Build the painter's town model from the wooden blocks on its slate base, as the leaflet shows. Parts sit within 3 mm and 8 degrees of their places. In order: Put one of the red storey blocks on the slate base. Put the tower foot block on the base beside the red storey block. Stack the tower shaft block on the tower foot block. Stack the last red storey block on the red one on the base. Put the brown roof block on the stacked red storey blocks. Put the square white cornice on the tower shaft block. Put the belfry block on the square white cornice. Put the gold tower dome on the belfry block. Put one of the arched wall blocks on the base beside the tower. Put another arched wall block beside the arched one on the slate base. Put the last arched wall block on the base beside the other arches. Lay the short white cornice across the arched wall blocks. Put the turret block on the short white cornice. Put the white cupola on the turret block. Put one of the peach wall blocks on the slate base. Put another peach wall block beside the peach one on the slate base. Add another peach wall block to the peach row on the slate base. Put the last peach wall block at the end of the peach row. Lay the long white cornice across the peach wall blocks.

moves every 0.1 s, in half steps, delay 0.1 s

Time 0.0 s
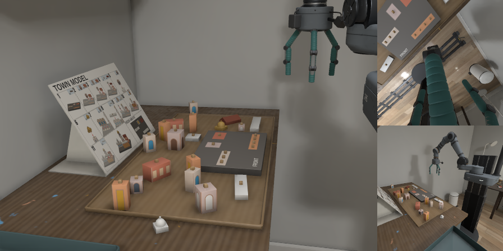C517 R588550531500600500523500597128e591442484

hold
R500504500
R500514500e500514500
R500528500e500530500
R500540500e500540500
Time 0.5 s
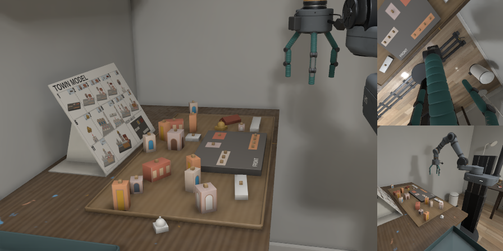C517 R588553531500600500523500597128e591443484

R500548500e500544503
R500552500e499546504
R500546500e499542502
R500540500e500540500
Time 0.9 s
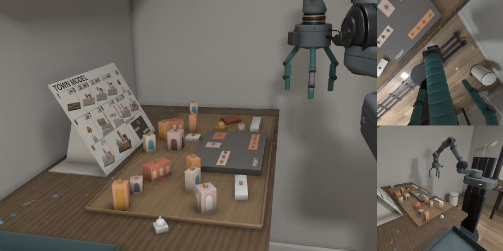C517 R588563531500600500523500597128e591452484

R500538500e501538498
R500538500e501540498
R500542500e500542500
R500542500e500542500
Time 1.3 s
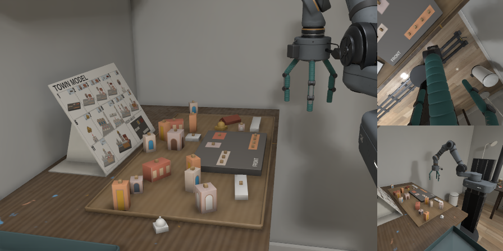C517 R588572531500600500523500597128e591461484

R500540500e500540500
R500538500e500540500
R500536500e500540497
R500530500e501538493
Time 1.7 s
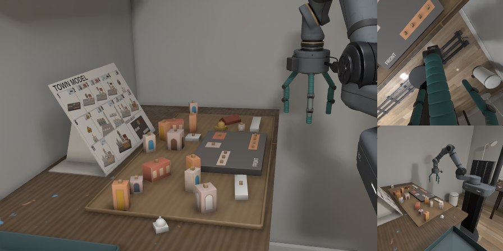C517 R588581531500600500523500597128e591470485

R500518500e500524494
hold
hold
hold
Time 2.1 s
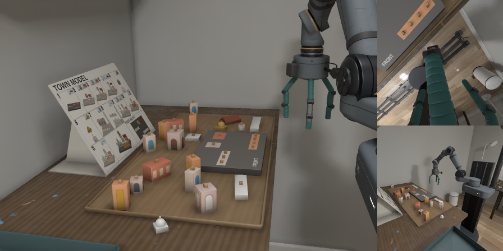C517 R588584531500600500523500597128e591476483

hold
R500500500
R498500499500500500460
R493500496500500500460
R480500490500500500460
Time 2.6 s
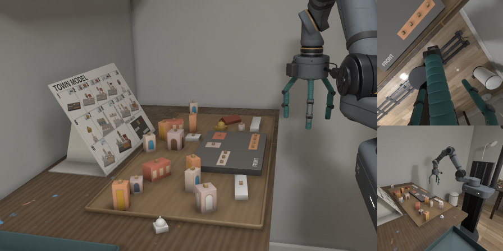C517 R588584531500600500523500597124e591476484

R462502483500502500460
R440502468500504500460
R418502457500508500467
R402502451500512500500
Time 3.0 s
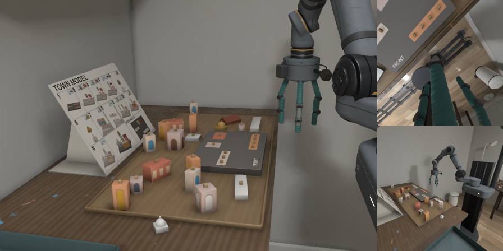C517 R578584526499600500525500597091e586474481

R393500446500516500500
R387502443500520500500
R387502443500520500500
R387502444499520502500
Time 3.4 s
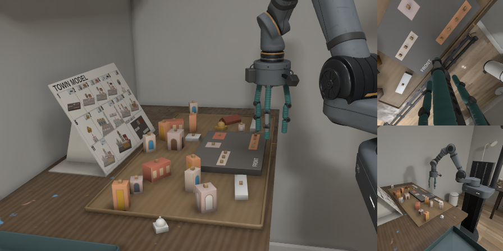C517 R554585514500600501538499593071e572472473

R389502442499520502500
R389502442500522500500
R387502444500522500500
R384502444499520502500
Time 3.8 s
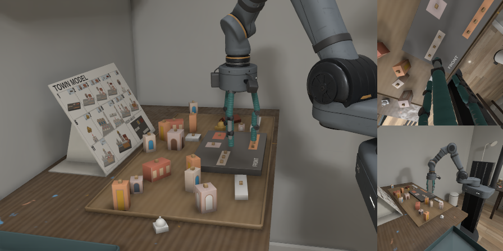C517 R533585503500600501551499586071e556473465

R389502445499520502500
R389502445502520501500
R387502443502520501500
R386502442499520502500
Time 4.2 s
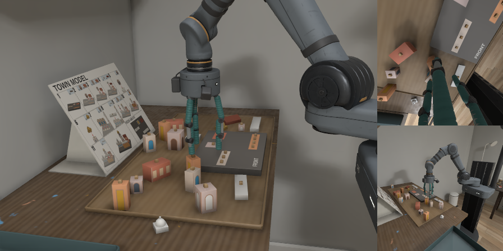C517 R505585488501600500565499576071e541476457

R389502445499520502500
R389502445500520503500
R386502442502520501500
R390502443502518501500
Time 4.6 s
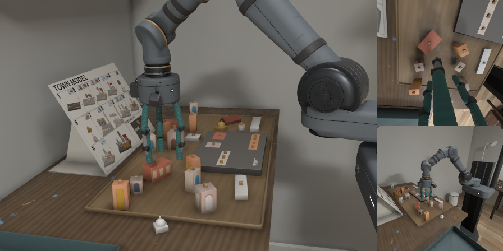C517 R480586476501600500576500564071e526483450

R396504449500516503500
R411502456500512503500
R425502464500506503500
R442502473
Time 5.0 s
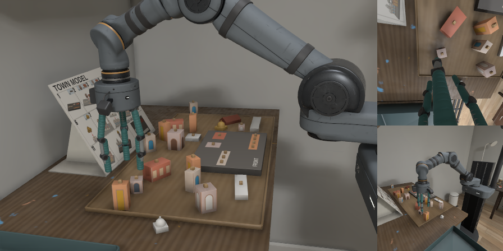C517 R459586464501600500583499556071e511494444

R459502483
R478500491500500503500
R491498498
R497500500
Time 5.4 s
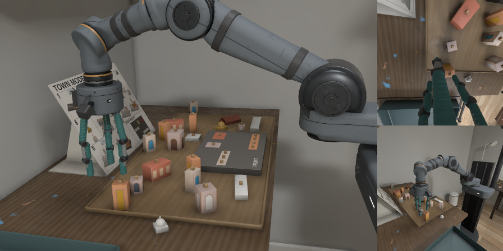C517 R451586461500600500583500555071e505501441

hold
R499500502
hold
hold
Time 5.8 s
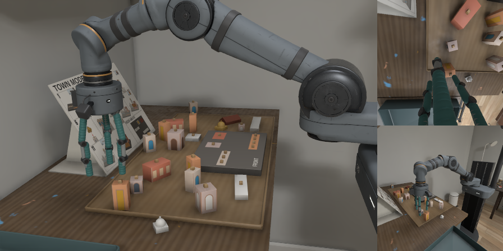C517 R451586461500600500583500555071e505501441

hold
B500498500
B500493500
B500486500
B500478500
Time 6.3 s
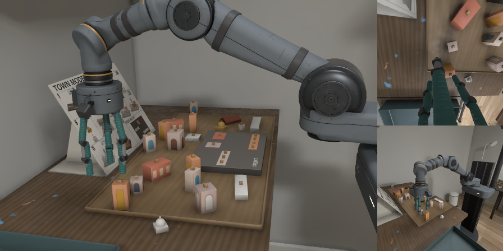C517 R451586462500600500583500555071e506501442

B500470500
B500463500
B500457500
B500451500
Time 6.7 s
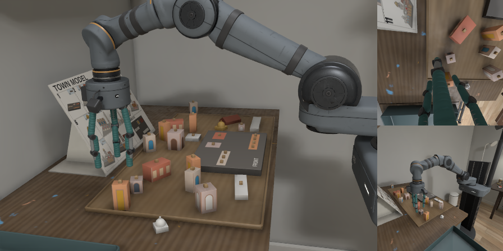C517 R454586474500600500583500555071e509501454

B500445500
B500441500
B500437500
B500434500
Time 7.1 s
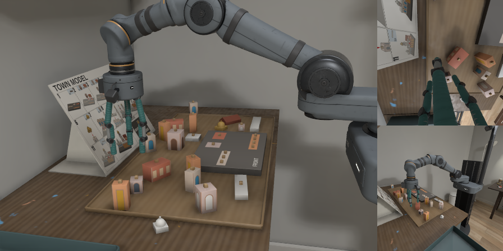C517 R460586497500600500583500555071e514501477

B500432499
B500430499
B500429500
B500430500
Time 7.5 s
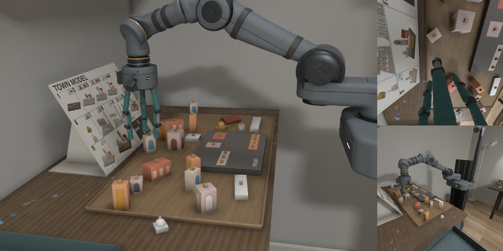C517 R467586526500600500583500555071e521501507

B500430500
B500432500
B500435500
B500439500
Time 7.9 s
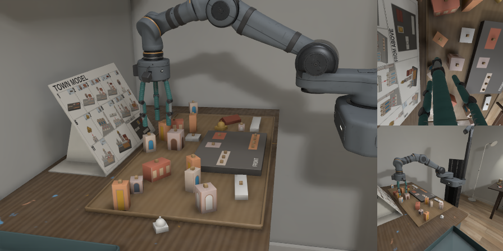C517 R474586556500600500583501555071e528501536

B500443500
B500447500
B500452500
B500458500
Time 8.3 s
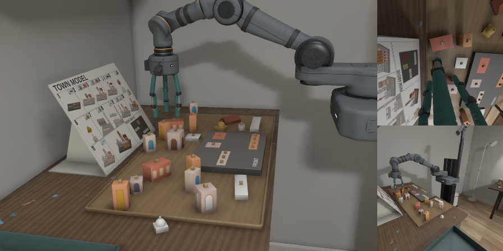C517 R480586581500600499583501555071e534501561

B500465500
B500473500
B500479500
B500487500
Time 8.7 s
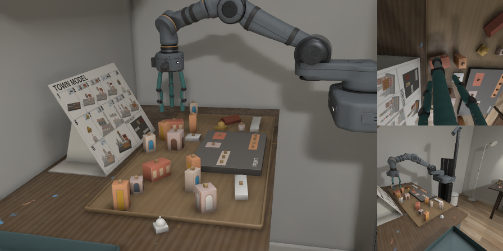C517 R483586597500600499583501555071e538501577

B500494500
hold
hold
hold
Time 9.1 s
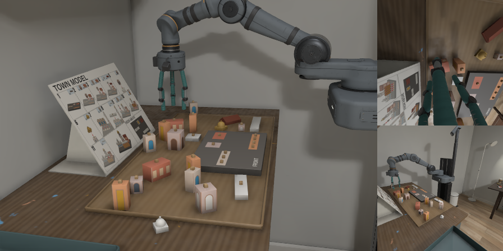C517 R484586600500600499583501555071e539501580

hold
R500500497
R501502493
R501510487
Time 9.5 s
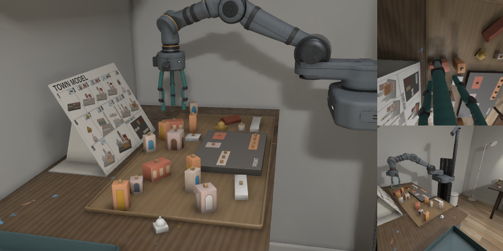C517 R484586600500600500583501555071e539501580

R500520482
R500538482
R501550487
R500556494
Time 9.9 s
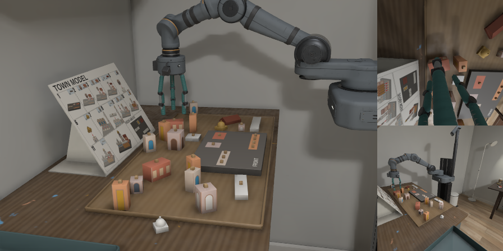C517 R484591596500600500583500555071e538501578

R498552499
R500544500
R500530500500500500478
R500516500
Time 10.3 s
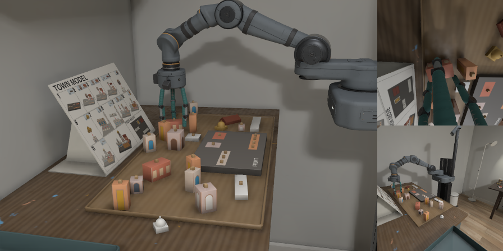C517 R484602596500600500583500555071e536506578

R500506500
hold
R500500500
hold
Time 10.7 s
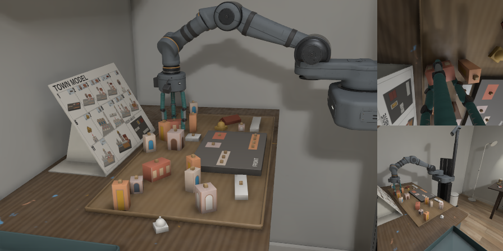C517 R484605595500600500583500555058e535507578

hold
hold
R500492500500500500490
R500482500
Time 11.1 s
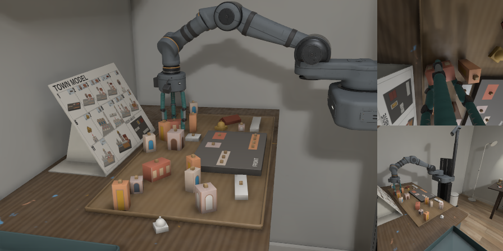C517 R484605596500600500583500555057e535507578

R501462498500498500500
R504440495500490500500
R510422485500472500500
R517420472500456500500
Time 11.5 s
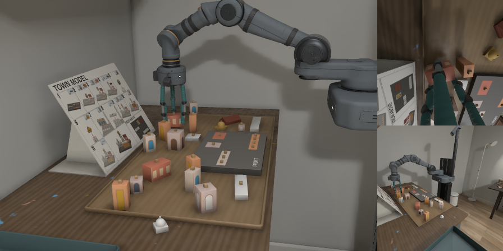C517 R485596595500600500581500558057e537502578

R528438453498448499500
R538460435500444497500
R550486424500440497500
R560504422500436497500
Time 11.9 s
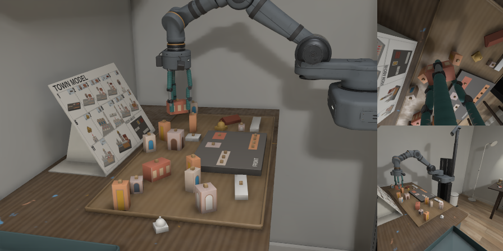C517 R490583586499600500554501584057e545489572

R573512431500434497500
R586510445498436496500
R595510464498436496500
R598510477497438497500
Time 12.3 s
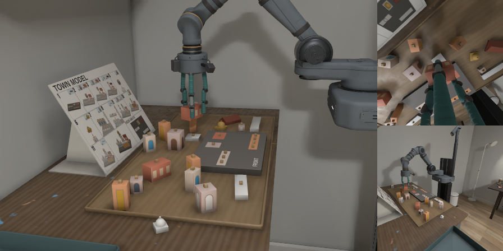C517 R506585571500600501508499600057e555478564

R588512484497454497500
R573516490500472497500
R545522494500486497500
R520524496
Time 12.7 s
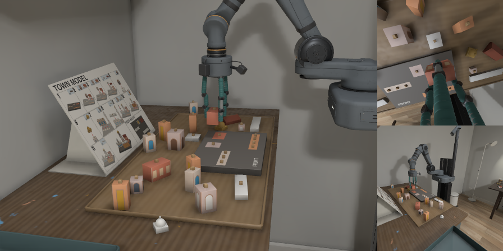C517 R525588567500600500473500596057e566471563

R507522498
R500518500
R500510500
R500506500
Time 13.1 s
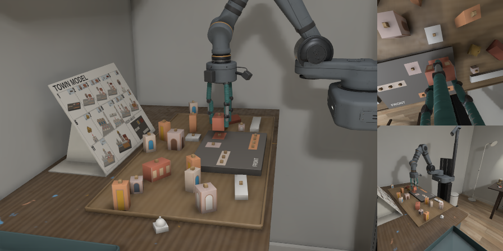C517 R528593567501600500471500596057e563473563

hold
hold
hold
R500500500
R500504500
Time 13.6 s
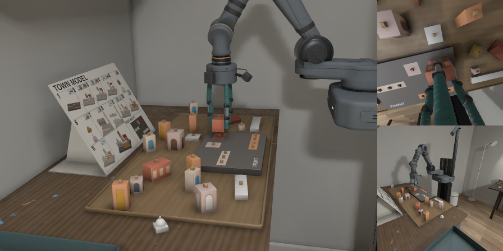C517 R528593567501600500471500596057e563473563

R499508502
R499510502
R499510502
R500510503
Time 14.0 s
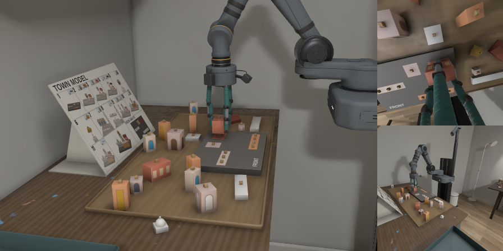C517 R527595567501600500471500596057e562474564

R500510503
R500510500
R500510500
R500510500
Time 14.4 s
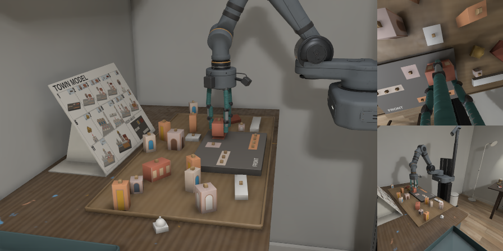C517 R527597567501600500471500596057e560475564

R500508500
R500506500499500502500
R500506500
R500504500
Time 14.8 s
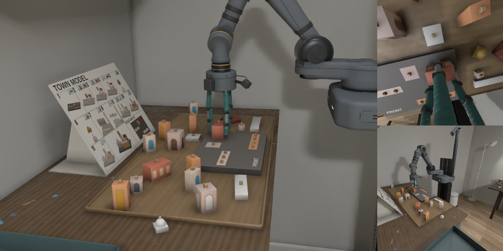C517 R527599567501600500471500596057e558476564

R500504500
hold
hold
R500500500500500500500
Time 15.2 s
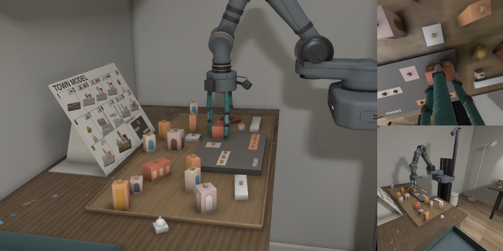C517 R527600567500600500471500596057e558476564

hold
hold
hold
R500500500500500500514
hold
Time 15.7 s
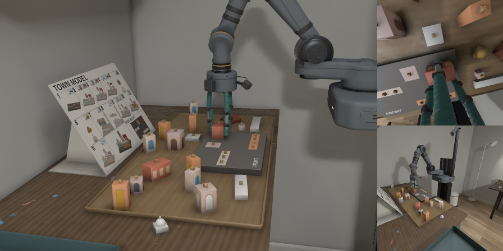C517 R527600567500600500471500596057e558476564

hold
hold
hold
hold
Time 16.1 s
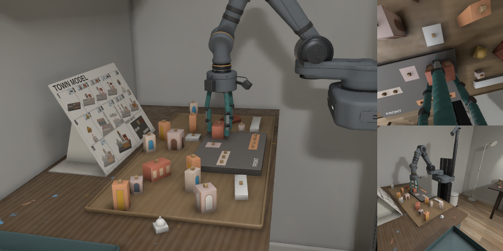C517 R527600567500600500471500596071e558476564

hold
R500498500498500499500
R500488500
R500472500
R498454499500504500500
R493438496500510500500
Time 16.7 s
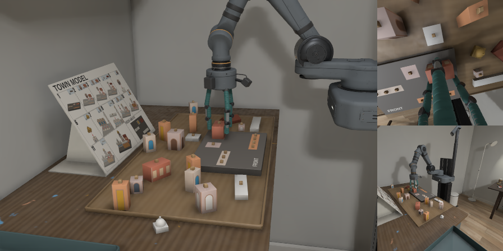C517 R527597567500600500471500596071e561474564

R483434493500522500500
R467446487501542498500
R451462481501556498503
R439486476500560500500
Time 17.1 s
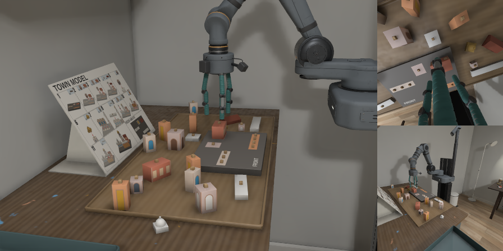C517 R524583566500600500489500599071e567470561

R433502473500560500500
R433514473500560500500
R433518473502560501500
R437518474502556501500
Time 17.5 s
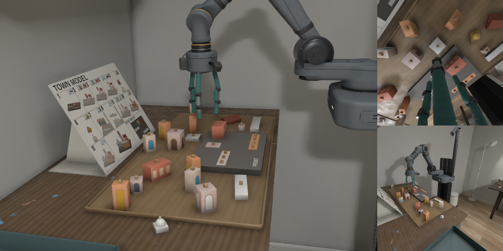C517 R510583560501600499535500594074e557475557

R443516477500550503500
R452514482500540503500
R458510484500528503500
R468508488500514503500
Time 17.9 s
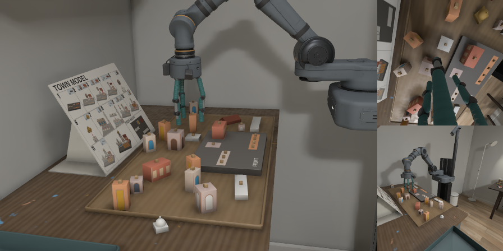C517 R497586555501600499567500574074e547482553

R481506491
R491502498
hold
hold
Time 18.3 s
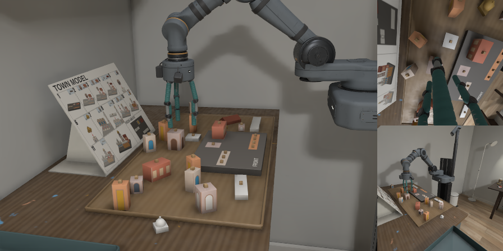C517 R493587553500600499572500570074e544485551

R498500499500502500500
hold
hold
hold
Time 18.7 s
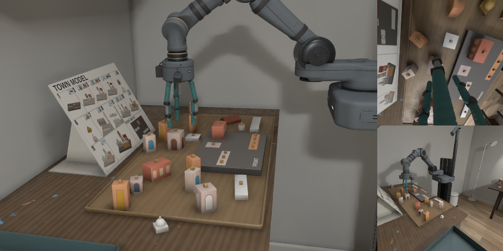C517 R492587553500600499572500569074e544485551

R500502500
R500506500
R500518500
R500530497500498500500
R500540497
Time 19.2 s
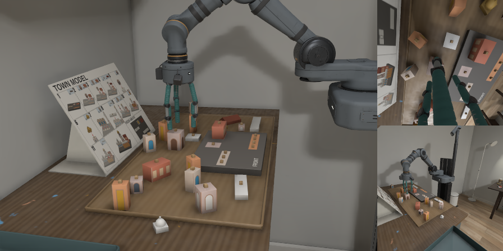C517 R492589553500600499572500569074e543486551

R500544500
R500540500
R500530500500500503472
R500516500
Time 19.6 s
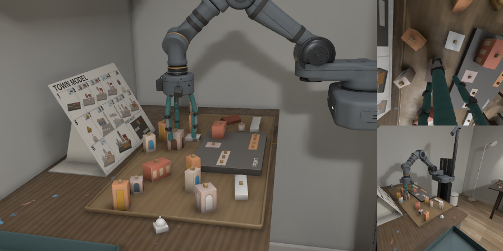C517 R492599552500600499572500570074e540490551

R500506500
R500502500500500500500
hold
hold
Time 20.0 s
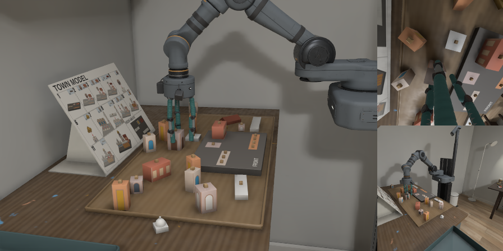C517 R492600552499600500572501570055e539491551

hold
hold
R500494500
R500484500
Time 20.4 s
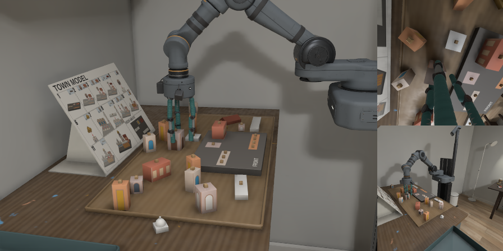C517 R492600552500600500572501570054e539491551

R506464500
R517448496
R540444487500498500500
R565452480
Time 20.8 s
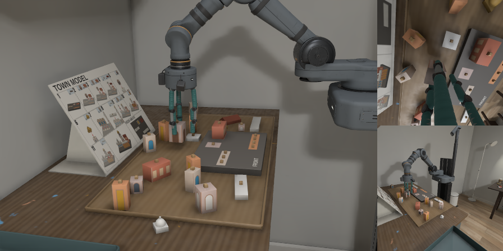C517 R495592552499600500572501570054e543486551

R589468474500496497500
R602484472500496497500
R595494474500498497500
R577502479500498497500
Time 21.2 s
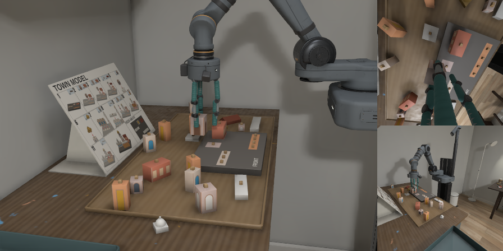C517 R514586546498600500570502572054e558474548

R547512488
R521520494
R505522497
R501518498
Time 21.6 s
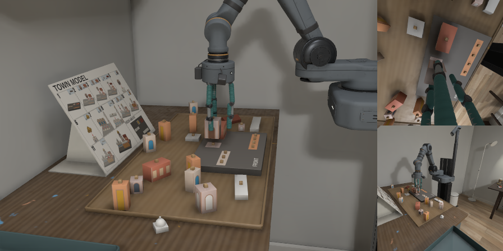C517 R523589544499600500569501572054e563471546

R500512500
R500506500500500500500
R499502502
hold
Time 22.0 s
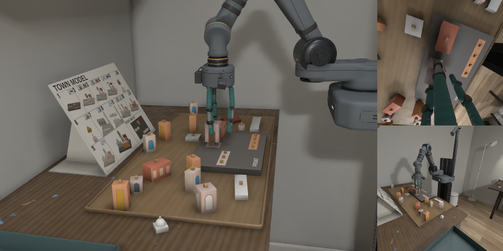C517 R523591544500600500569501572054e561472546

R500500500
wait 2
R502502501
R502504501
R502506501
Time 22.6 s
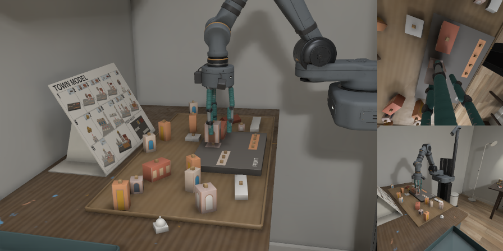C517 R523591544500600500569501572054e561472546

R500506503
R500508503
R500508500
R500508500
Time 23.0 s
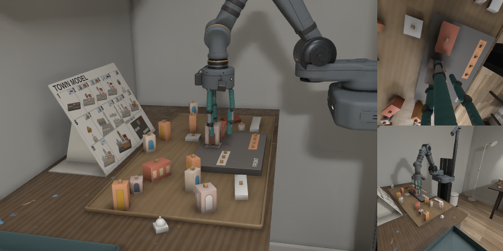C517 R523593545500600500569500572054e559473546

R500508500
R500508500
R500506500
R500504500
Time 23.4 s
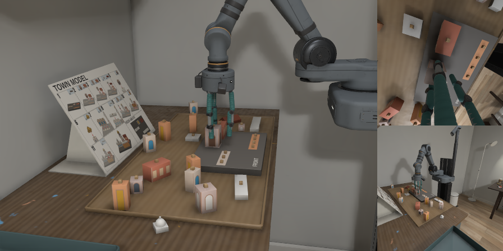C517 R523595545500600500569501572054e558474546

R500504500
hold
hold
R500500500
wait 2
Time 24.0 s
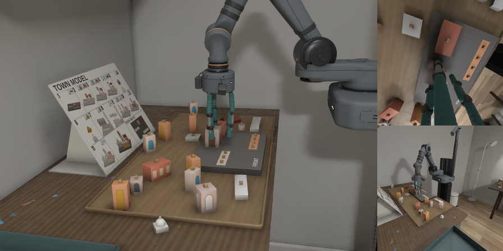C517 R523596545500600500569501572054e558474546

hold
R500500500500500500516
hold
hold
hold
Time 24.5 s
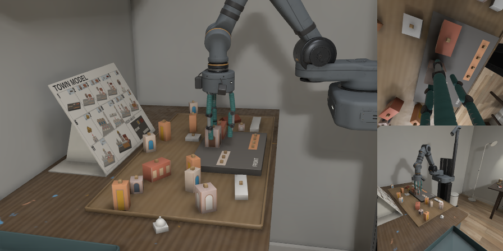C517 R523596545499600500569501572062e558474546

hold
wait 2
R500498500
R500490500
R500472500
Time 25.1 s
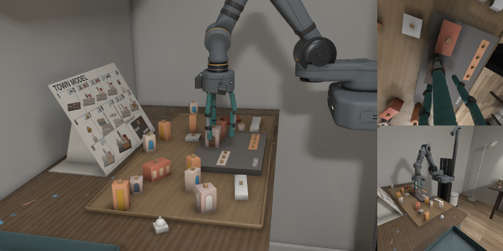C517 R523595545500600500569501572070e558474546

R501454498500498500500
R500434494500496500500
R499426483500490500500
R500430463500482500500
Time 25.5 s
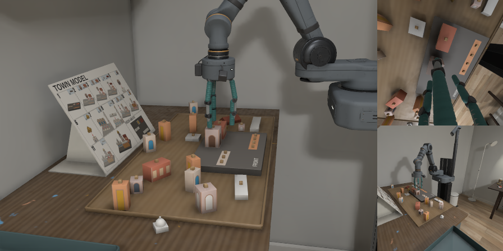C517 R523583544499600499567501574070e565470546

R500448442501474498497
R500478421500470497500
R501506405500466497500
R500528399500464500500
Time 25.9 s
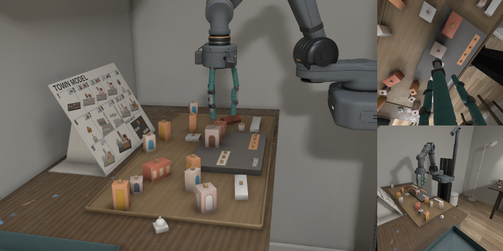C517 R523575530500600499551501586067e572467541

R500538399500466500500
R502540403498466499500
R500534415498470499500
R500528433499480502500
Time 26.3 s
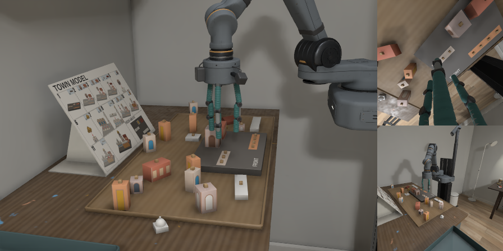C517 R524583508501600500527500596067e566471528

R499522449499488502500
R501514466
R500508479499498502500
R501502490
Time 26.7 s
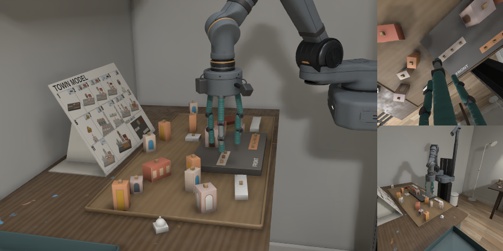C517 R524587499501600500519500598067e562474519

hold
R500500500
hold
hold
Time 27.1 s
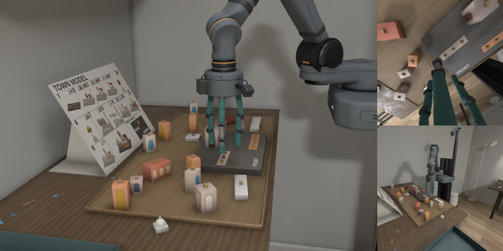C517 R524587497500600500519500598067e563474519

hold
B500502500
B500511500
B500526500
B500540500
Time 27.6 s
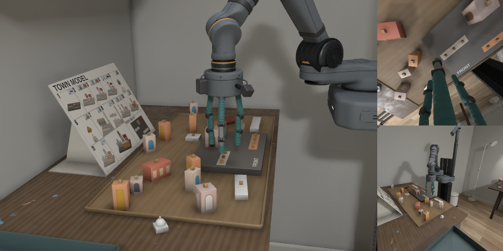C517 R524587496500600499519501598067e562474517

B500550500
B500556500
B500557499
B500554499
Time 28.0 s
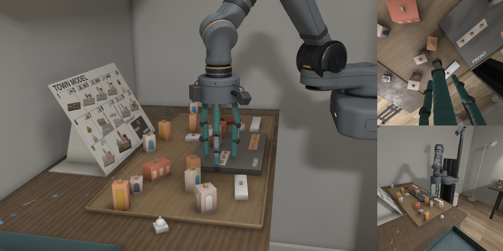C517 R519587476500600500519501598067e557474497

B500546500
B500535500
B500521500
hold
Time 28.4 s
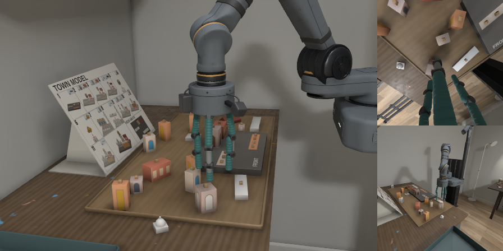C517 R514587455500600500519500598067e552474477

hold
R500500500 B500500500
R498504493
R497516482
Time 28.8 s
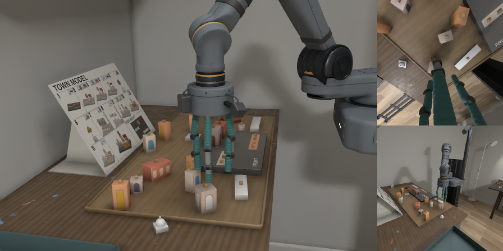C517 R513587454500600500519501598067e552474475

R497526482
R498540490
R500550494
R500546497499498502500
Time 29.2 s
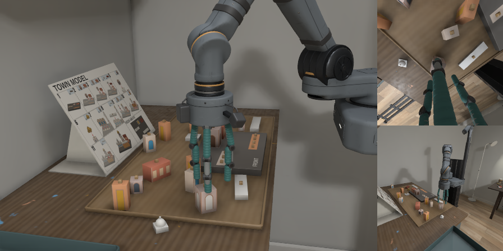C517 R513593451500600500519500598067e548477471

R505544497498498499469
R509542492
R507532492
hold
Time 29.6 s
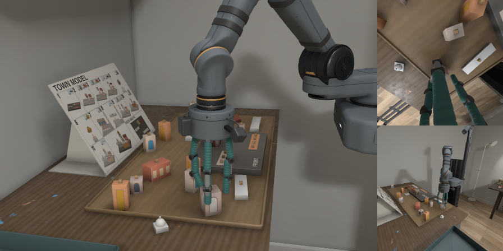C517 R512599451498600500519500598062e546480469

hold
hold
hold
hold
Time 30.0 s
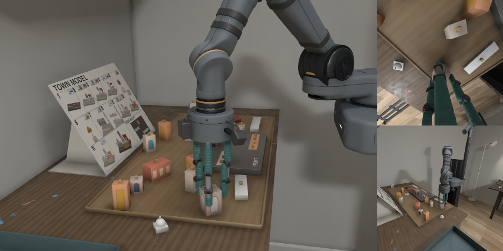C517 R513600450499600499519501598047e545480469

R502502504
R500492506
R501468508
R499440513500502500500
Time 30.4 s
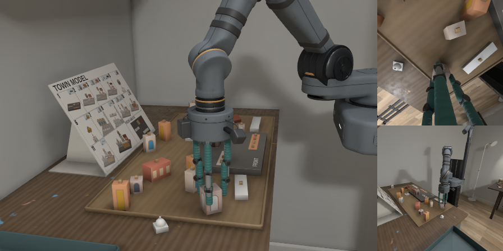C517 R513600450500600500519500598047e545480469

R504426532500506500500
R505424558500512497500
R507440586500516497500
R507458607500518497500
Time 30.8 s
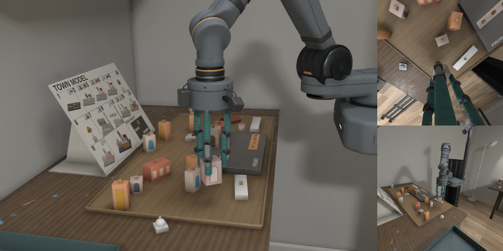C517 R513583460500600499525501597047e553473478

R509470617501520496500
R510474623500522494500
R510474623500522497500
R511476621500520497500
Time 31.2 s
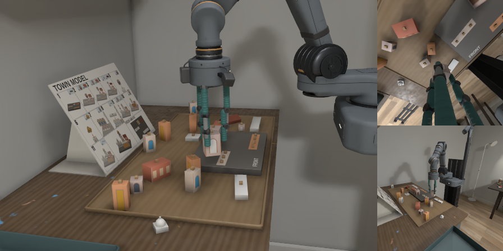C517 R515577485501600498539501592047e560468494

R511476621501520496500
R508476621501522496500
R508476621501522498500
R509476620501520498500
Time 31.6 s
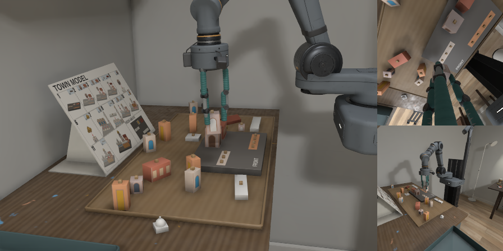C517 R517571512503600497553501585047e564467509

R511476616500518497500
R507480607500516497500
R504500586501510498500
R506520563501506498500
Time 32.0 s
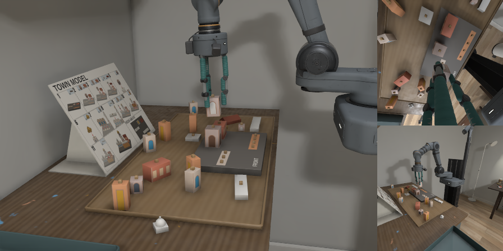C517 R518566534504600496563501578047e566467521

R502528534
R501526511
R500522500
R498516499
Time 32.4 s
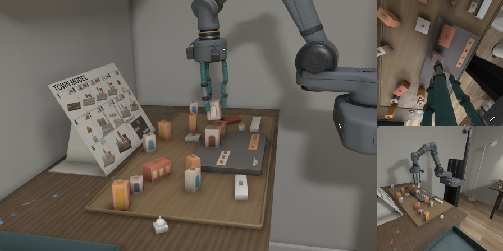C517 R519572543505600496565500576047e563469527

R500512500
R500508500
hold
hold
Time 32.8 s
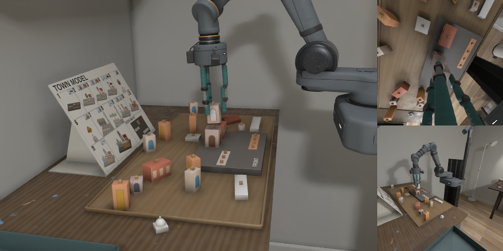C517 R519575543504600496565500576047e562469527

hold
R500502500502500501500
R500504503503502503500
R500506506502504504500
R499506507502502504500
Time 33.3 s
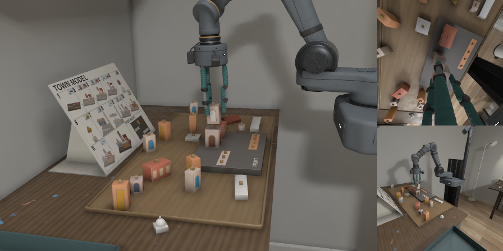C517 R519575543503600497566500575047e562469527

R499508507505502504500
R499508504505504504500
R499506504503504505500
R499506507502504504500
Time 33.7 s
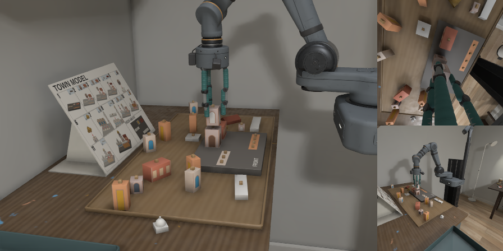C517 R519577544500600500568500574047e563469527

R500508506503502503500
R500510503
R500508500
R500508500
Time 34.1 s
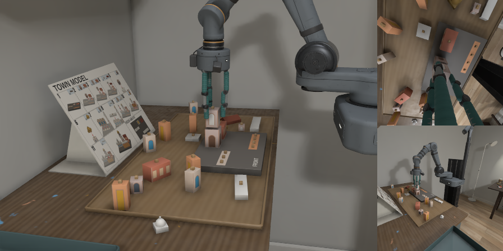C517 R519579545498600501569501573047e563469527

R500508500
R500506500
R501504498
R500506500
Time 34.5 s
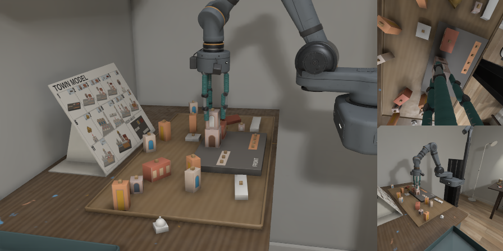C517 R519580545498600501569500573047e562469527

hold
hold
R500500500500500500500
hold
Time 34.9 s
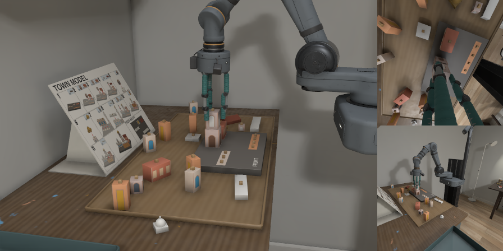C517 R519580545498600501569501573047e562469527

hold
hold
R498500499500500500516
hold
hold
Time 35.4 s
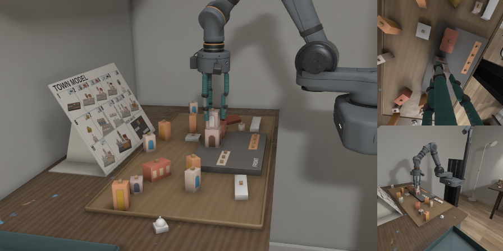C517 R519580545498600501569501573049e562469527

hold
hold
hold
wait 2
R502492501
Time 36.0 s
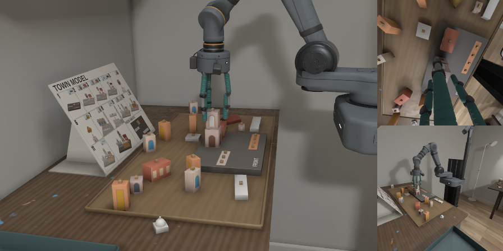C517 R518580545497600501569501573063e562469527

R502472501
R500454497
R494440492498502499500
R482438481498508499500
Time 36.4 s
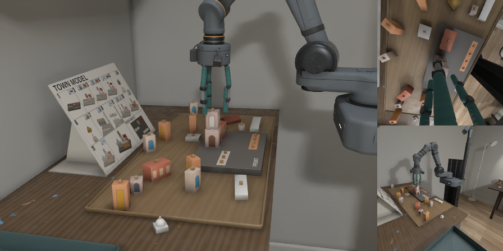C517 R518573545497600501569501573063e565468526

R464456466501514498500
R448482447501520498514
R436514433498526499500
R430536428498528499500
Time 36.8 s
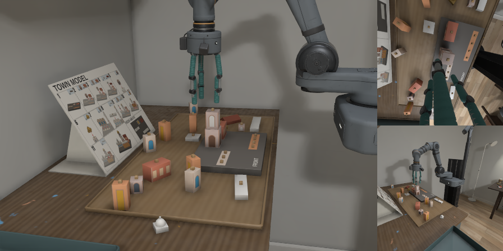C517 R510565536498600501577501564064e564467521

R427546426500530500500
R424548423499530502500
R424548423499530502500
R427546426499530502500
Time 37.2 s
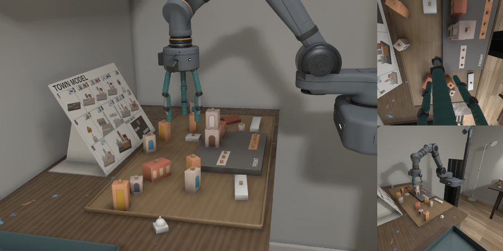C517 R496574522500600501588500547077e548474513

R433544431500528503500
R439538439500522503500
R450530451499514504500
R461524463499508504500
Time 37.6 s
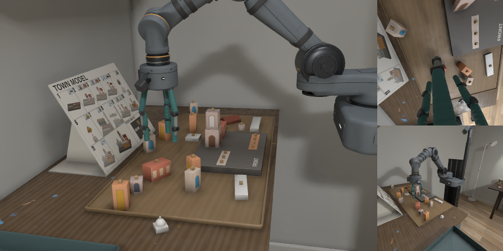C517 R480584505501600501596499527077e534484504

R474516475500504503500
R485510484
R492504493499500502500
R496500499
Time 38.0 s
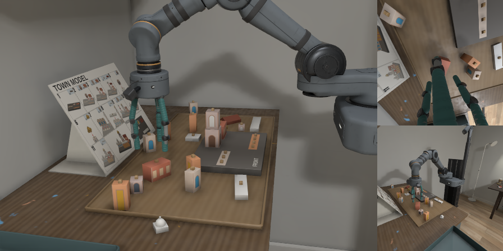C517 R475587500500600501597500524077e529490500

hold
hold
hold
R501504498
R501510498
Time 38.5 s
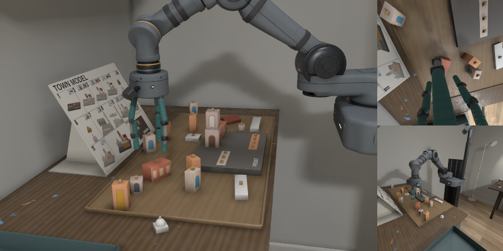C517 R475587500500600500597500524077e529490501

R500524497
R500540497499502502500
R500552497
R500556500
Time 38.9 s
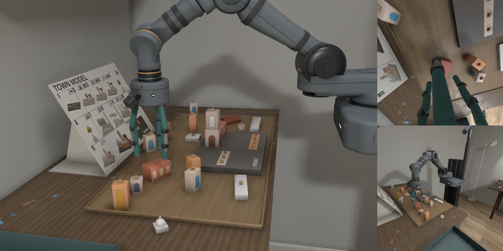C517 R475592500499600500597501523077e528492500

R500550500
R500538500500500500472
R500522500
R500510500499500502500
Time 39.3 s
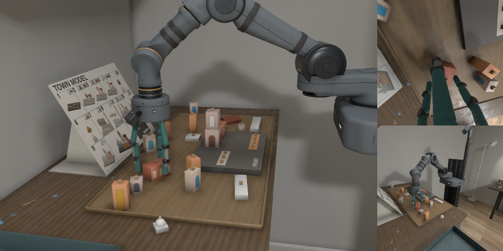C517 R475604500500600500597500523075e524497500

hold
hold
R500500500
hold
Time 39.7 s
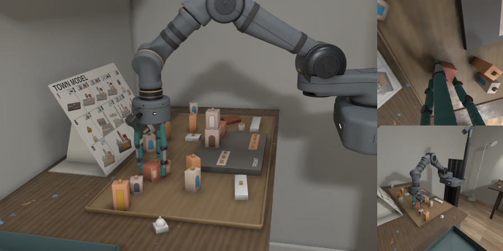C517 R475605500499600499597501523057e524497501

hold
R500492500
R500482500
R503460503
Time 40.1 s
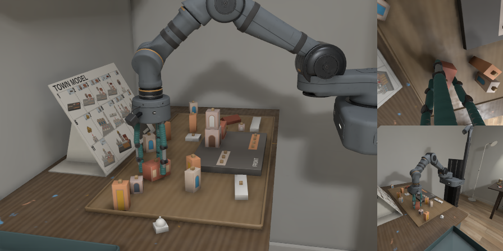C517 R475603500499600499597501523057e524497501

R503438505
R511416515500494500500
R519402527501488498500
R531402543500484497500
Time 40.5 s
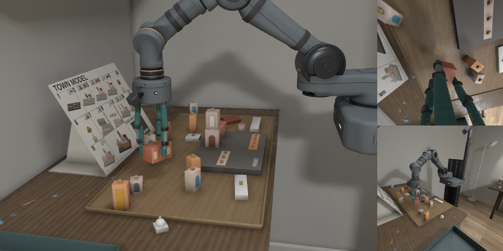C517 R477589502498600499596502526057e529490501

R541412557500482497500
R550428573500482497500
R560442584500480497500
R566458592500480497500
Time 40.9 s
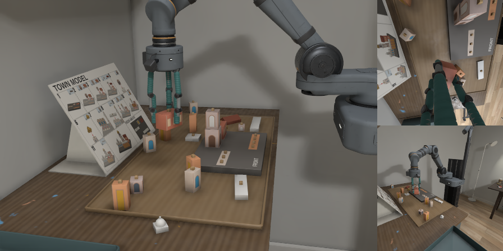C517 R486571515498600499592502539057e541479509

R569468597500480497500
R569472600500478497500
R571474602498478499500
R571476602500480500500
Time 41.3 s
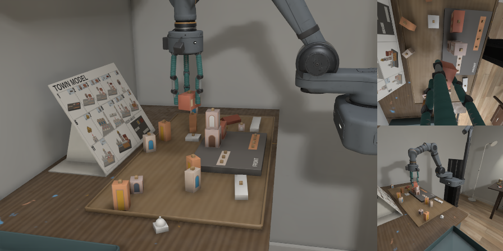C517 R500563537499600499584502554057e553472520

R570480599501480498500
R567496593500480497500
R560514587500482497500
R550542573501484498500
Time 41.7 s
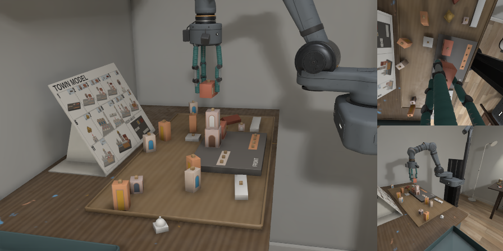C517 R515561558499600498575502566057e564469530

R539564555501486498500
R524574534500490500500
R511570518
R505552507502498501500
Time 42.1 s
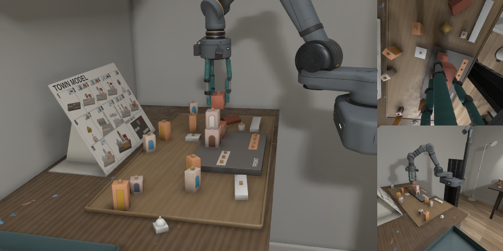C517 R523575568499600498569502572057e565471540

R503534500
R500522497
R498516499
R500512500
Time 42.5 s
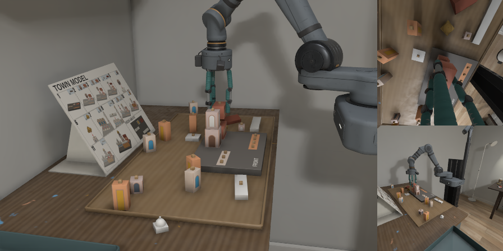C517 R523583569499600499568502573057e562473542

R500506500
R500502500
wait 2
R500500500500500500490
hold
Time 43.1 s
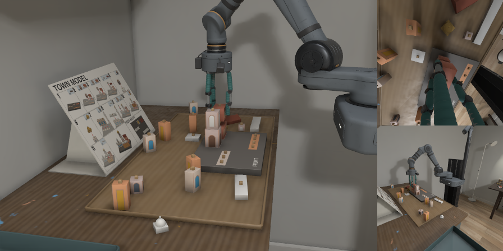C517 R523584569499600499569502573057e561474543

hold
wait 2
R500500500
R498504499
R500508497
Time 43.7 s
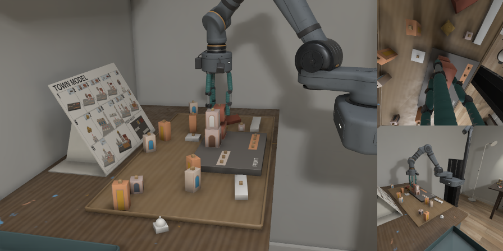C517 R523584569499600499569502573057e561474543

R500508497
R498508499
R498508499
R500510500
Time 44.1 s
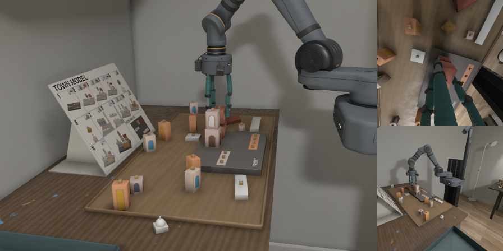C517 R523586568499600499569502573057e560474543

R500510500
R500508500
R500506500
R501504498
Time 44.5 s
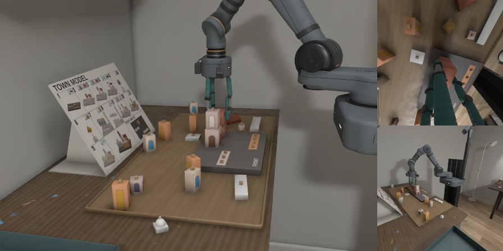C517 R523588569499600499569502573057e559475544

R501502498
R500502500
hold
hold
R500502500500500500514
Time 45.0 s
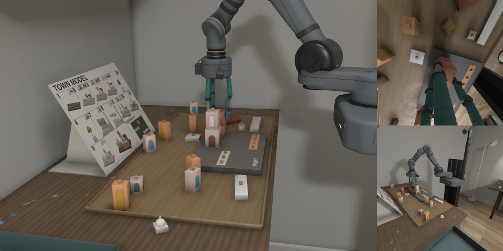C517 R523589568499600499569501573057e559475544

hold
hold
hold
hold
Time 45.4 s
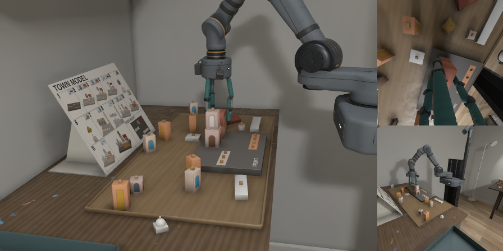C517 R523589568499600499569501573071e558475544

hold
R500498500
R500494500
R500482500
R500466500
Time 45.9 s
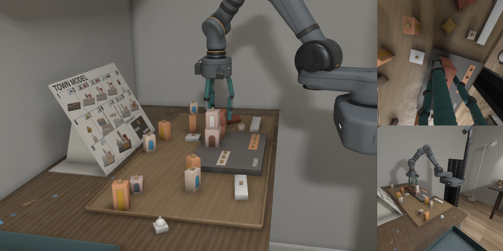C517 R523588568499600499569501573071e559475544

R502450507500502500500
R505438518500506500500
R511448539498514499500
R519476567500526497500
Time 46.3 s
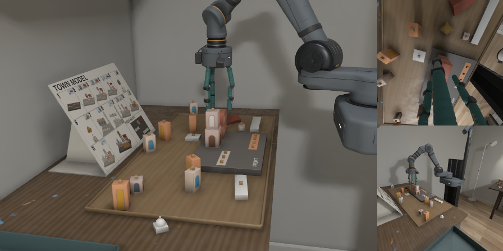C517 R523578570499600499570501571071e564472542

R526506592501538498514
R530524606500544500500
R532530613500548500500
R532532613502550501500
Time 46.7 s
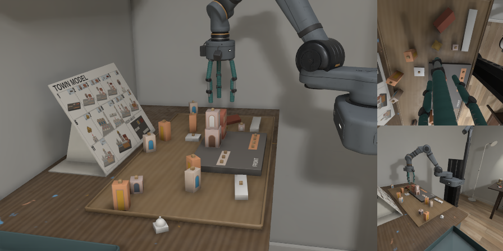C517 R528577588499600499586501551071e565475552

R530532609503548500500
R529528600503544500500
R525526590503536500500
R521520574502524501500
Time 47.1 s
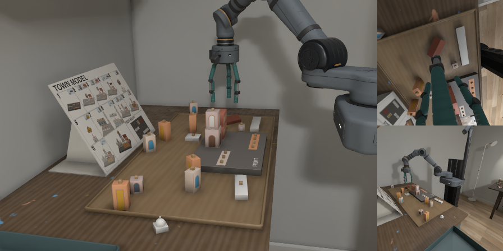C517 R534584612500600499598500517085e566485569

R514514554503514503500
R509510535504506501500
R504506520503502500500
hold
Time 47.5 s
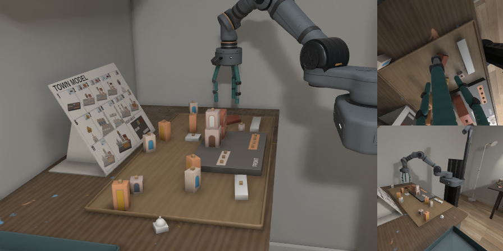C517 R538587624499600499600501505085e567492578

R500500503
R500500500
hold
hold
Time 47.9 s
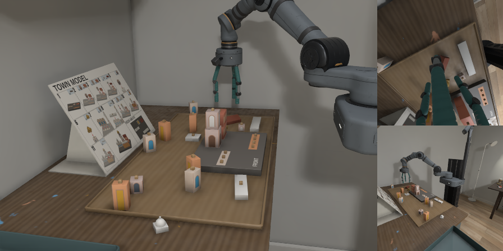C517 R538587625499600500600501505085e568493579

R500502500
R500506500
R498518499
R497532500
R497546500
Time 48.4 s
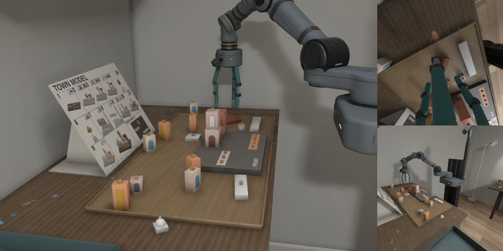C517 R538589625499600500600501505085e567494579

R497554500
R498558499
R500554500
R500542500500498500500
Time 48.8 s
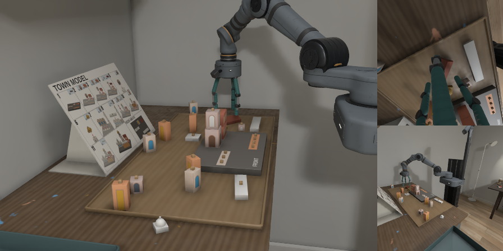C517 R537601625500600500600500505085e565499581

R500528500500498500472
R500516500
hold
R500502500
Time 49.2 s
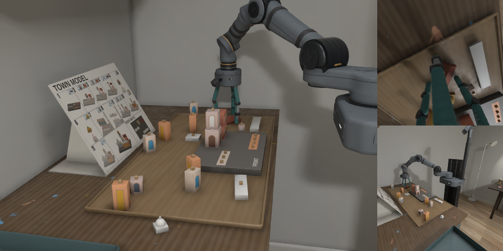C517 R538608625500600500600500505081e564503583

hold
hold
hold
hold
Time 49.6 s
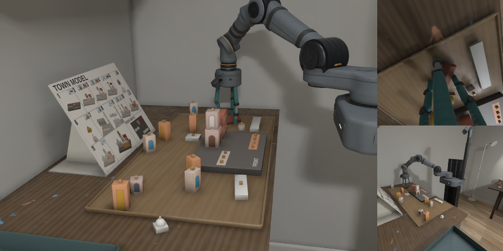C517 R538608625500600500600500505066e564503583

R500494500
R500486500
R500464497
R498442493500496500500
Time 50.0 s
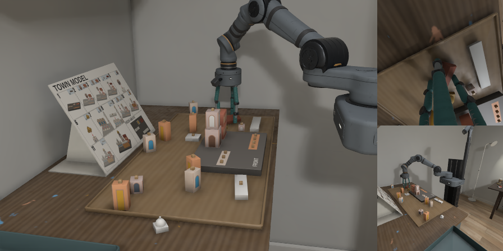C517 R538606625500600500600500505065e564502582

R494426479500486500500
R491416465500474500500
R484418446498466499500
R478428428498464499500
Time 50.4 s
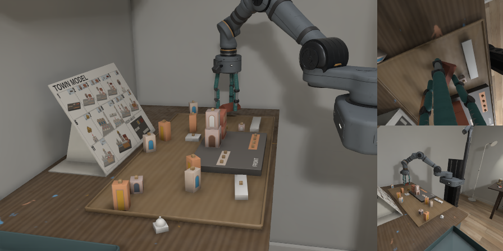C517 R536591621499600501599501516065e566492576

R474446411498462499500
R472460398498460499500
R469468390497458497500
R468472387497458497500
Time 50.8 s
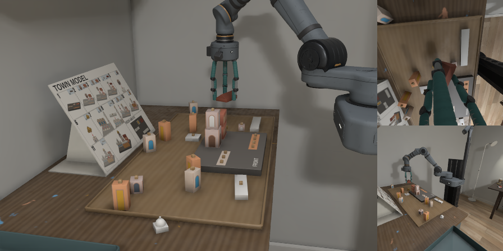C517 R531578603498600501590501543065e566479561

R469474390498460499500
R473476397498464499500
R477484414498474499500
R481494433497486500500
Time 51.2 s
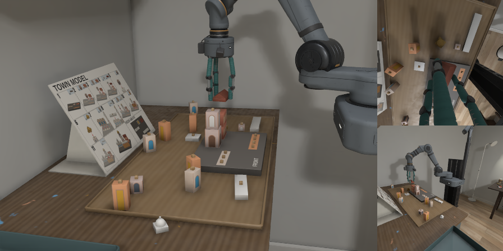C517 R525573579499600501573500568065e566472545

R487506460
R496516483498498499500
R498520496
R498518499
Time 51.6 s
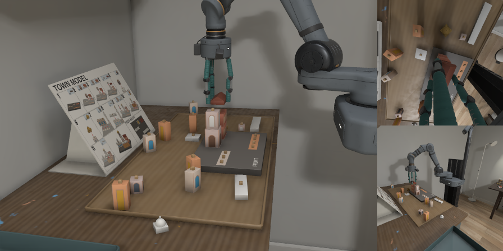C517 R522573569499600500569500573065e565471539

R500512500
R500506500
hold
hold
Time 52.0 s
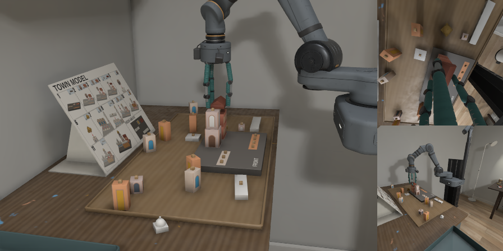C517 R522576569499600500569500573065e563472540

R500500500
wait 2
R500502500
R501506498
R501508498
R500506497
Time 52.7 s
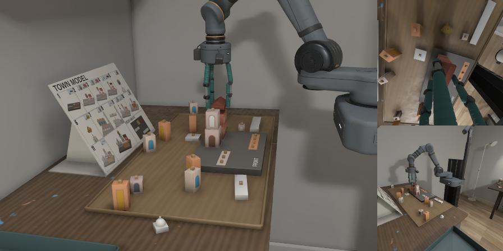C517 R522577569499600500569500573065e563472540

R500508497
R501510498
R501510498
R500508500
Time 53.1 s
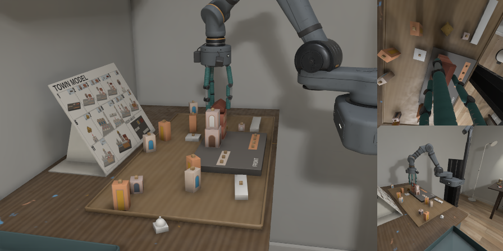C517 R522579569499600500569500573065e562472540

R500508500
R500506500
R500504500
R500504500
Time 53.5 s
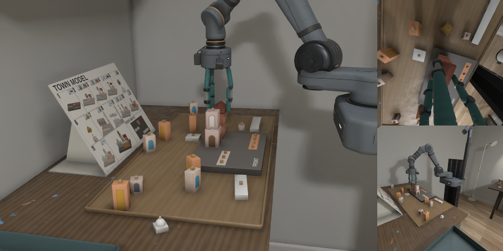C517 R522581569499600500569500573065e562473541

hold
hold
R500500500
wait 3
R500500500500500500514
hold
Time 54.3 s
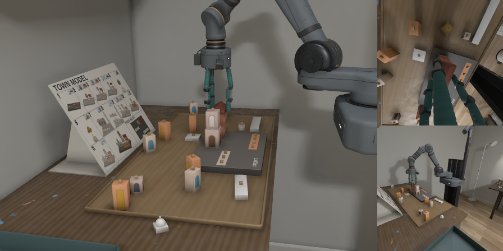C517 R522581569499600500569500573065e562473541

hold
hold
hold
hold
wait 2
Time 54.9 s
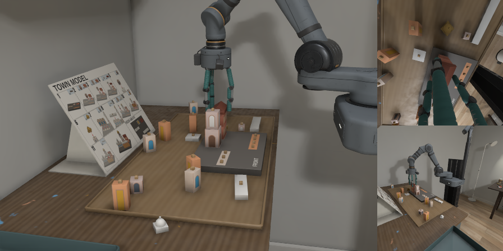C517 R522581569499600500569500573075e562473541

hold
R500498500
R497488500
R496472502500498500500
R489460504500488500500
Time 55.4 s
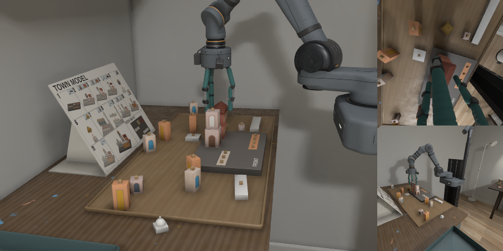C517 R522580569499600500569500573079e562472541

R474456509500470500500
R456464514500454500497
R442484521500444500500
R435504520498438499500
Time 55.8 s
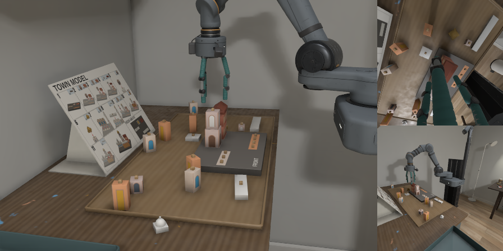C517 R518572570499600500556500583079e562473541

R433520521498436499500
R440532520500440500500
R454542516500442503500
R467548511500448503500
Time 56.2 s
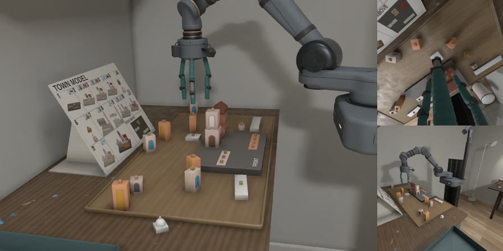C517 R503574575501600499508501600076e551482547

R481550507500458503500
R489544504502468501500
R496532502500482500500
R499522502
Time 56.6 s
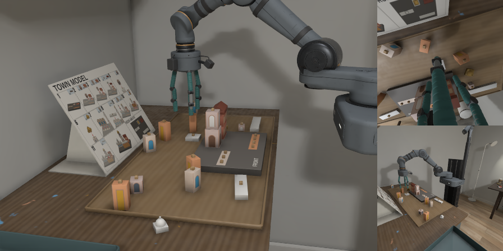C517 R498584576500600499474501597076e545488550

hold
R500504500502500501500
hold
hold
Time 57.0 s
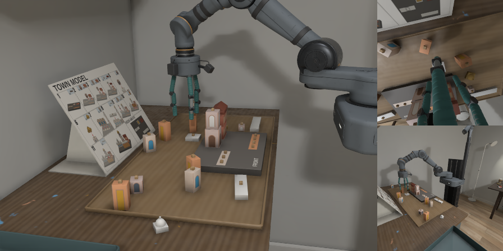C517 R498587576500600499472501596076e544490551

hold
R500502500
R500506500
R501518498
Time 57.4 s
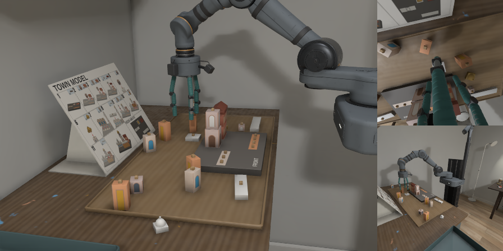C517 R497588576500600500472500596076e544490551

R500532497
R498546496
R498554496499498502500
R500558497
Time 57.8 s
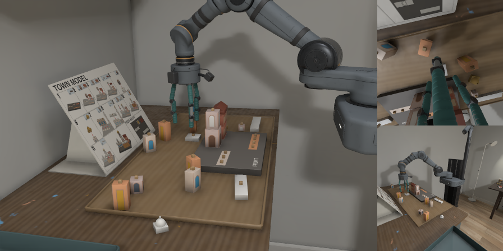C517 R497596576500600499471501596076e542492551

R500552500
R500540500502500501500
R500528500502500501472
R500516500
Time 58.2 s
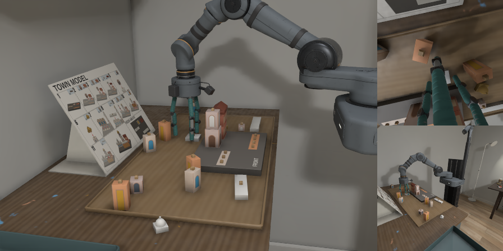C517 R497606575500600499471500596076e539497553

R500508500
hold
hold
hold
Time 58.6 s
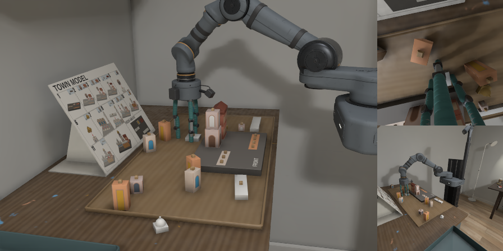C517 R497608575500600500471500596057e539498553

hold
hold
R499494502
R500484500
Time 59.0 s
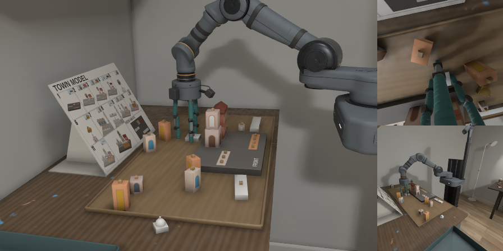C517 R497608575500600500471500596056e539498553

R501462498
R501440498
R504416495
R506398490
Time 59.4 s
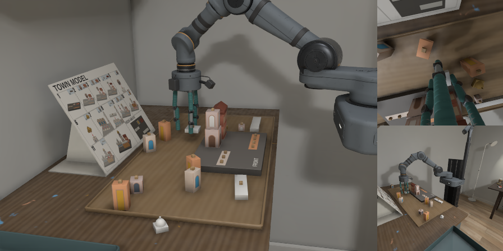C517 R497600575499600500471500596056e541494552

R511392481
R516394469
R525408453498500496500
R533426438
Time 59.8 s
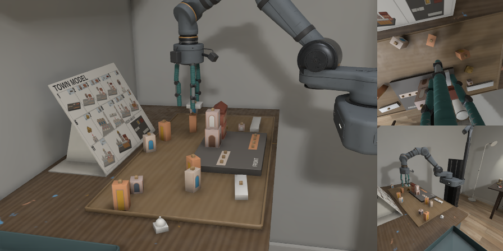C517 R500574570498600500471500596056e550482546

R540452424
R547472416
R544486422
R537496434
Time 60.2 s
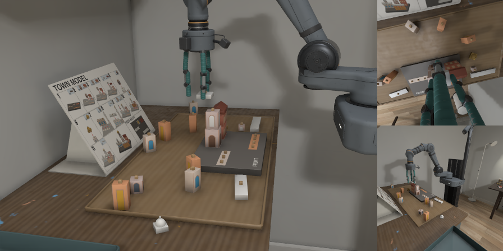C517 R510565554499600500471500596056e560472535

R521510460
R509520481
R502522494
R501518498
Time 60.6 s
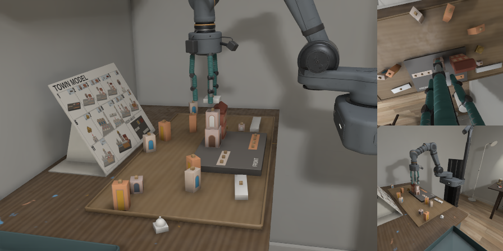C517 R514566547500600499471501596056e564469530

R501512498
R500506500
R499504502
hold
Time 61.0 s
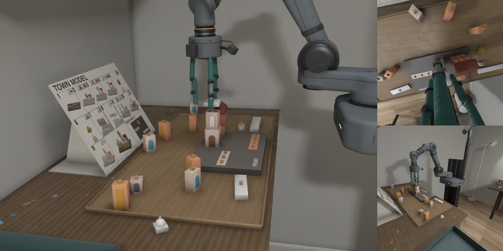C517 R514569547500600499471501596056e563469530

R500500500
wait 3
R500502500
R500504500
R501506498
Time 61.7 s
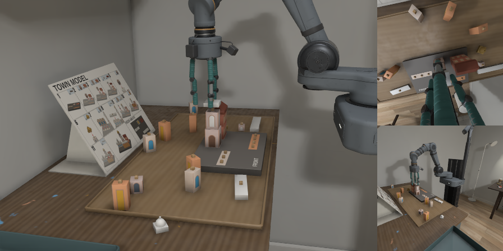C517 R514570547500600499471501596056e563469530

R503508500500502500500
R503508500
R500508500
R500508500
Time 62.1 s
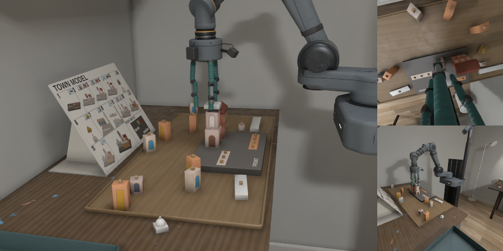C517 R514571547500600499472501596056e563470530

R500510500
R500508500
R500506500
R500506500
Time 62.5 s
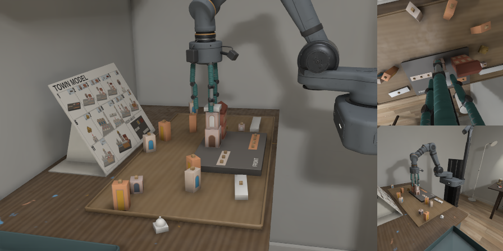C517 R514573547500600499471501596056e562470530

hold
R500502500
R500502500
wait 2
R500502500500500500516
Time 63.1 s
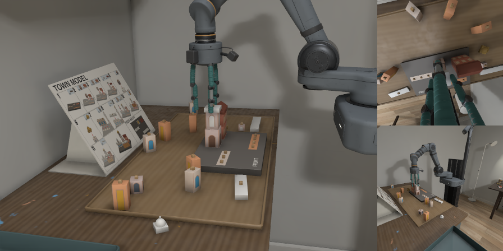C517 R514574547500600499472501596056e561470531

hold
hold
hold
hold
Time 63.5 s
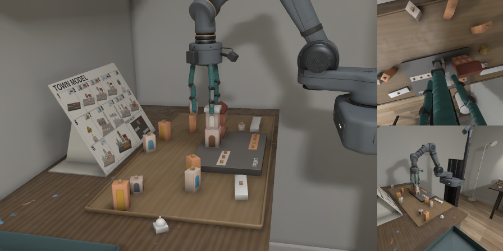C517 R514574547500600499472501596072e561470531

hold
R500498500
R500492500
R498480499
R497462495
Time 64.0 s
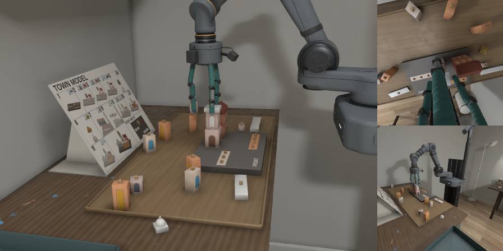C517 R514573547500600499472501596073e562470530

R486456480500504500500
R472462457501510498500
R454484431501518498485
R442510412500526500500
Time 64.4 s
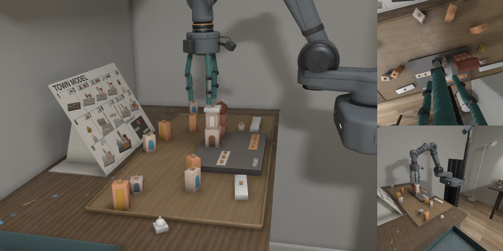C517 R511565542500600499475501597073e563469527

R435528404500532500500
R432532398500534500500
R431534394499534502500
R430534394500534503500
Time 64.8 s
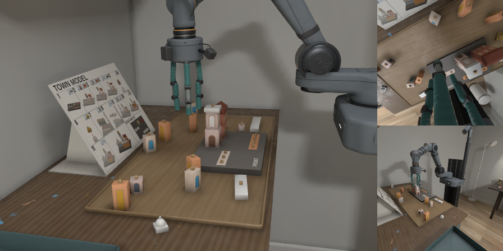C517 R498569521501600500498501600058e551473516

R432532398500534503500
R431532397500536503500
R432532401500534503500
R436530407499532504500
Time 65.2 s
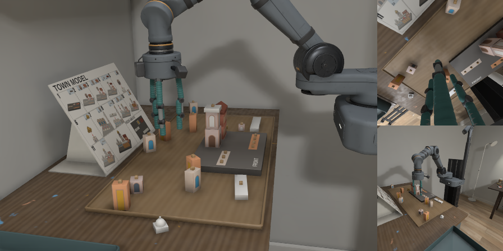C517 R485575501501600500520500598058e537482502

R443528419499526504500
R456526435500516503500
R467526455500508503500
R482526479
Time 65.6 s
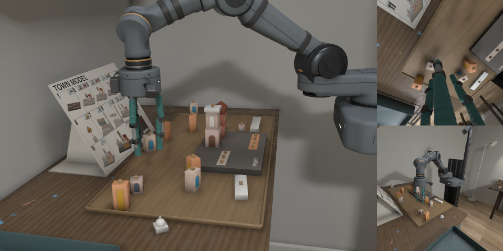C517 R471583480501600500542500591058e527494490

R492520493
R498510499
hold
hold
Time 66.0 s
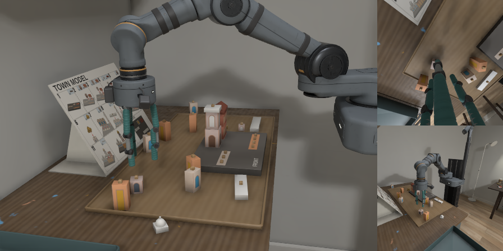C517 R469587477500600500543500590058e525498488

hold
R499500502
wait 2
R500502500
R500506500
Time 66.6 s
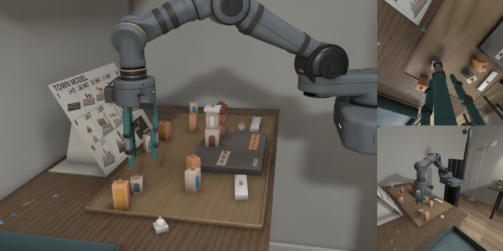C517 R469587477500600500543500590058e525497488

R501518498
R501530498
R501544498
R500552500
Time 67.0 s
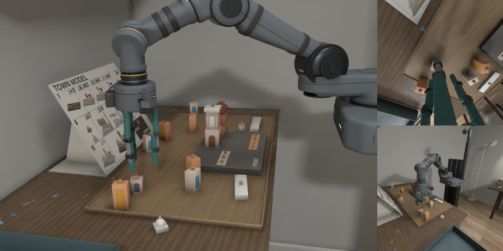C517 R469590477500600500543500590058e524499488

R500556500
R500552500
R500540500
R500528500499500502472
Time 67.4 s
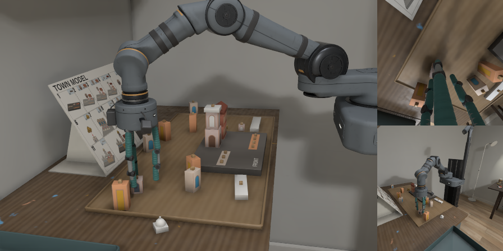C517 R469602477500600500543500590058e521504487

R500514500
R502506501
R499502502
hold
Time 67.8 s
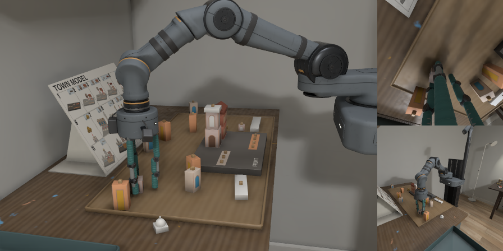C517 R469606477500600499543501590044e521505487

hold
R500500500
hold
hold
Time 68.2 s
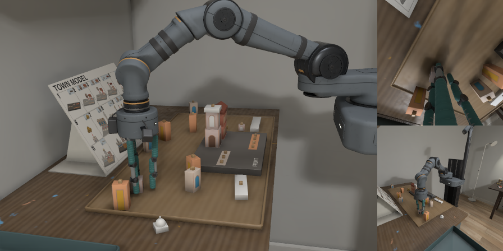C517 R469606477500600499543501590038e520505487

R500494500
R500484500
R503466503
R509448511
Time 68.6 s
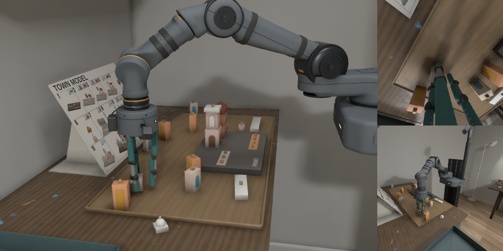C517 R469604477500600499543501590038e521504487

R523436528500504500500
R537432549501508498500
R553440567501510498500
R563450579500512497500
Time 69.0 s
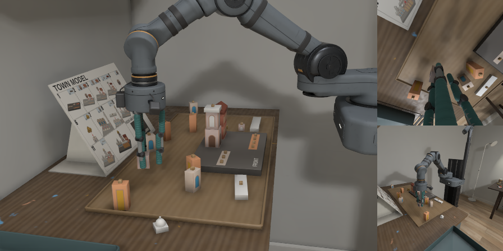C517 R475590485498600499546501589038e527493492

R568454586500514497500
R568456586500512497500
R569456585500512497500
R568456586501514496500
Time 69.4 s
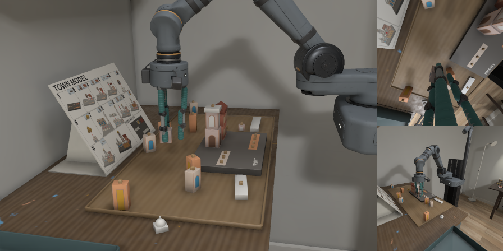C517 R489580503498600499554502584038e540479503

R568456586501514496500
R568456586500514497500
R568456586500512497500
R568456586500512497500
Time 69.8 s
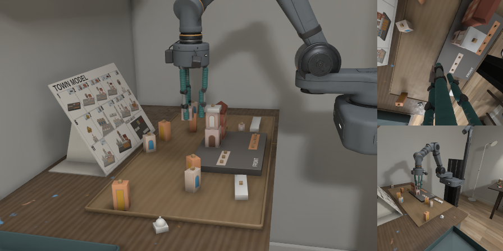C517 R504570522498600499563502578038e555470513

R565458583500512497500
R560462577500510497500
R550472565501508498500
R539484550
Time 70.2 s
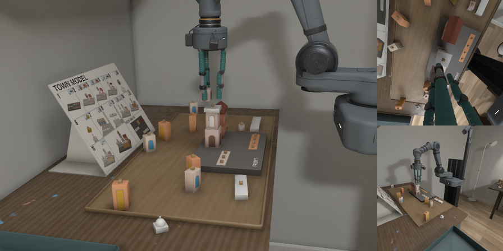C517 R518561539498600499569502573038e569466521

R525502530
R509516514
R502520504
R500516500
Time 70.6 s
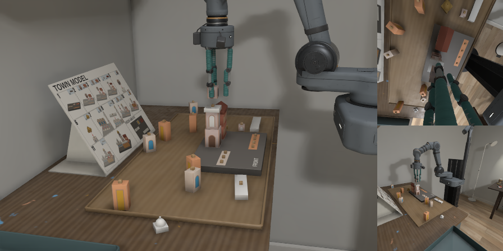C517 R522562545499600499569501572038e572465524

R500510500
R498506499500500500500
R498504499
hold
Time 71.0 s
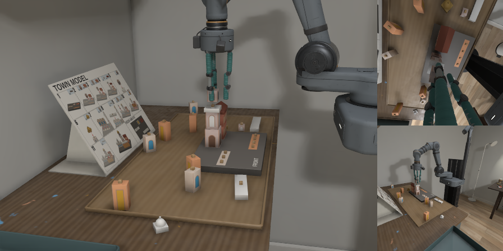C517 R522565545499600500570501572038e571466524

hold
hold
R500502500
R498506499
R498508499
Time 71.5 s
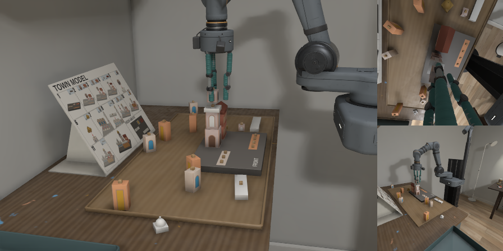C517 R522565545499600500569501572038e571466524

R498508499
R500508497
R500510500
R500510500
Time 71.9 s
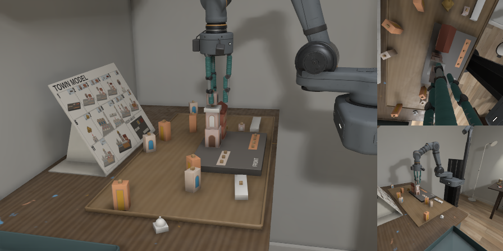C517 R522567545499600500569501572038e570466524

R500510500
R500508500
R500506500
R500504500
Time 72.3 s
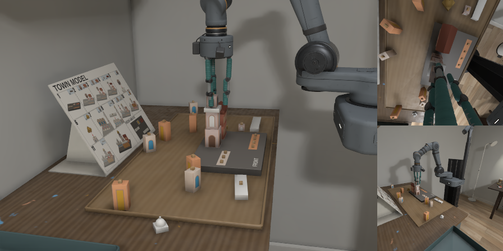C517 R522569545499600500569501572038e569466525

R500504500
hold
hold
R500500500
hold
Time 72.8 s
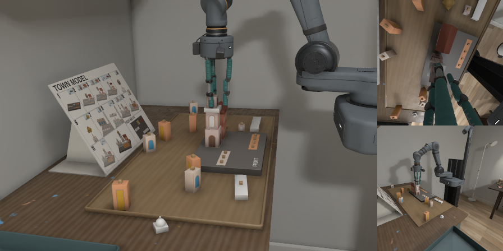C517 R522569545499600500570501572038e569466525

hold
hold
R500500500500500500516
hold
hold
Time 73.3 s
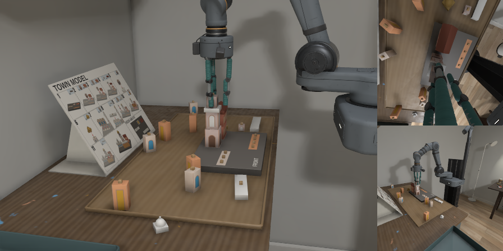C517 R522569545499600500569501572041e569466525

hold
hold
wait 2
R500498500
R500488500
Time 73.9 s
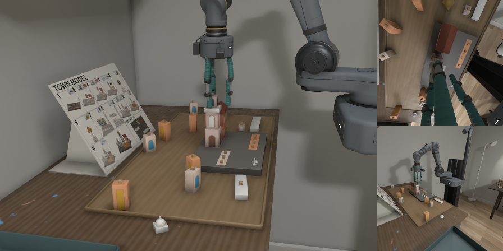C517 R522569545499600500570501572054e569466525

R500470500
R500452506
R501440517500498500500
R502446537498492499500
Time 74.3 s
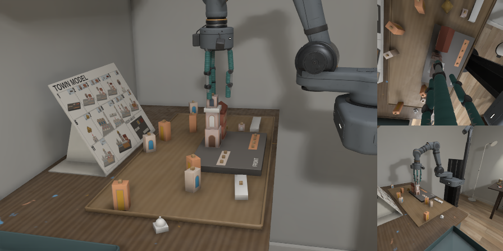C517 R522561545499600500569501572054e572466524

R504476565500486497500
R506508590500480497508
R509528606500474500500
R511536616499470502500
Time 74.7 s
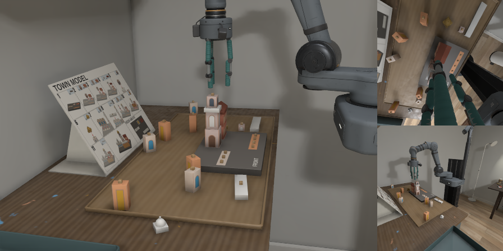C517 R523558561500600499560500580054e571467531

R511538616500470500500
R511540616502470501500
R509542611502470501500
R510546604502472501500
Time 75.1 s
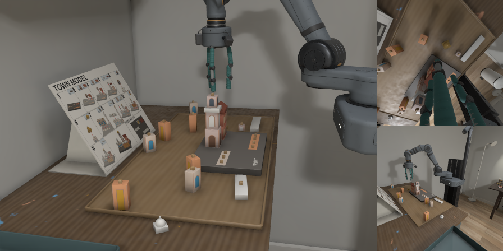C517 R525566586500600498540501592062e567473549

R507558586502474501500
R503566564503478503500
R501564538503484503500
R501556520503490503500
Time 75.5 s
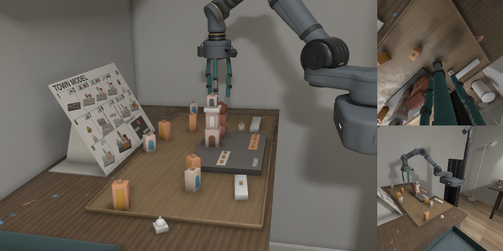C517 R526579603500600498522501598062e564482564

R501540508
R499524502
R498510499
hold
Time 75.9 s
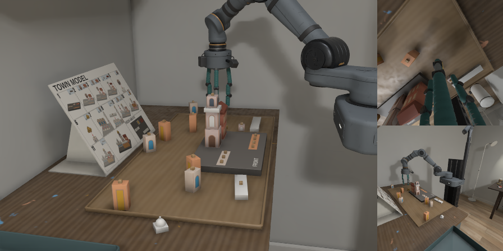C517 R526587604500600499519501598062e562486567

R500500500
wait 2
R500502500
R500508500
R498518499
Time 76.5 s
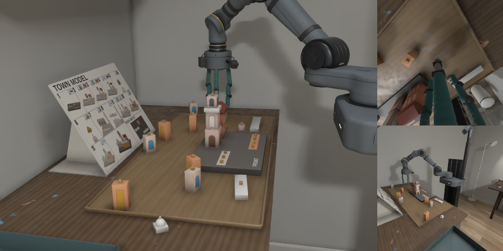C517 R526587604499600500519500598062e562486567

R498530499
R498546499
R498556499501498498500
R498558499
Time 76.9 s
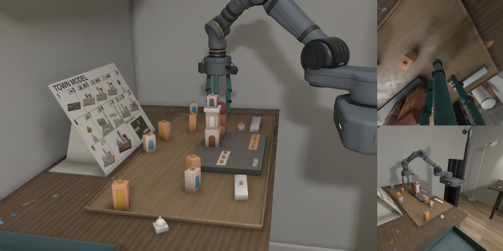C517 R526594604499600500520501598062e560489569

R498552499
R500540500
R500528500502500501472
R500516500
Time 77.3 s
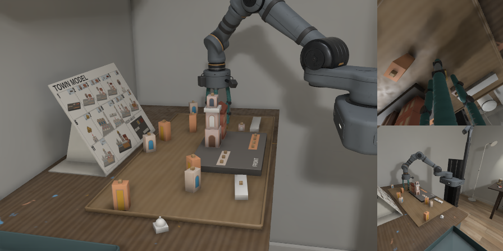C517 R526604604501600500519500598062e557494572

R500508500
hold
hold
hold
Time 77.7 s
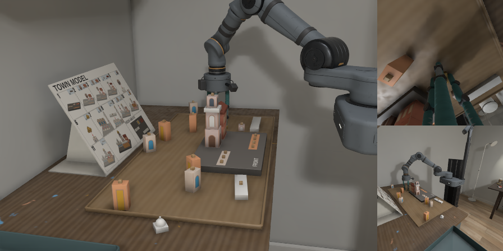C517 R526608604500600500519500598043e556495572

hold
hold
R500494500
R500484500
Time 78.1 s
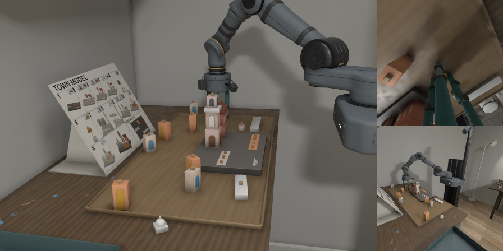C517 R526608604500600500519500598043e556495572

R500464497
R498442496500498500500
R498418490498492499500
R498402485498486499500
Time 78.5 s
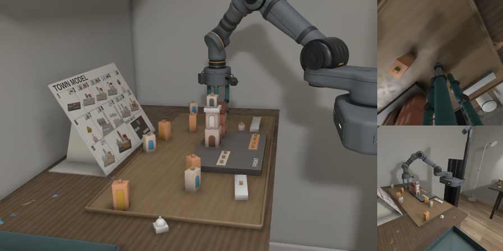C517 R525602604500600501519499598043e559491570

R495394472498482499500
R492398458498480499500
R488406441498478499500
R485416429497478497500
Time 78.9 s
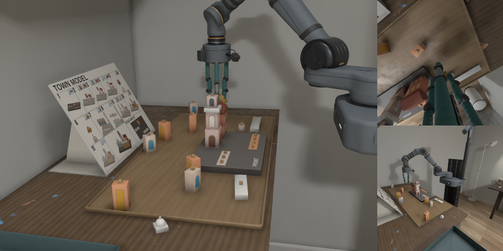C517 R524578598499600501505499600043e564480561

R483430416497478497500
R481444406500478497500
R477454395500478497500
R477460390498478499500
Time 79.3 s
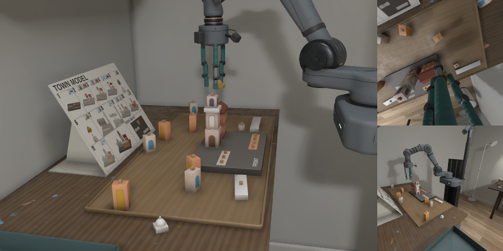C517 R521562580500600500489500599043e567472547

R477466390497480497500
R480470398497482497500
R481478412498486499500
R485488432
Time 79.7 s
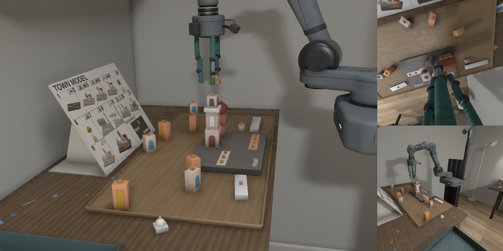C517 R516554557501600500474500596043e569468534

R493504459498498499500
R496518483
R498520496
R500518500
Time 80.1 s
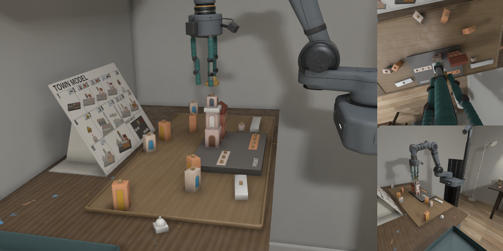C517 R514554547501600500471501596043e568468529

R500512500
R500506500
hold
hold
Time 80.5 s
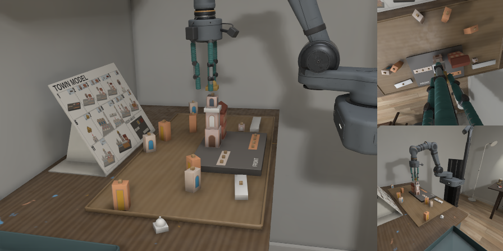C517 R514557547501600500471501596043e567468529

R500500500
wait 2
R500502500
R501506498
R501508498499498502500
R501506498
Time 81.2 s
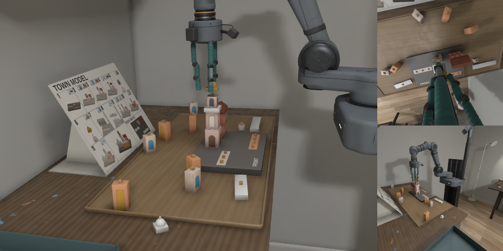C517 R515558547501600499470501596043e567468529

R501508498
R501510498
R498510499
R500508500
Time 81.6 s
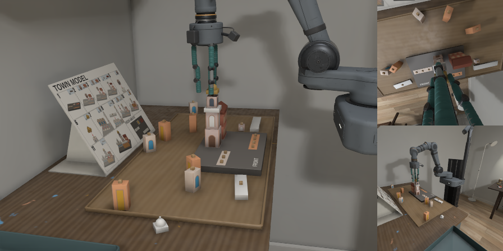C517 R515560546501600499470501595043e567468529

R500508500
R500506500
R500504500
R500504500
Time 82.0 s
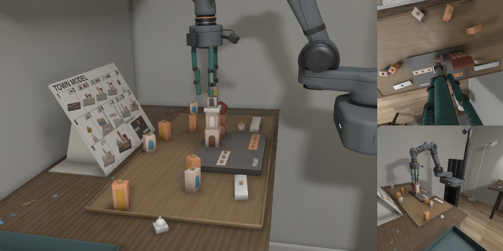C517 R515561546501600499470501595043e567468529

hold
hold
R500504500500500500516
hold
hold
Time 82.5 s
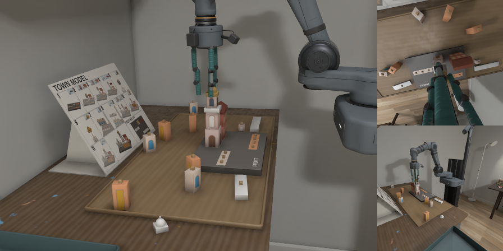C517 R515562546500600499470501595043e567468529

R500500500
hold
hold
R500498500
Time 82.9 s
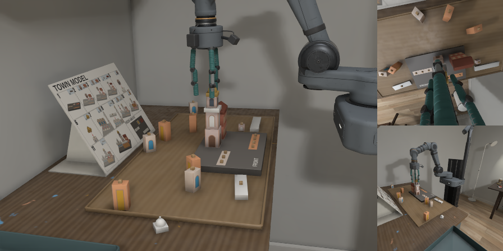C517 R515562546500600499470501595059e567468529

R500492500
R499478502
R497458503
R494446510500496500500
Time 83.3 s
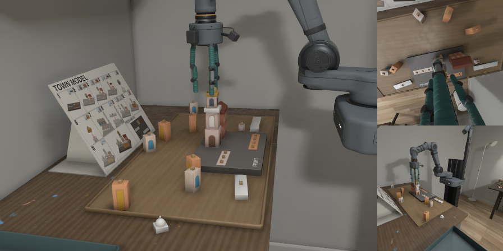C517 R514558546500600499470501595059e567468529

R485440524500492500500
R470462543498488499500
R458504564498484499500
R447546576500480500492
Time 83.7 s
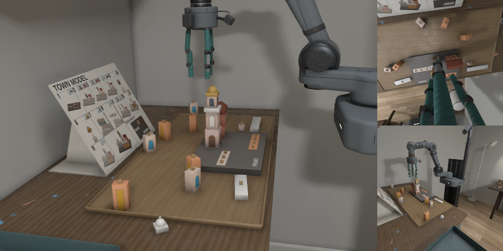C517 R510548553500600499463501593059e565469532

R444572579502478501500
R444582579502476501500
R445586582502476501500
R445586582500476503500
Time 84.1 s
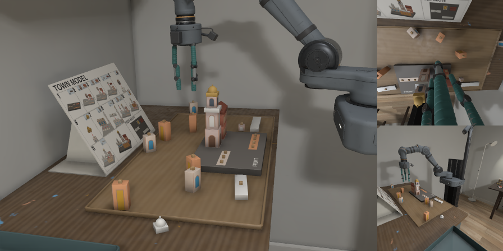C517 R499561568501600499450502587051e551480544

R447582576500476503500
R453574566502480504500
R462562552503486505500
R474548536
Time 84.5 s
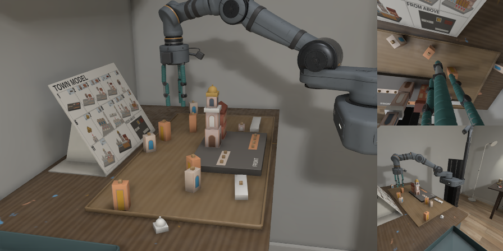C517 R488580585501600499435502576051e539501556

R486536519503496503500
R491524508
R496512502
hold
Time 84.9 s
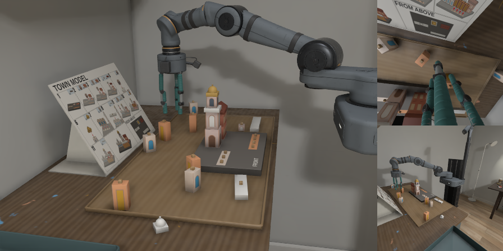C517 R485587589500600500433500574051e536510559

R499500502
hold
hold
hold
B500497500
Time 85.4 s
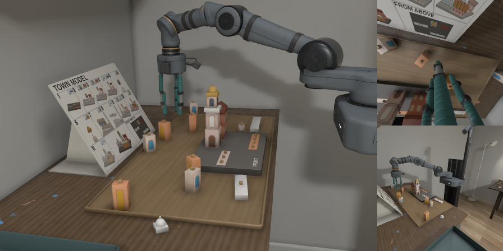C517 R485587589500600500433500574051e536510559

B500489500
B500477500
B500465500
B500455500
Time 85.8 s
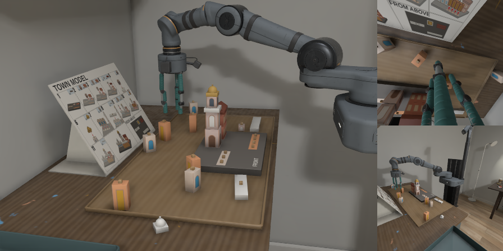C517 R486587593500600501433499574051e537510563

B500448500
B500442500
B500437500
B500435500
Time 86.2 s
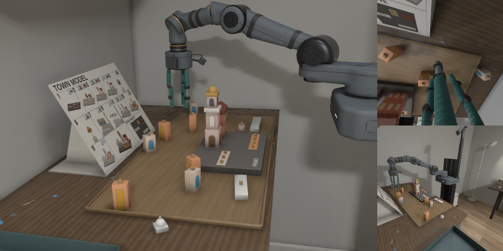C517 R491587615500600500433500574051e542510585

B500436499
B500439499
B500445500
B500453500
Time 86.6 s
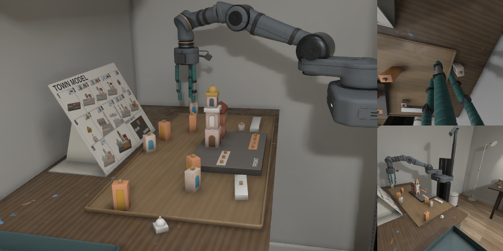C517 R498587643500600500433500575051e549510613

B500461500
B500472500
B500483500
hold
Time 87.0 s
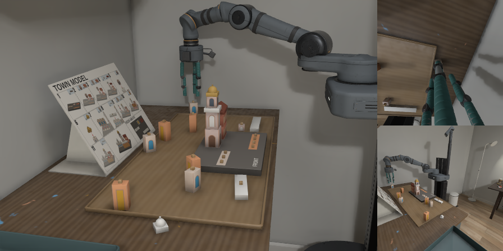C517 R502587660499600500433500575051e553510630

hold
B500500500
hold
hold
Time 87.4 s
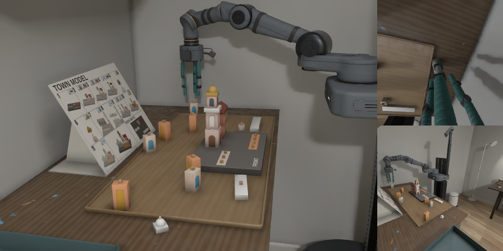C517 R502587661500600500433500574051e553510631

hold
hold
R500500500
hold
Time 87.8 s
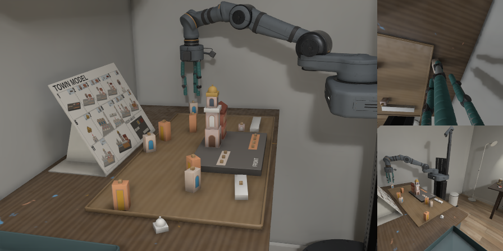C517 R502587662500600500433500575051e553510632

hold
R502500501
hold
hold
hold
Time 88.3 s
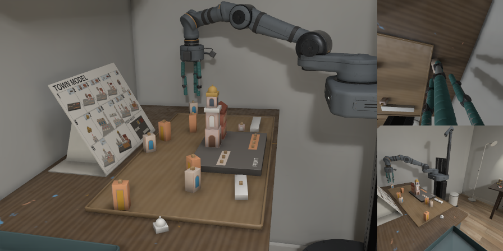C517 R503587662500600500433500575051e553510632

R498502496
R498506493
R496518489
R496532486499502502500
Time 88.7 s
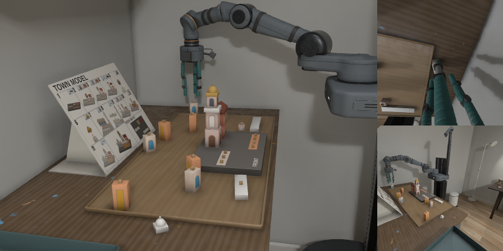C517 R502588661500600500433500575051e553509631

R496546489
R498554496500502500500
R498548499
R498538499500500500472
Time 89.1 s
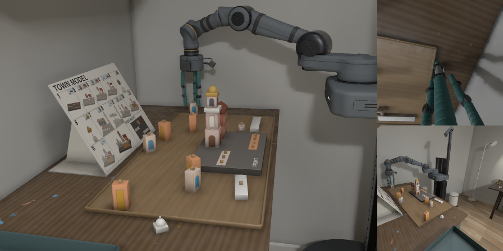C517 R502599659500600500434500576051e552511631

R500522500
R502510501
hold
hold
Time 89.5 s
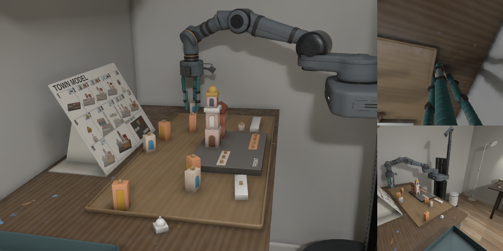C517 R502603659500600500434500576034e552513631

hold
hold
R500500500
hold
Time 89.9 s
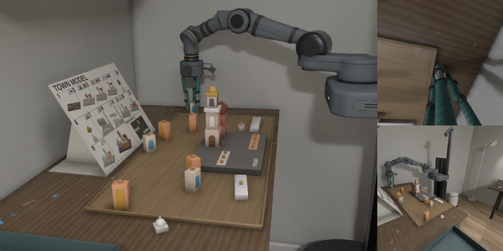C517 R502603659500600500434500575031e552513631

hold
hold
hold
R498500499
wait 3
R500490500
R501478498
R501454498
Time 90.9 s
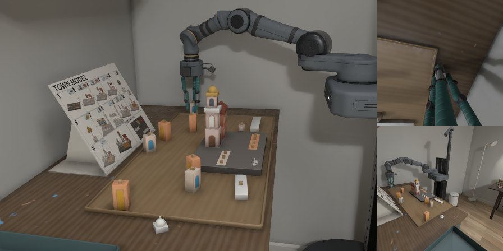C517 R502602659500600500434500575031e552513631

R503430497
R505404494498496499500
R509386489498492499500
R514376483500488500500
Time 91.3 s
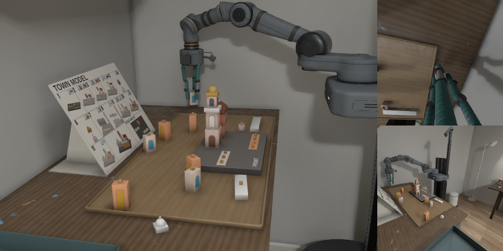C517 R502588658499600500433500575031e554506630

R522378474500484500500
R530380462500480497500
R538388453498478496500
R548402441498478496500
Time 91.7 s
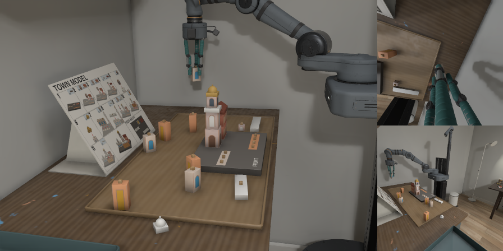C517 R507561653498600500425499566031e559494625

R560416428500478497500
R571438416500480497500
R577456408500480497500
R580474402498478496500
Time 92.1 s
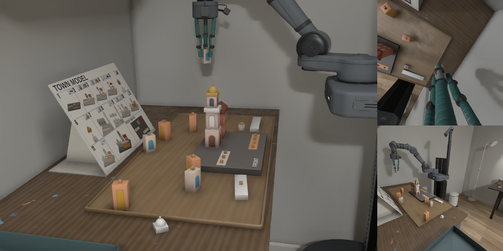C517 R516544641498600501416498555031e573477614

R581486398498478496500
R576492394497478497500
R569494388497478497500
R553492382498478496500
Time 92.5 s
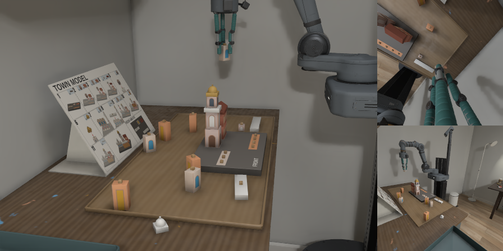C517 R536539617498600501408498539031e593465601

R537492378498478496500
R518494373498478496500
R502494369500478497500
R484494372498478499500
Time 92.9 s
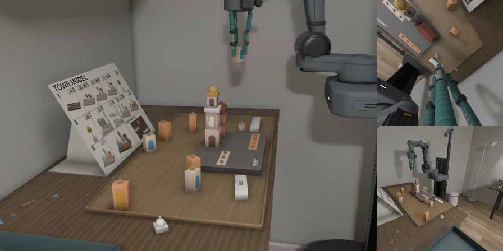C517 R544537591499600500403499523031e603463591

R470494373498478499500
R463496378498478499500
R460504378497478500500
R459520382499478502500
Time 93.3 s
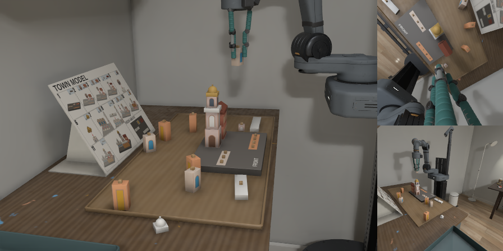C517 R540536567501600501400501508031e595464580

R461538389499478502500
R466564402497478503500
R472586417497478503500
R477602435497480503500
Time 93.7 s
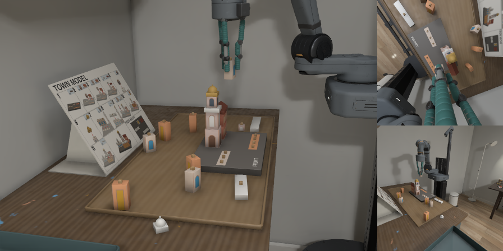C517 R531544539501600501401502490031e582467566

R481614452499480502500
R486620467497484500500
R493618478496488502500
R496602489
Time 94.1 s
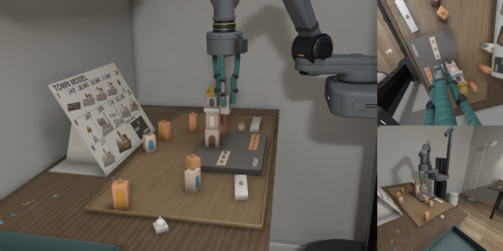C517 R528565528502600502403502477031e572473556

R498586496497496503500
R499562502
R499540502
R500526503
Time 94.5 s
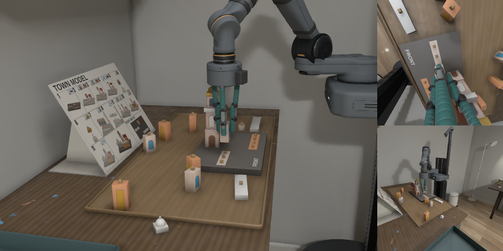C517 R527587525500600501404501472031e566479552

R500518503
R499512502
R500506500
R500502500
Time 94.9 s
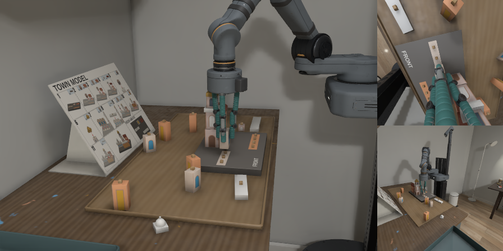C517 R527592526500600500404500472031e564480551

hold
hold
R500502500
R502506501
R502508501
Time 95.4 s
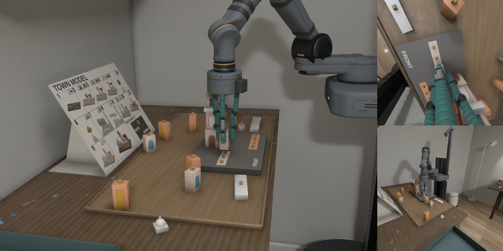C517 R527592526500600500404500472031e564481551

R503508500
R503508500
R502510501
R500510500
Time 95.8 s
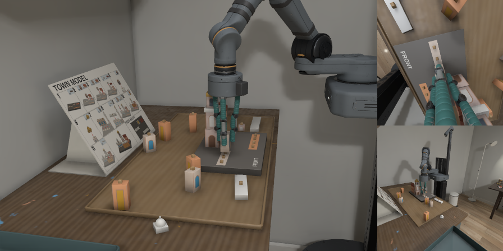C517 R527594526500600500404500472031e563481551

R500508500
R500508500
R500506500
R500504500
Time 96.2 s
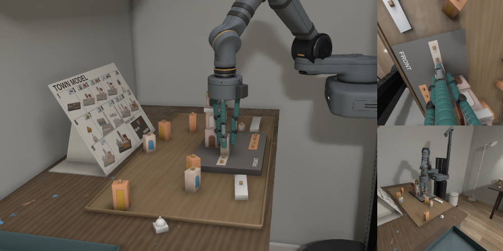C517 R527596526500600500404500472031e563482550

R500504500
hold
hold
R500502500500500500516
hold
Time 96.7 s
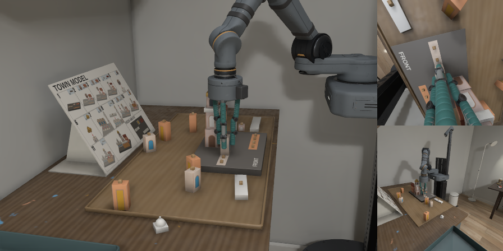C517 R527597526500600500404500472031e562482550

hold
hold
hold
hold
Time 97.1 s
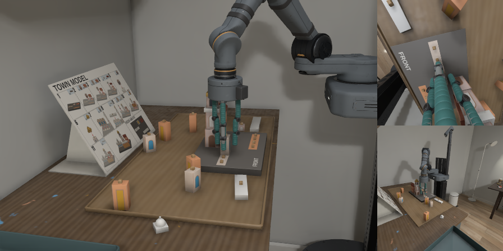C517 R527597526500600500404500472047e562482550

R500498500
R500494500
R500480500
R500458500
R499434502500504500500
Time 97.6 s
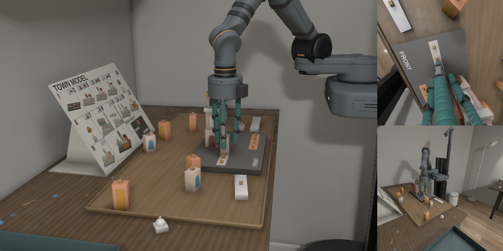C517 R527595526500600500404500472047e563481551

R499410502500508500500
R497392503500514500500
R495382506501522498500
R491380513501526498500
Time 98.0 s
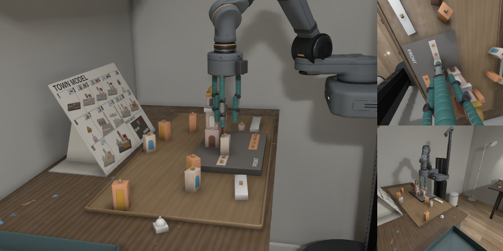C517 R527576526499600499402499478047e571474555

R484384521501526498500
R478398531501524498500
R469422542501522498500
R465452546501518498500
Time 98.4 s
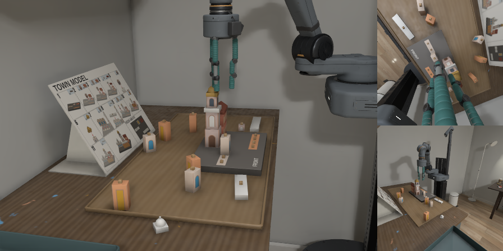C517 R524551531500600499400500497047e575470560

R469492542501512498500
R479516530501508498500
R490524515
R496518505502502501500
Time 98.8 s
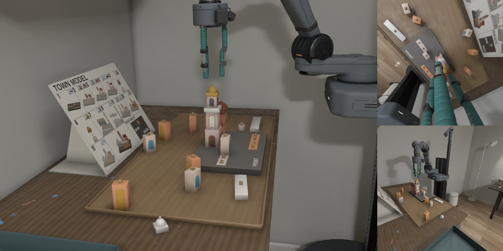C517 R518546539501600500400501507047e571472562

R500510500
hold
hold
hold
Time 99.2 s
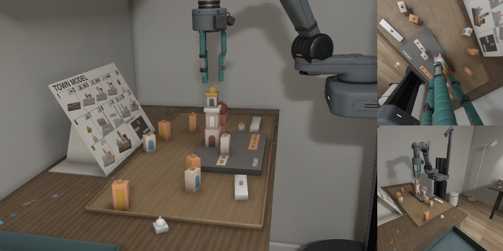C517 R517549540500600500400500508047e571472563

hold
R498500499 B500503500
B500512500
B500525500
B500537500
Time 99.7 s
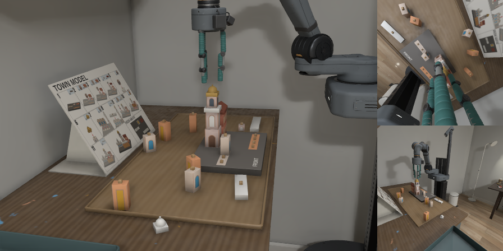C517 R516549537500600500400500508047e570472561

B500547500
B500555500
B500561500
B500562500
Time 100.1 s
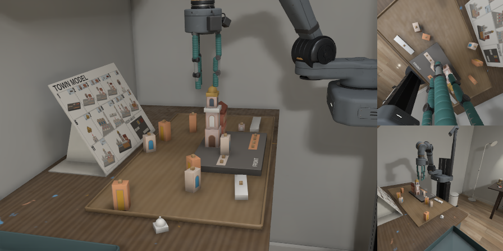C517 R511549516500600500400500508047e566472542

B500562500
B500558500
B500552500
B499545500
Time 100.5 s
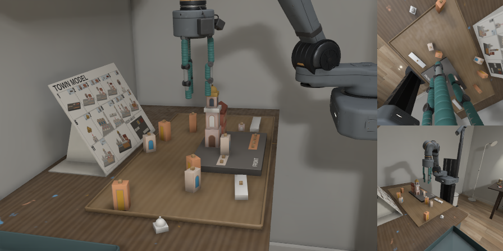C517 R505549489500600500400500508047e559472515

B499534500
B501521500
B501509500
hold
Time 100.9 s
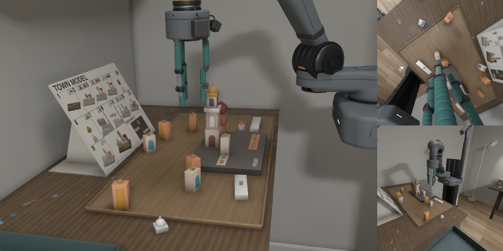C517 R502549476500600501400500508047e556472500

hold
hold
hold
hold
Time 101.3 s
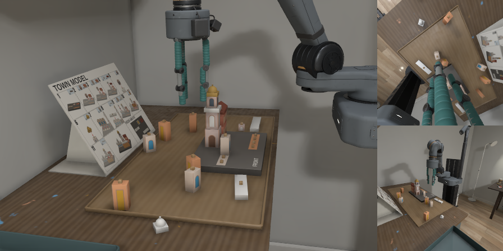C517 R502549477500600500400500508047e556472500

hold
R500504500
R500510500
R501526498
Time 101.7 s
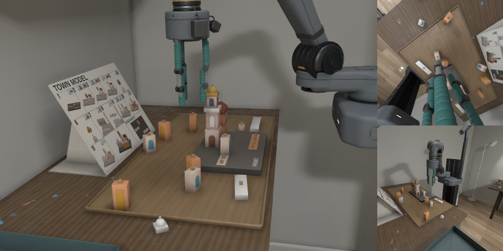C517 R502550477500600500400500508047e556472500

R503544500
R503568500
R500588500
R500598500
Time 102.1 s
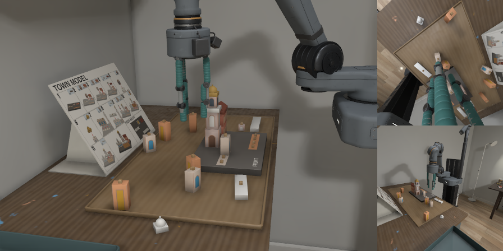C517 R502562477500600501400500508047e554473499

R500596500
R501582498
R500564500
R502544501
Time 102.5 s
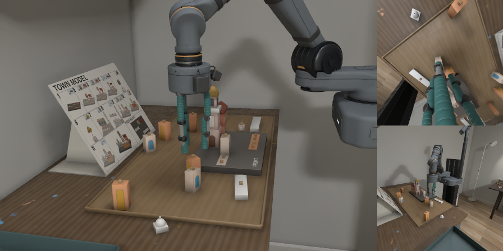C517 R502579476501600501400501508047e549477498

R500526500
R500514500
hold
R500500500
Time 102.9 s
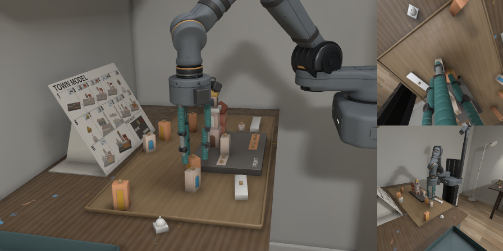C517 R502587477500600500400500508047e546480497

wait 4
R502500501
hold
hold
hold
R500504500
R499508502
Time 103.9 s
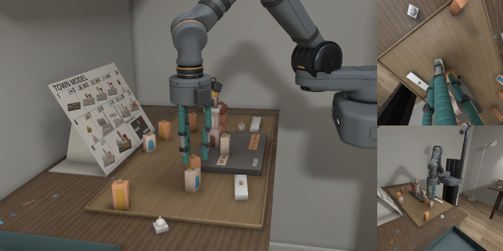C517 R502587477500600500400500508047e546479497

R497520500
R497534500
R500546500
R500550500497500500500
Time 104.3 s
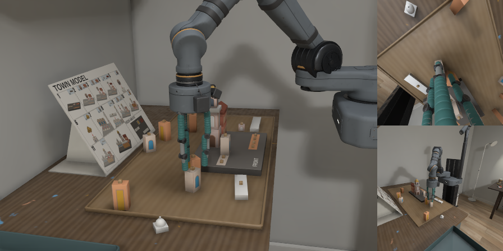C517 R502592477500600500400500508047e544481496

R500544500
R500534500499500502476
R500518500
R500506500
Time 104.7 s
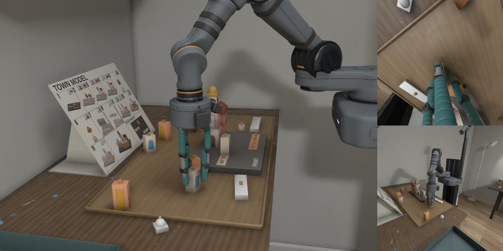C517 R502601477500600499400500508045e540486495

hold
hold
hold
hold
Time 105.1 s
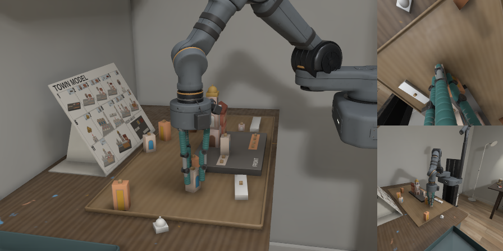C517 R502601477500600499400500508031e540486495

hold
R501494498
R501482498
R502460501
R505438504500496500500
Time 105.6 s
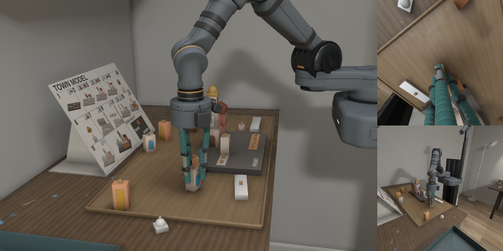C517 R502600477500600499400500508031e541485495

R515420510501490498500
R531418519501484498500
R555442532501480498500
R573472545501480498500
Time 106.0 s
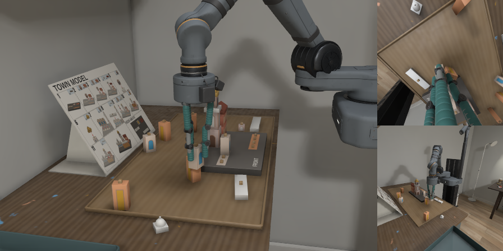C517 R506584479499600499400499501031e550476500

R575498563501480498500
R571514580500478497500
R552518596501478496500
R527518603501478496500
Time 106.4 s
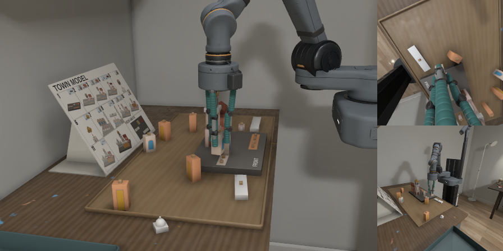C517 R521582492499600500401499485031e562469510

R512520596501482498500
R505520579500490500500
R502522549
R500526521503498500500
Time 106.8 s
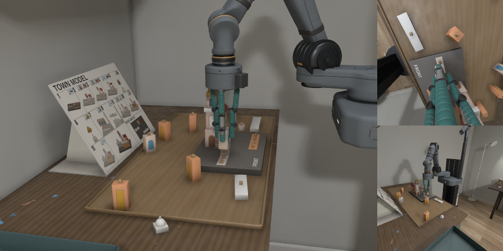C517 R525586512500600499404500472031e564469522

R499524504
R500518500
R500510500
R500506500
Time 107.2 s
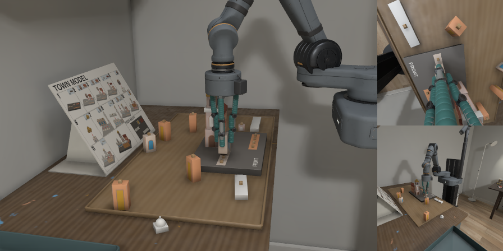C517 R525591515500600501404500471031e560471522

hold
hold
hold
R502500501
R500502503
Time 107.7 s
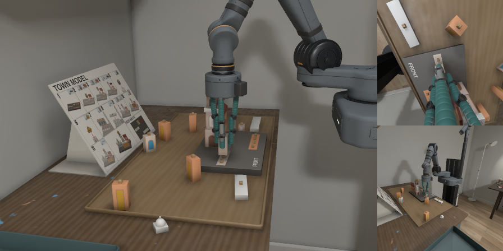C517 R525592515500600501404500471031e560471522

R500504506498500499500
R500506506
R500506506
R500506506
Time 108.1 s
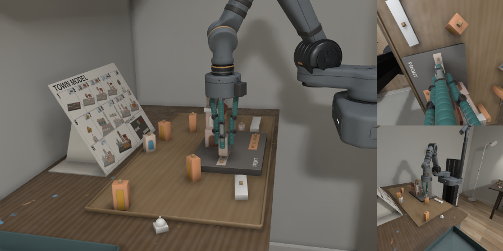C517 R525593516501600500404501471031e559472523

R499506504499502502500
R500508503
R502508501
R500508500
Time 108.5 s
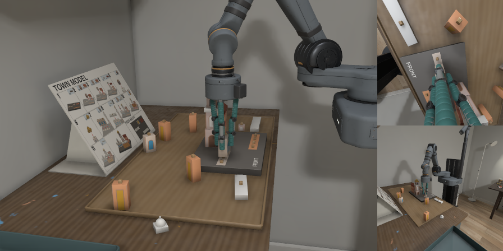C517 R525594517500600499404500472031e558472524

R500508500
R500508500
R500506500
R500504500
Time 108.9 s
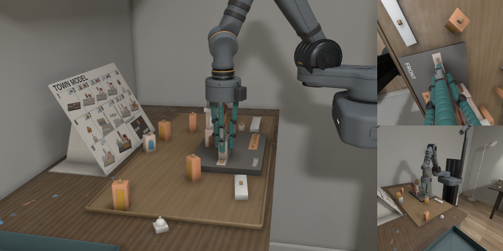C517 R525596517500600499404500472031e557473524

R500504500
hold
hold
R500500500
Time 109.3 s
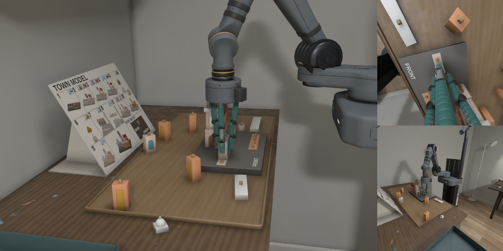C517 R525597517500600499404500472031e556473523

hold
hold
hold
R500500500500500500515
hold
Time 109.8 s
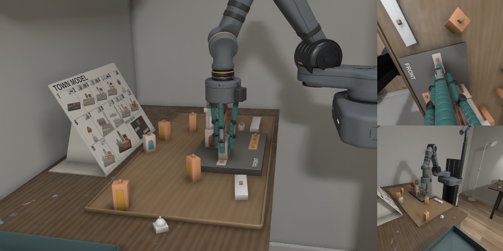C517 R525596517500600499404500472031e556473524

hold
hold
hold
hold
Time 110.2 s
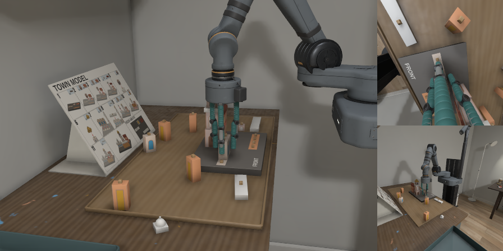C517 R525596517500600499404500472046e556473524

hold
R500498500
R502488501
R502468501
R499446502
R492426503500504500500
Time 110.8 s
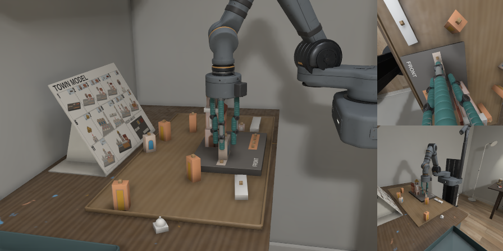C517 R525592517500600499404500472046e559472524

R481418510501512498500
R462426520501524498500
R440444533501534498500
R422476544501538498500
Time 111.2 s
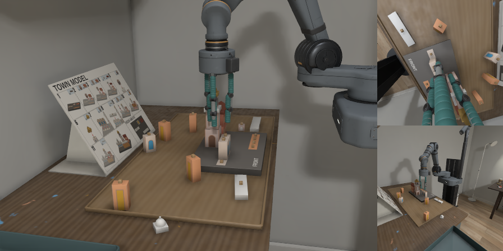C517 R519575520500600499401500485046e567468526

R408502550500542500500
R400522554500544500500
R398532557502546501500
R395536557502548501500
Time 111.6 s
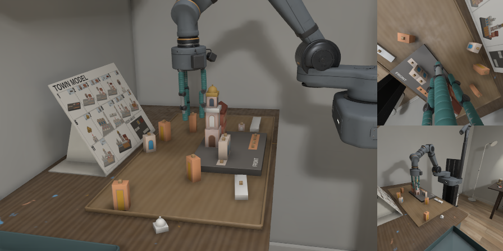C517 R499576531501600499401501517046e553474529

R397534554503546503500
R403532553503544503500
R414530547502538504500
R428526540502526504500
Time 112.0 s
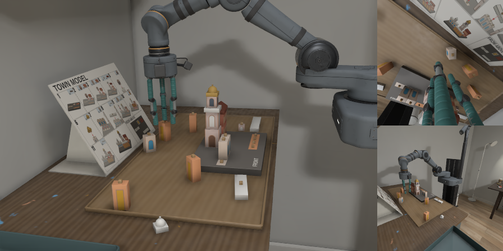C517 R478583543502600499413502549046e534491534

R444518531502514504500
R462512520502506504500
R474508512502502504500
R486504507
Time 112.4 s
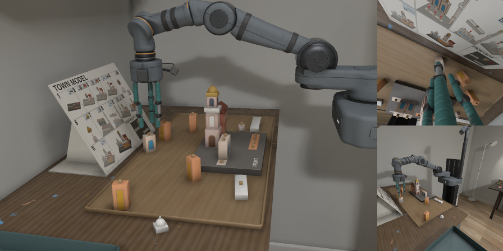C517 R467586548500600500418501557046e525507537

hold
hold
hold
hold
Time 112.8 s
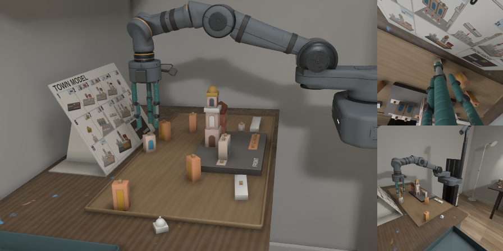C517 R466586549499600500418500557046e524509537

R498504499
R498508499
R495520496
R494534495
R495546496
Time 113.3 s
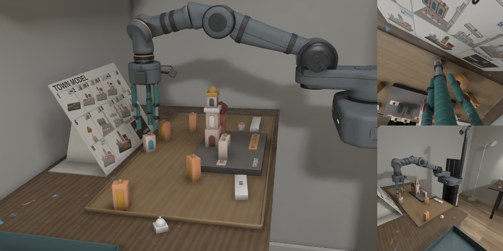C517 R466588548499600500418499557046e524510537

R498550499500498500500
R500544500
R499534502499500502476
R500520500
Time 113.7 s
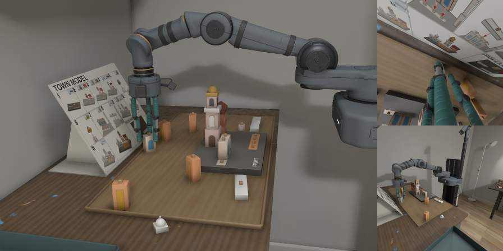C517 R465599548500600500417500556046e522514537

R499508502
hold
hold
hold
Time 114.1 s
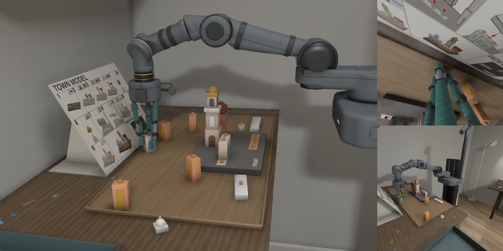C517 R465602548499600500417500556031e522515537

hold
hold
R500492500
R501482498
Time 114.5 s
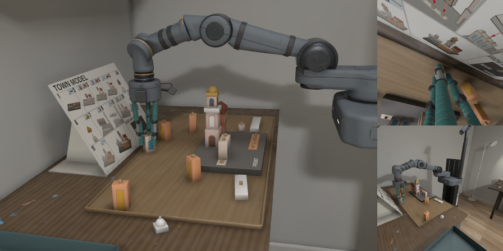C517 R465602548499600500417500556031e522515537

R502460494502498501500
R505440486500494500500
R512432465501486498500
R520438440501478498500
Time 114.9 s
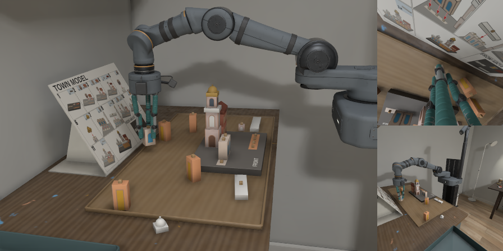C517 R466593546499600500416499555031e524510536

R529458412501468498500
R537476394500464497500
R546490389500462497500
R557496395500460497500
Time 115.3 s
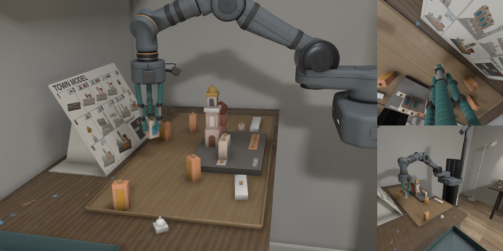C517 R471584529499600501406498535031e529496526

R573496413498460499500
R589496432498462499500
R605496453500462497500
R614496472498462496500
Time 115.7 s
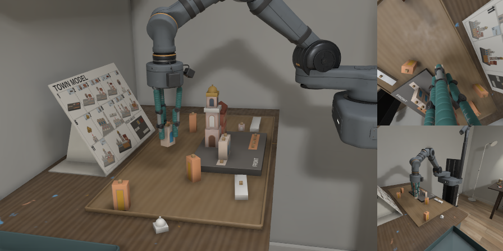C517 R487583510498600501400498506031e541483517

R620496487498464496500
R616500495498466496500
R596514499501474496500
R569528499501486496500
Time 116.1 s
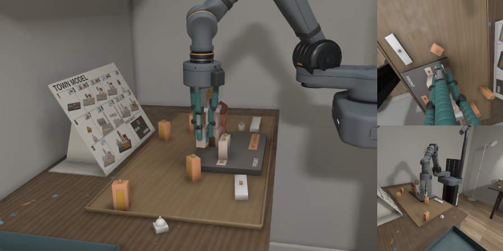C517 R512582506498600500402498478031e558472518

R537534500
R513530501500498497500
R504524501
R501518498
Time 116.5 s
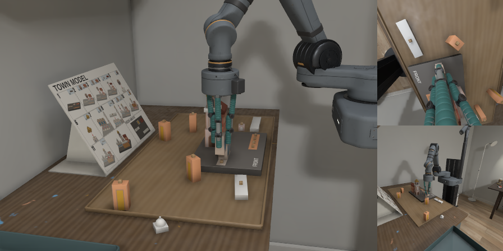C517 R522588506500600501404500472031e560472518

R500512500
R500506500
hold
R500500500
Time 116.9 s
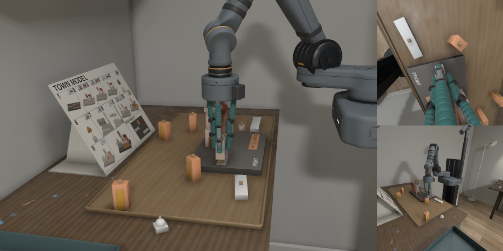C517 R522592506500600501404500471031e558473517

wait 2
R499502502
R500504503499500502500
R500504506
R503504508
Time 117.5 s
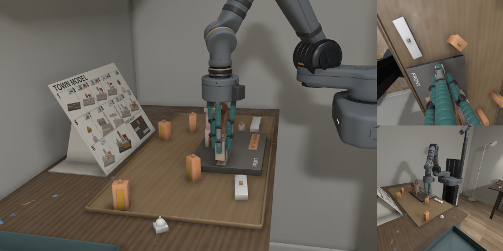C517 R522592506500600500404500471031e558473517

R503504508500502500500
R502506507
R502506504
R502508501
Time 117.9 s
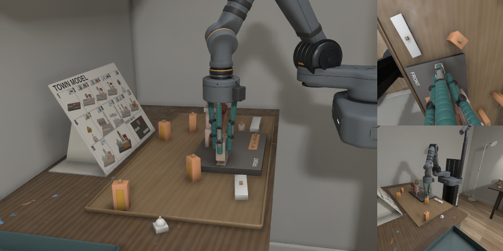C517 R523594508499600500404499472031e557473518

R500510500
R498510499
R500508500
R500506500
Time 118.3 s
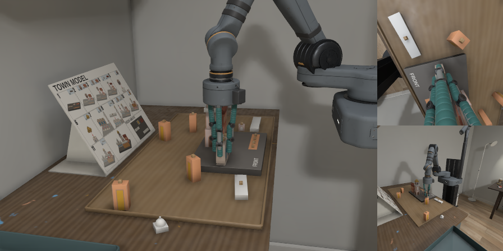C517 R523596508499600500404499472031e556474518

R500504500
R500504500
hold
hold
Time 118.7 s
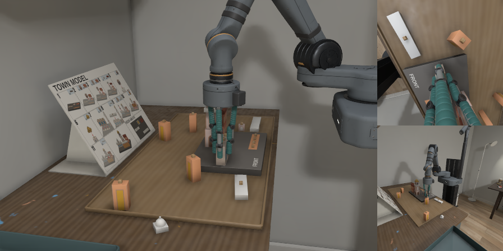C517 R523597508499600500404499472031e555475518

R500502500500500500516
hold
hold
hold
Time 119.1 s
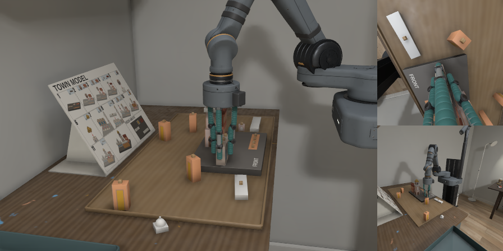C517 R523597508499600500404499472043e555475518

R500498500
R500496500
R500490500
R500474500
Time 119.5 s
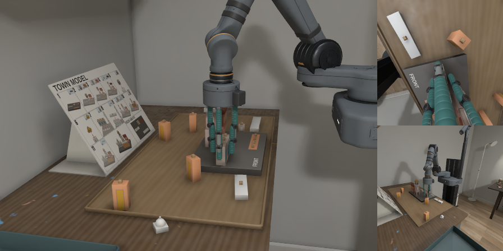C517 R523596508499600500404499472047e555475518

R501456498500502500519
R504442490500506500500
R504440477500510500500
R512460450500518500500
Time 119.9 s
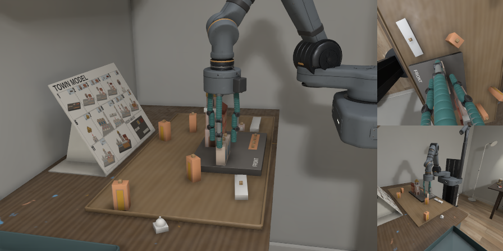C517 R523586506499600500403499475059e562471519

R519486424501528498500
R523508409501532498500
R525518410500532497500
R523520422498528499500
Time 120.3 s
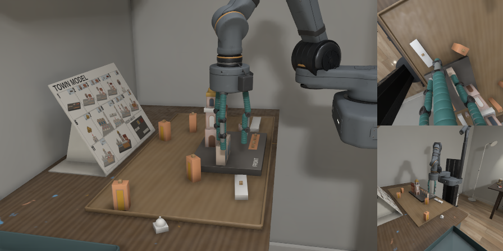C517 R528584490499600501400500495066e565469511

R518516436500522500500
R511510457500512500500
R505506473
R503502487
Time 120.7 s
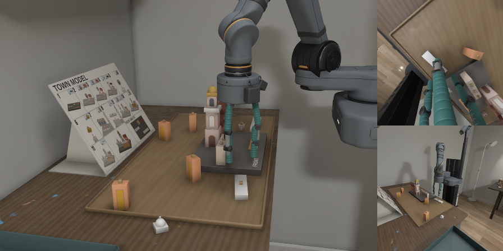C517 R531587478500600501400500509066e564470501

hold
hold
hold
hold
R500504500
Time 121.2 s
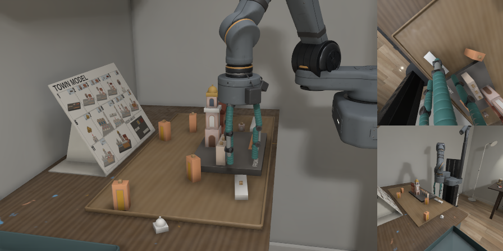C517 R531587477500600501400500509066e563470500

R500508500
R500518497
R500530497497502500500
R500546497
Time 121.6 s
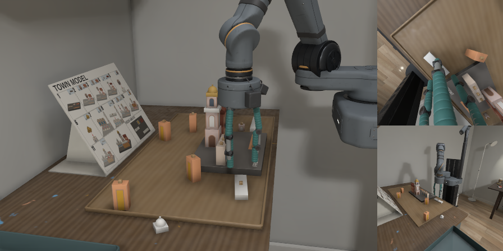C517 R531590476500600500400500509066e562471499

R498556499
R498558499
R501554498e472532484
R501540498
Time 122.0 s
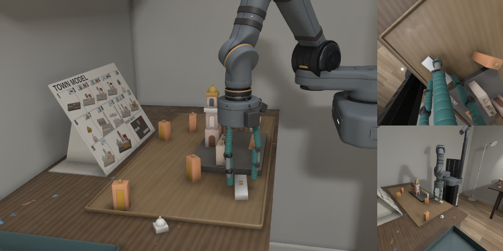C517 R531600476500600500400500510066e555476494

R500528500497500500472
R500516500
R500508500
hold
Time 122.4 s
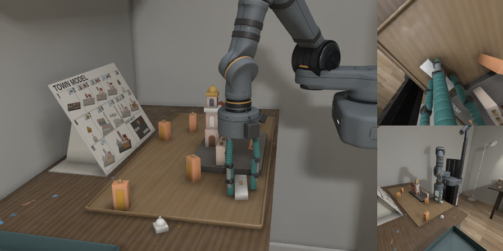C517 R531608476500600499400500510057e551481493

hold
hold
hold
hold
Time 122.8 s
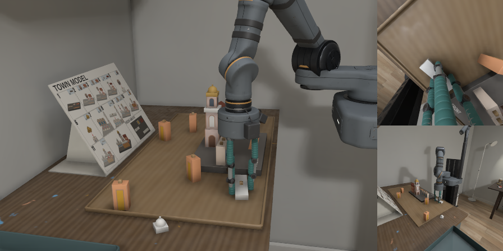C517 R531608476500600499400500510047e551481493

R500494500
R499486502
R500468503
R500448506500502500500
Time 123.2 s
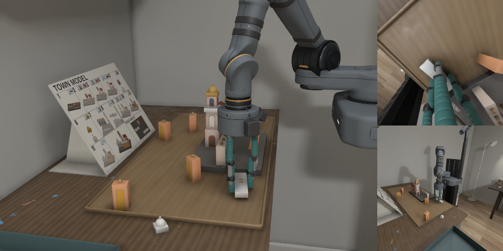C517 R531605476500600499400500510046e552480493

R498430517500504500500
R495422530501506498500
R491424550501508498500
R488436569501508498500
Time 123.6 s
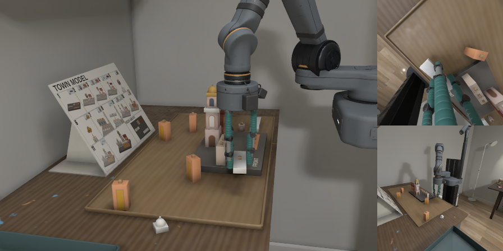C517 R530590481500600498401500513046e561472502

R485454588501508498500
R483468599503508497500
R482478603501508498500
R483486599503508500500
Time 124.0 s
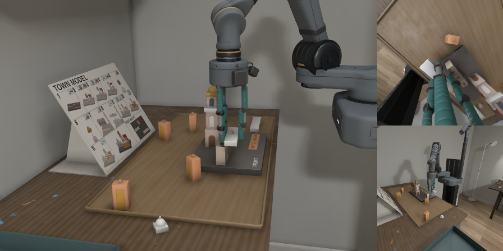C517 R527581497501600499402501518046e567468516

R486494586503506500500
R488502566503504500500
R493512539
R497518516
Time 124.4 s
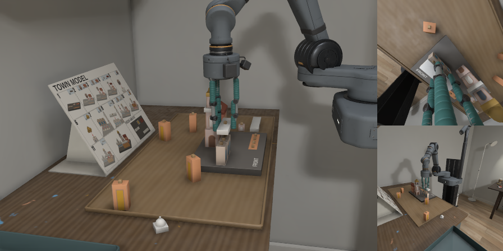C517 R524580517501600499403501523046e568468525

R500518503
R500516500
R500512500
R500506500
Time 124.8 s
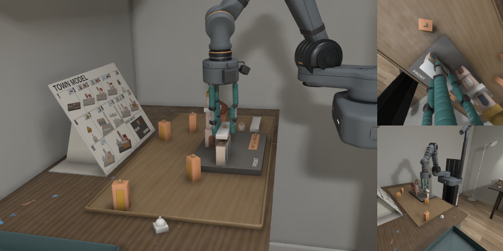C517 R524583518501600500403501523046e565469526

R500502500
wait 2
R498502499
R498506499497500500500
R497508497
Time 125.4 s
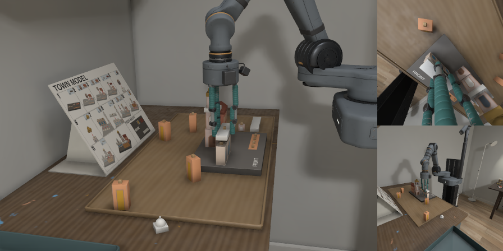C517 R524584518501600500403501523046e565469526

R497510497
R497510497
R498510499
R500508500
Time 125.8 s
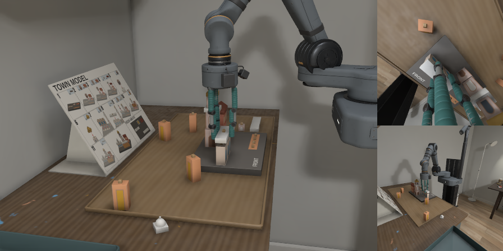C517 R523586517501600499403501523046e563470526

R500508500
R500508500
R500508500
R500506500
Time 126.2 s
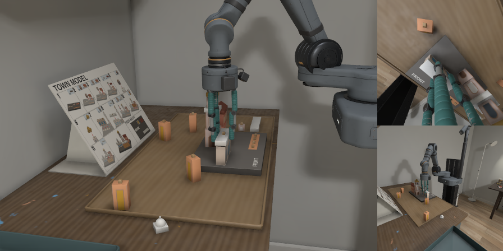C517 R523588517501600499403501523046e561471525

R500504500
hold
hold
R500502500498500499516
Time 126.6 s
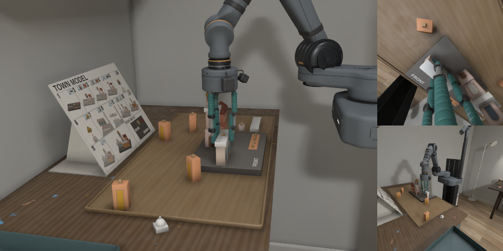C517 R523589517501600499403501523046e561471525

hold
hold
hold
hold
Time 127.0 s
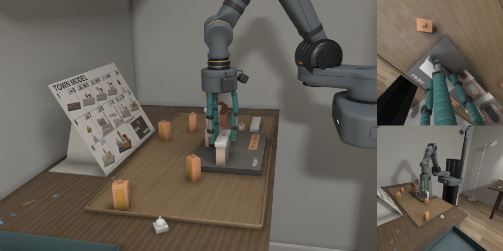C517 R523589517501600498403502523062e561472526

hold
R500498500
R500494500
R502480501
R503464503
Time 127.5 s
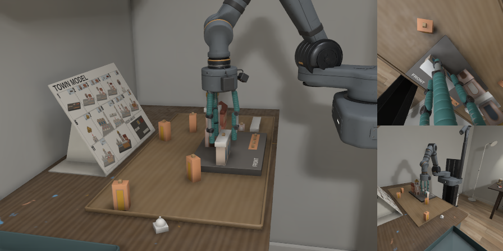C517 R523588517501600498403502523063e561471526

R515452513500504500500
R533450532500510500500
R556462551501520498486
R574486567501530498500
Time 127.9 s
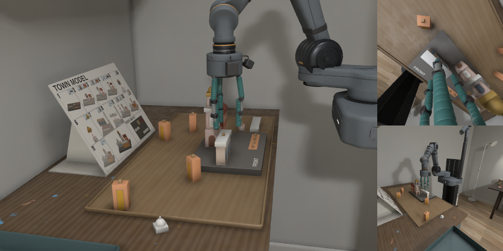C517 R528578522500600498404501528063e571467529

R581504578501536498500
R582510585501538498500
R576510593501540498500
R564510601501540498500
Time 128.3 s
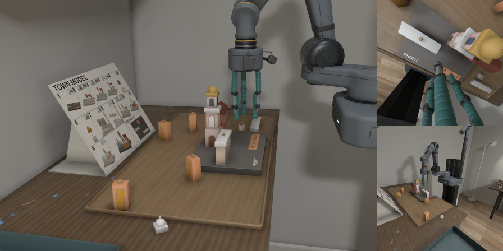C517 R543578537500600498413501550049e586464537

R544510608501538498500
R523510613501538498500
R502510616503538497500
R487510619504538498500
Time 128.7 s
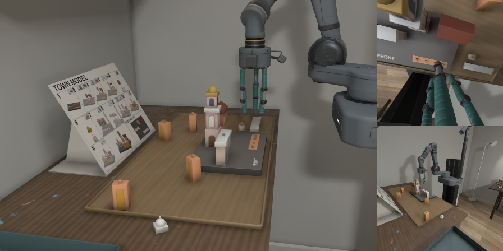C517 R553580563500600498435501576049e592464547

R477510618504538498500
R472508611503536500500
R474510597504528501500
R477512578504518501500
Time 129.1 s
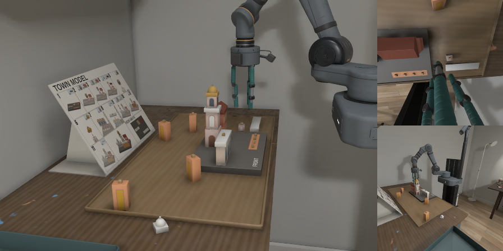C517 R549582588501600498458502591049e584469561

R482516554
R489520528503502500500
R495518509
R496508502
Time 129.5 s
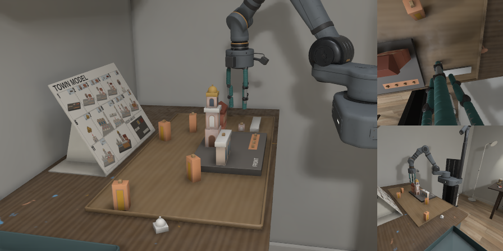C517 R546586597501600499463501593049e579474569

R497502500502500501500
hold
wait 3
R500502500
R500508500
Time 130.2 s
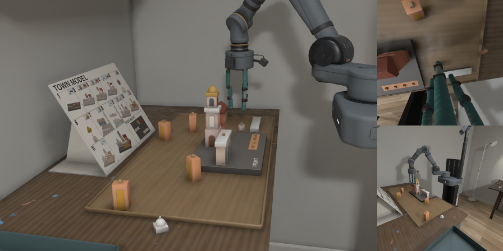C517 R545587598501600500463500593049e579474569

R498518499
R497530497
R495544496500500503500
R496556499
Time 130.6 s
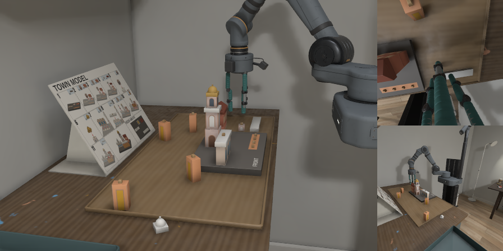C517 R545591598501600500463500593049e577476571

R497558500
R498552499
R501540498
R500528500502500501472
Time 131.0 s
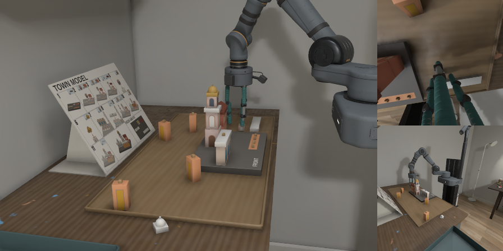C517 R544603597500600500464500593049e571481575

R500516500
R500508500
hold
hold
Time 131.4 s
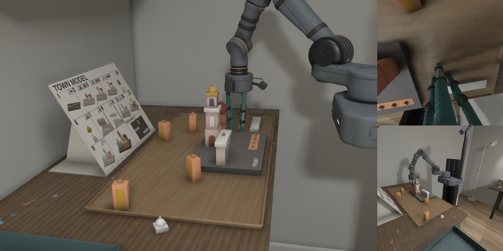C517 R545607597499600500464499593033e569484577

hold
hold
hold
R500494500
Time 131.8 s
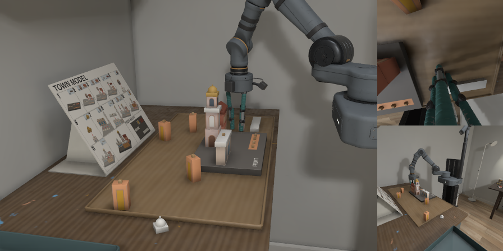C517 R545607597499600501464499593029e570484577

R500484497
R501464493
R505448486
R512442462
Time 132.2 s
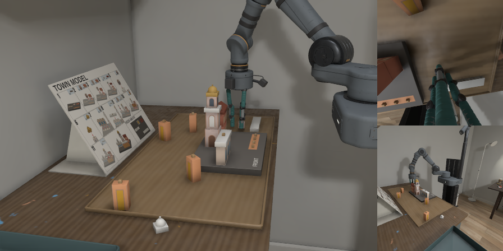C517 R545603597499600501464499593029e572481575

R517444435498502499500
R522458411
R525470395498504499500
R523476388
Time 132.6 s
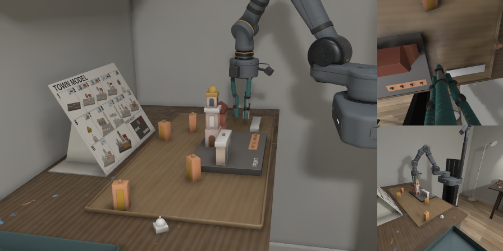C517 R548592584499600501464499593029e579471562

R519476387497504497500
R505474388498504496500e527482439
R487474390e522490453
R469474396497502497500e506496468
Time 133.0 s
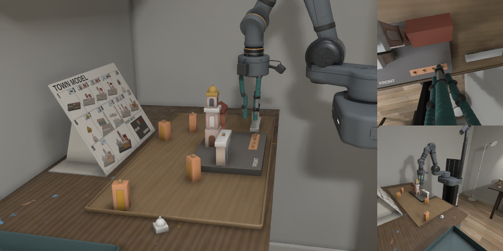C517 R552586559499600502467498595029e586465546

R451474401496504499500e488502474
R434476408497504500500
R422476413497504500500
R418476421497504500500
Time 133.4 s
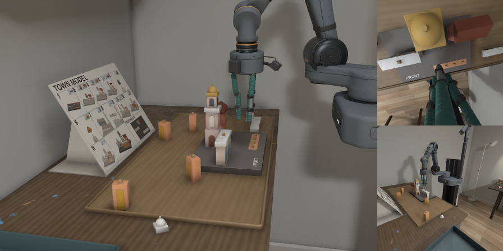C517 R542580538500600501469499595029e584465538

R423480430499504502500
R434486442
R449496453
R471508472
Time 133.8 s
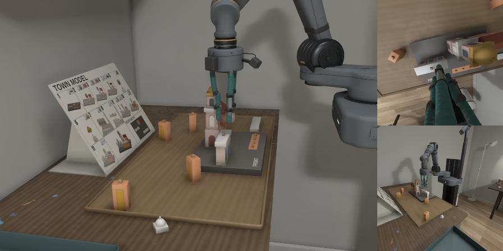C517 R526575522501600501472500596029e572467530

R488518489
R496520499
R500516500500500500500
R500510500
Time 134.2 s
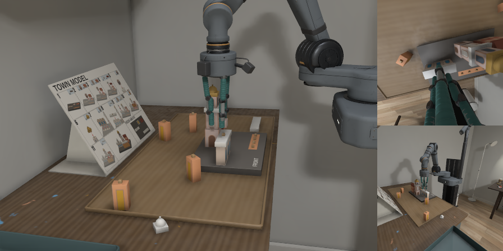C517 R522579518500600501472500596029e567469527

R500506500
R500504500
hold
hold
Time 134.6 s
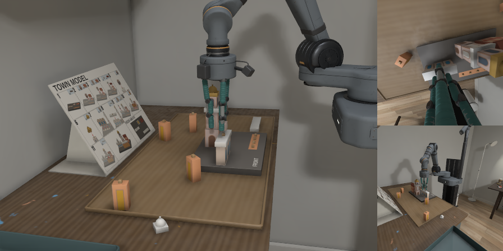C517 R522580518500600501472499596029e566469527

hold
R501502498
R501506498
R503508497499500502500
R503508497
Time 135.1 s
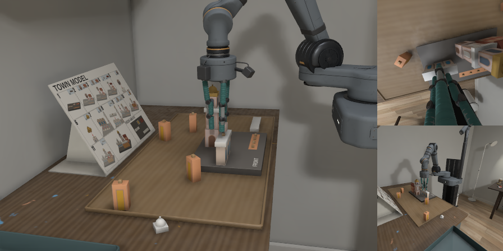C517 R522581518500600501472499596029e566470527

R503508500
R500510500
R500510500
R500508500
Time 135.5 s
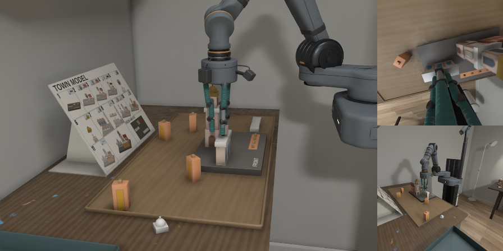C517 R522583518500600500472500596029e565470527

R500508500
R500508500
R500506500
R500504500
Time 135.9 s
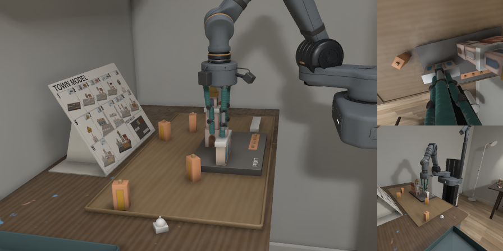C517 R522585518500600500472500596029e564470527

hold
hold
R500500500
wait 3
R500500500500500500516
hold
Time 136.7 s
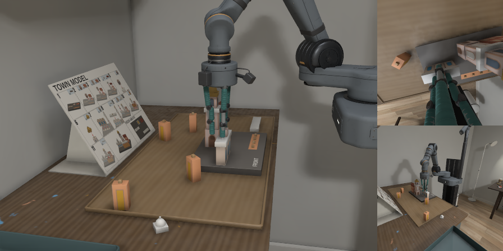C517 R522585518500600500472500596029e564470527

hold
hold
hold
hold
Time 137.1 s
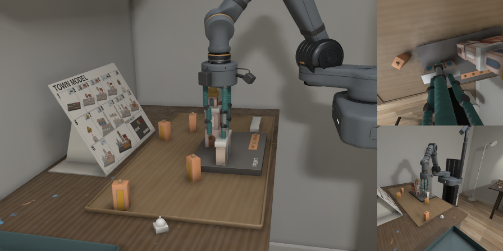C517 R522585518500600500472500596045e564470527

hold
R500496500
R500486500
R500470500
R497456492
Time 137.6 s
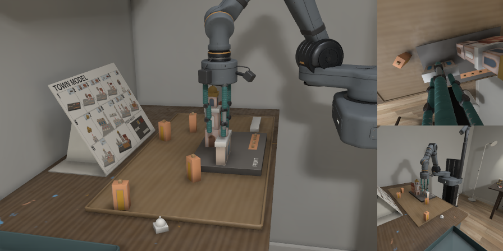C517 R522583518500600500472500596045e565470527

R490446475500502500500
R481454452500506500500
R468480424500512500500
R460506406501516498503
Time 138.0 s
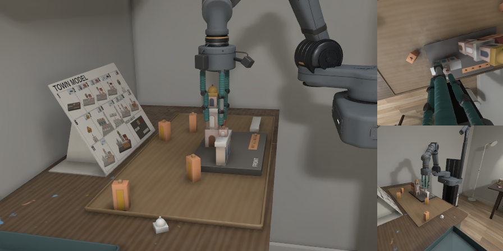C517 R519572510499600500475500597045e569468525

R453518396501518498500
R453522390500520500500
R454522391499520502500
R453522393499520502500
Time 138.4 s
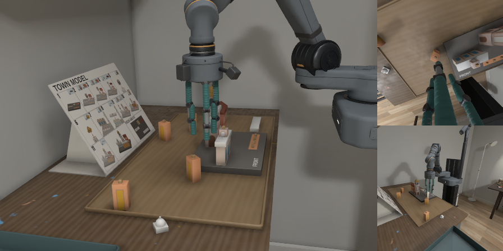C517 R510576487501600500489500599048e557473510

R451522391500520503500
R453524390500520503500
R453522390497520503500
R453522396497518503500
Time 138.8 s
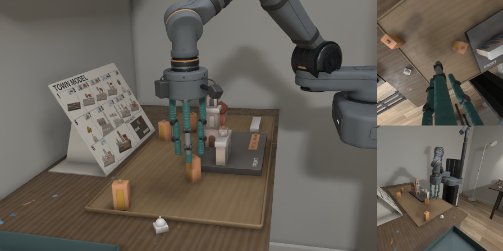C517 R500581463501600501505499600048e546482492

R456520401499518502500
R461518411500514503500
R467516426499510504500
R475512444
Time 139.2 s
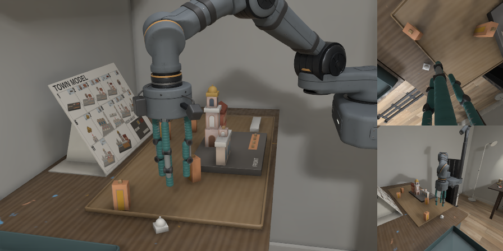C517 R491585443501600501517499599048e538494475

R482506466499502502500
R488504477
R494502489
hold
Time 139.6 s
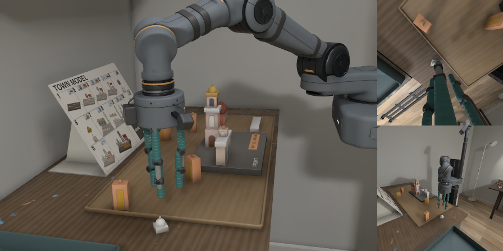C517 R488587435501600500518500598048e535501468

R497500500
hold
hold
hold
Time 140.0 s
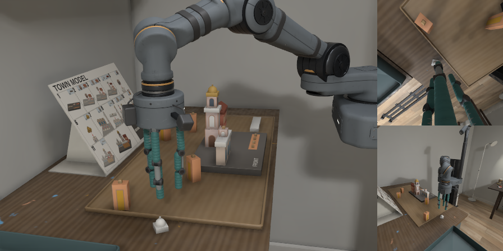C517 R487587435501600500518500598048e535502467

hold
R500502500
R500508500
R500520500
R500532500
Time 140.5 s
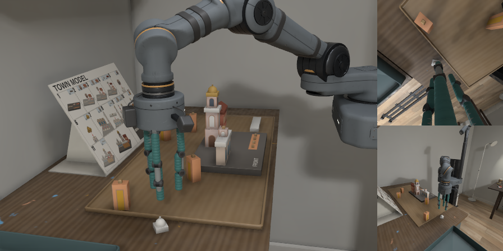C517 R487588435500600500518500598048e535502467

R500548497499500502500
R500560497
R500562497499498502500
R501560498
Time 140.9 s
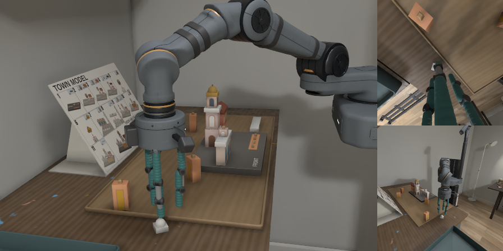C517 R487599435500600500518500598048e533506467

R500546500
R500532500499500502477
R500518500
R500508500
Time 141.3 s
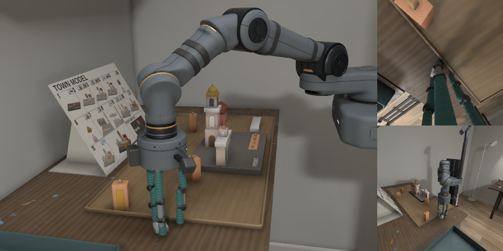C517 R487608434500600499518501598048e532511466

hold
R500500500
hold
hold
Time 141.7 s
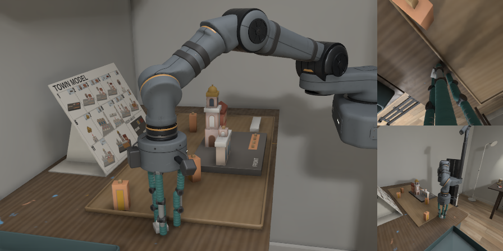C517 R487609435499600499518501598034e532511466

hold
R500494500
R500484500
R503464505
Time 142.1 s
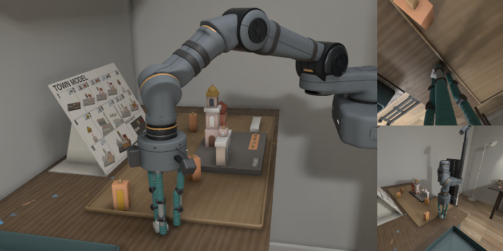C517 R487608435499600499518501598033e532511466

R507446514500502500500
R518436537501508498500
R531438562501512498500
R541450584501516498500
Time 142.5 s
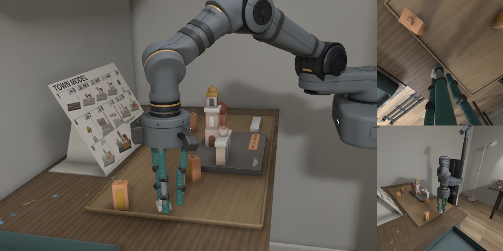C517 R490597440499600499521501598033e535502470

R549460596501520498500
R552466601500524497500
R554466603501524496500e540448582
R554466603501522496500
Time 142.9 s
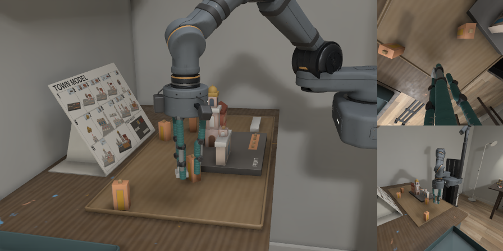C517 R501588461498600499536502593033e544485486

R553466604501522496500
R553466604501524496500
R552466601503524497500
R554466603503524497500
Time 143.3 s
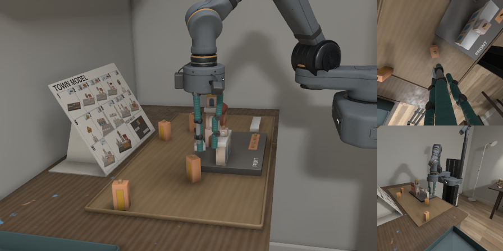C517 R512580483499600499552501586033e555475504

R553466604500522497500
R550468601500522497500
R546470593503518497500
R539478577503512497500
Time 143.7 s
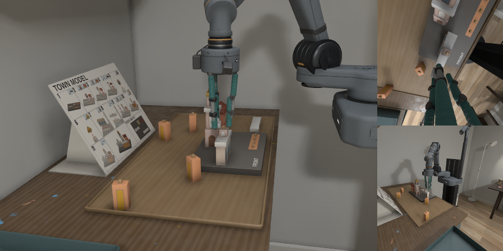C517 R523573506499600499565501576033e569467520

R531490559
R517506536501502498500
R507516517
R502520504
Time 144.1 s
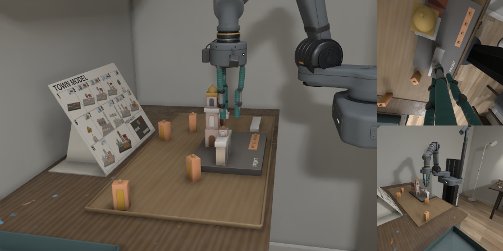C517 R528572516500600499568500573033e576465527

R500518500
R498512499
R500506500
hold
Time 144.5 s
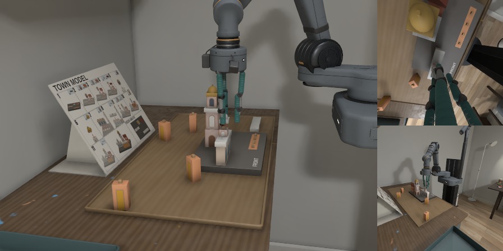C517 R528575517500600500568500573033e574466527

hold
R500500500
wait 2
R500502500
R498506499
R498508499
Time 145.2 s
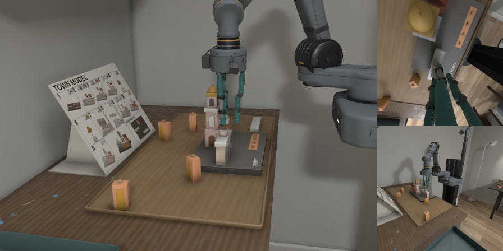C517 R528576517500600500568500573033e574466527

R497508500
R497508500
R500508500
R500508500
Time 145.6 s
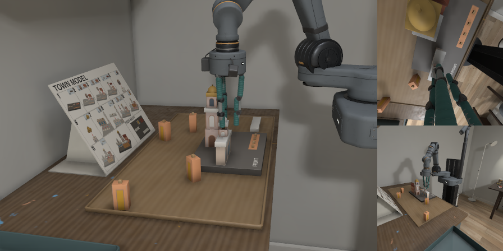C517 R528577517500600500568500573033e573466526

R500508500
R500508500
R500508500
R500506500
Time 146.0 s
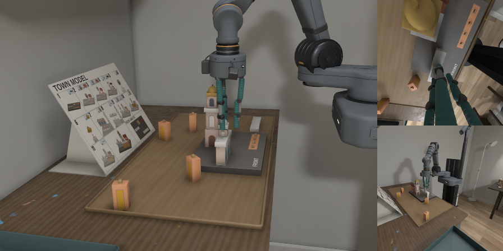C517 R528579517500600500568500573033e572467526

R500504500
hold
hold
R500502500498500499516
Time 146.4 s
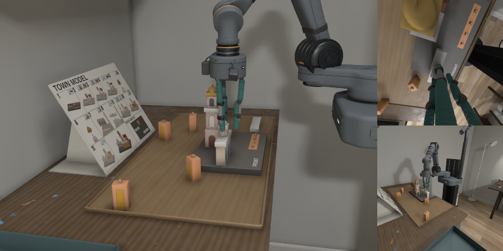C517 R528580517500600500568500573033e571467526

hold
hold
hold
hold
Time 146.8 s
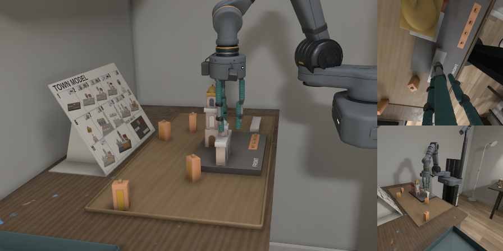C517 R528580517500600499568500573049e571467526

hold
R500498500
R500494500
R500484500
R498470499
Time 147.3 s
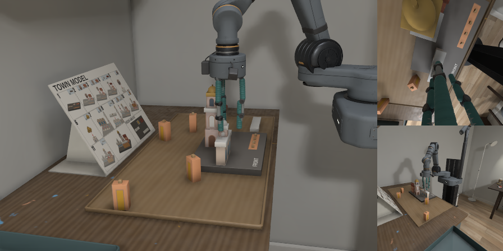C517 R528579517500600499568500573050e571467526

R495454496500498500500
R489440491500496500500
R476450479500494500500
R459476462501492498500
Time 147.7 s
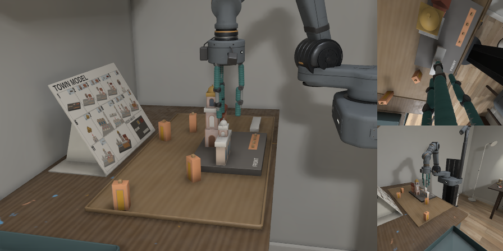C517 R526568515500600499567501575050e576465527

R446508450501490498500
R438540443501486498500
R441560446500486500500
R443564450500488503500
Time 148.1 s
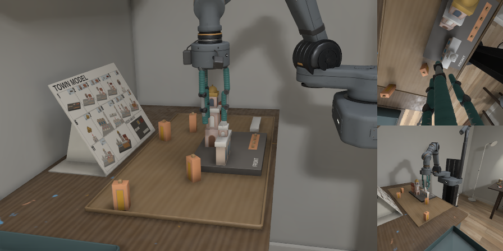C517 R515572504501600500560499580050e565468520

R449558455500490503500
R459548462500492503500
R470534471499494502500
R480522483
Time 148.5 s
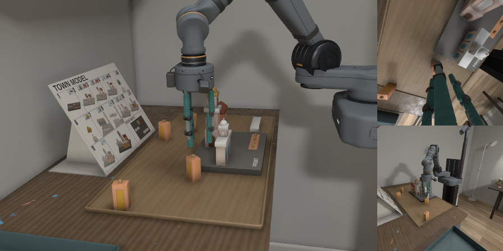C517 R506583496501600501555499584050e551476511

R489512491
R494506495499500504500
hold
hold
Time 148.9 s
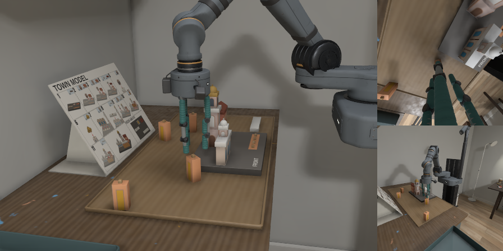C517 R503586493501600500554500584050e548479509

R500500500500500500500
hold
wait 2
R500502500
R500508500
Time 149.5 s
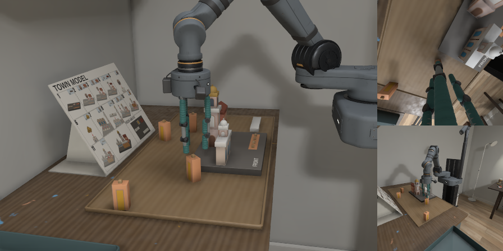C517 R503586493500600500554500584050e548478509

R498518499
R500530497
R500540497
R500544500
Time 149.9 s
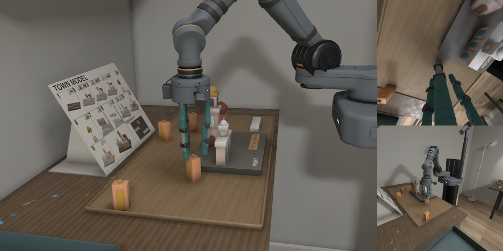C517 R502591493500600500554500584050e546480508

R500538500
R500528500499502502473
R500516500
R500506500
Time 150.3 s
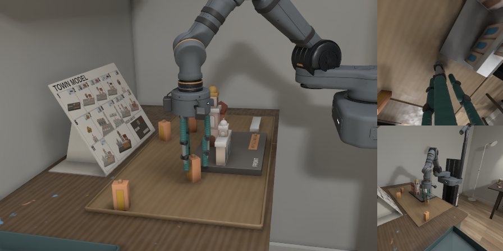C517 R502598492500600500554500584049e542484507

R500502500
hold
hold
hold
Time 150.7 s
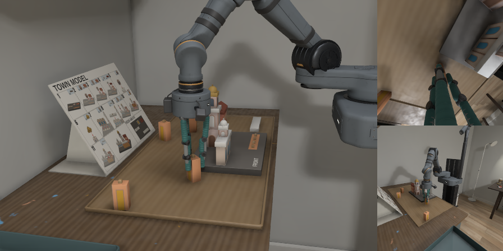C517 R502599492500600500554501584031e542484507

hold
R500494500
R502482501
R502460501
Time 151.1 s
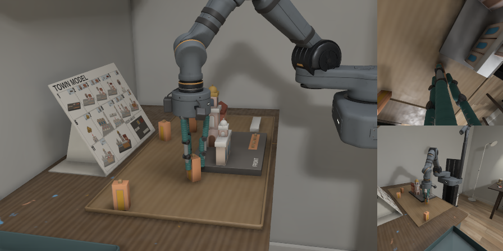C517 R502598493500600500554500584031e542484507

R502436504
R505412510500506500500
R512398516501512498500
R523394528501516498500
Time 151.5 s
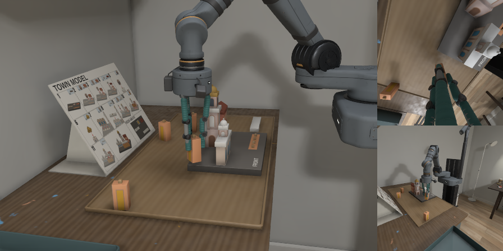C517 R503582494499600499557501582031e549477510

R531400540500520497500
R542414555500522497500
R552428569500522497500
R561448582501522498500
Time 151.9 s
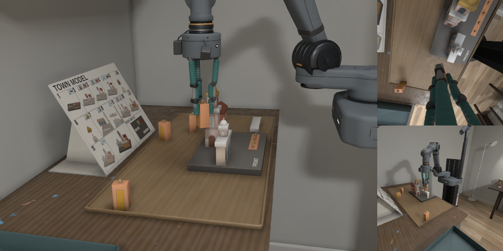C517 R511562504499600499568502573031e563469517

R567466590503520497500e572484555
R572484594501522496500
R575498600500524497500
R576508601500522497500
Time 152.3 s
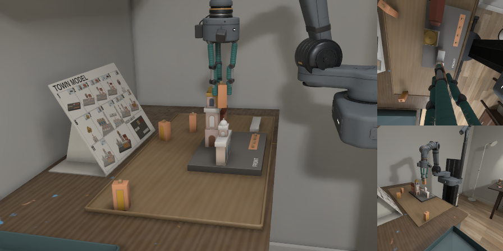C517 R526555524499600499579501561031e580465529

R576512598500522497500
R575516600501522498500
R575520597501522498500
R570534590503522497500
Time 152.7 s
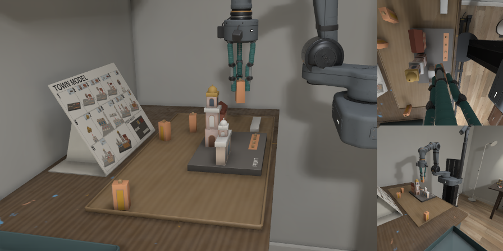C517 R542558546499600499588501547031e595463537

R562550581503522497500
R547570565501520498500
R536584550500516500500
R523584531502510501500
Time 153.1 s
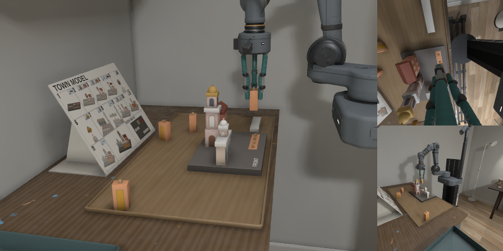C517 R554571562500600499595500533031e599463543

R512576516
R505554504503502500500
R502536501
R500524500e486508517
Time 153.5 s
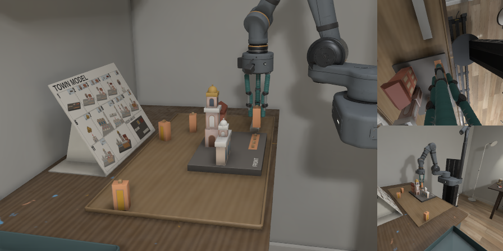C517 R557586565501600500596500529031e589465550

R498518499e494508516
R500510500e496504510
R498506499e499502507
hold
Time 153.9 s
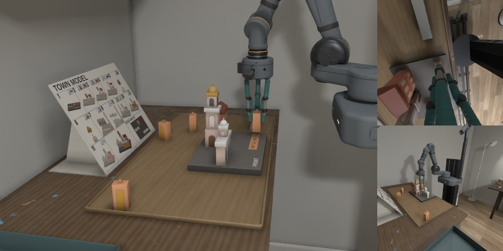C517 R557589565500600500596500529031e587467552

hold
hold
R500502500
R500506500499500502500
R497508500
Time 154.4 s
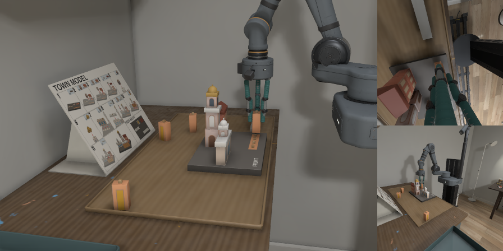C517 R557590565500600500596500529031e587467553

R496508499e501506508
R496508499
R501508498500500503500
R500508500
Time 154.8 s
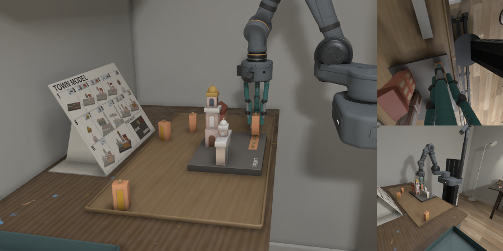C517 R556592565500600500596500529031e586468555

R500508500
R500510500e496508510
R498510499498500499500e499508510
R500506500e500506506
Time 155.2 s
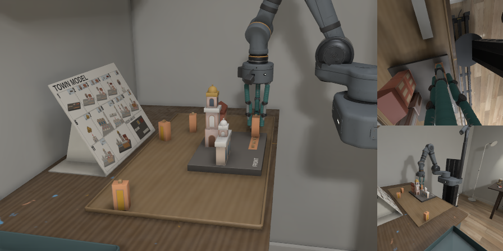C517 R556594565499600500596501529031e585469556

Re502504504
R501504498
hold
hold
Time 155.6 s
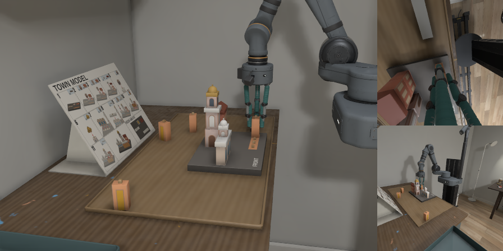C517 R556594565499600500596501529031e585470556

R500500500
hold
hold
hold
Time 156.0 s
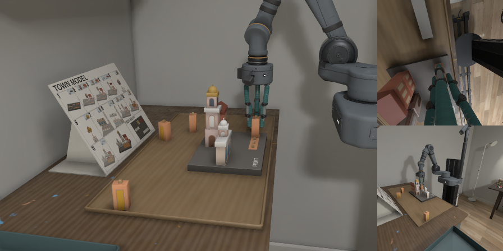C517 R556594565499600500596501529031e585470556

R500500500500500500516
hold
hold
hold
hold
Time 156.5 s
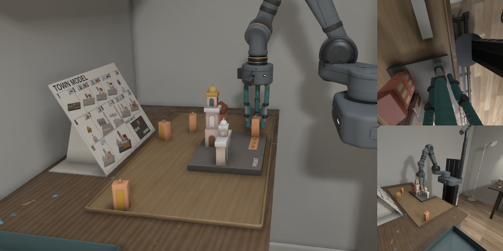C517 R556594565499600500596501529044e585470556

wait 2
R500498500
R500494500
R500480500
R500460500e539488492
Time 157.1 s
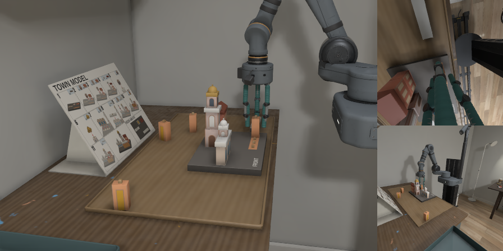C517 R556593565499600500596501529047e586469556

R496436502500502500500
R495418503500506500500
R481412513500516500500
R466412521500526497504
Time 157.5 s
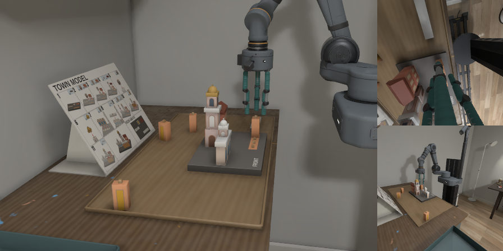C517 R555580566498600500596502527047e597466553

R448428532500532497500
R431448543500536497500
R416474551500538497500
R408498557500538500500
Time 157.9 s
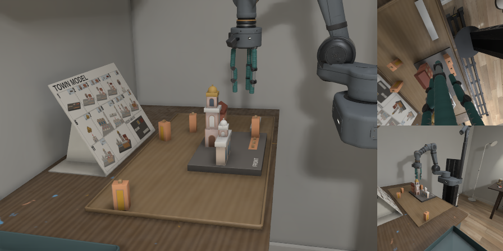C517 R545564572499600499600501505051e595466553

R402514561502538501500
R401522562503540500500
R402526561503540500500
R403532559502538501500
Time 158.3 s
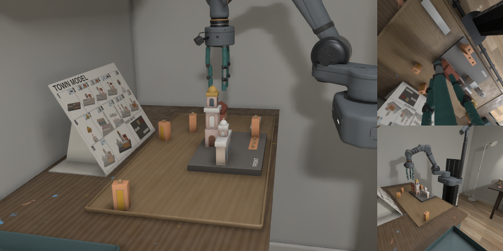C517 R527565583500600499598500479051e574474561

R417544552503536503500
R435556541503532503500
R455562527503524503500
R474562517503514503500
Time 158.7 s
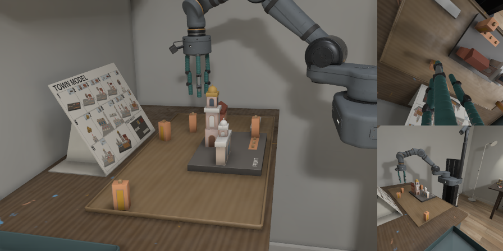C517 R508573595501600499588499453051e556488568

R488548508503508503500
R495532503
R497518500
R500508500e503506505
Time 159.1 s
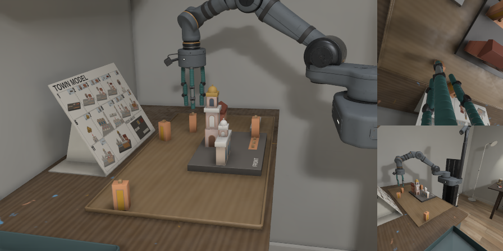C517 R503584598500600500583500444051e552493570

R500504500
hold
hold
hold
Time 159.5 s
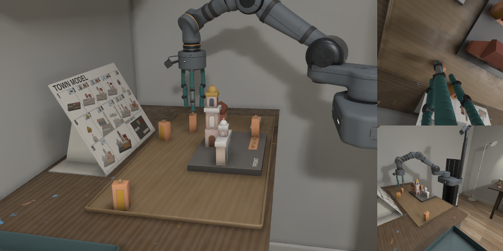C517 R503586598500600500583500444051e552494571

hold
R500502500
R498506499
R495518496
R494530495
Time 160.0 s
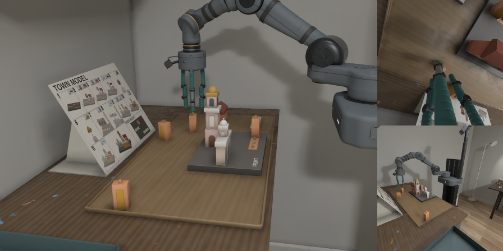C517 R503586598500600500583500444051e552494571

R497540497
R500544500499500502500
R500540500
R500530500500500500472
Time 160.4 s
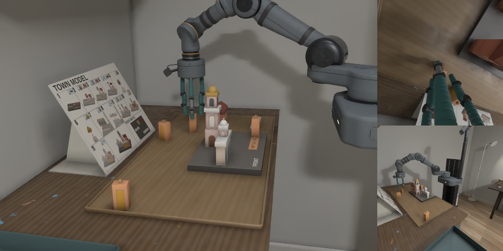C517 R502594597500600500583500444051e550498572

R500518500
R500508500
hold
hold
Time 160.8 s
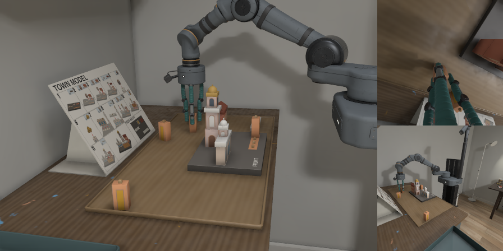C517 R502599597500600500583500444040e549500572

hold
hold
hold
R500492500
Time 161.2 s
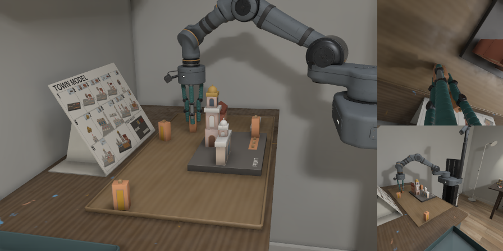C517 R502599597500600500583500444031e549500572

R500480500
R501458498
R503436497
R504408493500502500500
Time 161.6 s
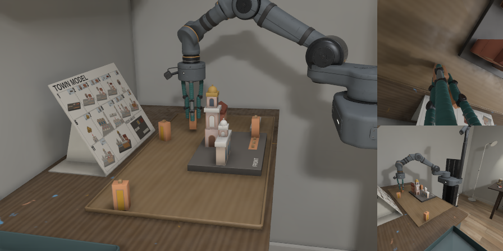C517 R502594597499600500583500444031e550497571

R507390485498504499500
R514388472500504497500
R523396459500506497500
R531416440500506497500
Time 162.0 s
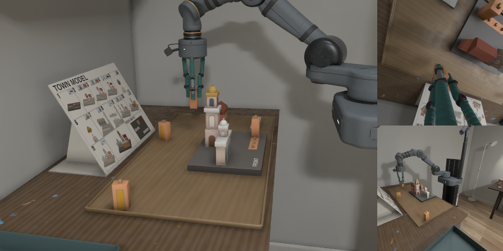C517 R504572594499600500582501443031e555487567

R543438423
R558462410500504497500e563446452
R570480404497506497500
R584488409497506497500
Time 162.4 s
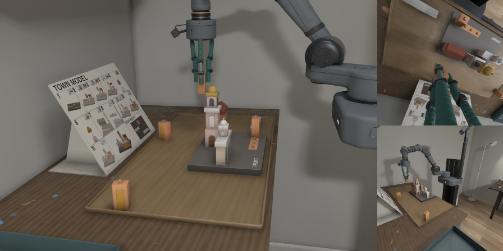C517 R513558578499600501580501440031e567474556

R597488420497506497500
R604492432498506496500
R606500449498506496500
R594528462497506495500
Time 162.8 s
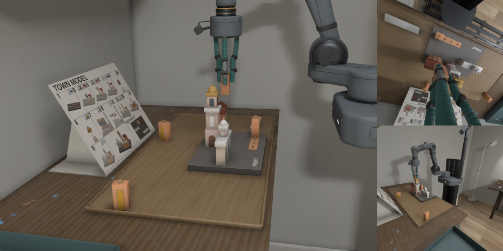C517 R533555561499600501577501436031e588465546

R576558471497506495500
R554586478
R536598483498504499500
R521594491
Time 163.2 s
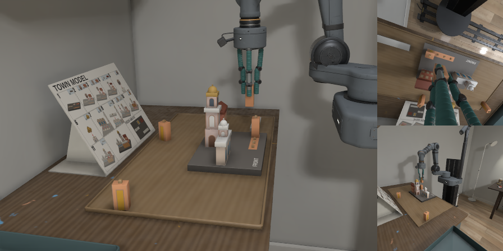C517 R550567554501600500574499433031e598463544

R510580498e453512517
R504558498e464514519
R501536498e478512516
R501522498e486508509
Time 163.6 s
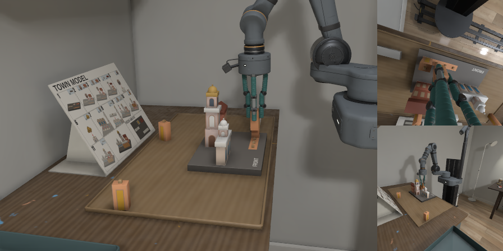C517 R553584553502600499573498432031e588466547

R500518500e489506506
R499512502e495506506
R500506500e499504504
Re500502503
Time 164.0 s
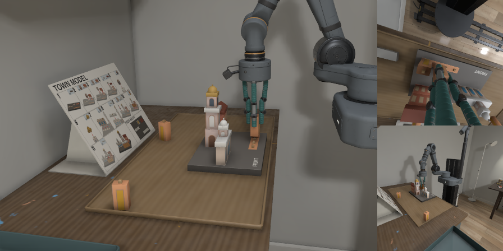C517 R553589553502600499573498432031e586468549

R500500500
hold
hold
R500502503
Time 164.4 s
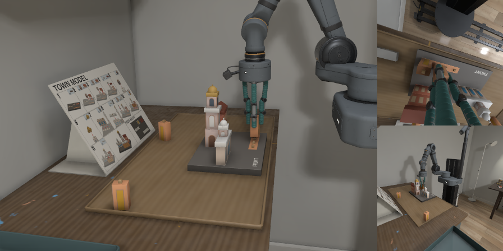C517 R553590553501600499573499432031e586468549

R502504504
R502504507502502501500e508504507
R502504507e509506508
R503504505499500502500e508504507
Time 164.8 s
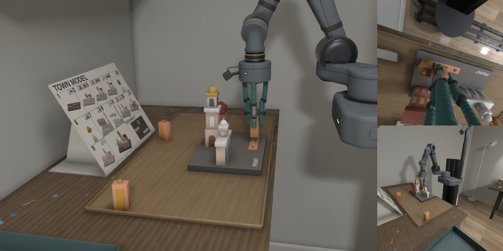C517 R553590554501600500573499431031e586468550

R503506505e505504507
R502506504500500503500e505502504
R500508503e497504503
R502510501500500500500e495506503
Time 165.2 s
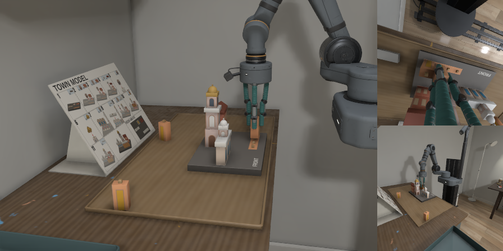C517 R554591555500600499573499431031e587469551

R500510500e495508503
R500508500
R500506500
R500504500
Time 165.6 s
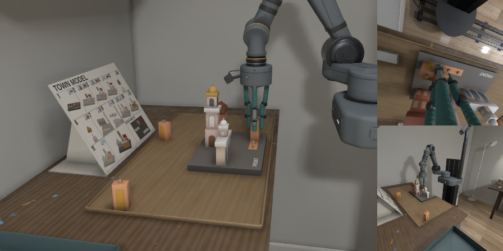C517 R554593555500600500573500431031e586470552

R500504500
hold
hold
R500502500500500500515
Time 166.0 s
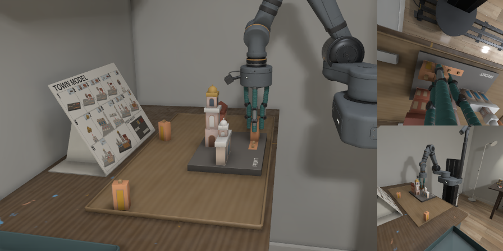C517 R554594555500600500573500431031e585471552

hold
hold
hold
hold
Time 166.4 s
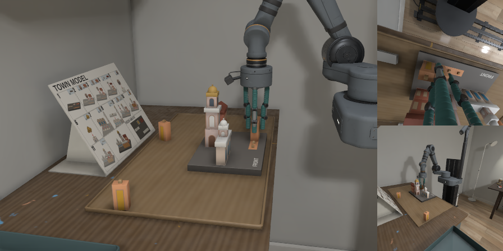C517 R554594555500600500573500431043e585471552

hold
hold
R500496500
R500488500
R500472500
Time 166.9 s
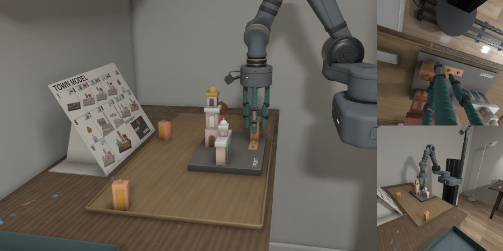C517 R554594555500600500573500431046e586471552

R499456502
R495434503500496500500
R488418508501492498500
R471416518501484498500
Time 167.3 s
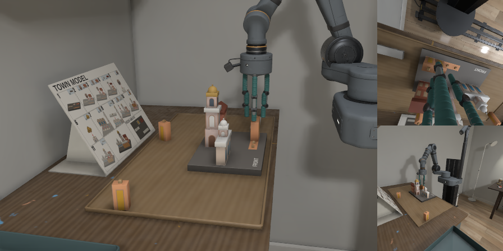C517 R553582556499600500574501433046e593467551

R455424530500476497505
R433448543500468497500
R417472552500464500500
R405494558500462500500
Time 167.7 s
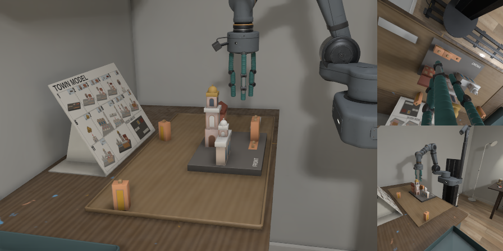C517 R541567563500600499586500449051e594466551

R398504557501460498500
R391510549501460498500
R385510538502458501500
R383510525502458504500
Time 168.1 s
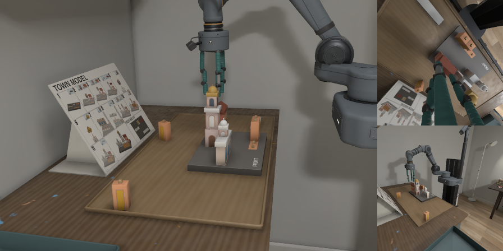C517 R519568574501600499597498477051e574474557

R382510514502460504500
R381512505502460501500
R385518498502460501500
R399534497503464503500
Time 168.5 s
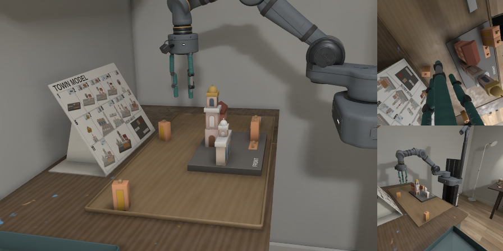C517 R494570576501600499600499507051e551488559

R419548498503470503500
R448556499502480501500
R470556501500488503500
R486546501
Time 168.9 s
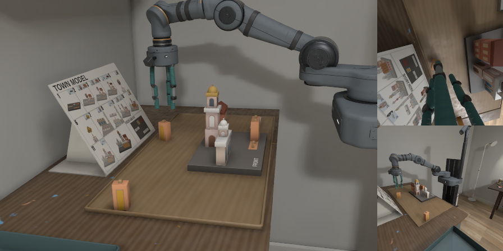C517 R479580575501600499596499526051e534505556

R494530500
R497514500
R497506500
R499502502
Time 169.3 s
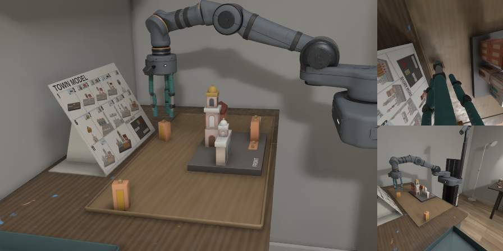C517 R478585575500600499596500528051e533508557

hold
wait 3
R500502500
R498506499
R498518496500498500500e500512503
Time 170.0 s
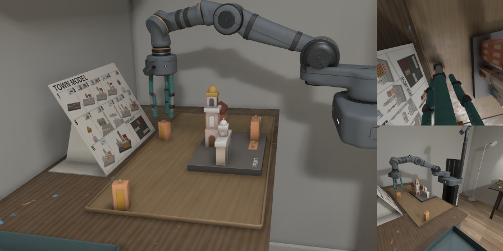C517 R478586576500600499596500527051e533508557

R498530496
R500540500
R500544500502500501500
R500540500
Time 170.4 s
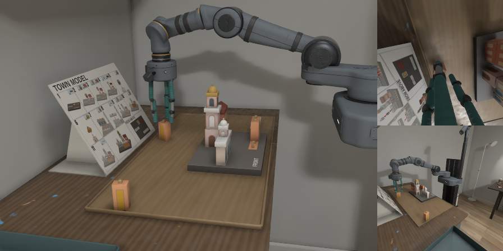C517 R477592575500600500596500528051e533511558

R498528499500500500472
R500516500
R500510500
hold
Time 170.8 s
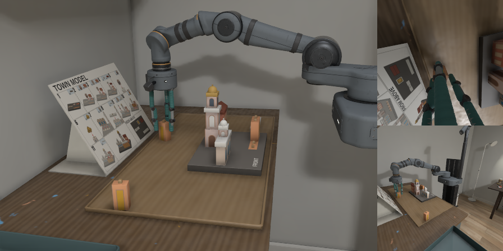C517 R477598575500600500596500528045e533514558

hold
hold
hold
hold
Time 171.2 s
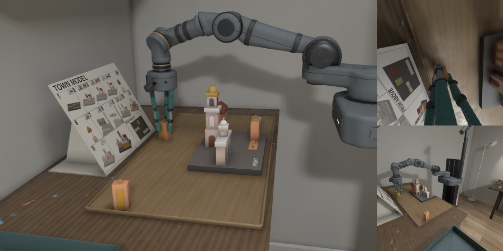C517 R477599575500600500596500528031e533514558

R500492500
R500482500
R506462500
R513444498500502500500
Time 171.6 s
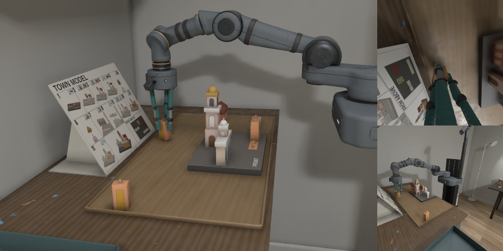C517 R477597575500600500596500528031e533513558

R535426496500508500500
R559420496500514500500
R580422493498520499500
R594430489497526497500e588420502
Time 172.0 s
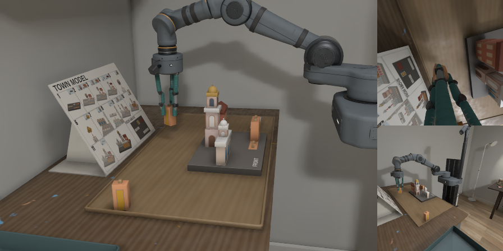C517 R484582575499600501597501523031e541499558

R598434488497530497500e592426501
R601434485498530496500e593430494
R598432476498530496500e591436487
R594432471500532497500
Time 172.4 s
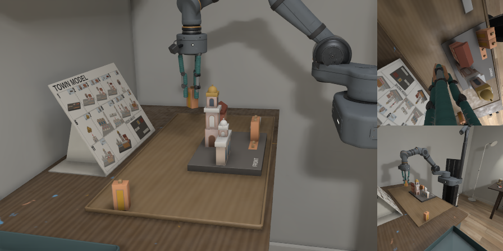C517 R505567572498600500600502502031e562481557

R591432463498532496500
R589432456498530496500
R584434449498530496500
R580440442498530496500
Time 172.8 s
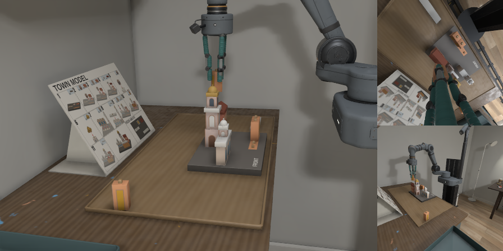C517 R526552564498600501598502479031e584469552

R572458441498528496500
R568484443500524497500
R556526451500524497500
R544562462497524497500
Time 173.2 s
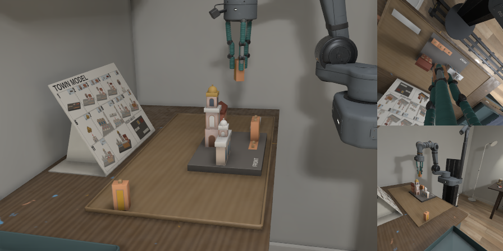C517 R542543552499600501591501459031e601464547

R531592471497526497500
R523608480498528499500
R515612486500526500500
R508604491500520503500
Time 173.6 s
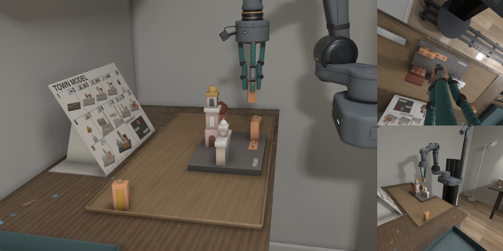C517 R550562546501600500581499442031e602464546

R504590495499512502500e455514506
R503576497499508502500
R500552500499504502490
R498532499500500503500
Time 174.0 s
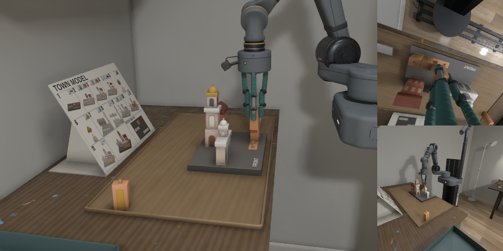C517 R551583544501600500574499433031e591467546

R498522499
R500516500
R499510502
R499506502
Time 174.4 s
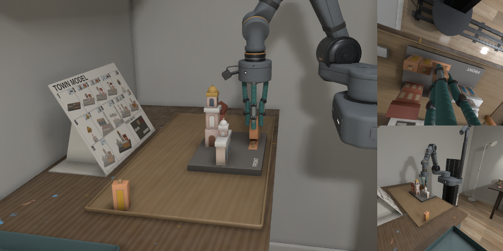C517 R551588544500600500574500433031e587468546

R500504500
hold
hold
hold
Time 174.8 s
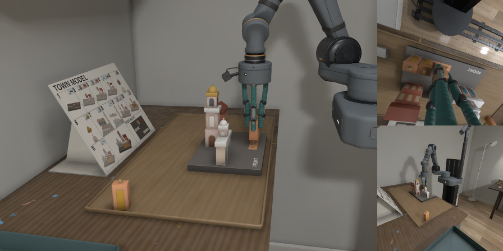C517 R551589544500600500574500433031e587469546

R500502500
R500504503
R503504505
R502506507
R500506506499500502500
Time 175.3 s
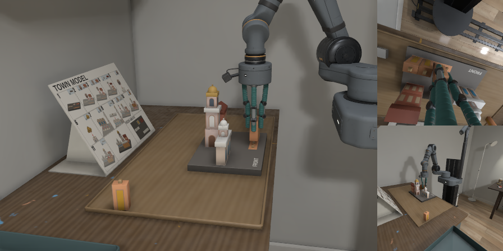C517 R552590545500600500574500433031e586469546

R500506506
R502506504
R502508501
R500510500
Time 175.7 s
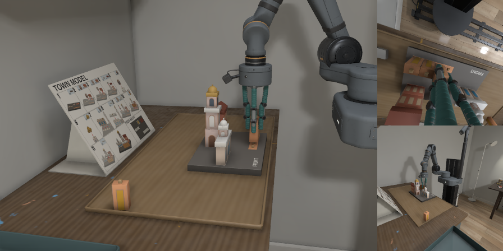C517 R552592546500600499574500433031e586469547

R500510500
R500508500
R501506498
R501504498
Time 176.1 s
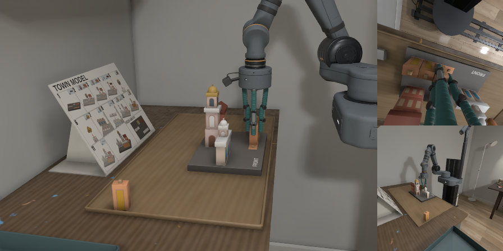C517 R552594546500600499574500433031e584470547

R500504500
hold
hold
R500500500
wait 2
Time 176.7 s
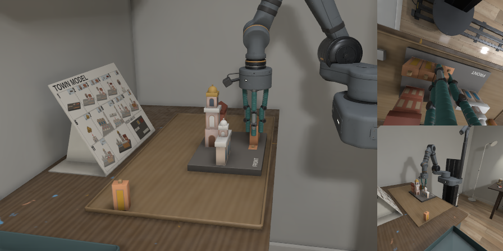C517 R552594546500600499574500433031e583471547

hold
R500500500500500500516
hold
hold
hold
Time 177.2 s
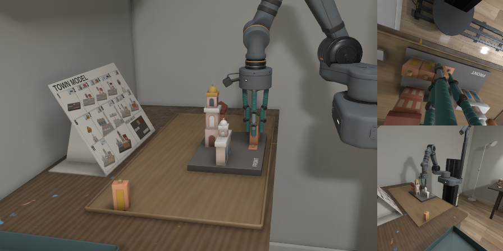C517 R552594546500600500574500433038e583470547

hold
hold
hold
R500496500
R500484500
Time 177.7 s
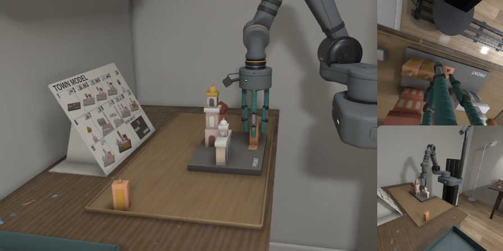C517 R552594546500600499574500433047e583470547

R500464500
R497442497
R491420492500498500500
R482410481500494500500
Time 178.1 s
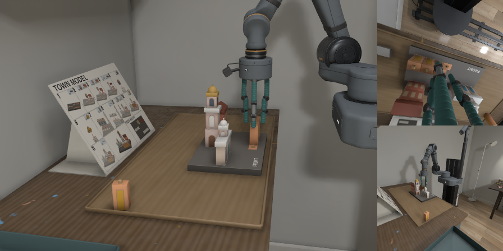C517 R552586546499600499574500433047e590467547

R465414464501488498500
R445430444500484497504
R427454428500480497500
R418476418501476498500
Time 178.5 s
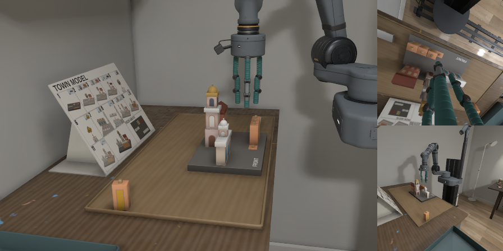C517 R542567537499600499580500440051e595465544

R412490413500476500500
R406496416500476500500
R400498420500474500500
R396500428499476502500
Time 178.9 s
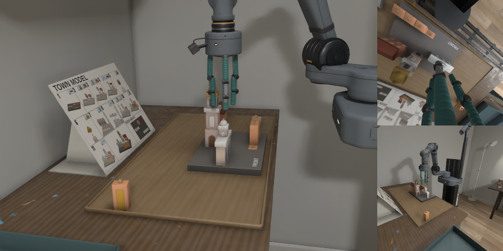C517 R523564518501600500590499456051e578468534

R392498435500476503500
R387498444500476503500
R383498451500476503500
R384504460500476503500
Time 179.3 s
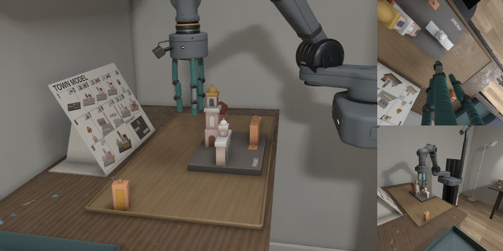C517 R499564504501600500596499474051e556476522

R387516465500476503500
R396532470500478503500
R415556476500480503500
R438572483499484504500
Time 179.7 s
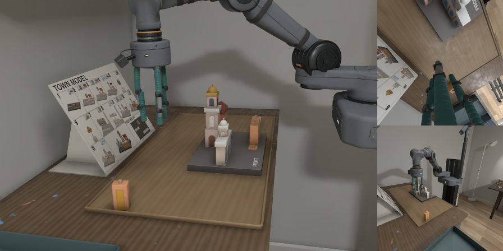C517 R478567497502600500599498489051e534491511

R463572491499490504500
R480560499
R490544499500498503500e493526505
R497528500
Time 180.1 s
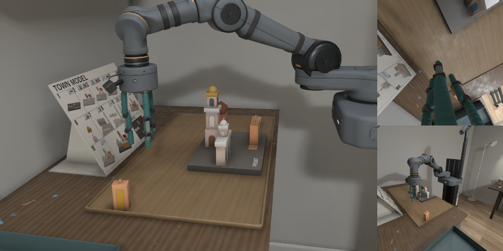C517 R469583495501600500600499497051e526503507

R499512502
hold
R500502500
hold
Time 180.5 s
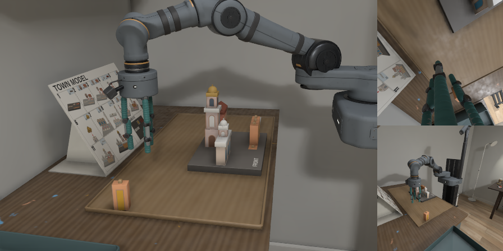C517 R469585495500600500600500497051e526505508

hold
hold
B500502500
B500512500
B499527500
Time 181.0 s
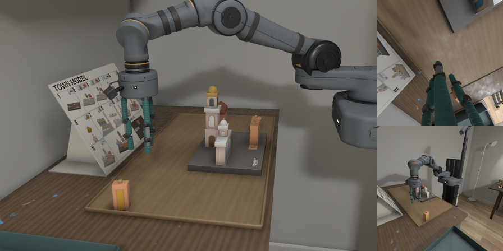C517 R469586495500600500600500497051e526505508

B499542500
B500552500
B500556500
B500554500
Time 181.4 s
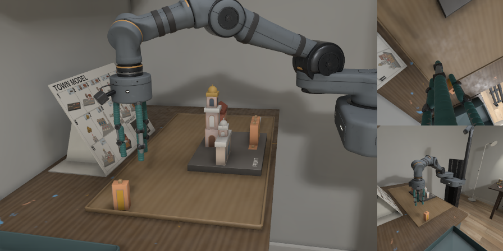C517 R466586482500600499600500497051e522505492

B500547500
B500535500
B500521500
hold
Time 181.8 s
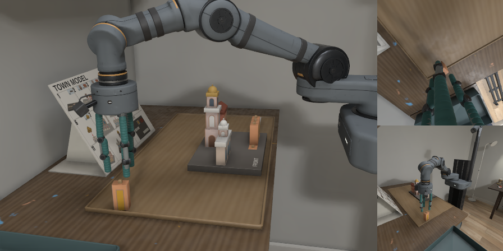C517 R460586457500600500600500498051e517505472

hold
hold
hold
hold
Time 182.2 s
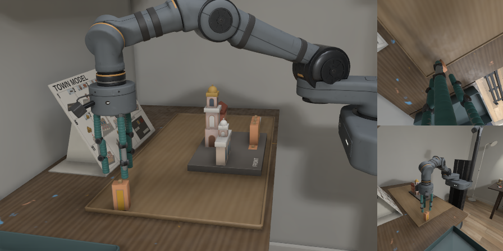C517 R460586457500600500600500497051e517505470

hold
hold
hold
hold
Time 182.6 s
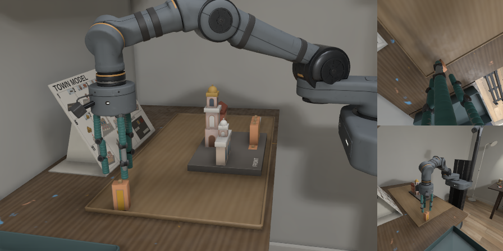C517 R460586456500600500600500497051e517505470

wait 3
R500502497
R500508497
R498518493
R497528495
R497540495499500502500
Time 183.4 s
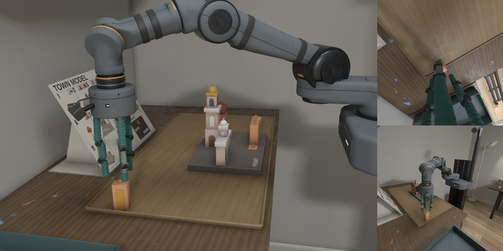C517 R460588456500600500600500497051e516506470

R500546497
R500540500
R499528502500500500472
R500516500
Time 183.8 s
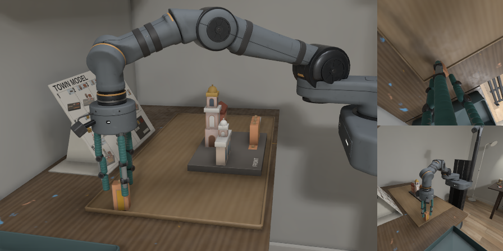C517 R459597455500600500600500497051e515510470

R500508500
hold
hold
hold
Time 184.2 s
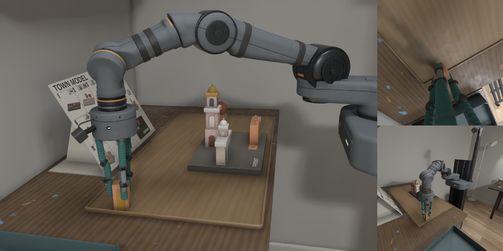C517 R459599455500600500600500497032e515511470

hold
hold
R500492500
R503482500
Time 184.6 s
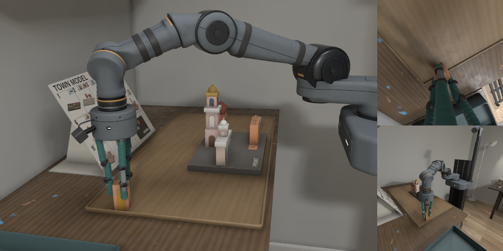C517 R459599455500600499600500497031e515511470

R517468502
R536458505500496500500
R569466512500488500500
R599482517500480500500
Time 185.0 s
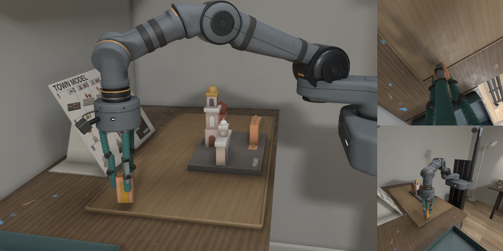C517 R463593456499600500600501499031e519505471

R618490520500470497500
R625490521500462497500
R625492521501458496500
R626492522501458496500e589454532
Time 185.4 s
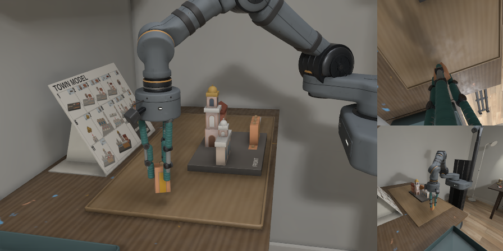C517 R487590460498600500598502520031e537489479

R624492531500458494500
R618492542500458494500
R610492556501458496500
R603492571501458496500
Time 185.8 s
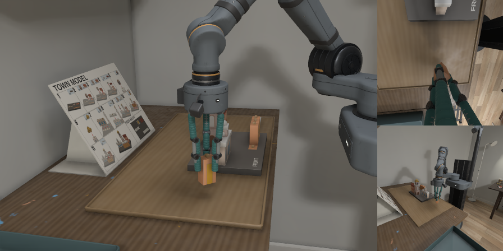C517 R514588467499600500587501550031e557479486

R588490587500458497500
R572492600500458497500
R557492611501458496500
R546492617501458496500
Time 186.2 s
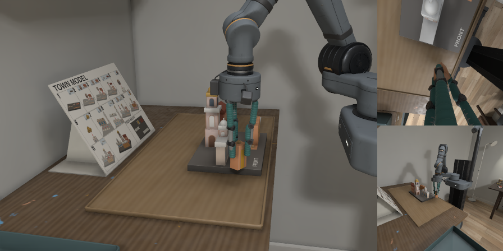C517 R532587482498600500570501572031e574471498

R538494621503458497500
R535494621501458498500
R535492618501464498500
R533492614503470500500
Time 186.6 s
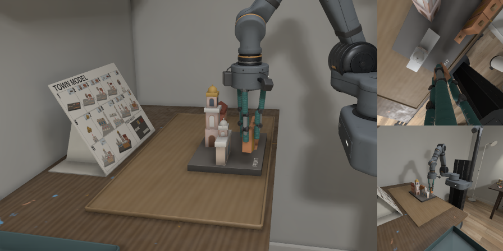C517 R542585511500600500539500592031e584469511

R528498599503480500500
R524504579503490500500
R512512547503496500500
R504520522
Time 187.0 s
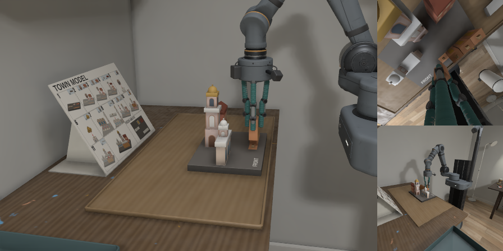C517 R549585532499600500524500597031e589469519

R499522507501500498500
R499518502
R498512499
R500506500
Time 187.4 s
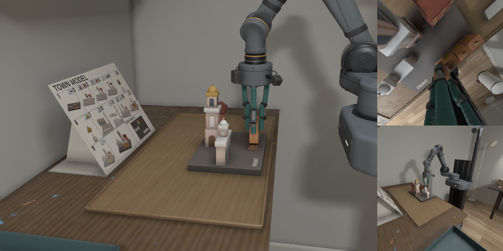C517 R550589535500600501523499597031e587471522

hold
hold
R500500500
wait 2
R499502502
R499504504502498501500
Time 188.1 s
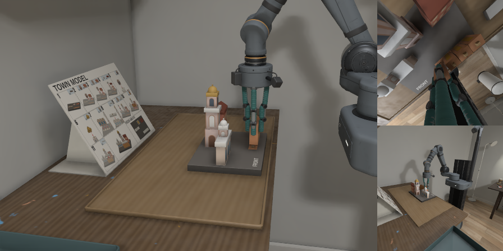C517 R550590535500600501523499597031e586472522

R499504504
R499504504500500503500
R498504506500500503500
R499504507500498503500
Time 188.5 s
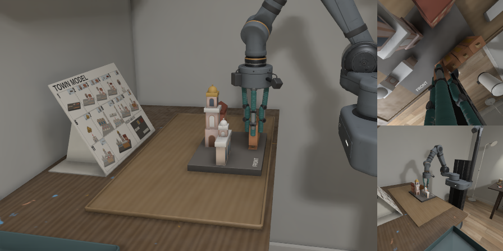C517 R549591536499600501523499597031e586472522

R500506506
R500508503
R500510500
R500510500
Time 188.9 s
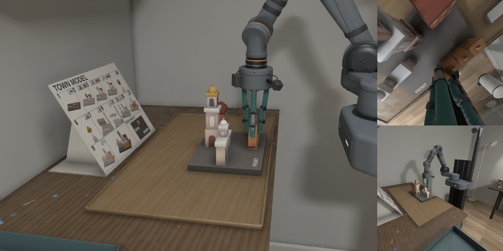C517 R549592537497600501522499598031e586472523

R500508500
R497506500
R497504500
R497504500
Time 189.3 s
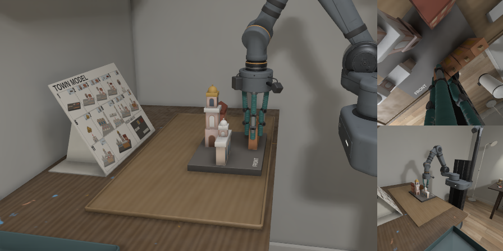C517 R549594537498600501522499598031e584473524

R497504500
hold
hold
R500500500500500500500
hold
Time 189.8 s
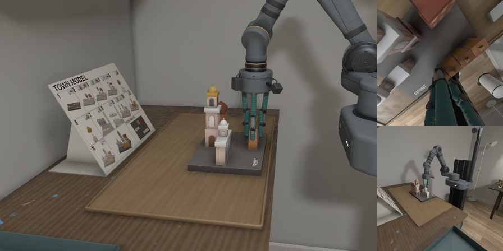C517 R549594537498600501522499598031e584474524

hold
hold
R500500500500500500515
hold
hold
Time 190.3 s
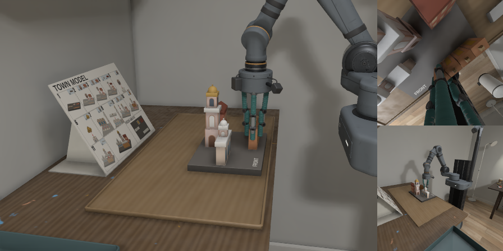C517 R549594537498600501522499598031e584473524

R500500500
hold
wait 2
R500496500
R500486500500500503500
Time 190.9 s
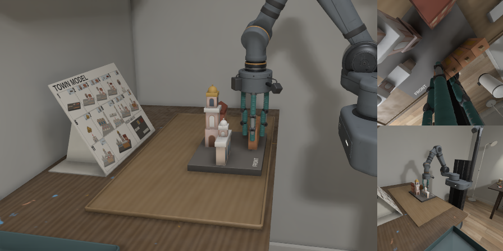C517 R549594537498600501522499598046e584474524

R499466502
R500448506
R503434518500502500500
R507440538500506497500
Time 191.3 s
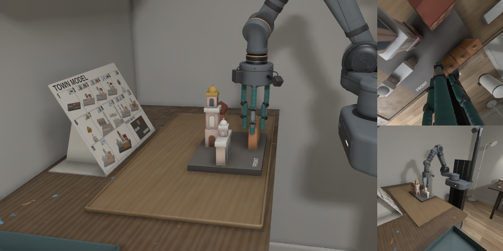C517 R549587538497600501522499598046e589470522

R512462569500514497500
R515486595498522499520
R519502615498526499500
R521510622500526497500
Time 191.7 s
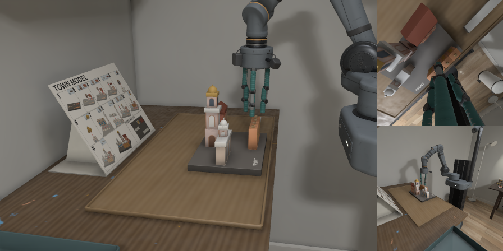C517 R551578548497600501529500596046e594470526

R523512623501526498500
R521512622501528498500
R521512622501528498500
R519512618501526498500
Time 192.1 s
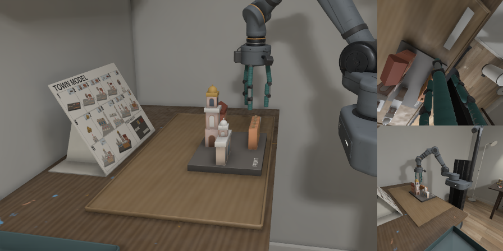C517 R556580578499600499550501586066e591477541

R519510612503526500500
R518510601504522498500
R513514580504514498500
R507518559503508500500
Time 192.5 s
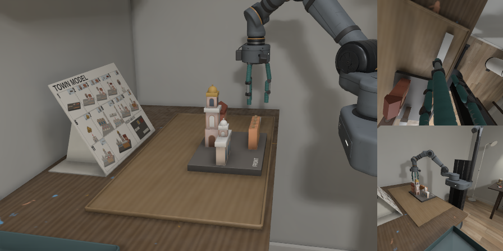C517 R560582602500600499566501575066e589487556

R502520534
R501518514
R500510503
R500504500
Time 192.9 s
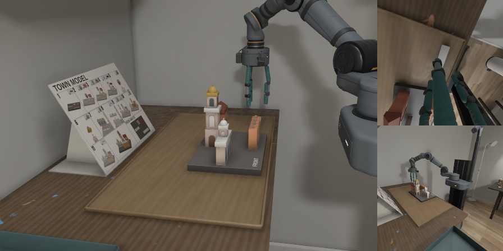C517 R561587610500600499568501573066e588493562

hold
hold
hold
R500502500
R499508502
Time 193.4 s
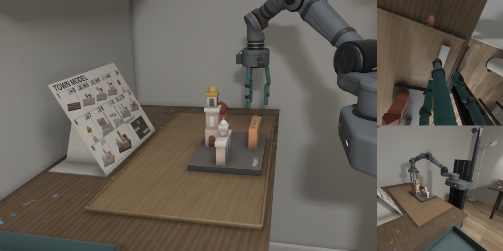C517 R561587610500600500568500573066e588493562

R497518500e503514505
R497530497
R498544499502500501500
R497556497
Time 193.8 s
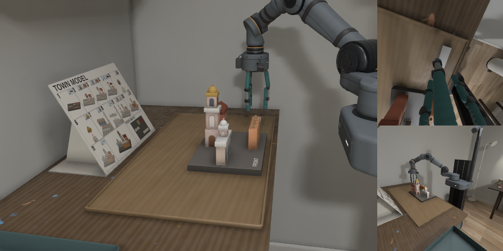C517 R561591610500600500568500573066e588496563

R496558499
R498554499
R500542500
R500528500502500501472
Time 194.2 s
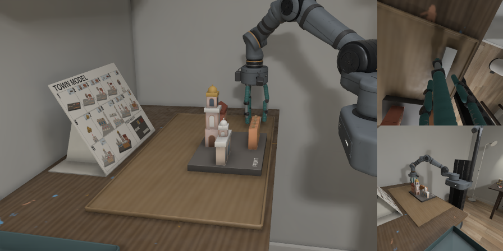C517 R560603610500600500568500573066e587501566

R500516500
R500508500
hold
hold
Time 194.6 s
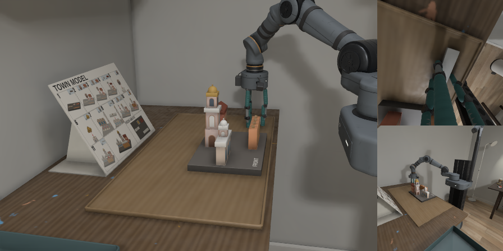C517 R560608610499600501568500573050e586503566

hold
hold
hold
R500494500
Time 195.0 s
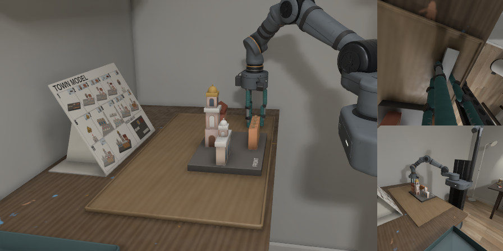C517 R560608610499600501568500573047e586503566

R500484500
R500462497
R499442492
R497424479
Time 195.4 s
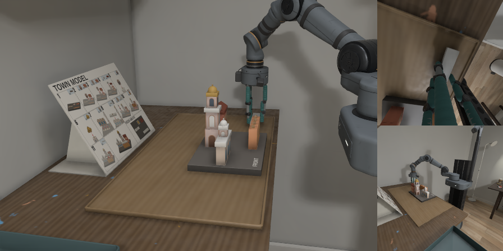C517 R560602610499600501568500573046e587500565

R493414462
R489420440
R485434420
R482450405497500497500
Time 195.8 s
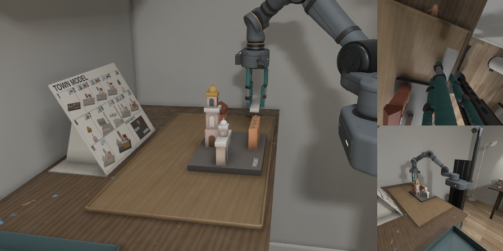C517 R559585600499600502568499573046e589488556

R481462391
R479472384
R476474381e511464433
R478476385
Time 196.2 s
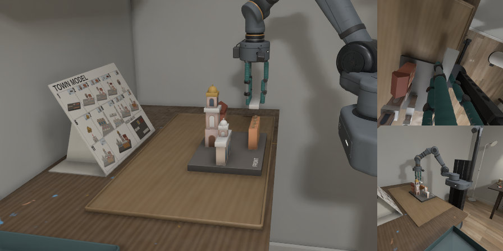C517 R554577576499600502568499573046e591475540

R483482395496500499500
R484502415
R487520436
R492528464
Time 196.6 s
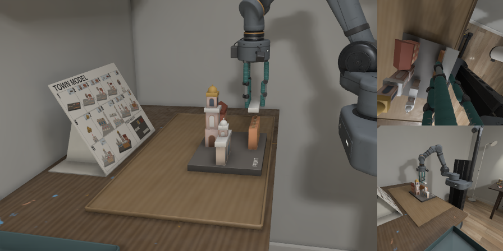C517 R551575555500600501568499573046e593470528

R499528486
R500524497
R500518500
R500510500
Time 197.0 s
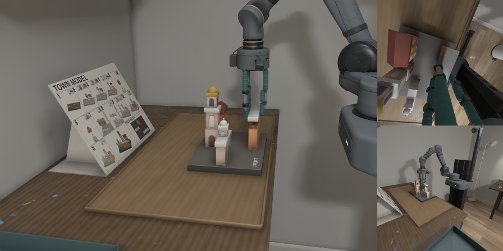C517 R550581552500600500568500573046e590471528

R500506500
hold
hold
hold
R500502500
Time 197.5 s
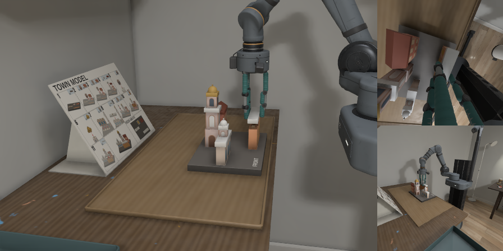C517 R550582552500600500568500573046e589471528

R501504498
R501508498
R500508497
R500508497499498502500
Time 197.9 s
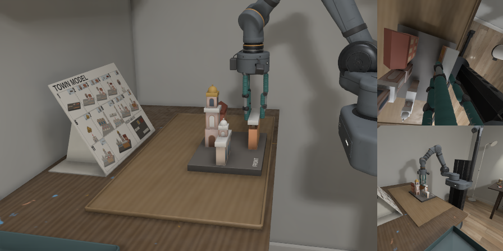C517 R551583552500600500569500573046e589471528

R500508500
R500510500
R500510500
R500508500
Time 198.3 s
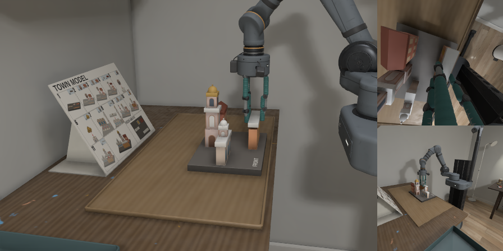C517 R550585552500600499568501573046e588472529

R500506500
R500504500
R500504500
R500504500500500500500
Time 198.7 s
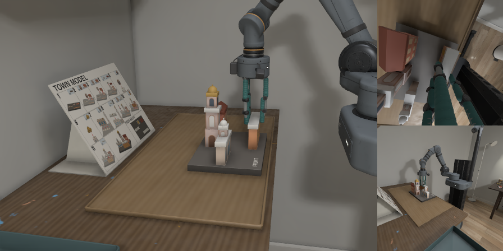C517 R550586552500600500568501573046e588472529

hold
hold
R500500500500500500500
hold
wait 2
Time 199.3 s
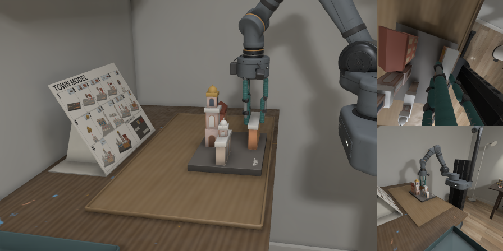C517 R550586552500600500568500573046e587472529

R500500500500500500515
hold
hold
hold
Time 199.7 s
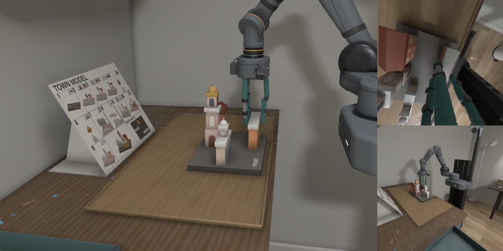C517 R550586552500600501568500573053e587472529

hold
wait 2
R500496500499500502500
R500486500
R503466500
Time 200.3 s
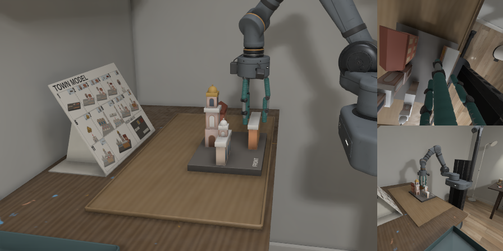C517 R550586552499600500568501573062e588472529

R506444500
R511420496
R520406496498500499529
R531402492
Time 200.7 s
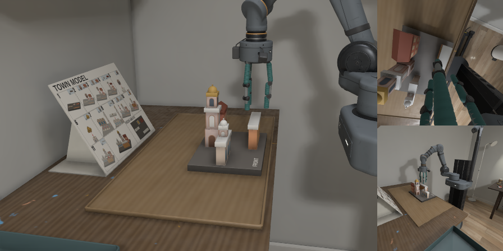C517 R552571551499600500568501573062e594468525

R538410490
R538426490
R532446494500502497500
R522464496
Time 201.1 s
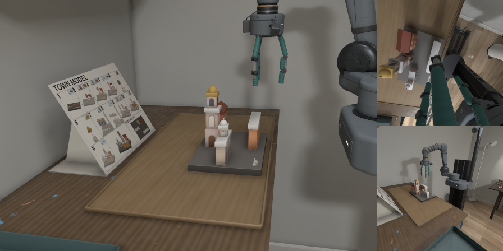C517 R559555550498600500568501573086e607464518

R514480496
R507492498
R503498500
hold
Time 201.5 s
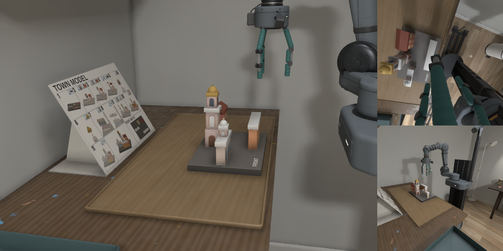C517 R563549549499600500568501573091e610464515

hold
hold
hold
hold
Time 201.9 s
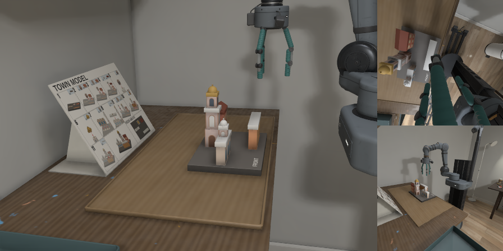C517 R563549549500600500568501573091e610464516

hold
hold
hold
hold
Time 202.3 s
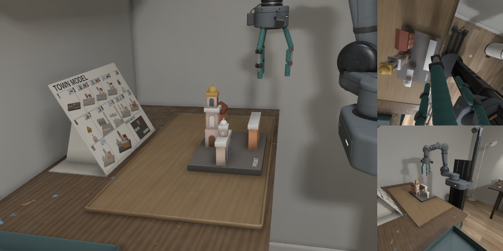C517 R563549549500600500568501573091e610464516

done
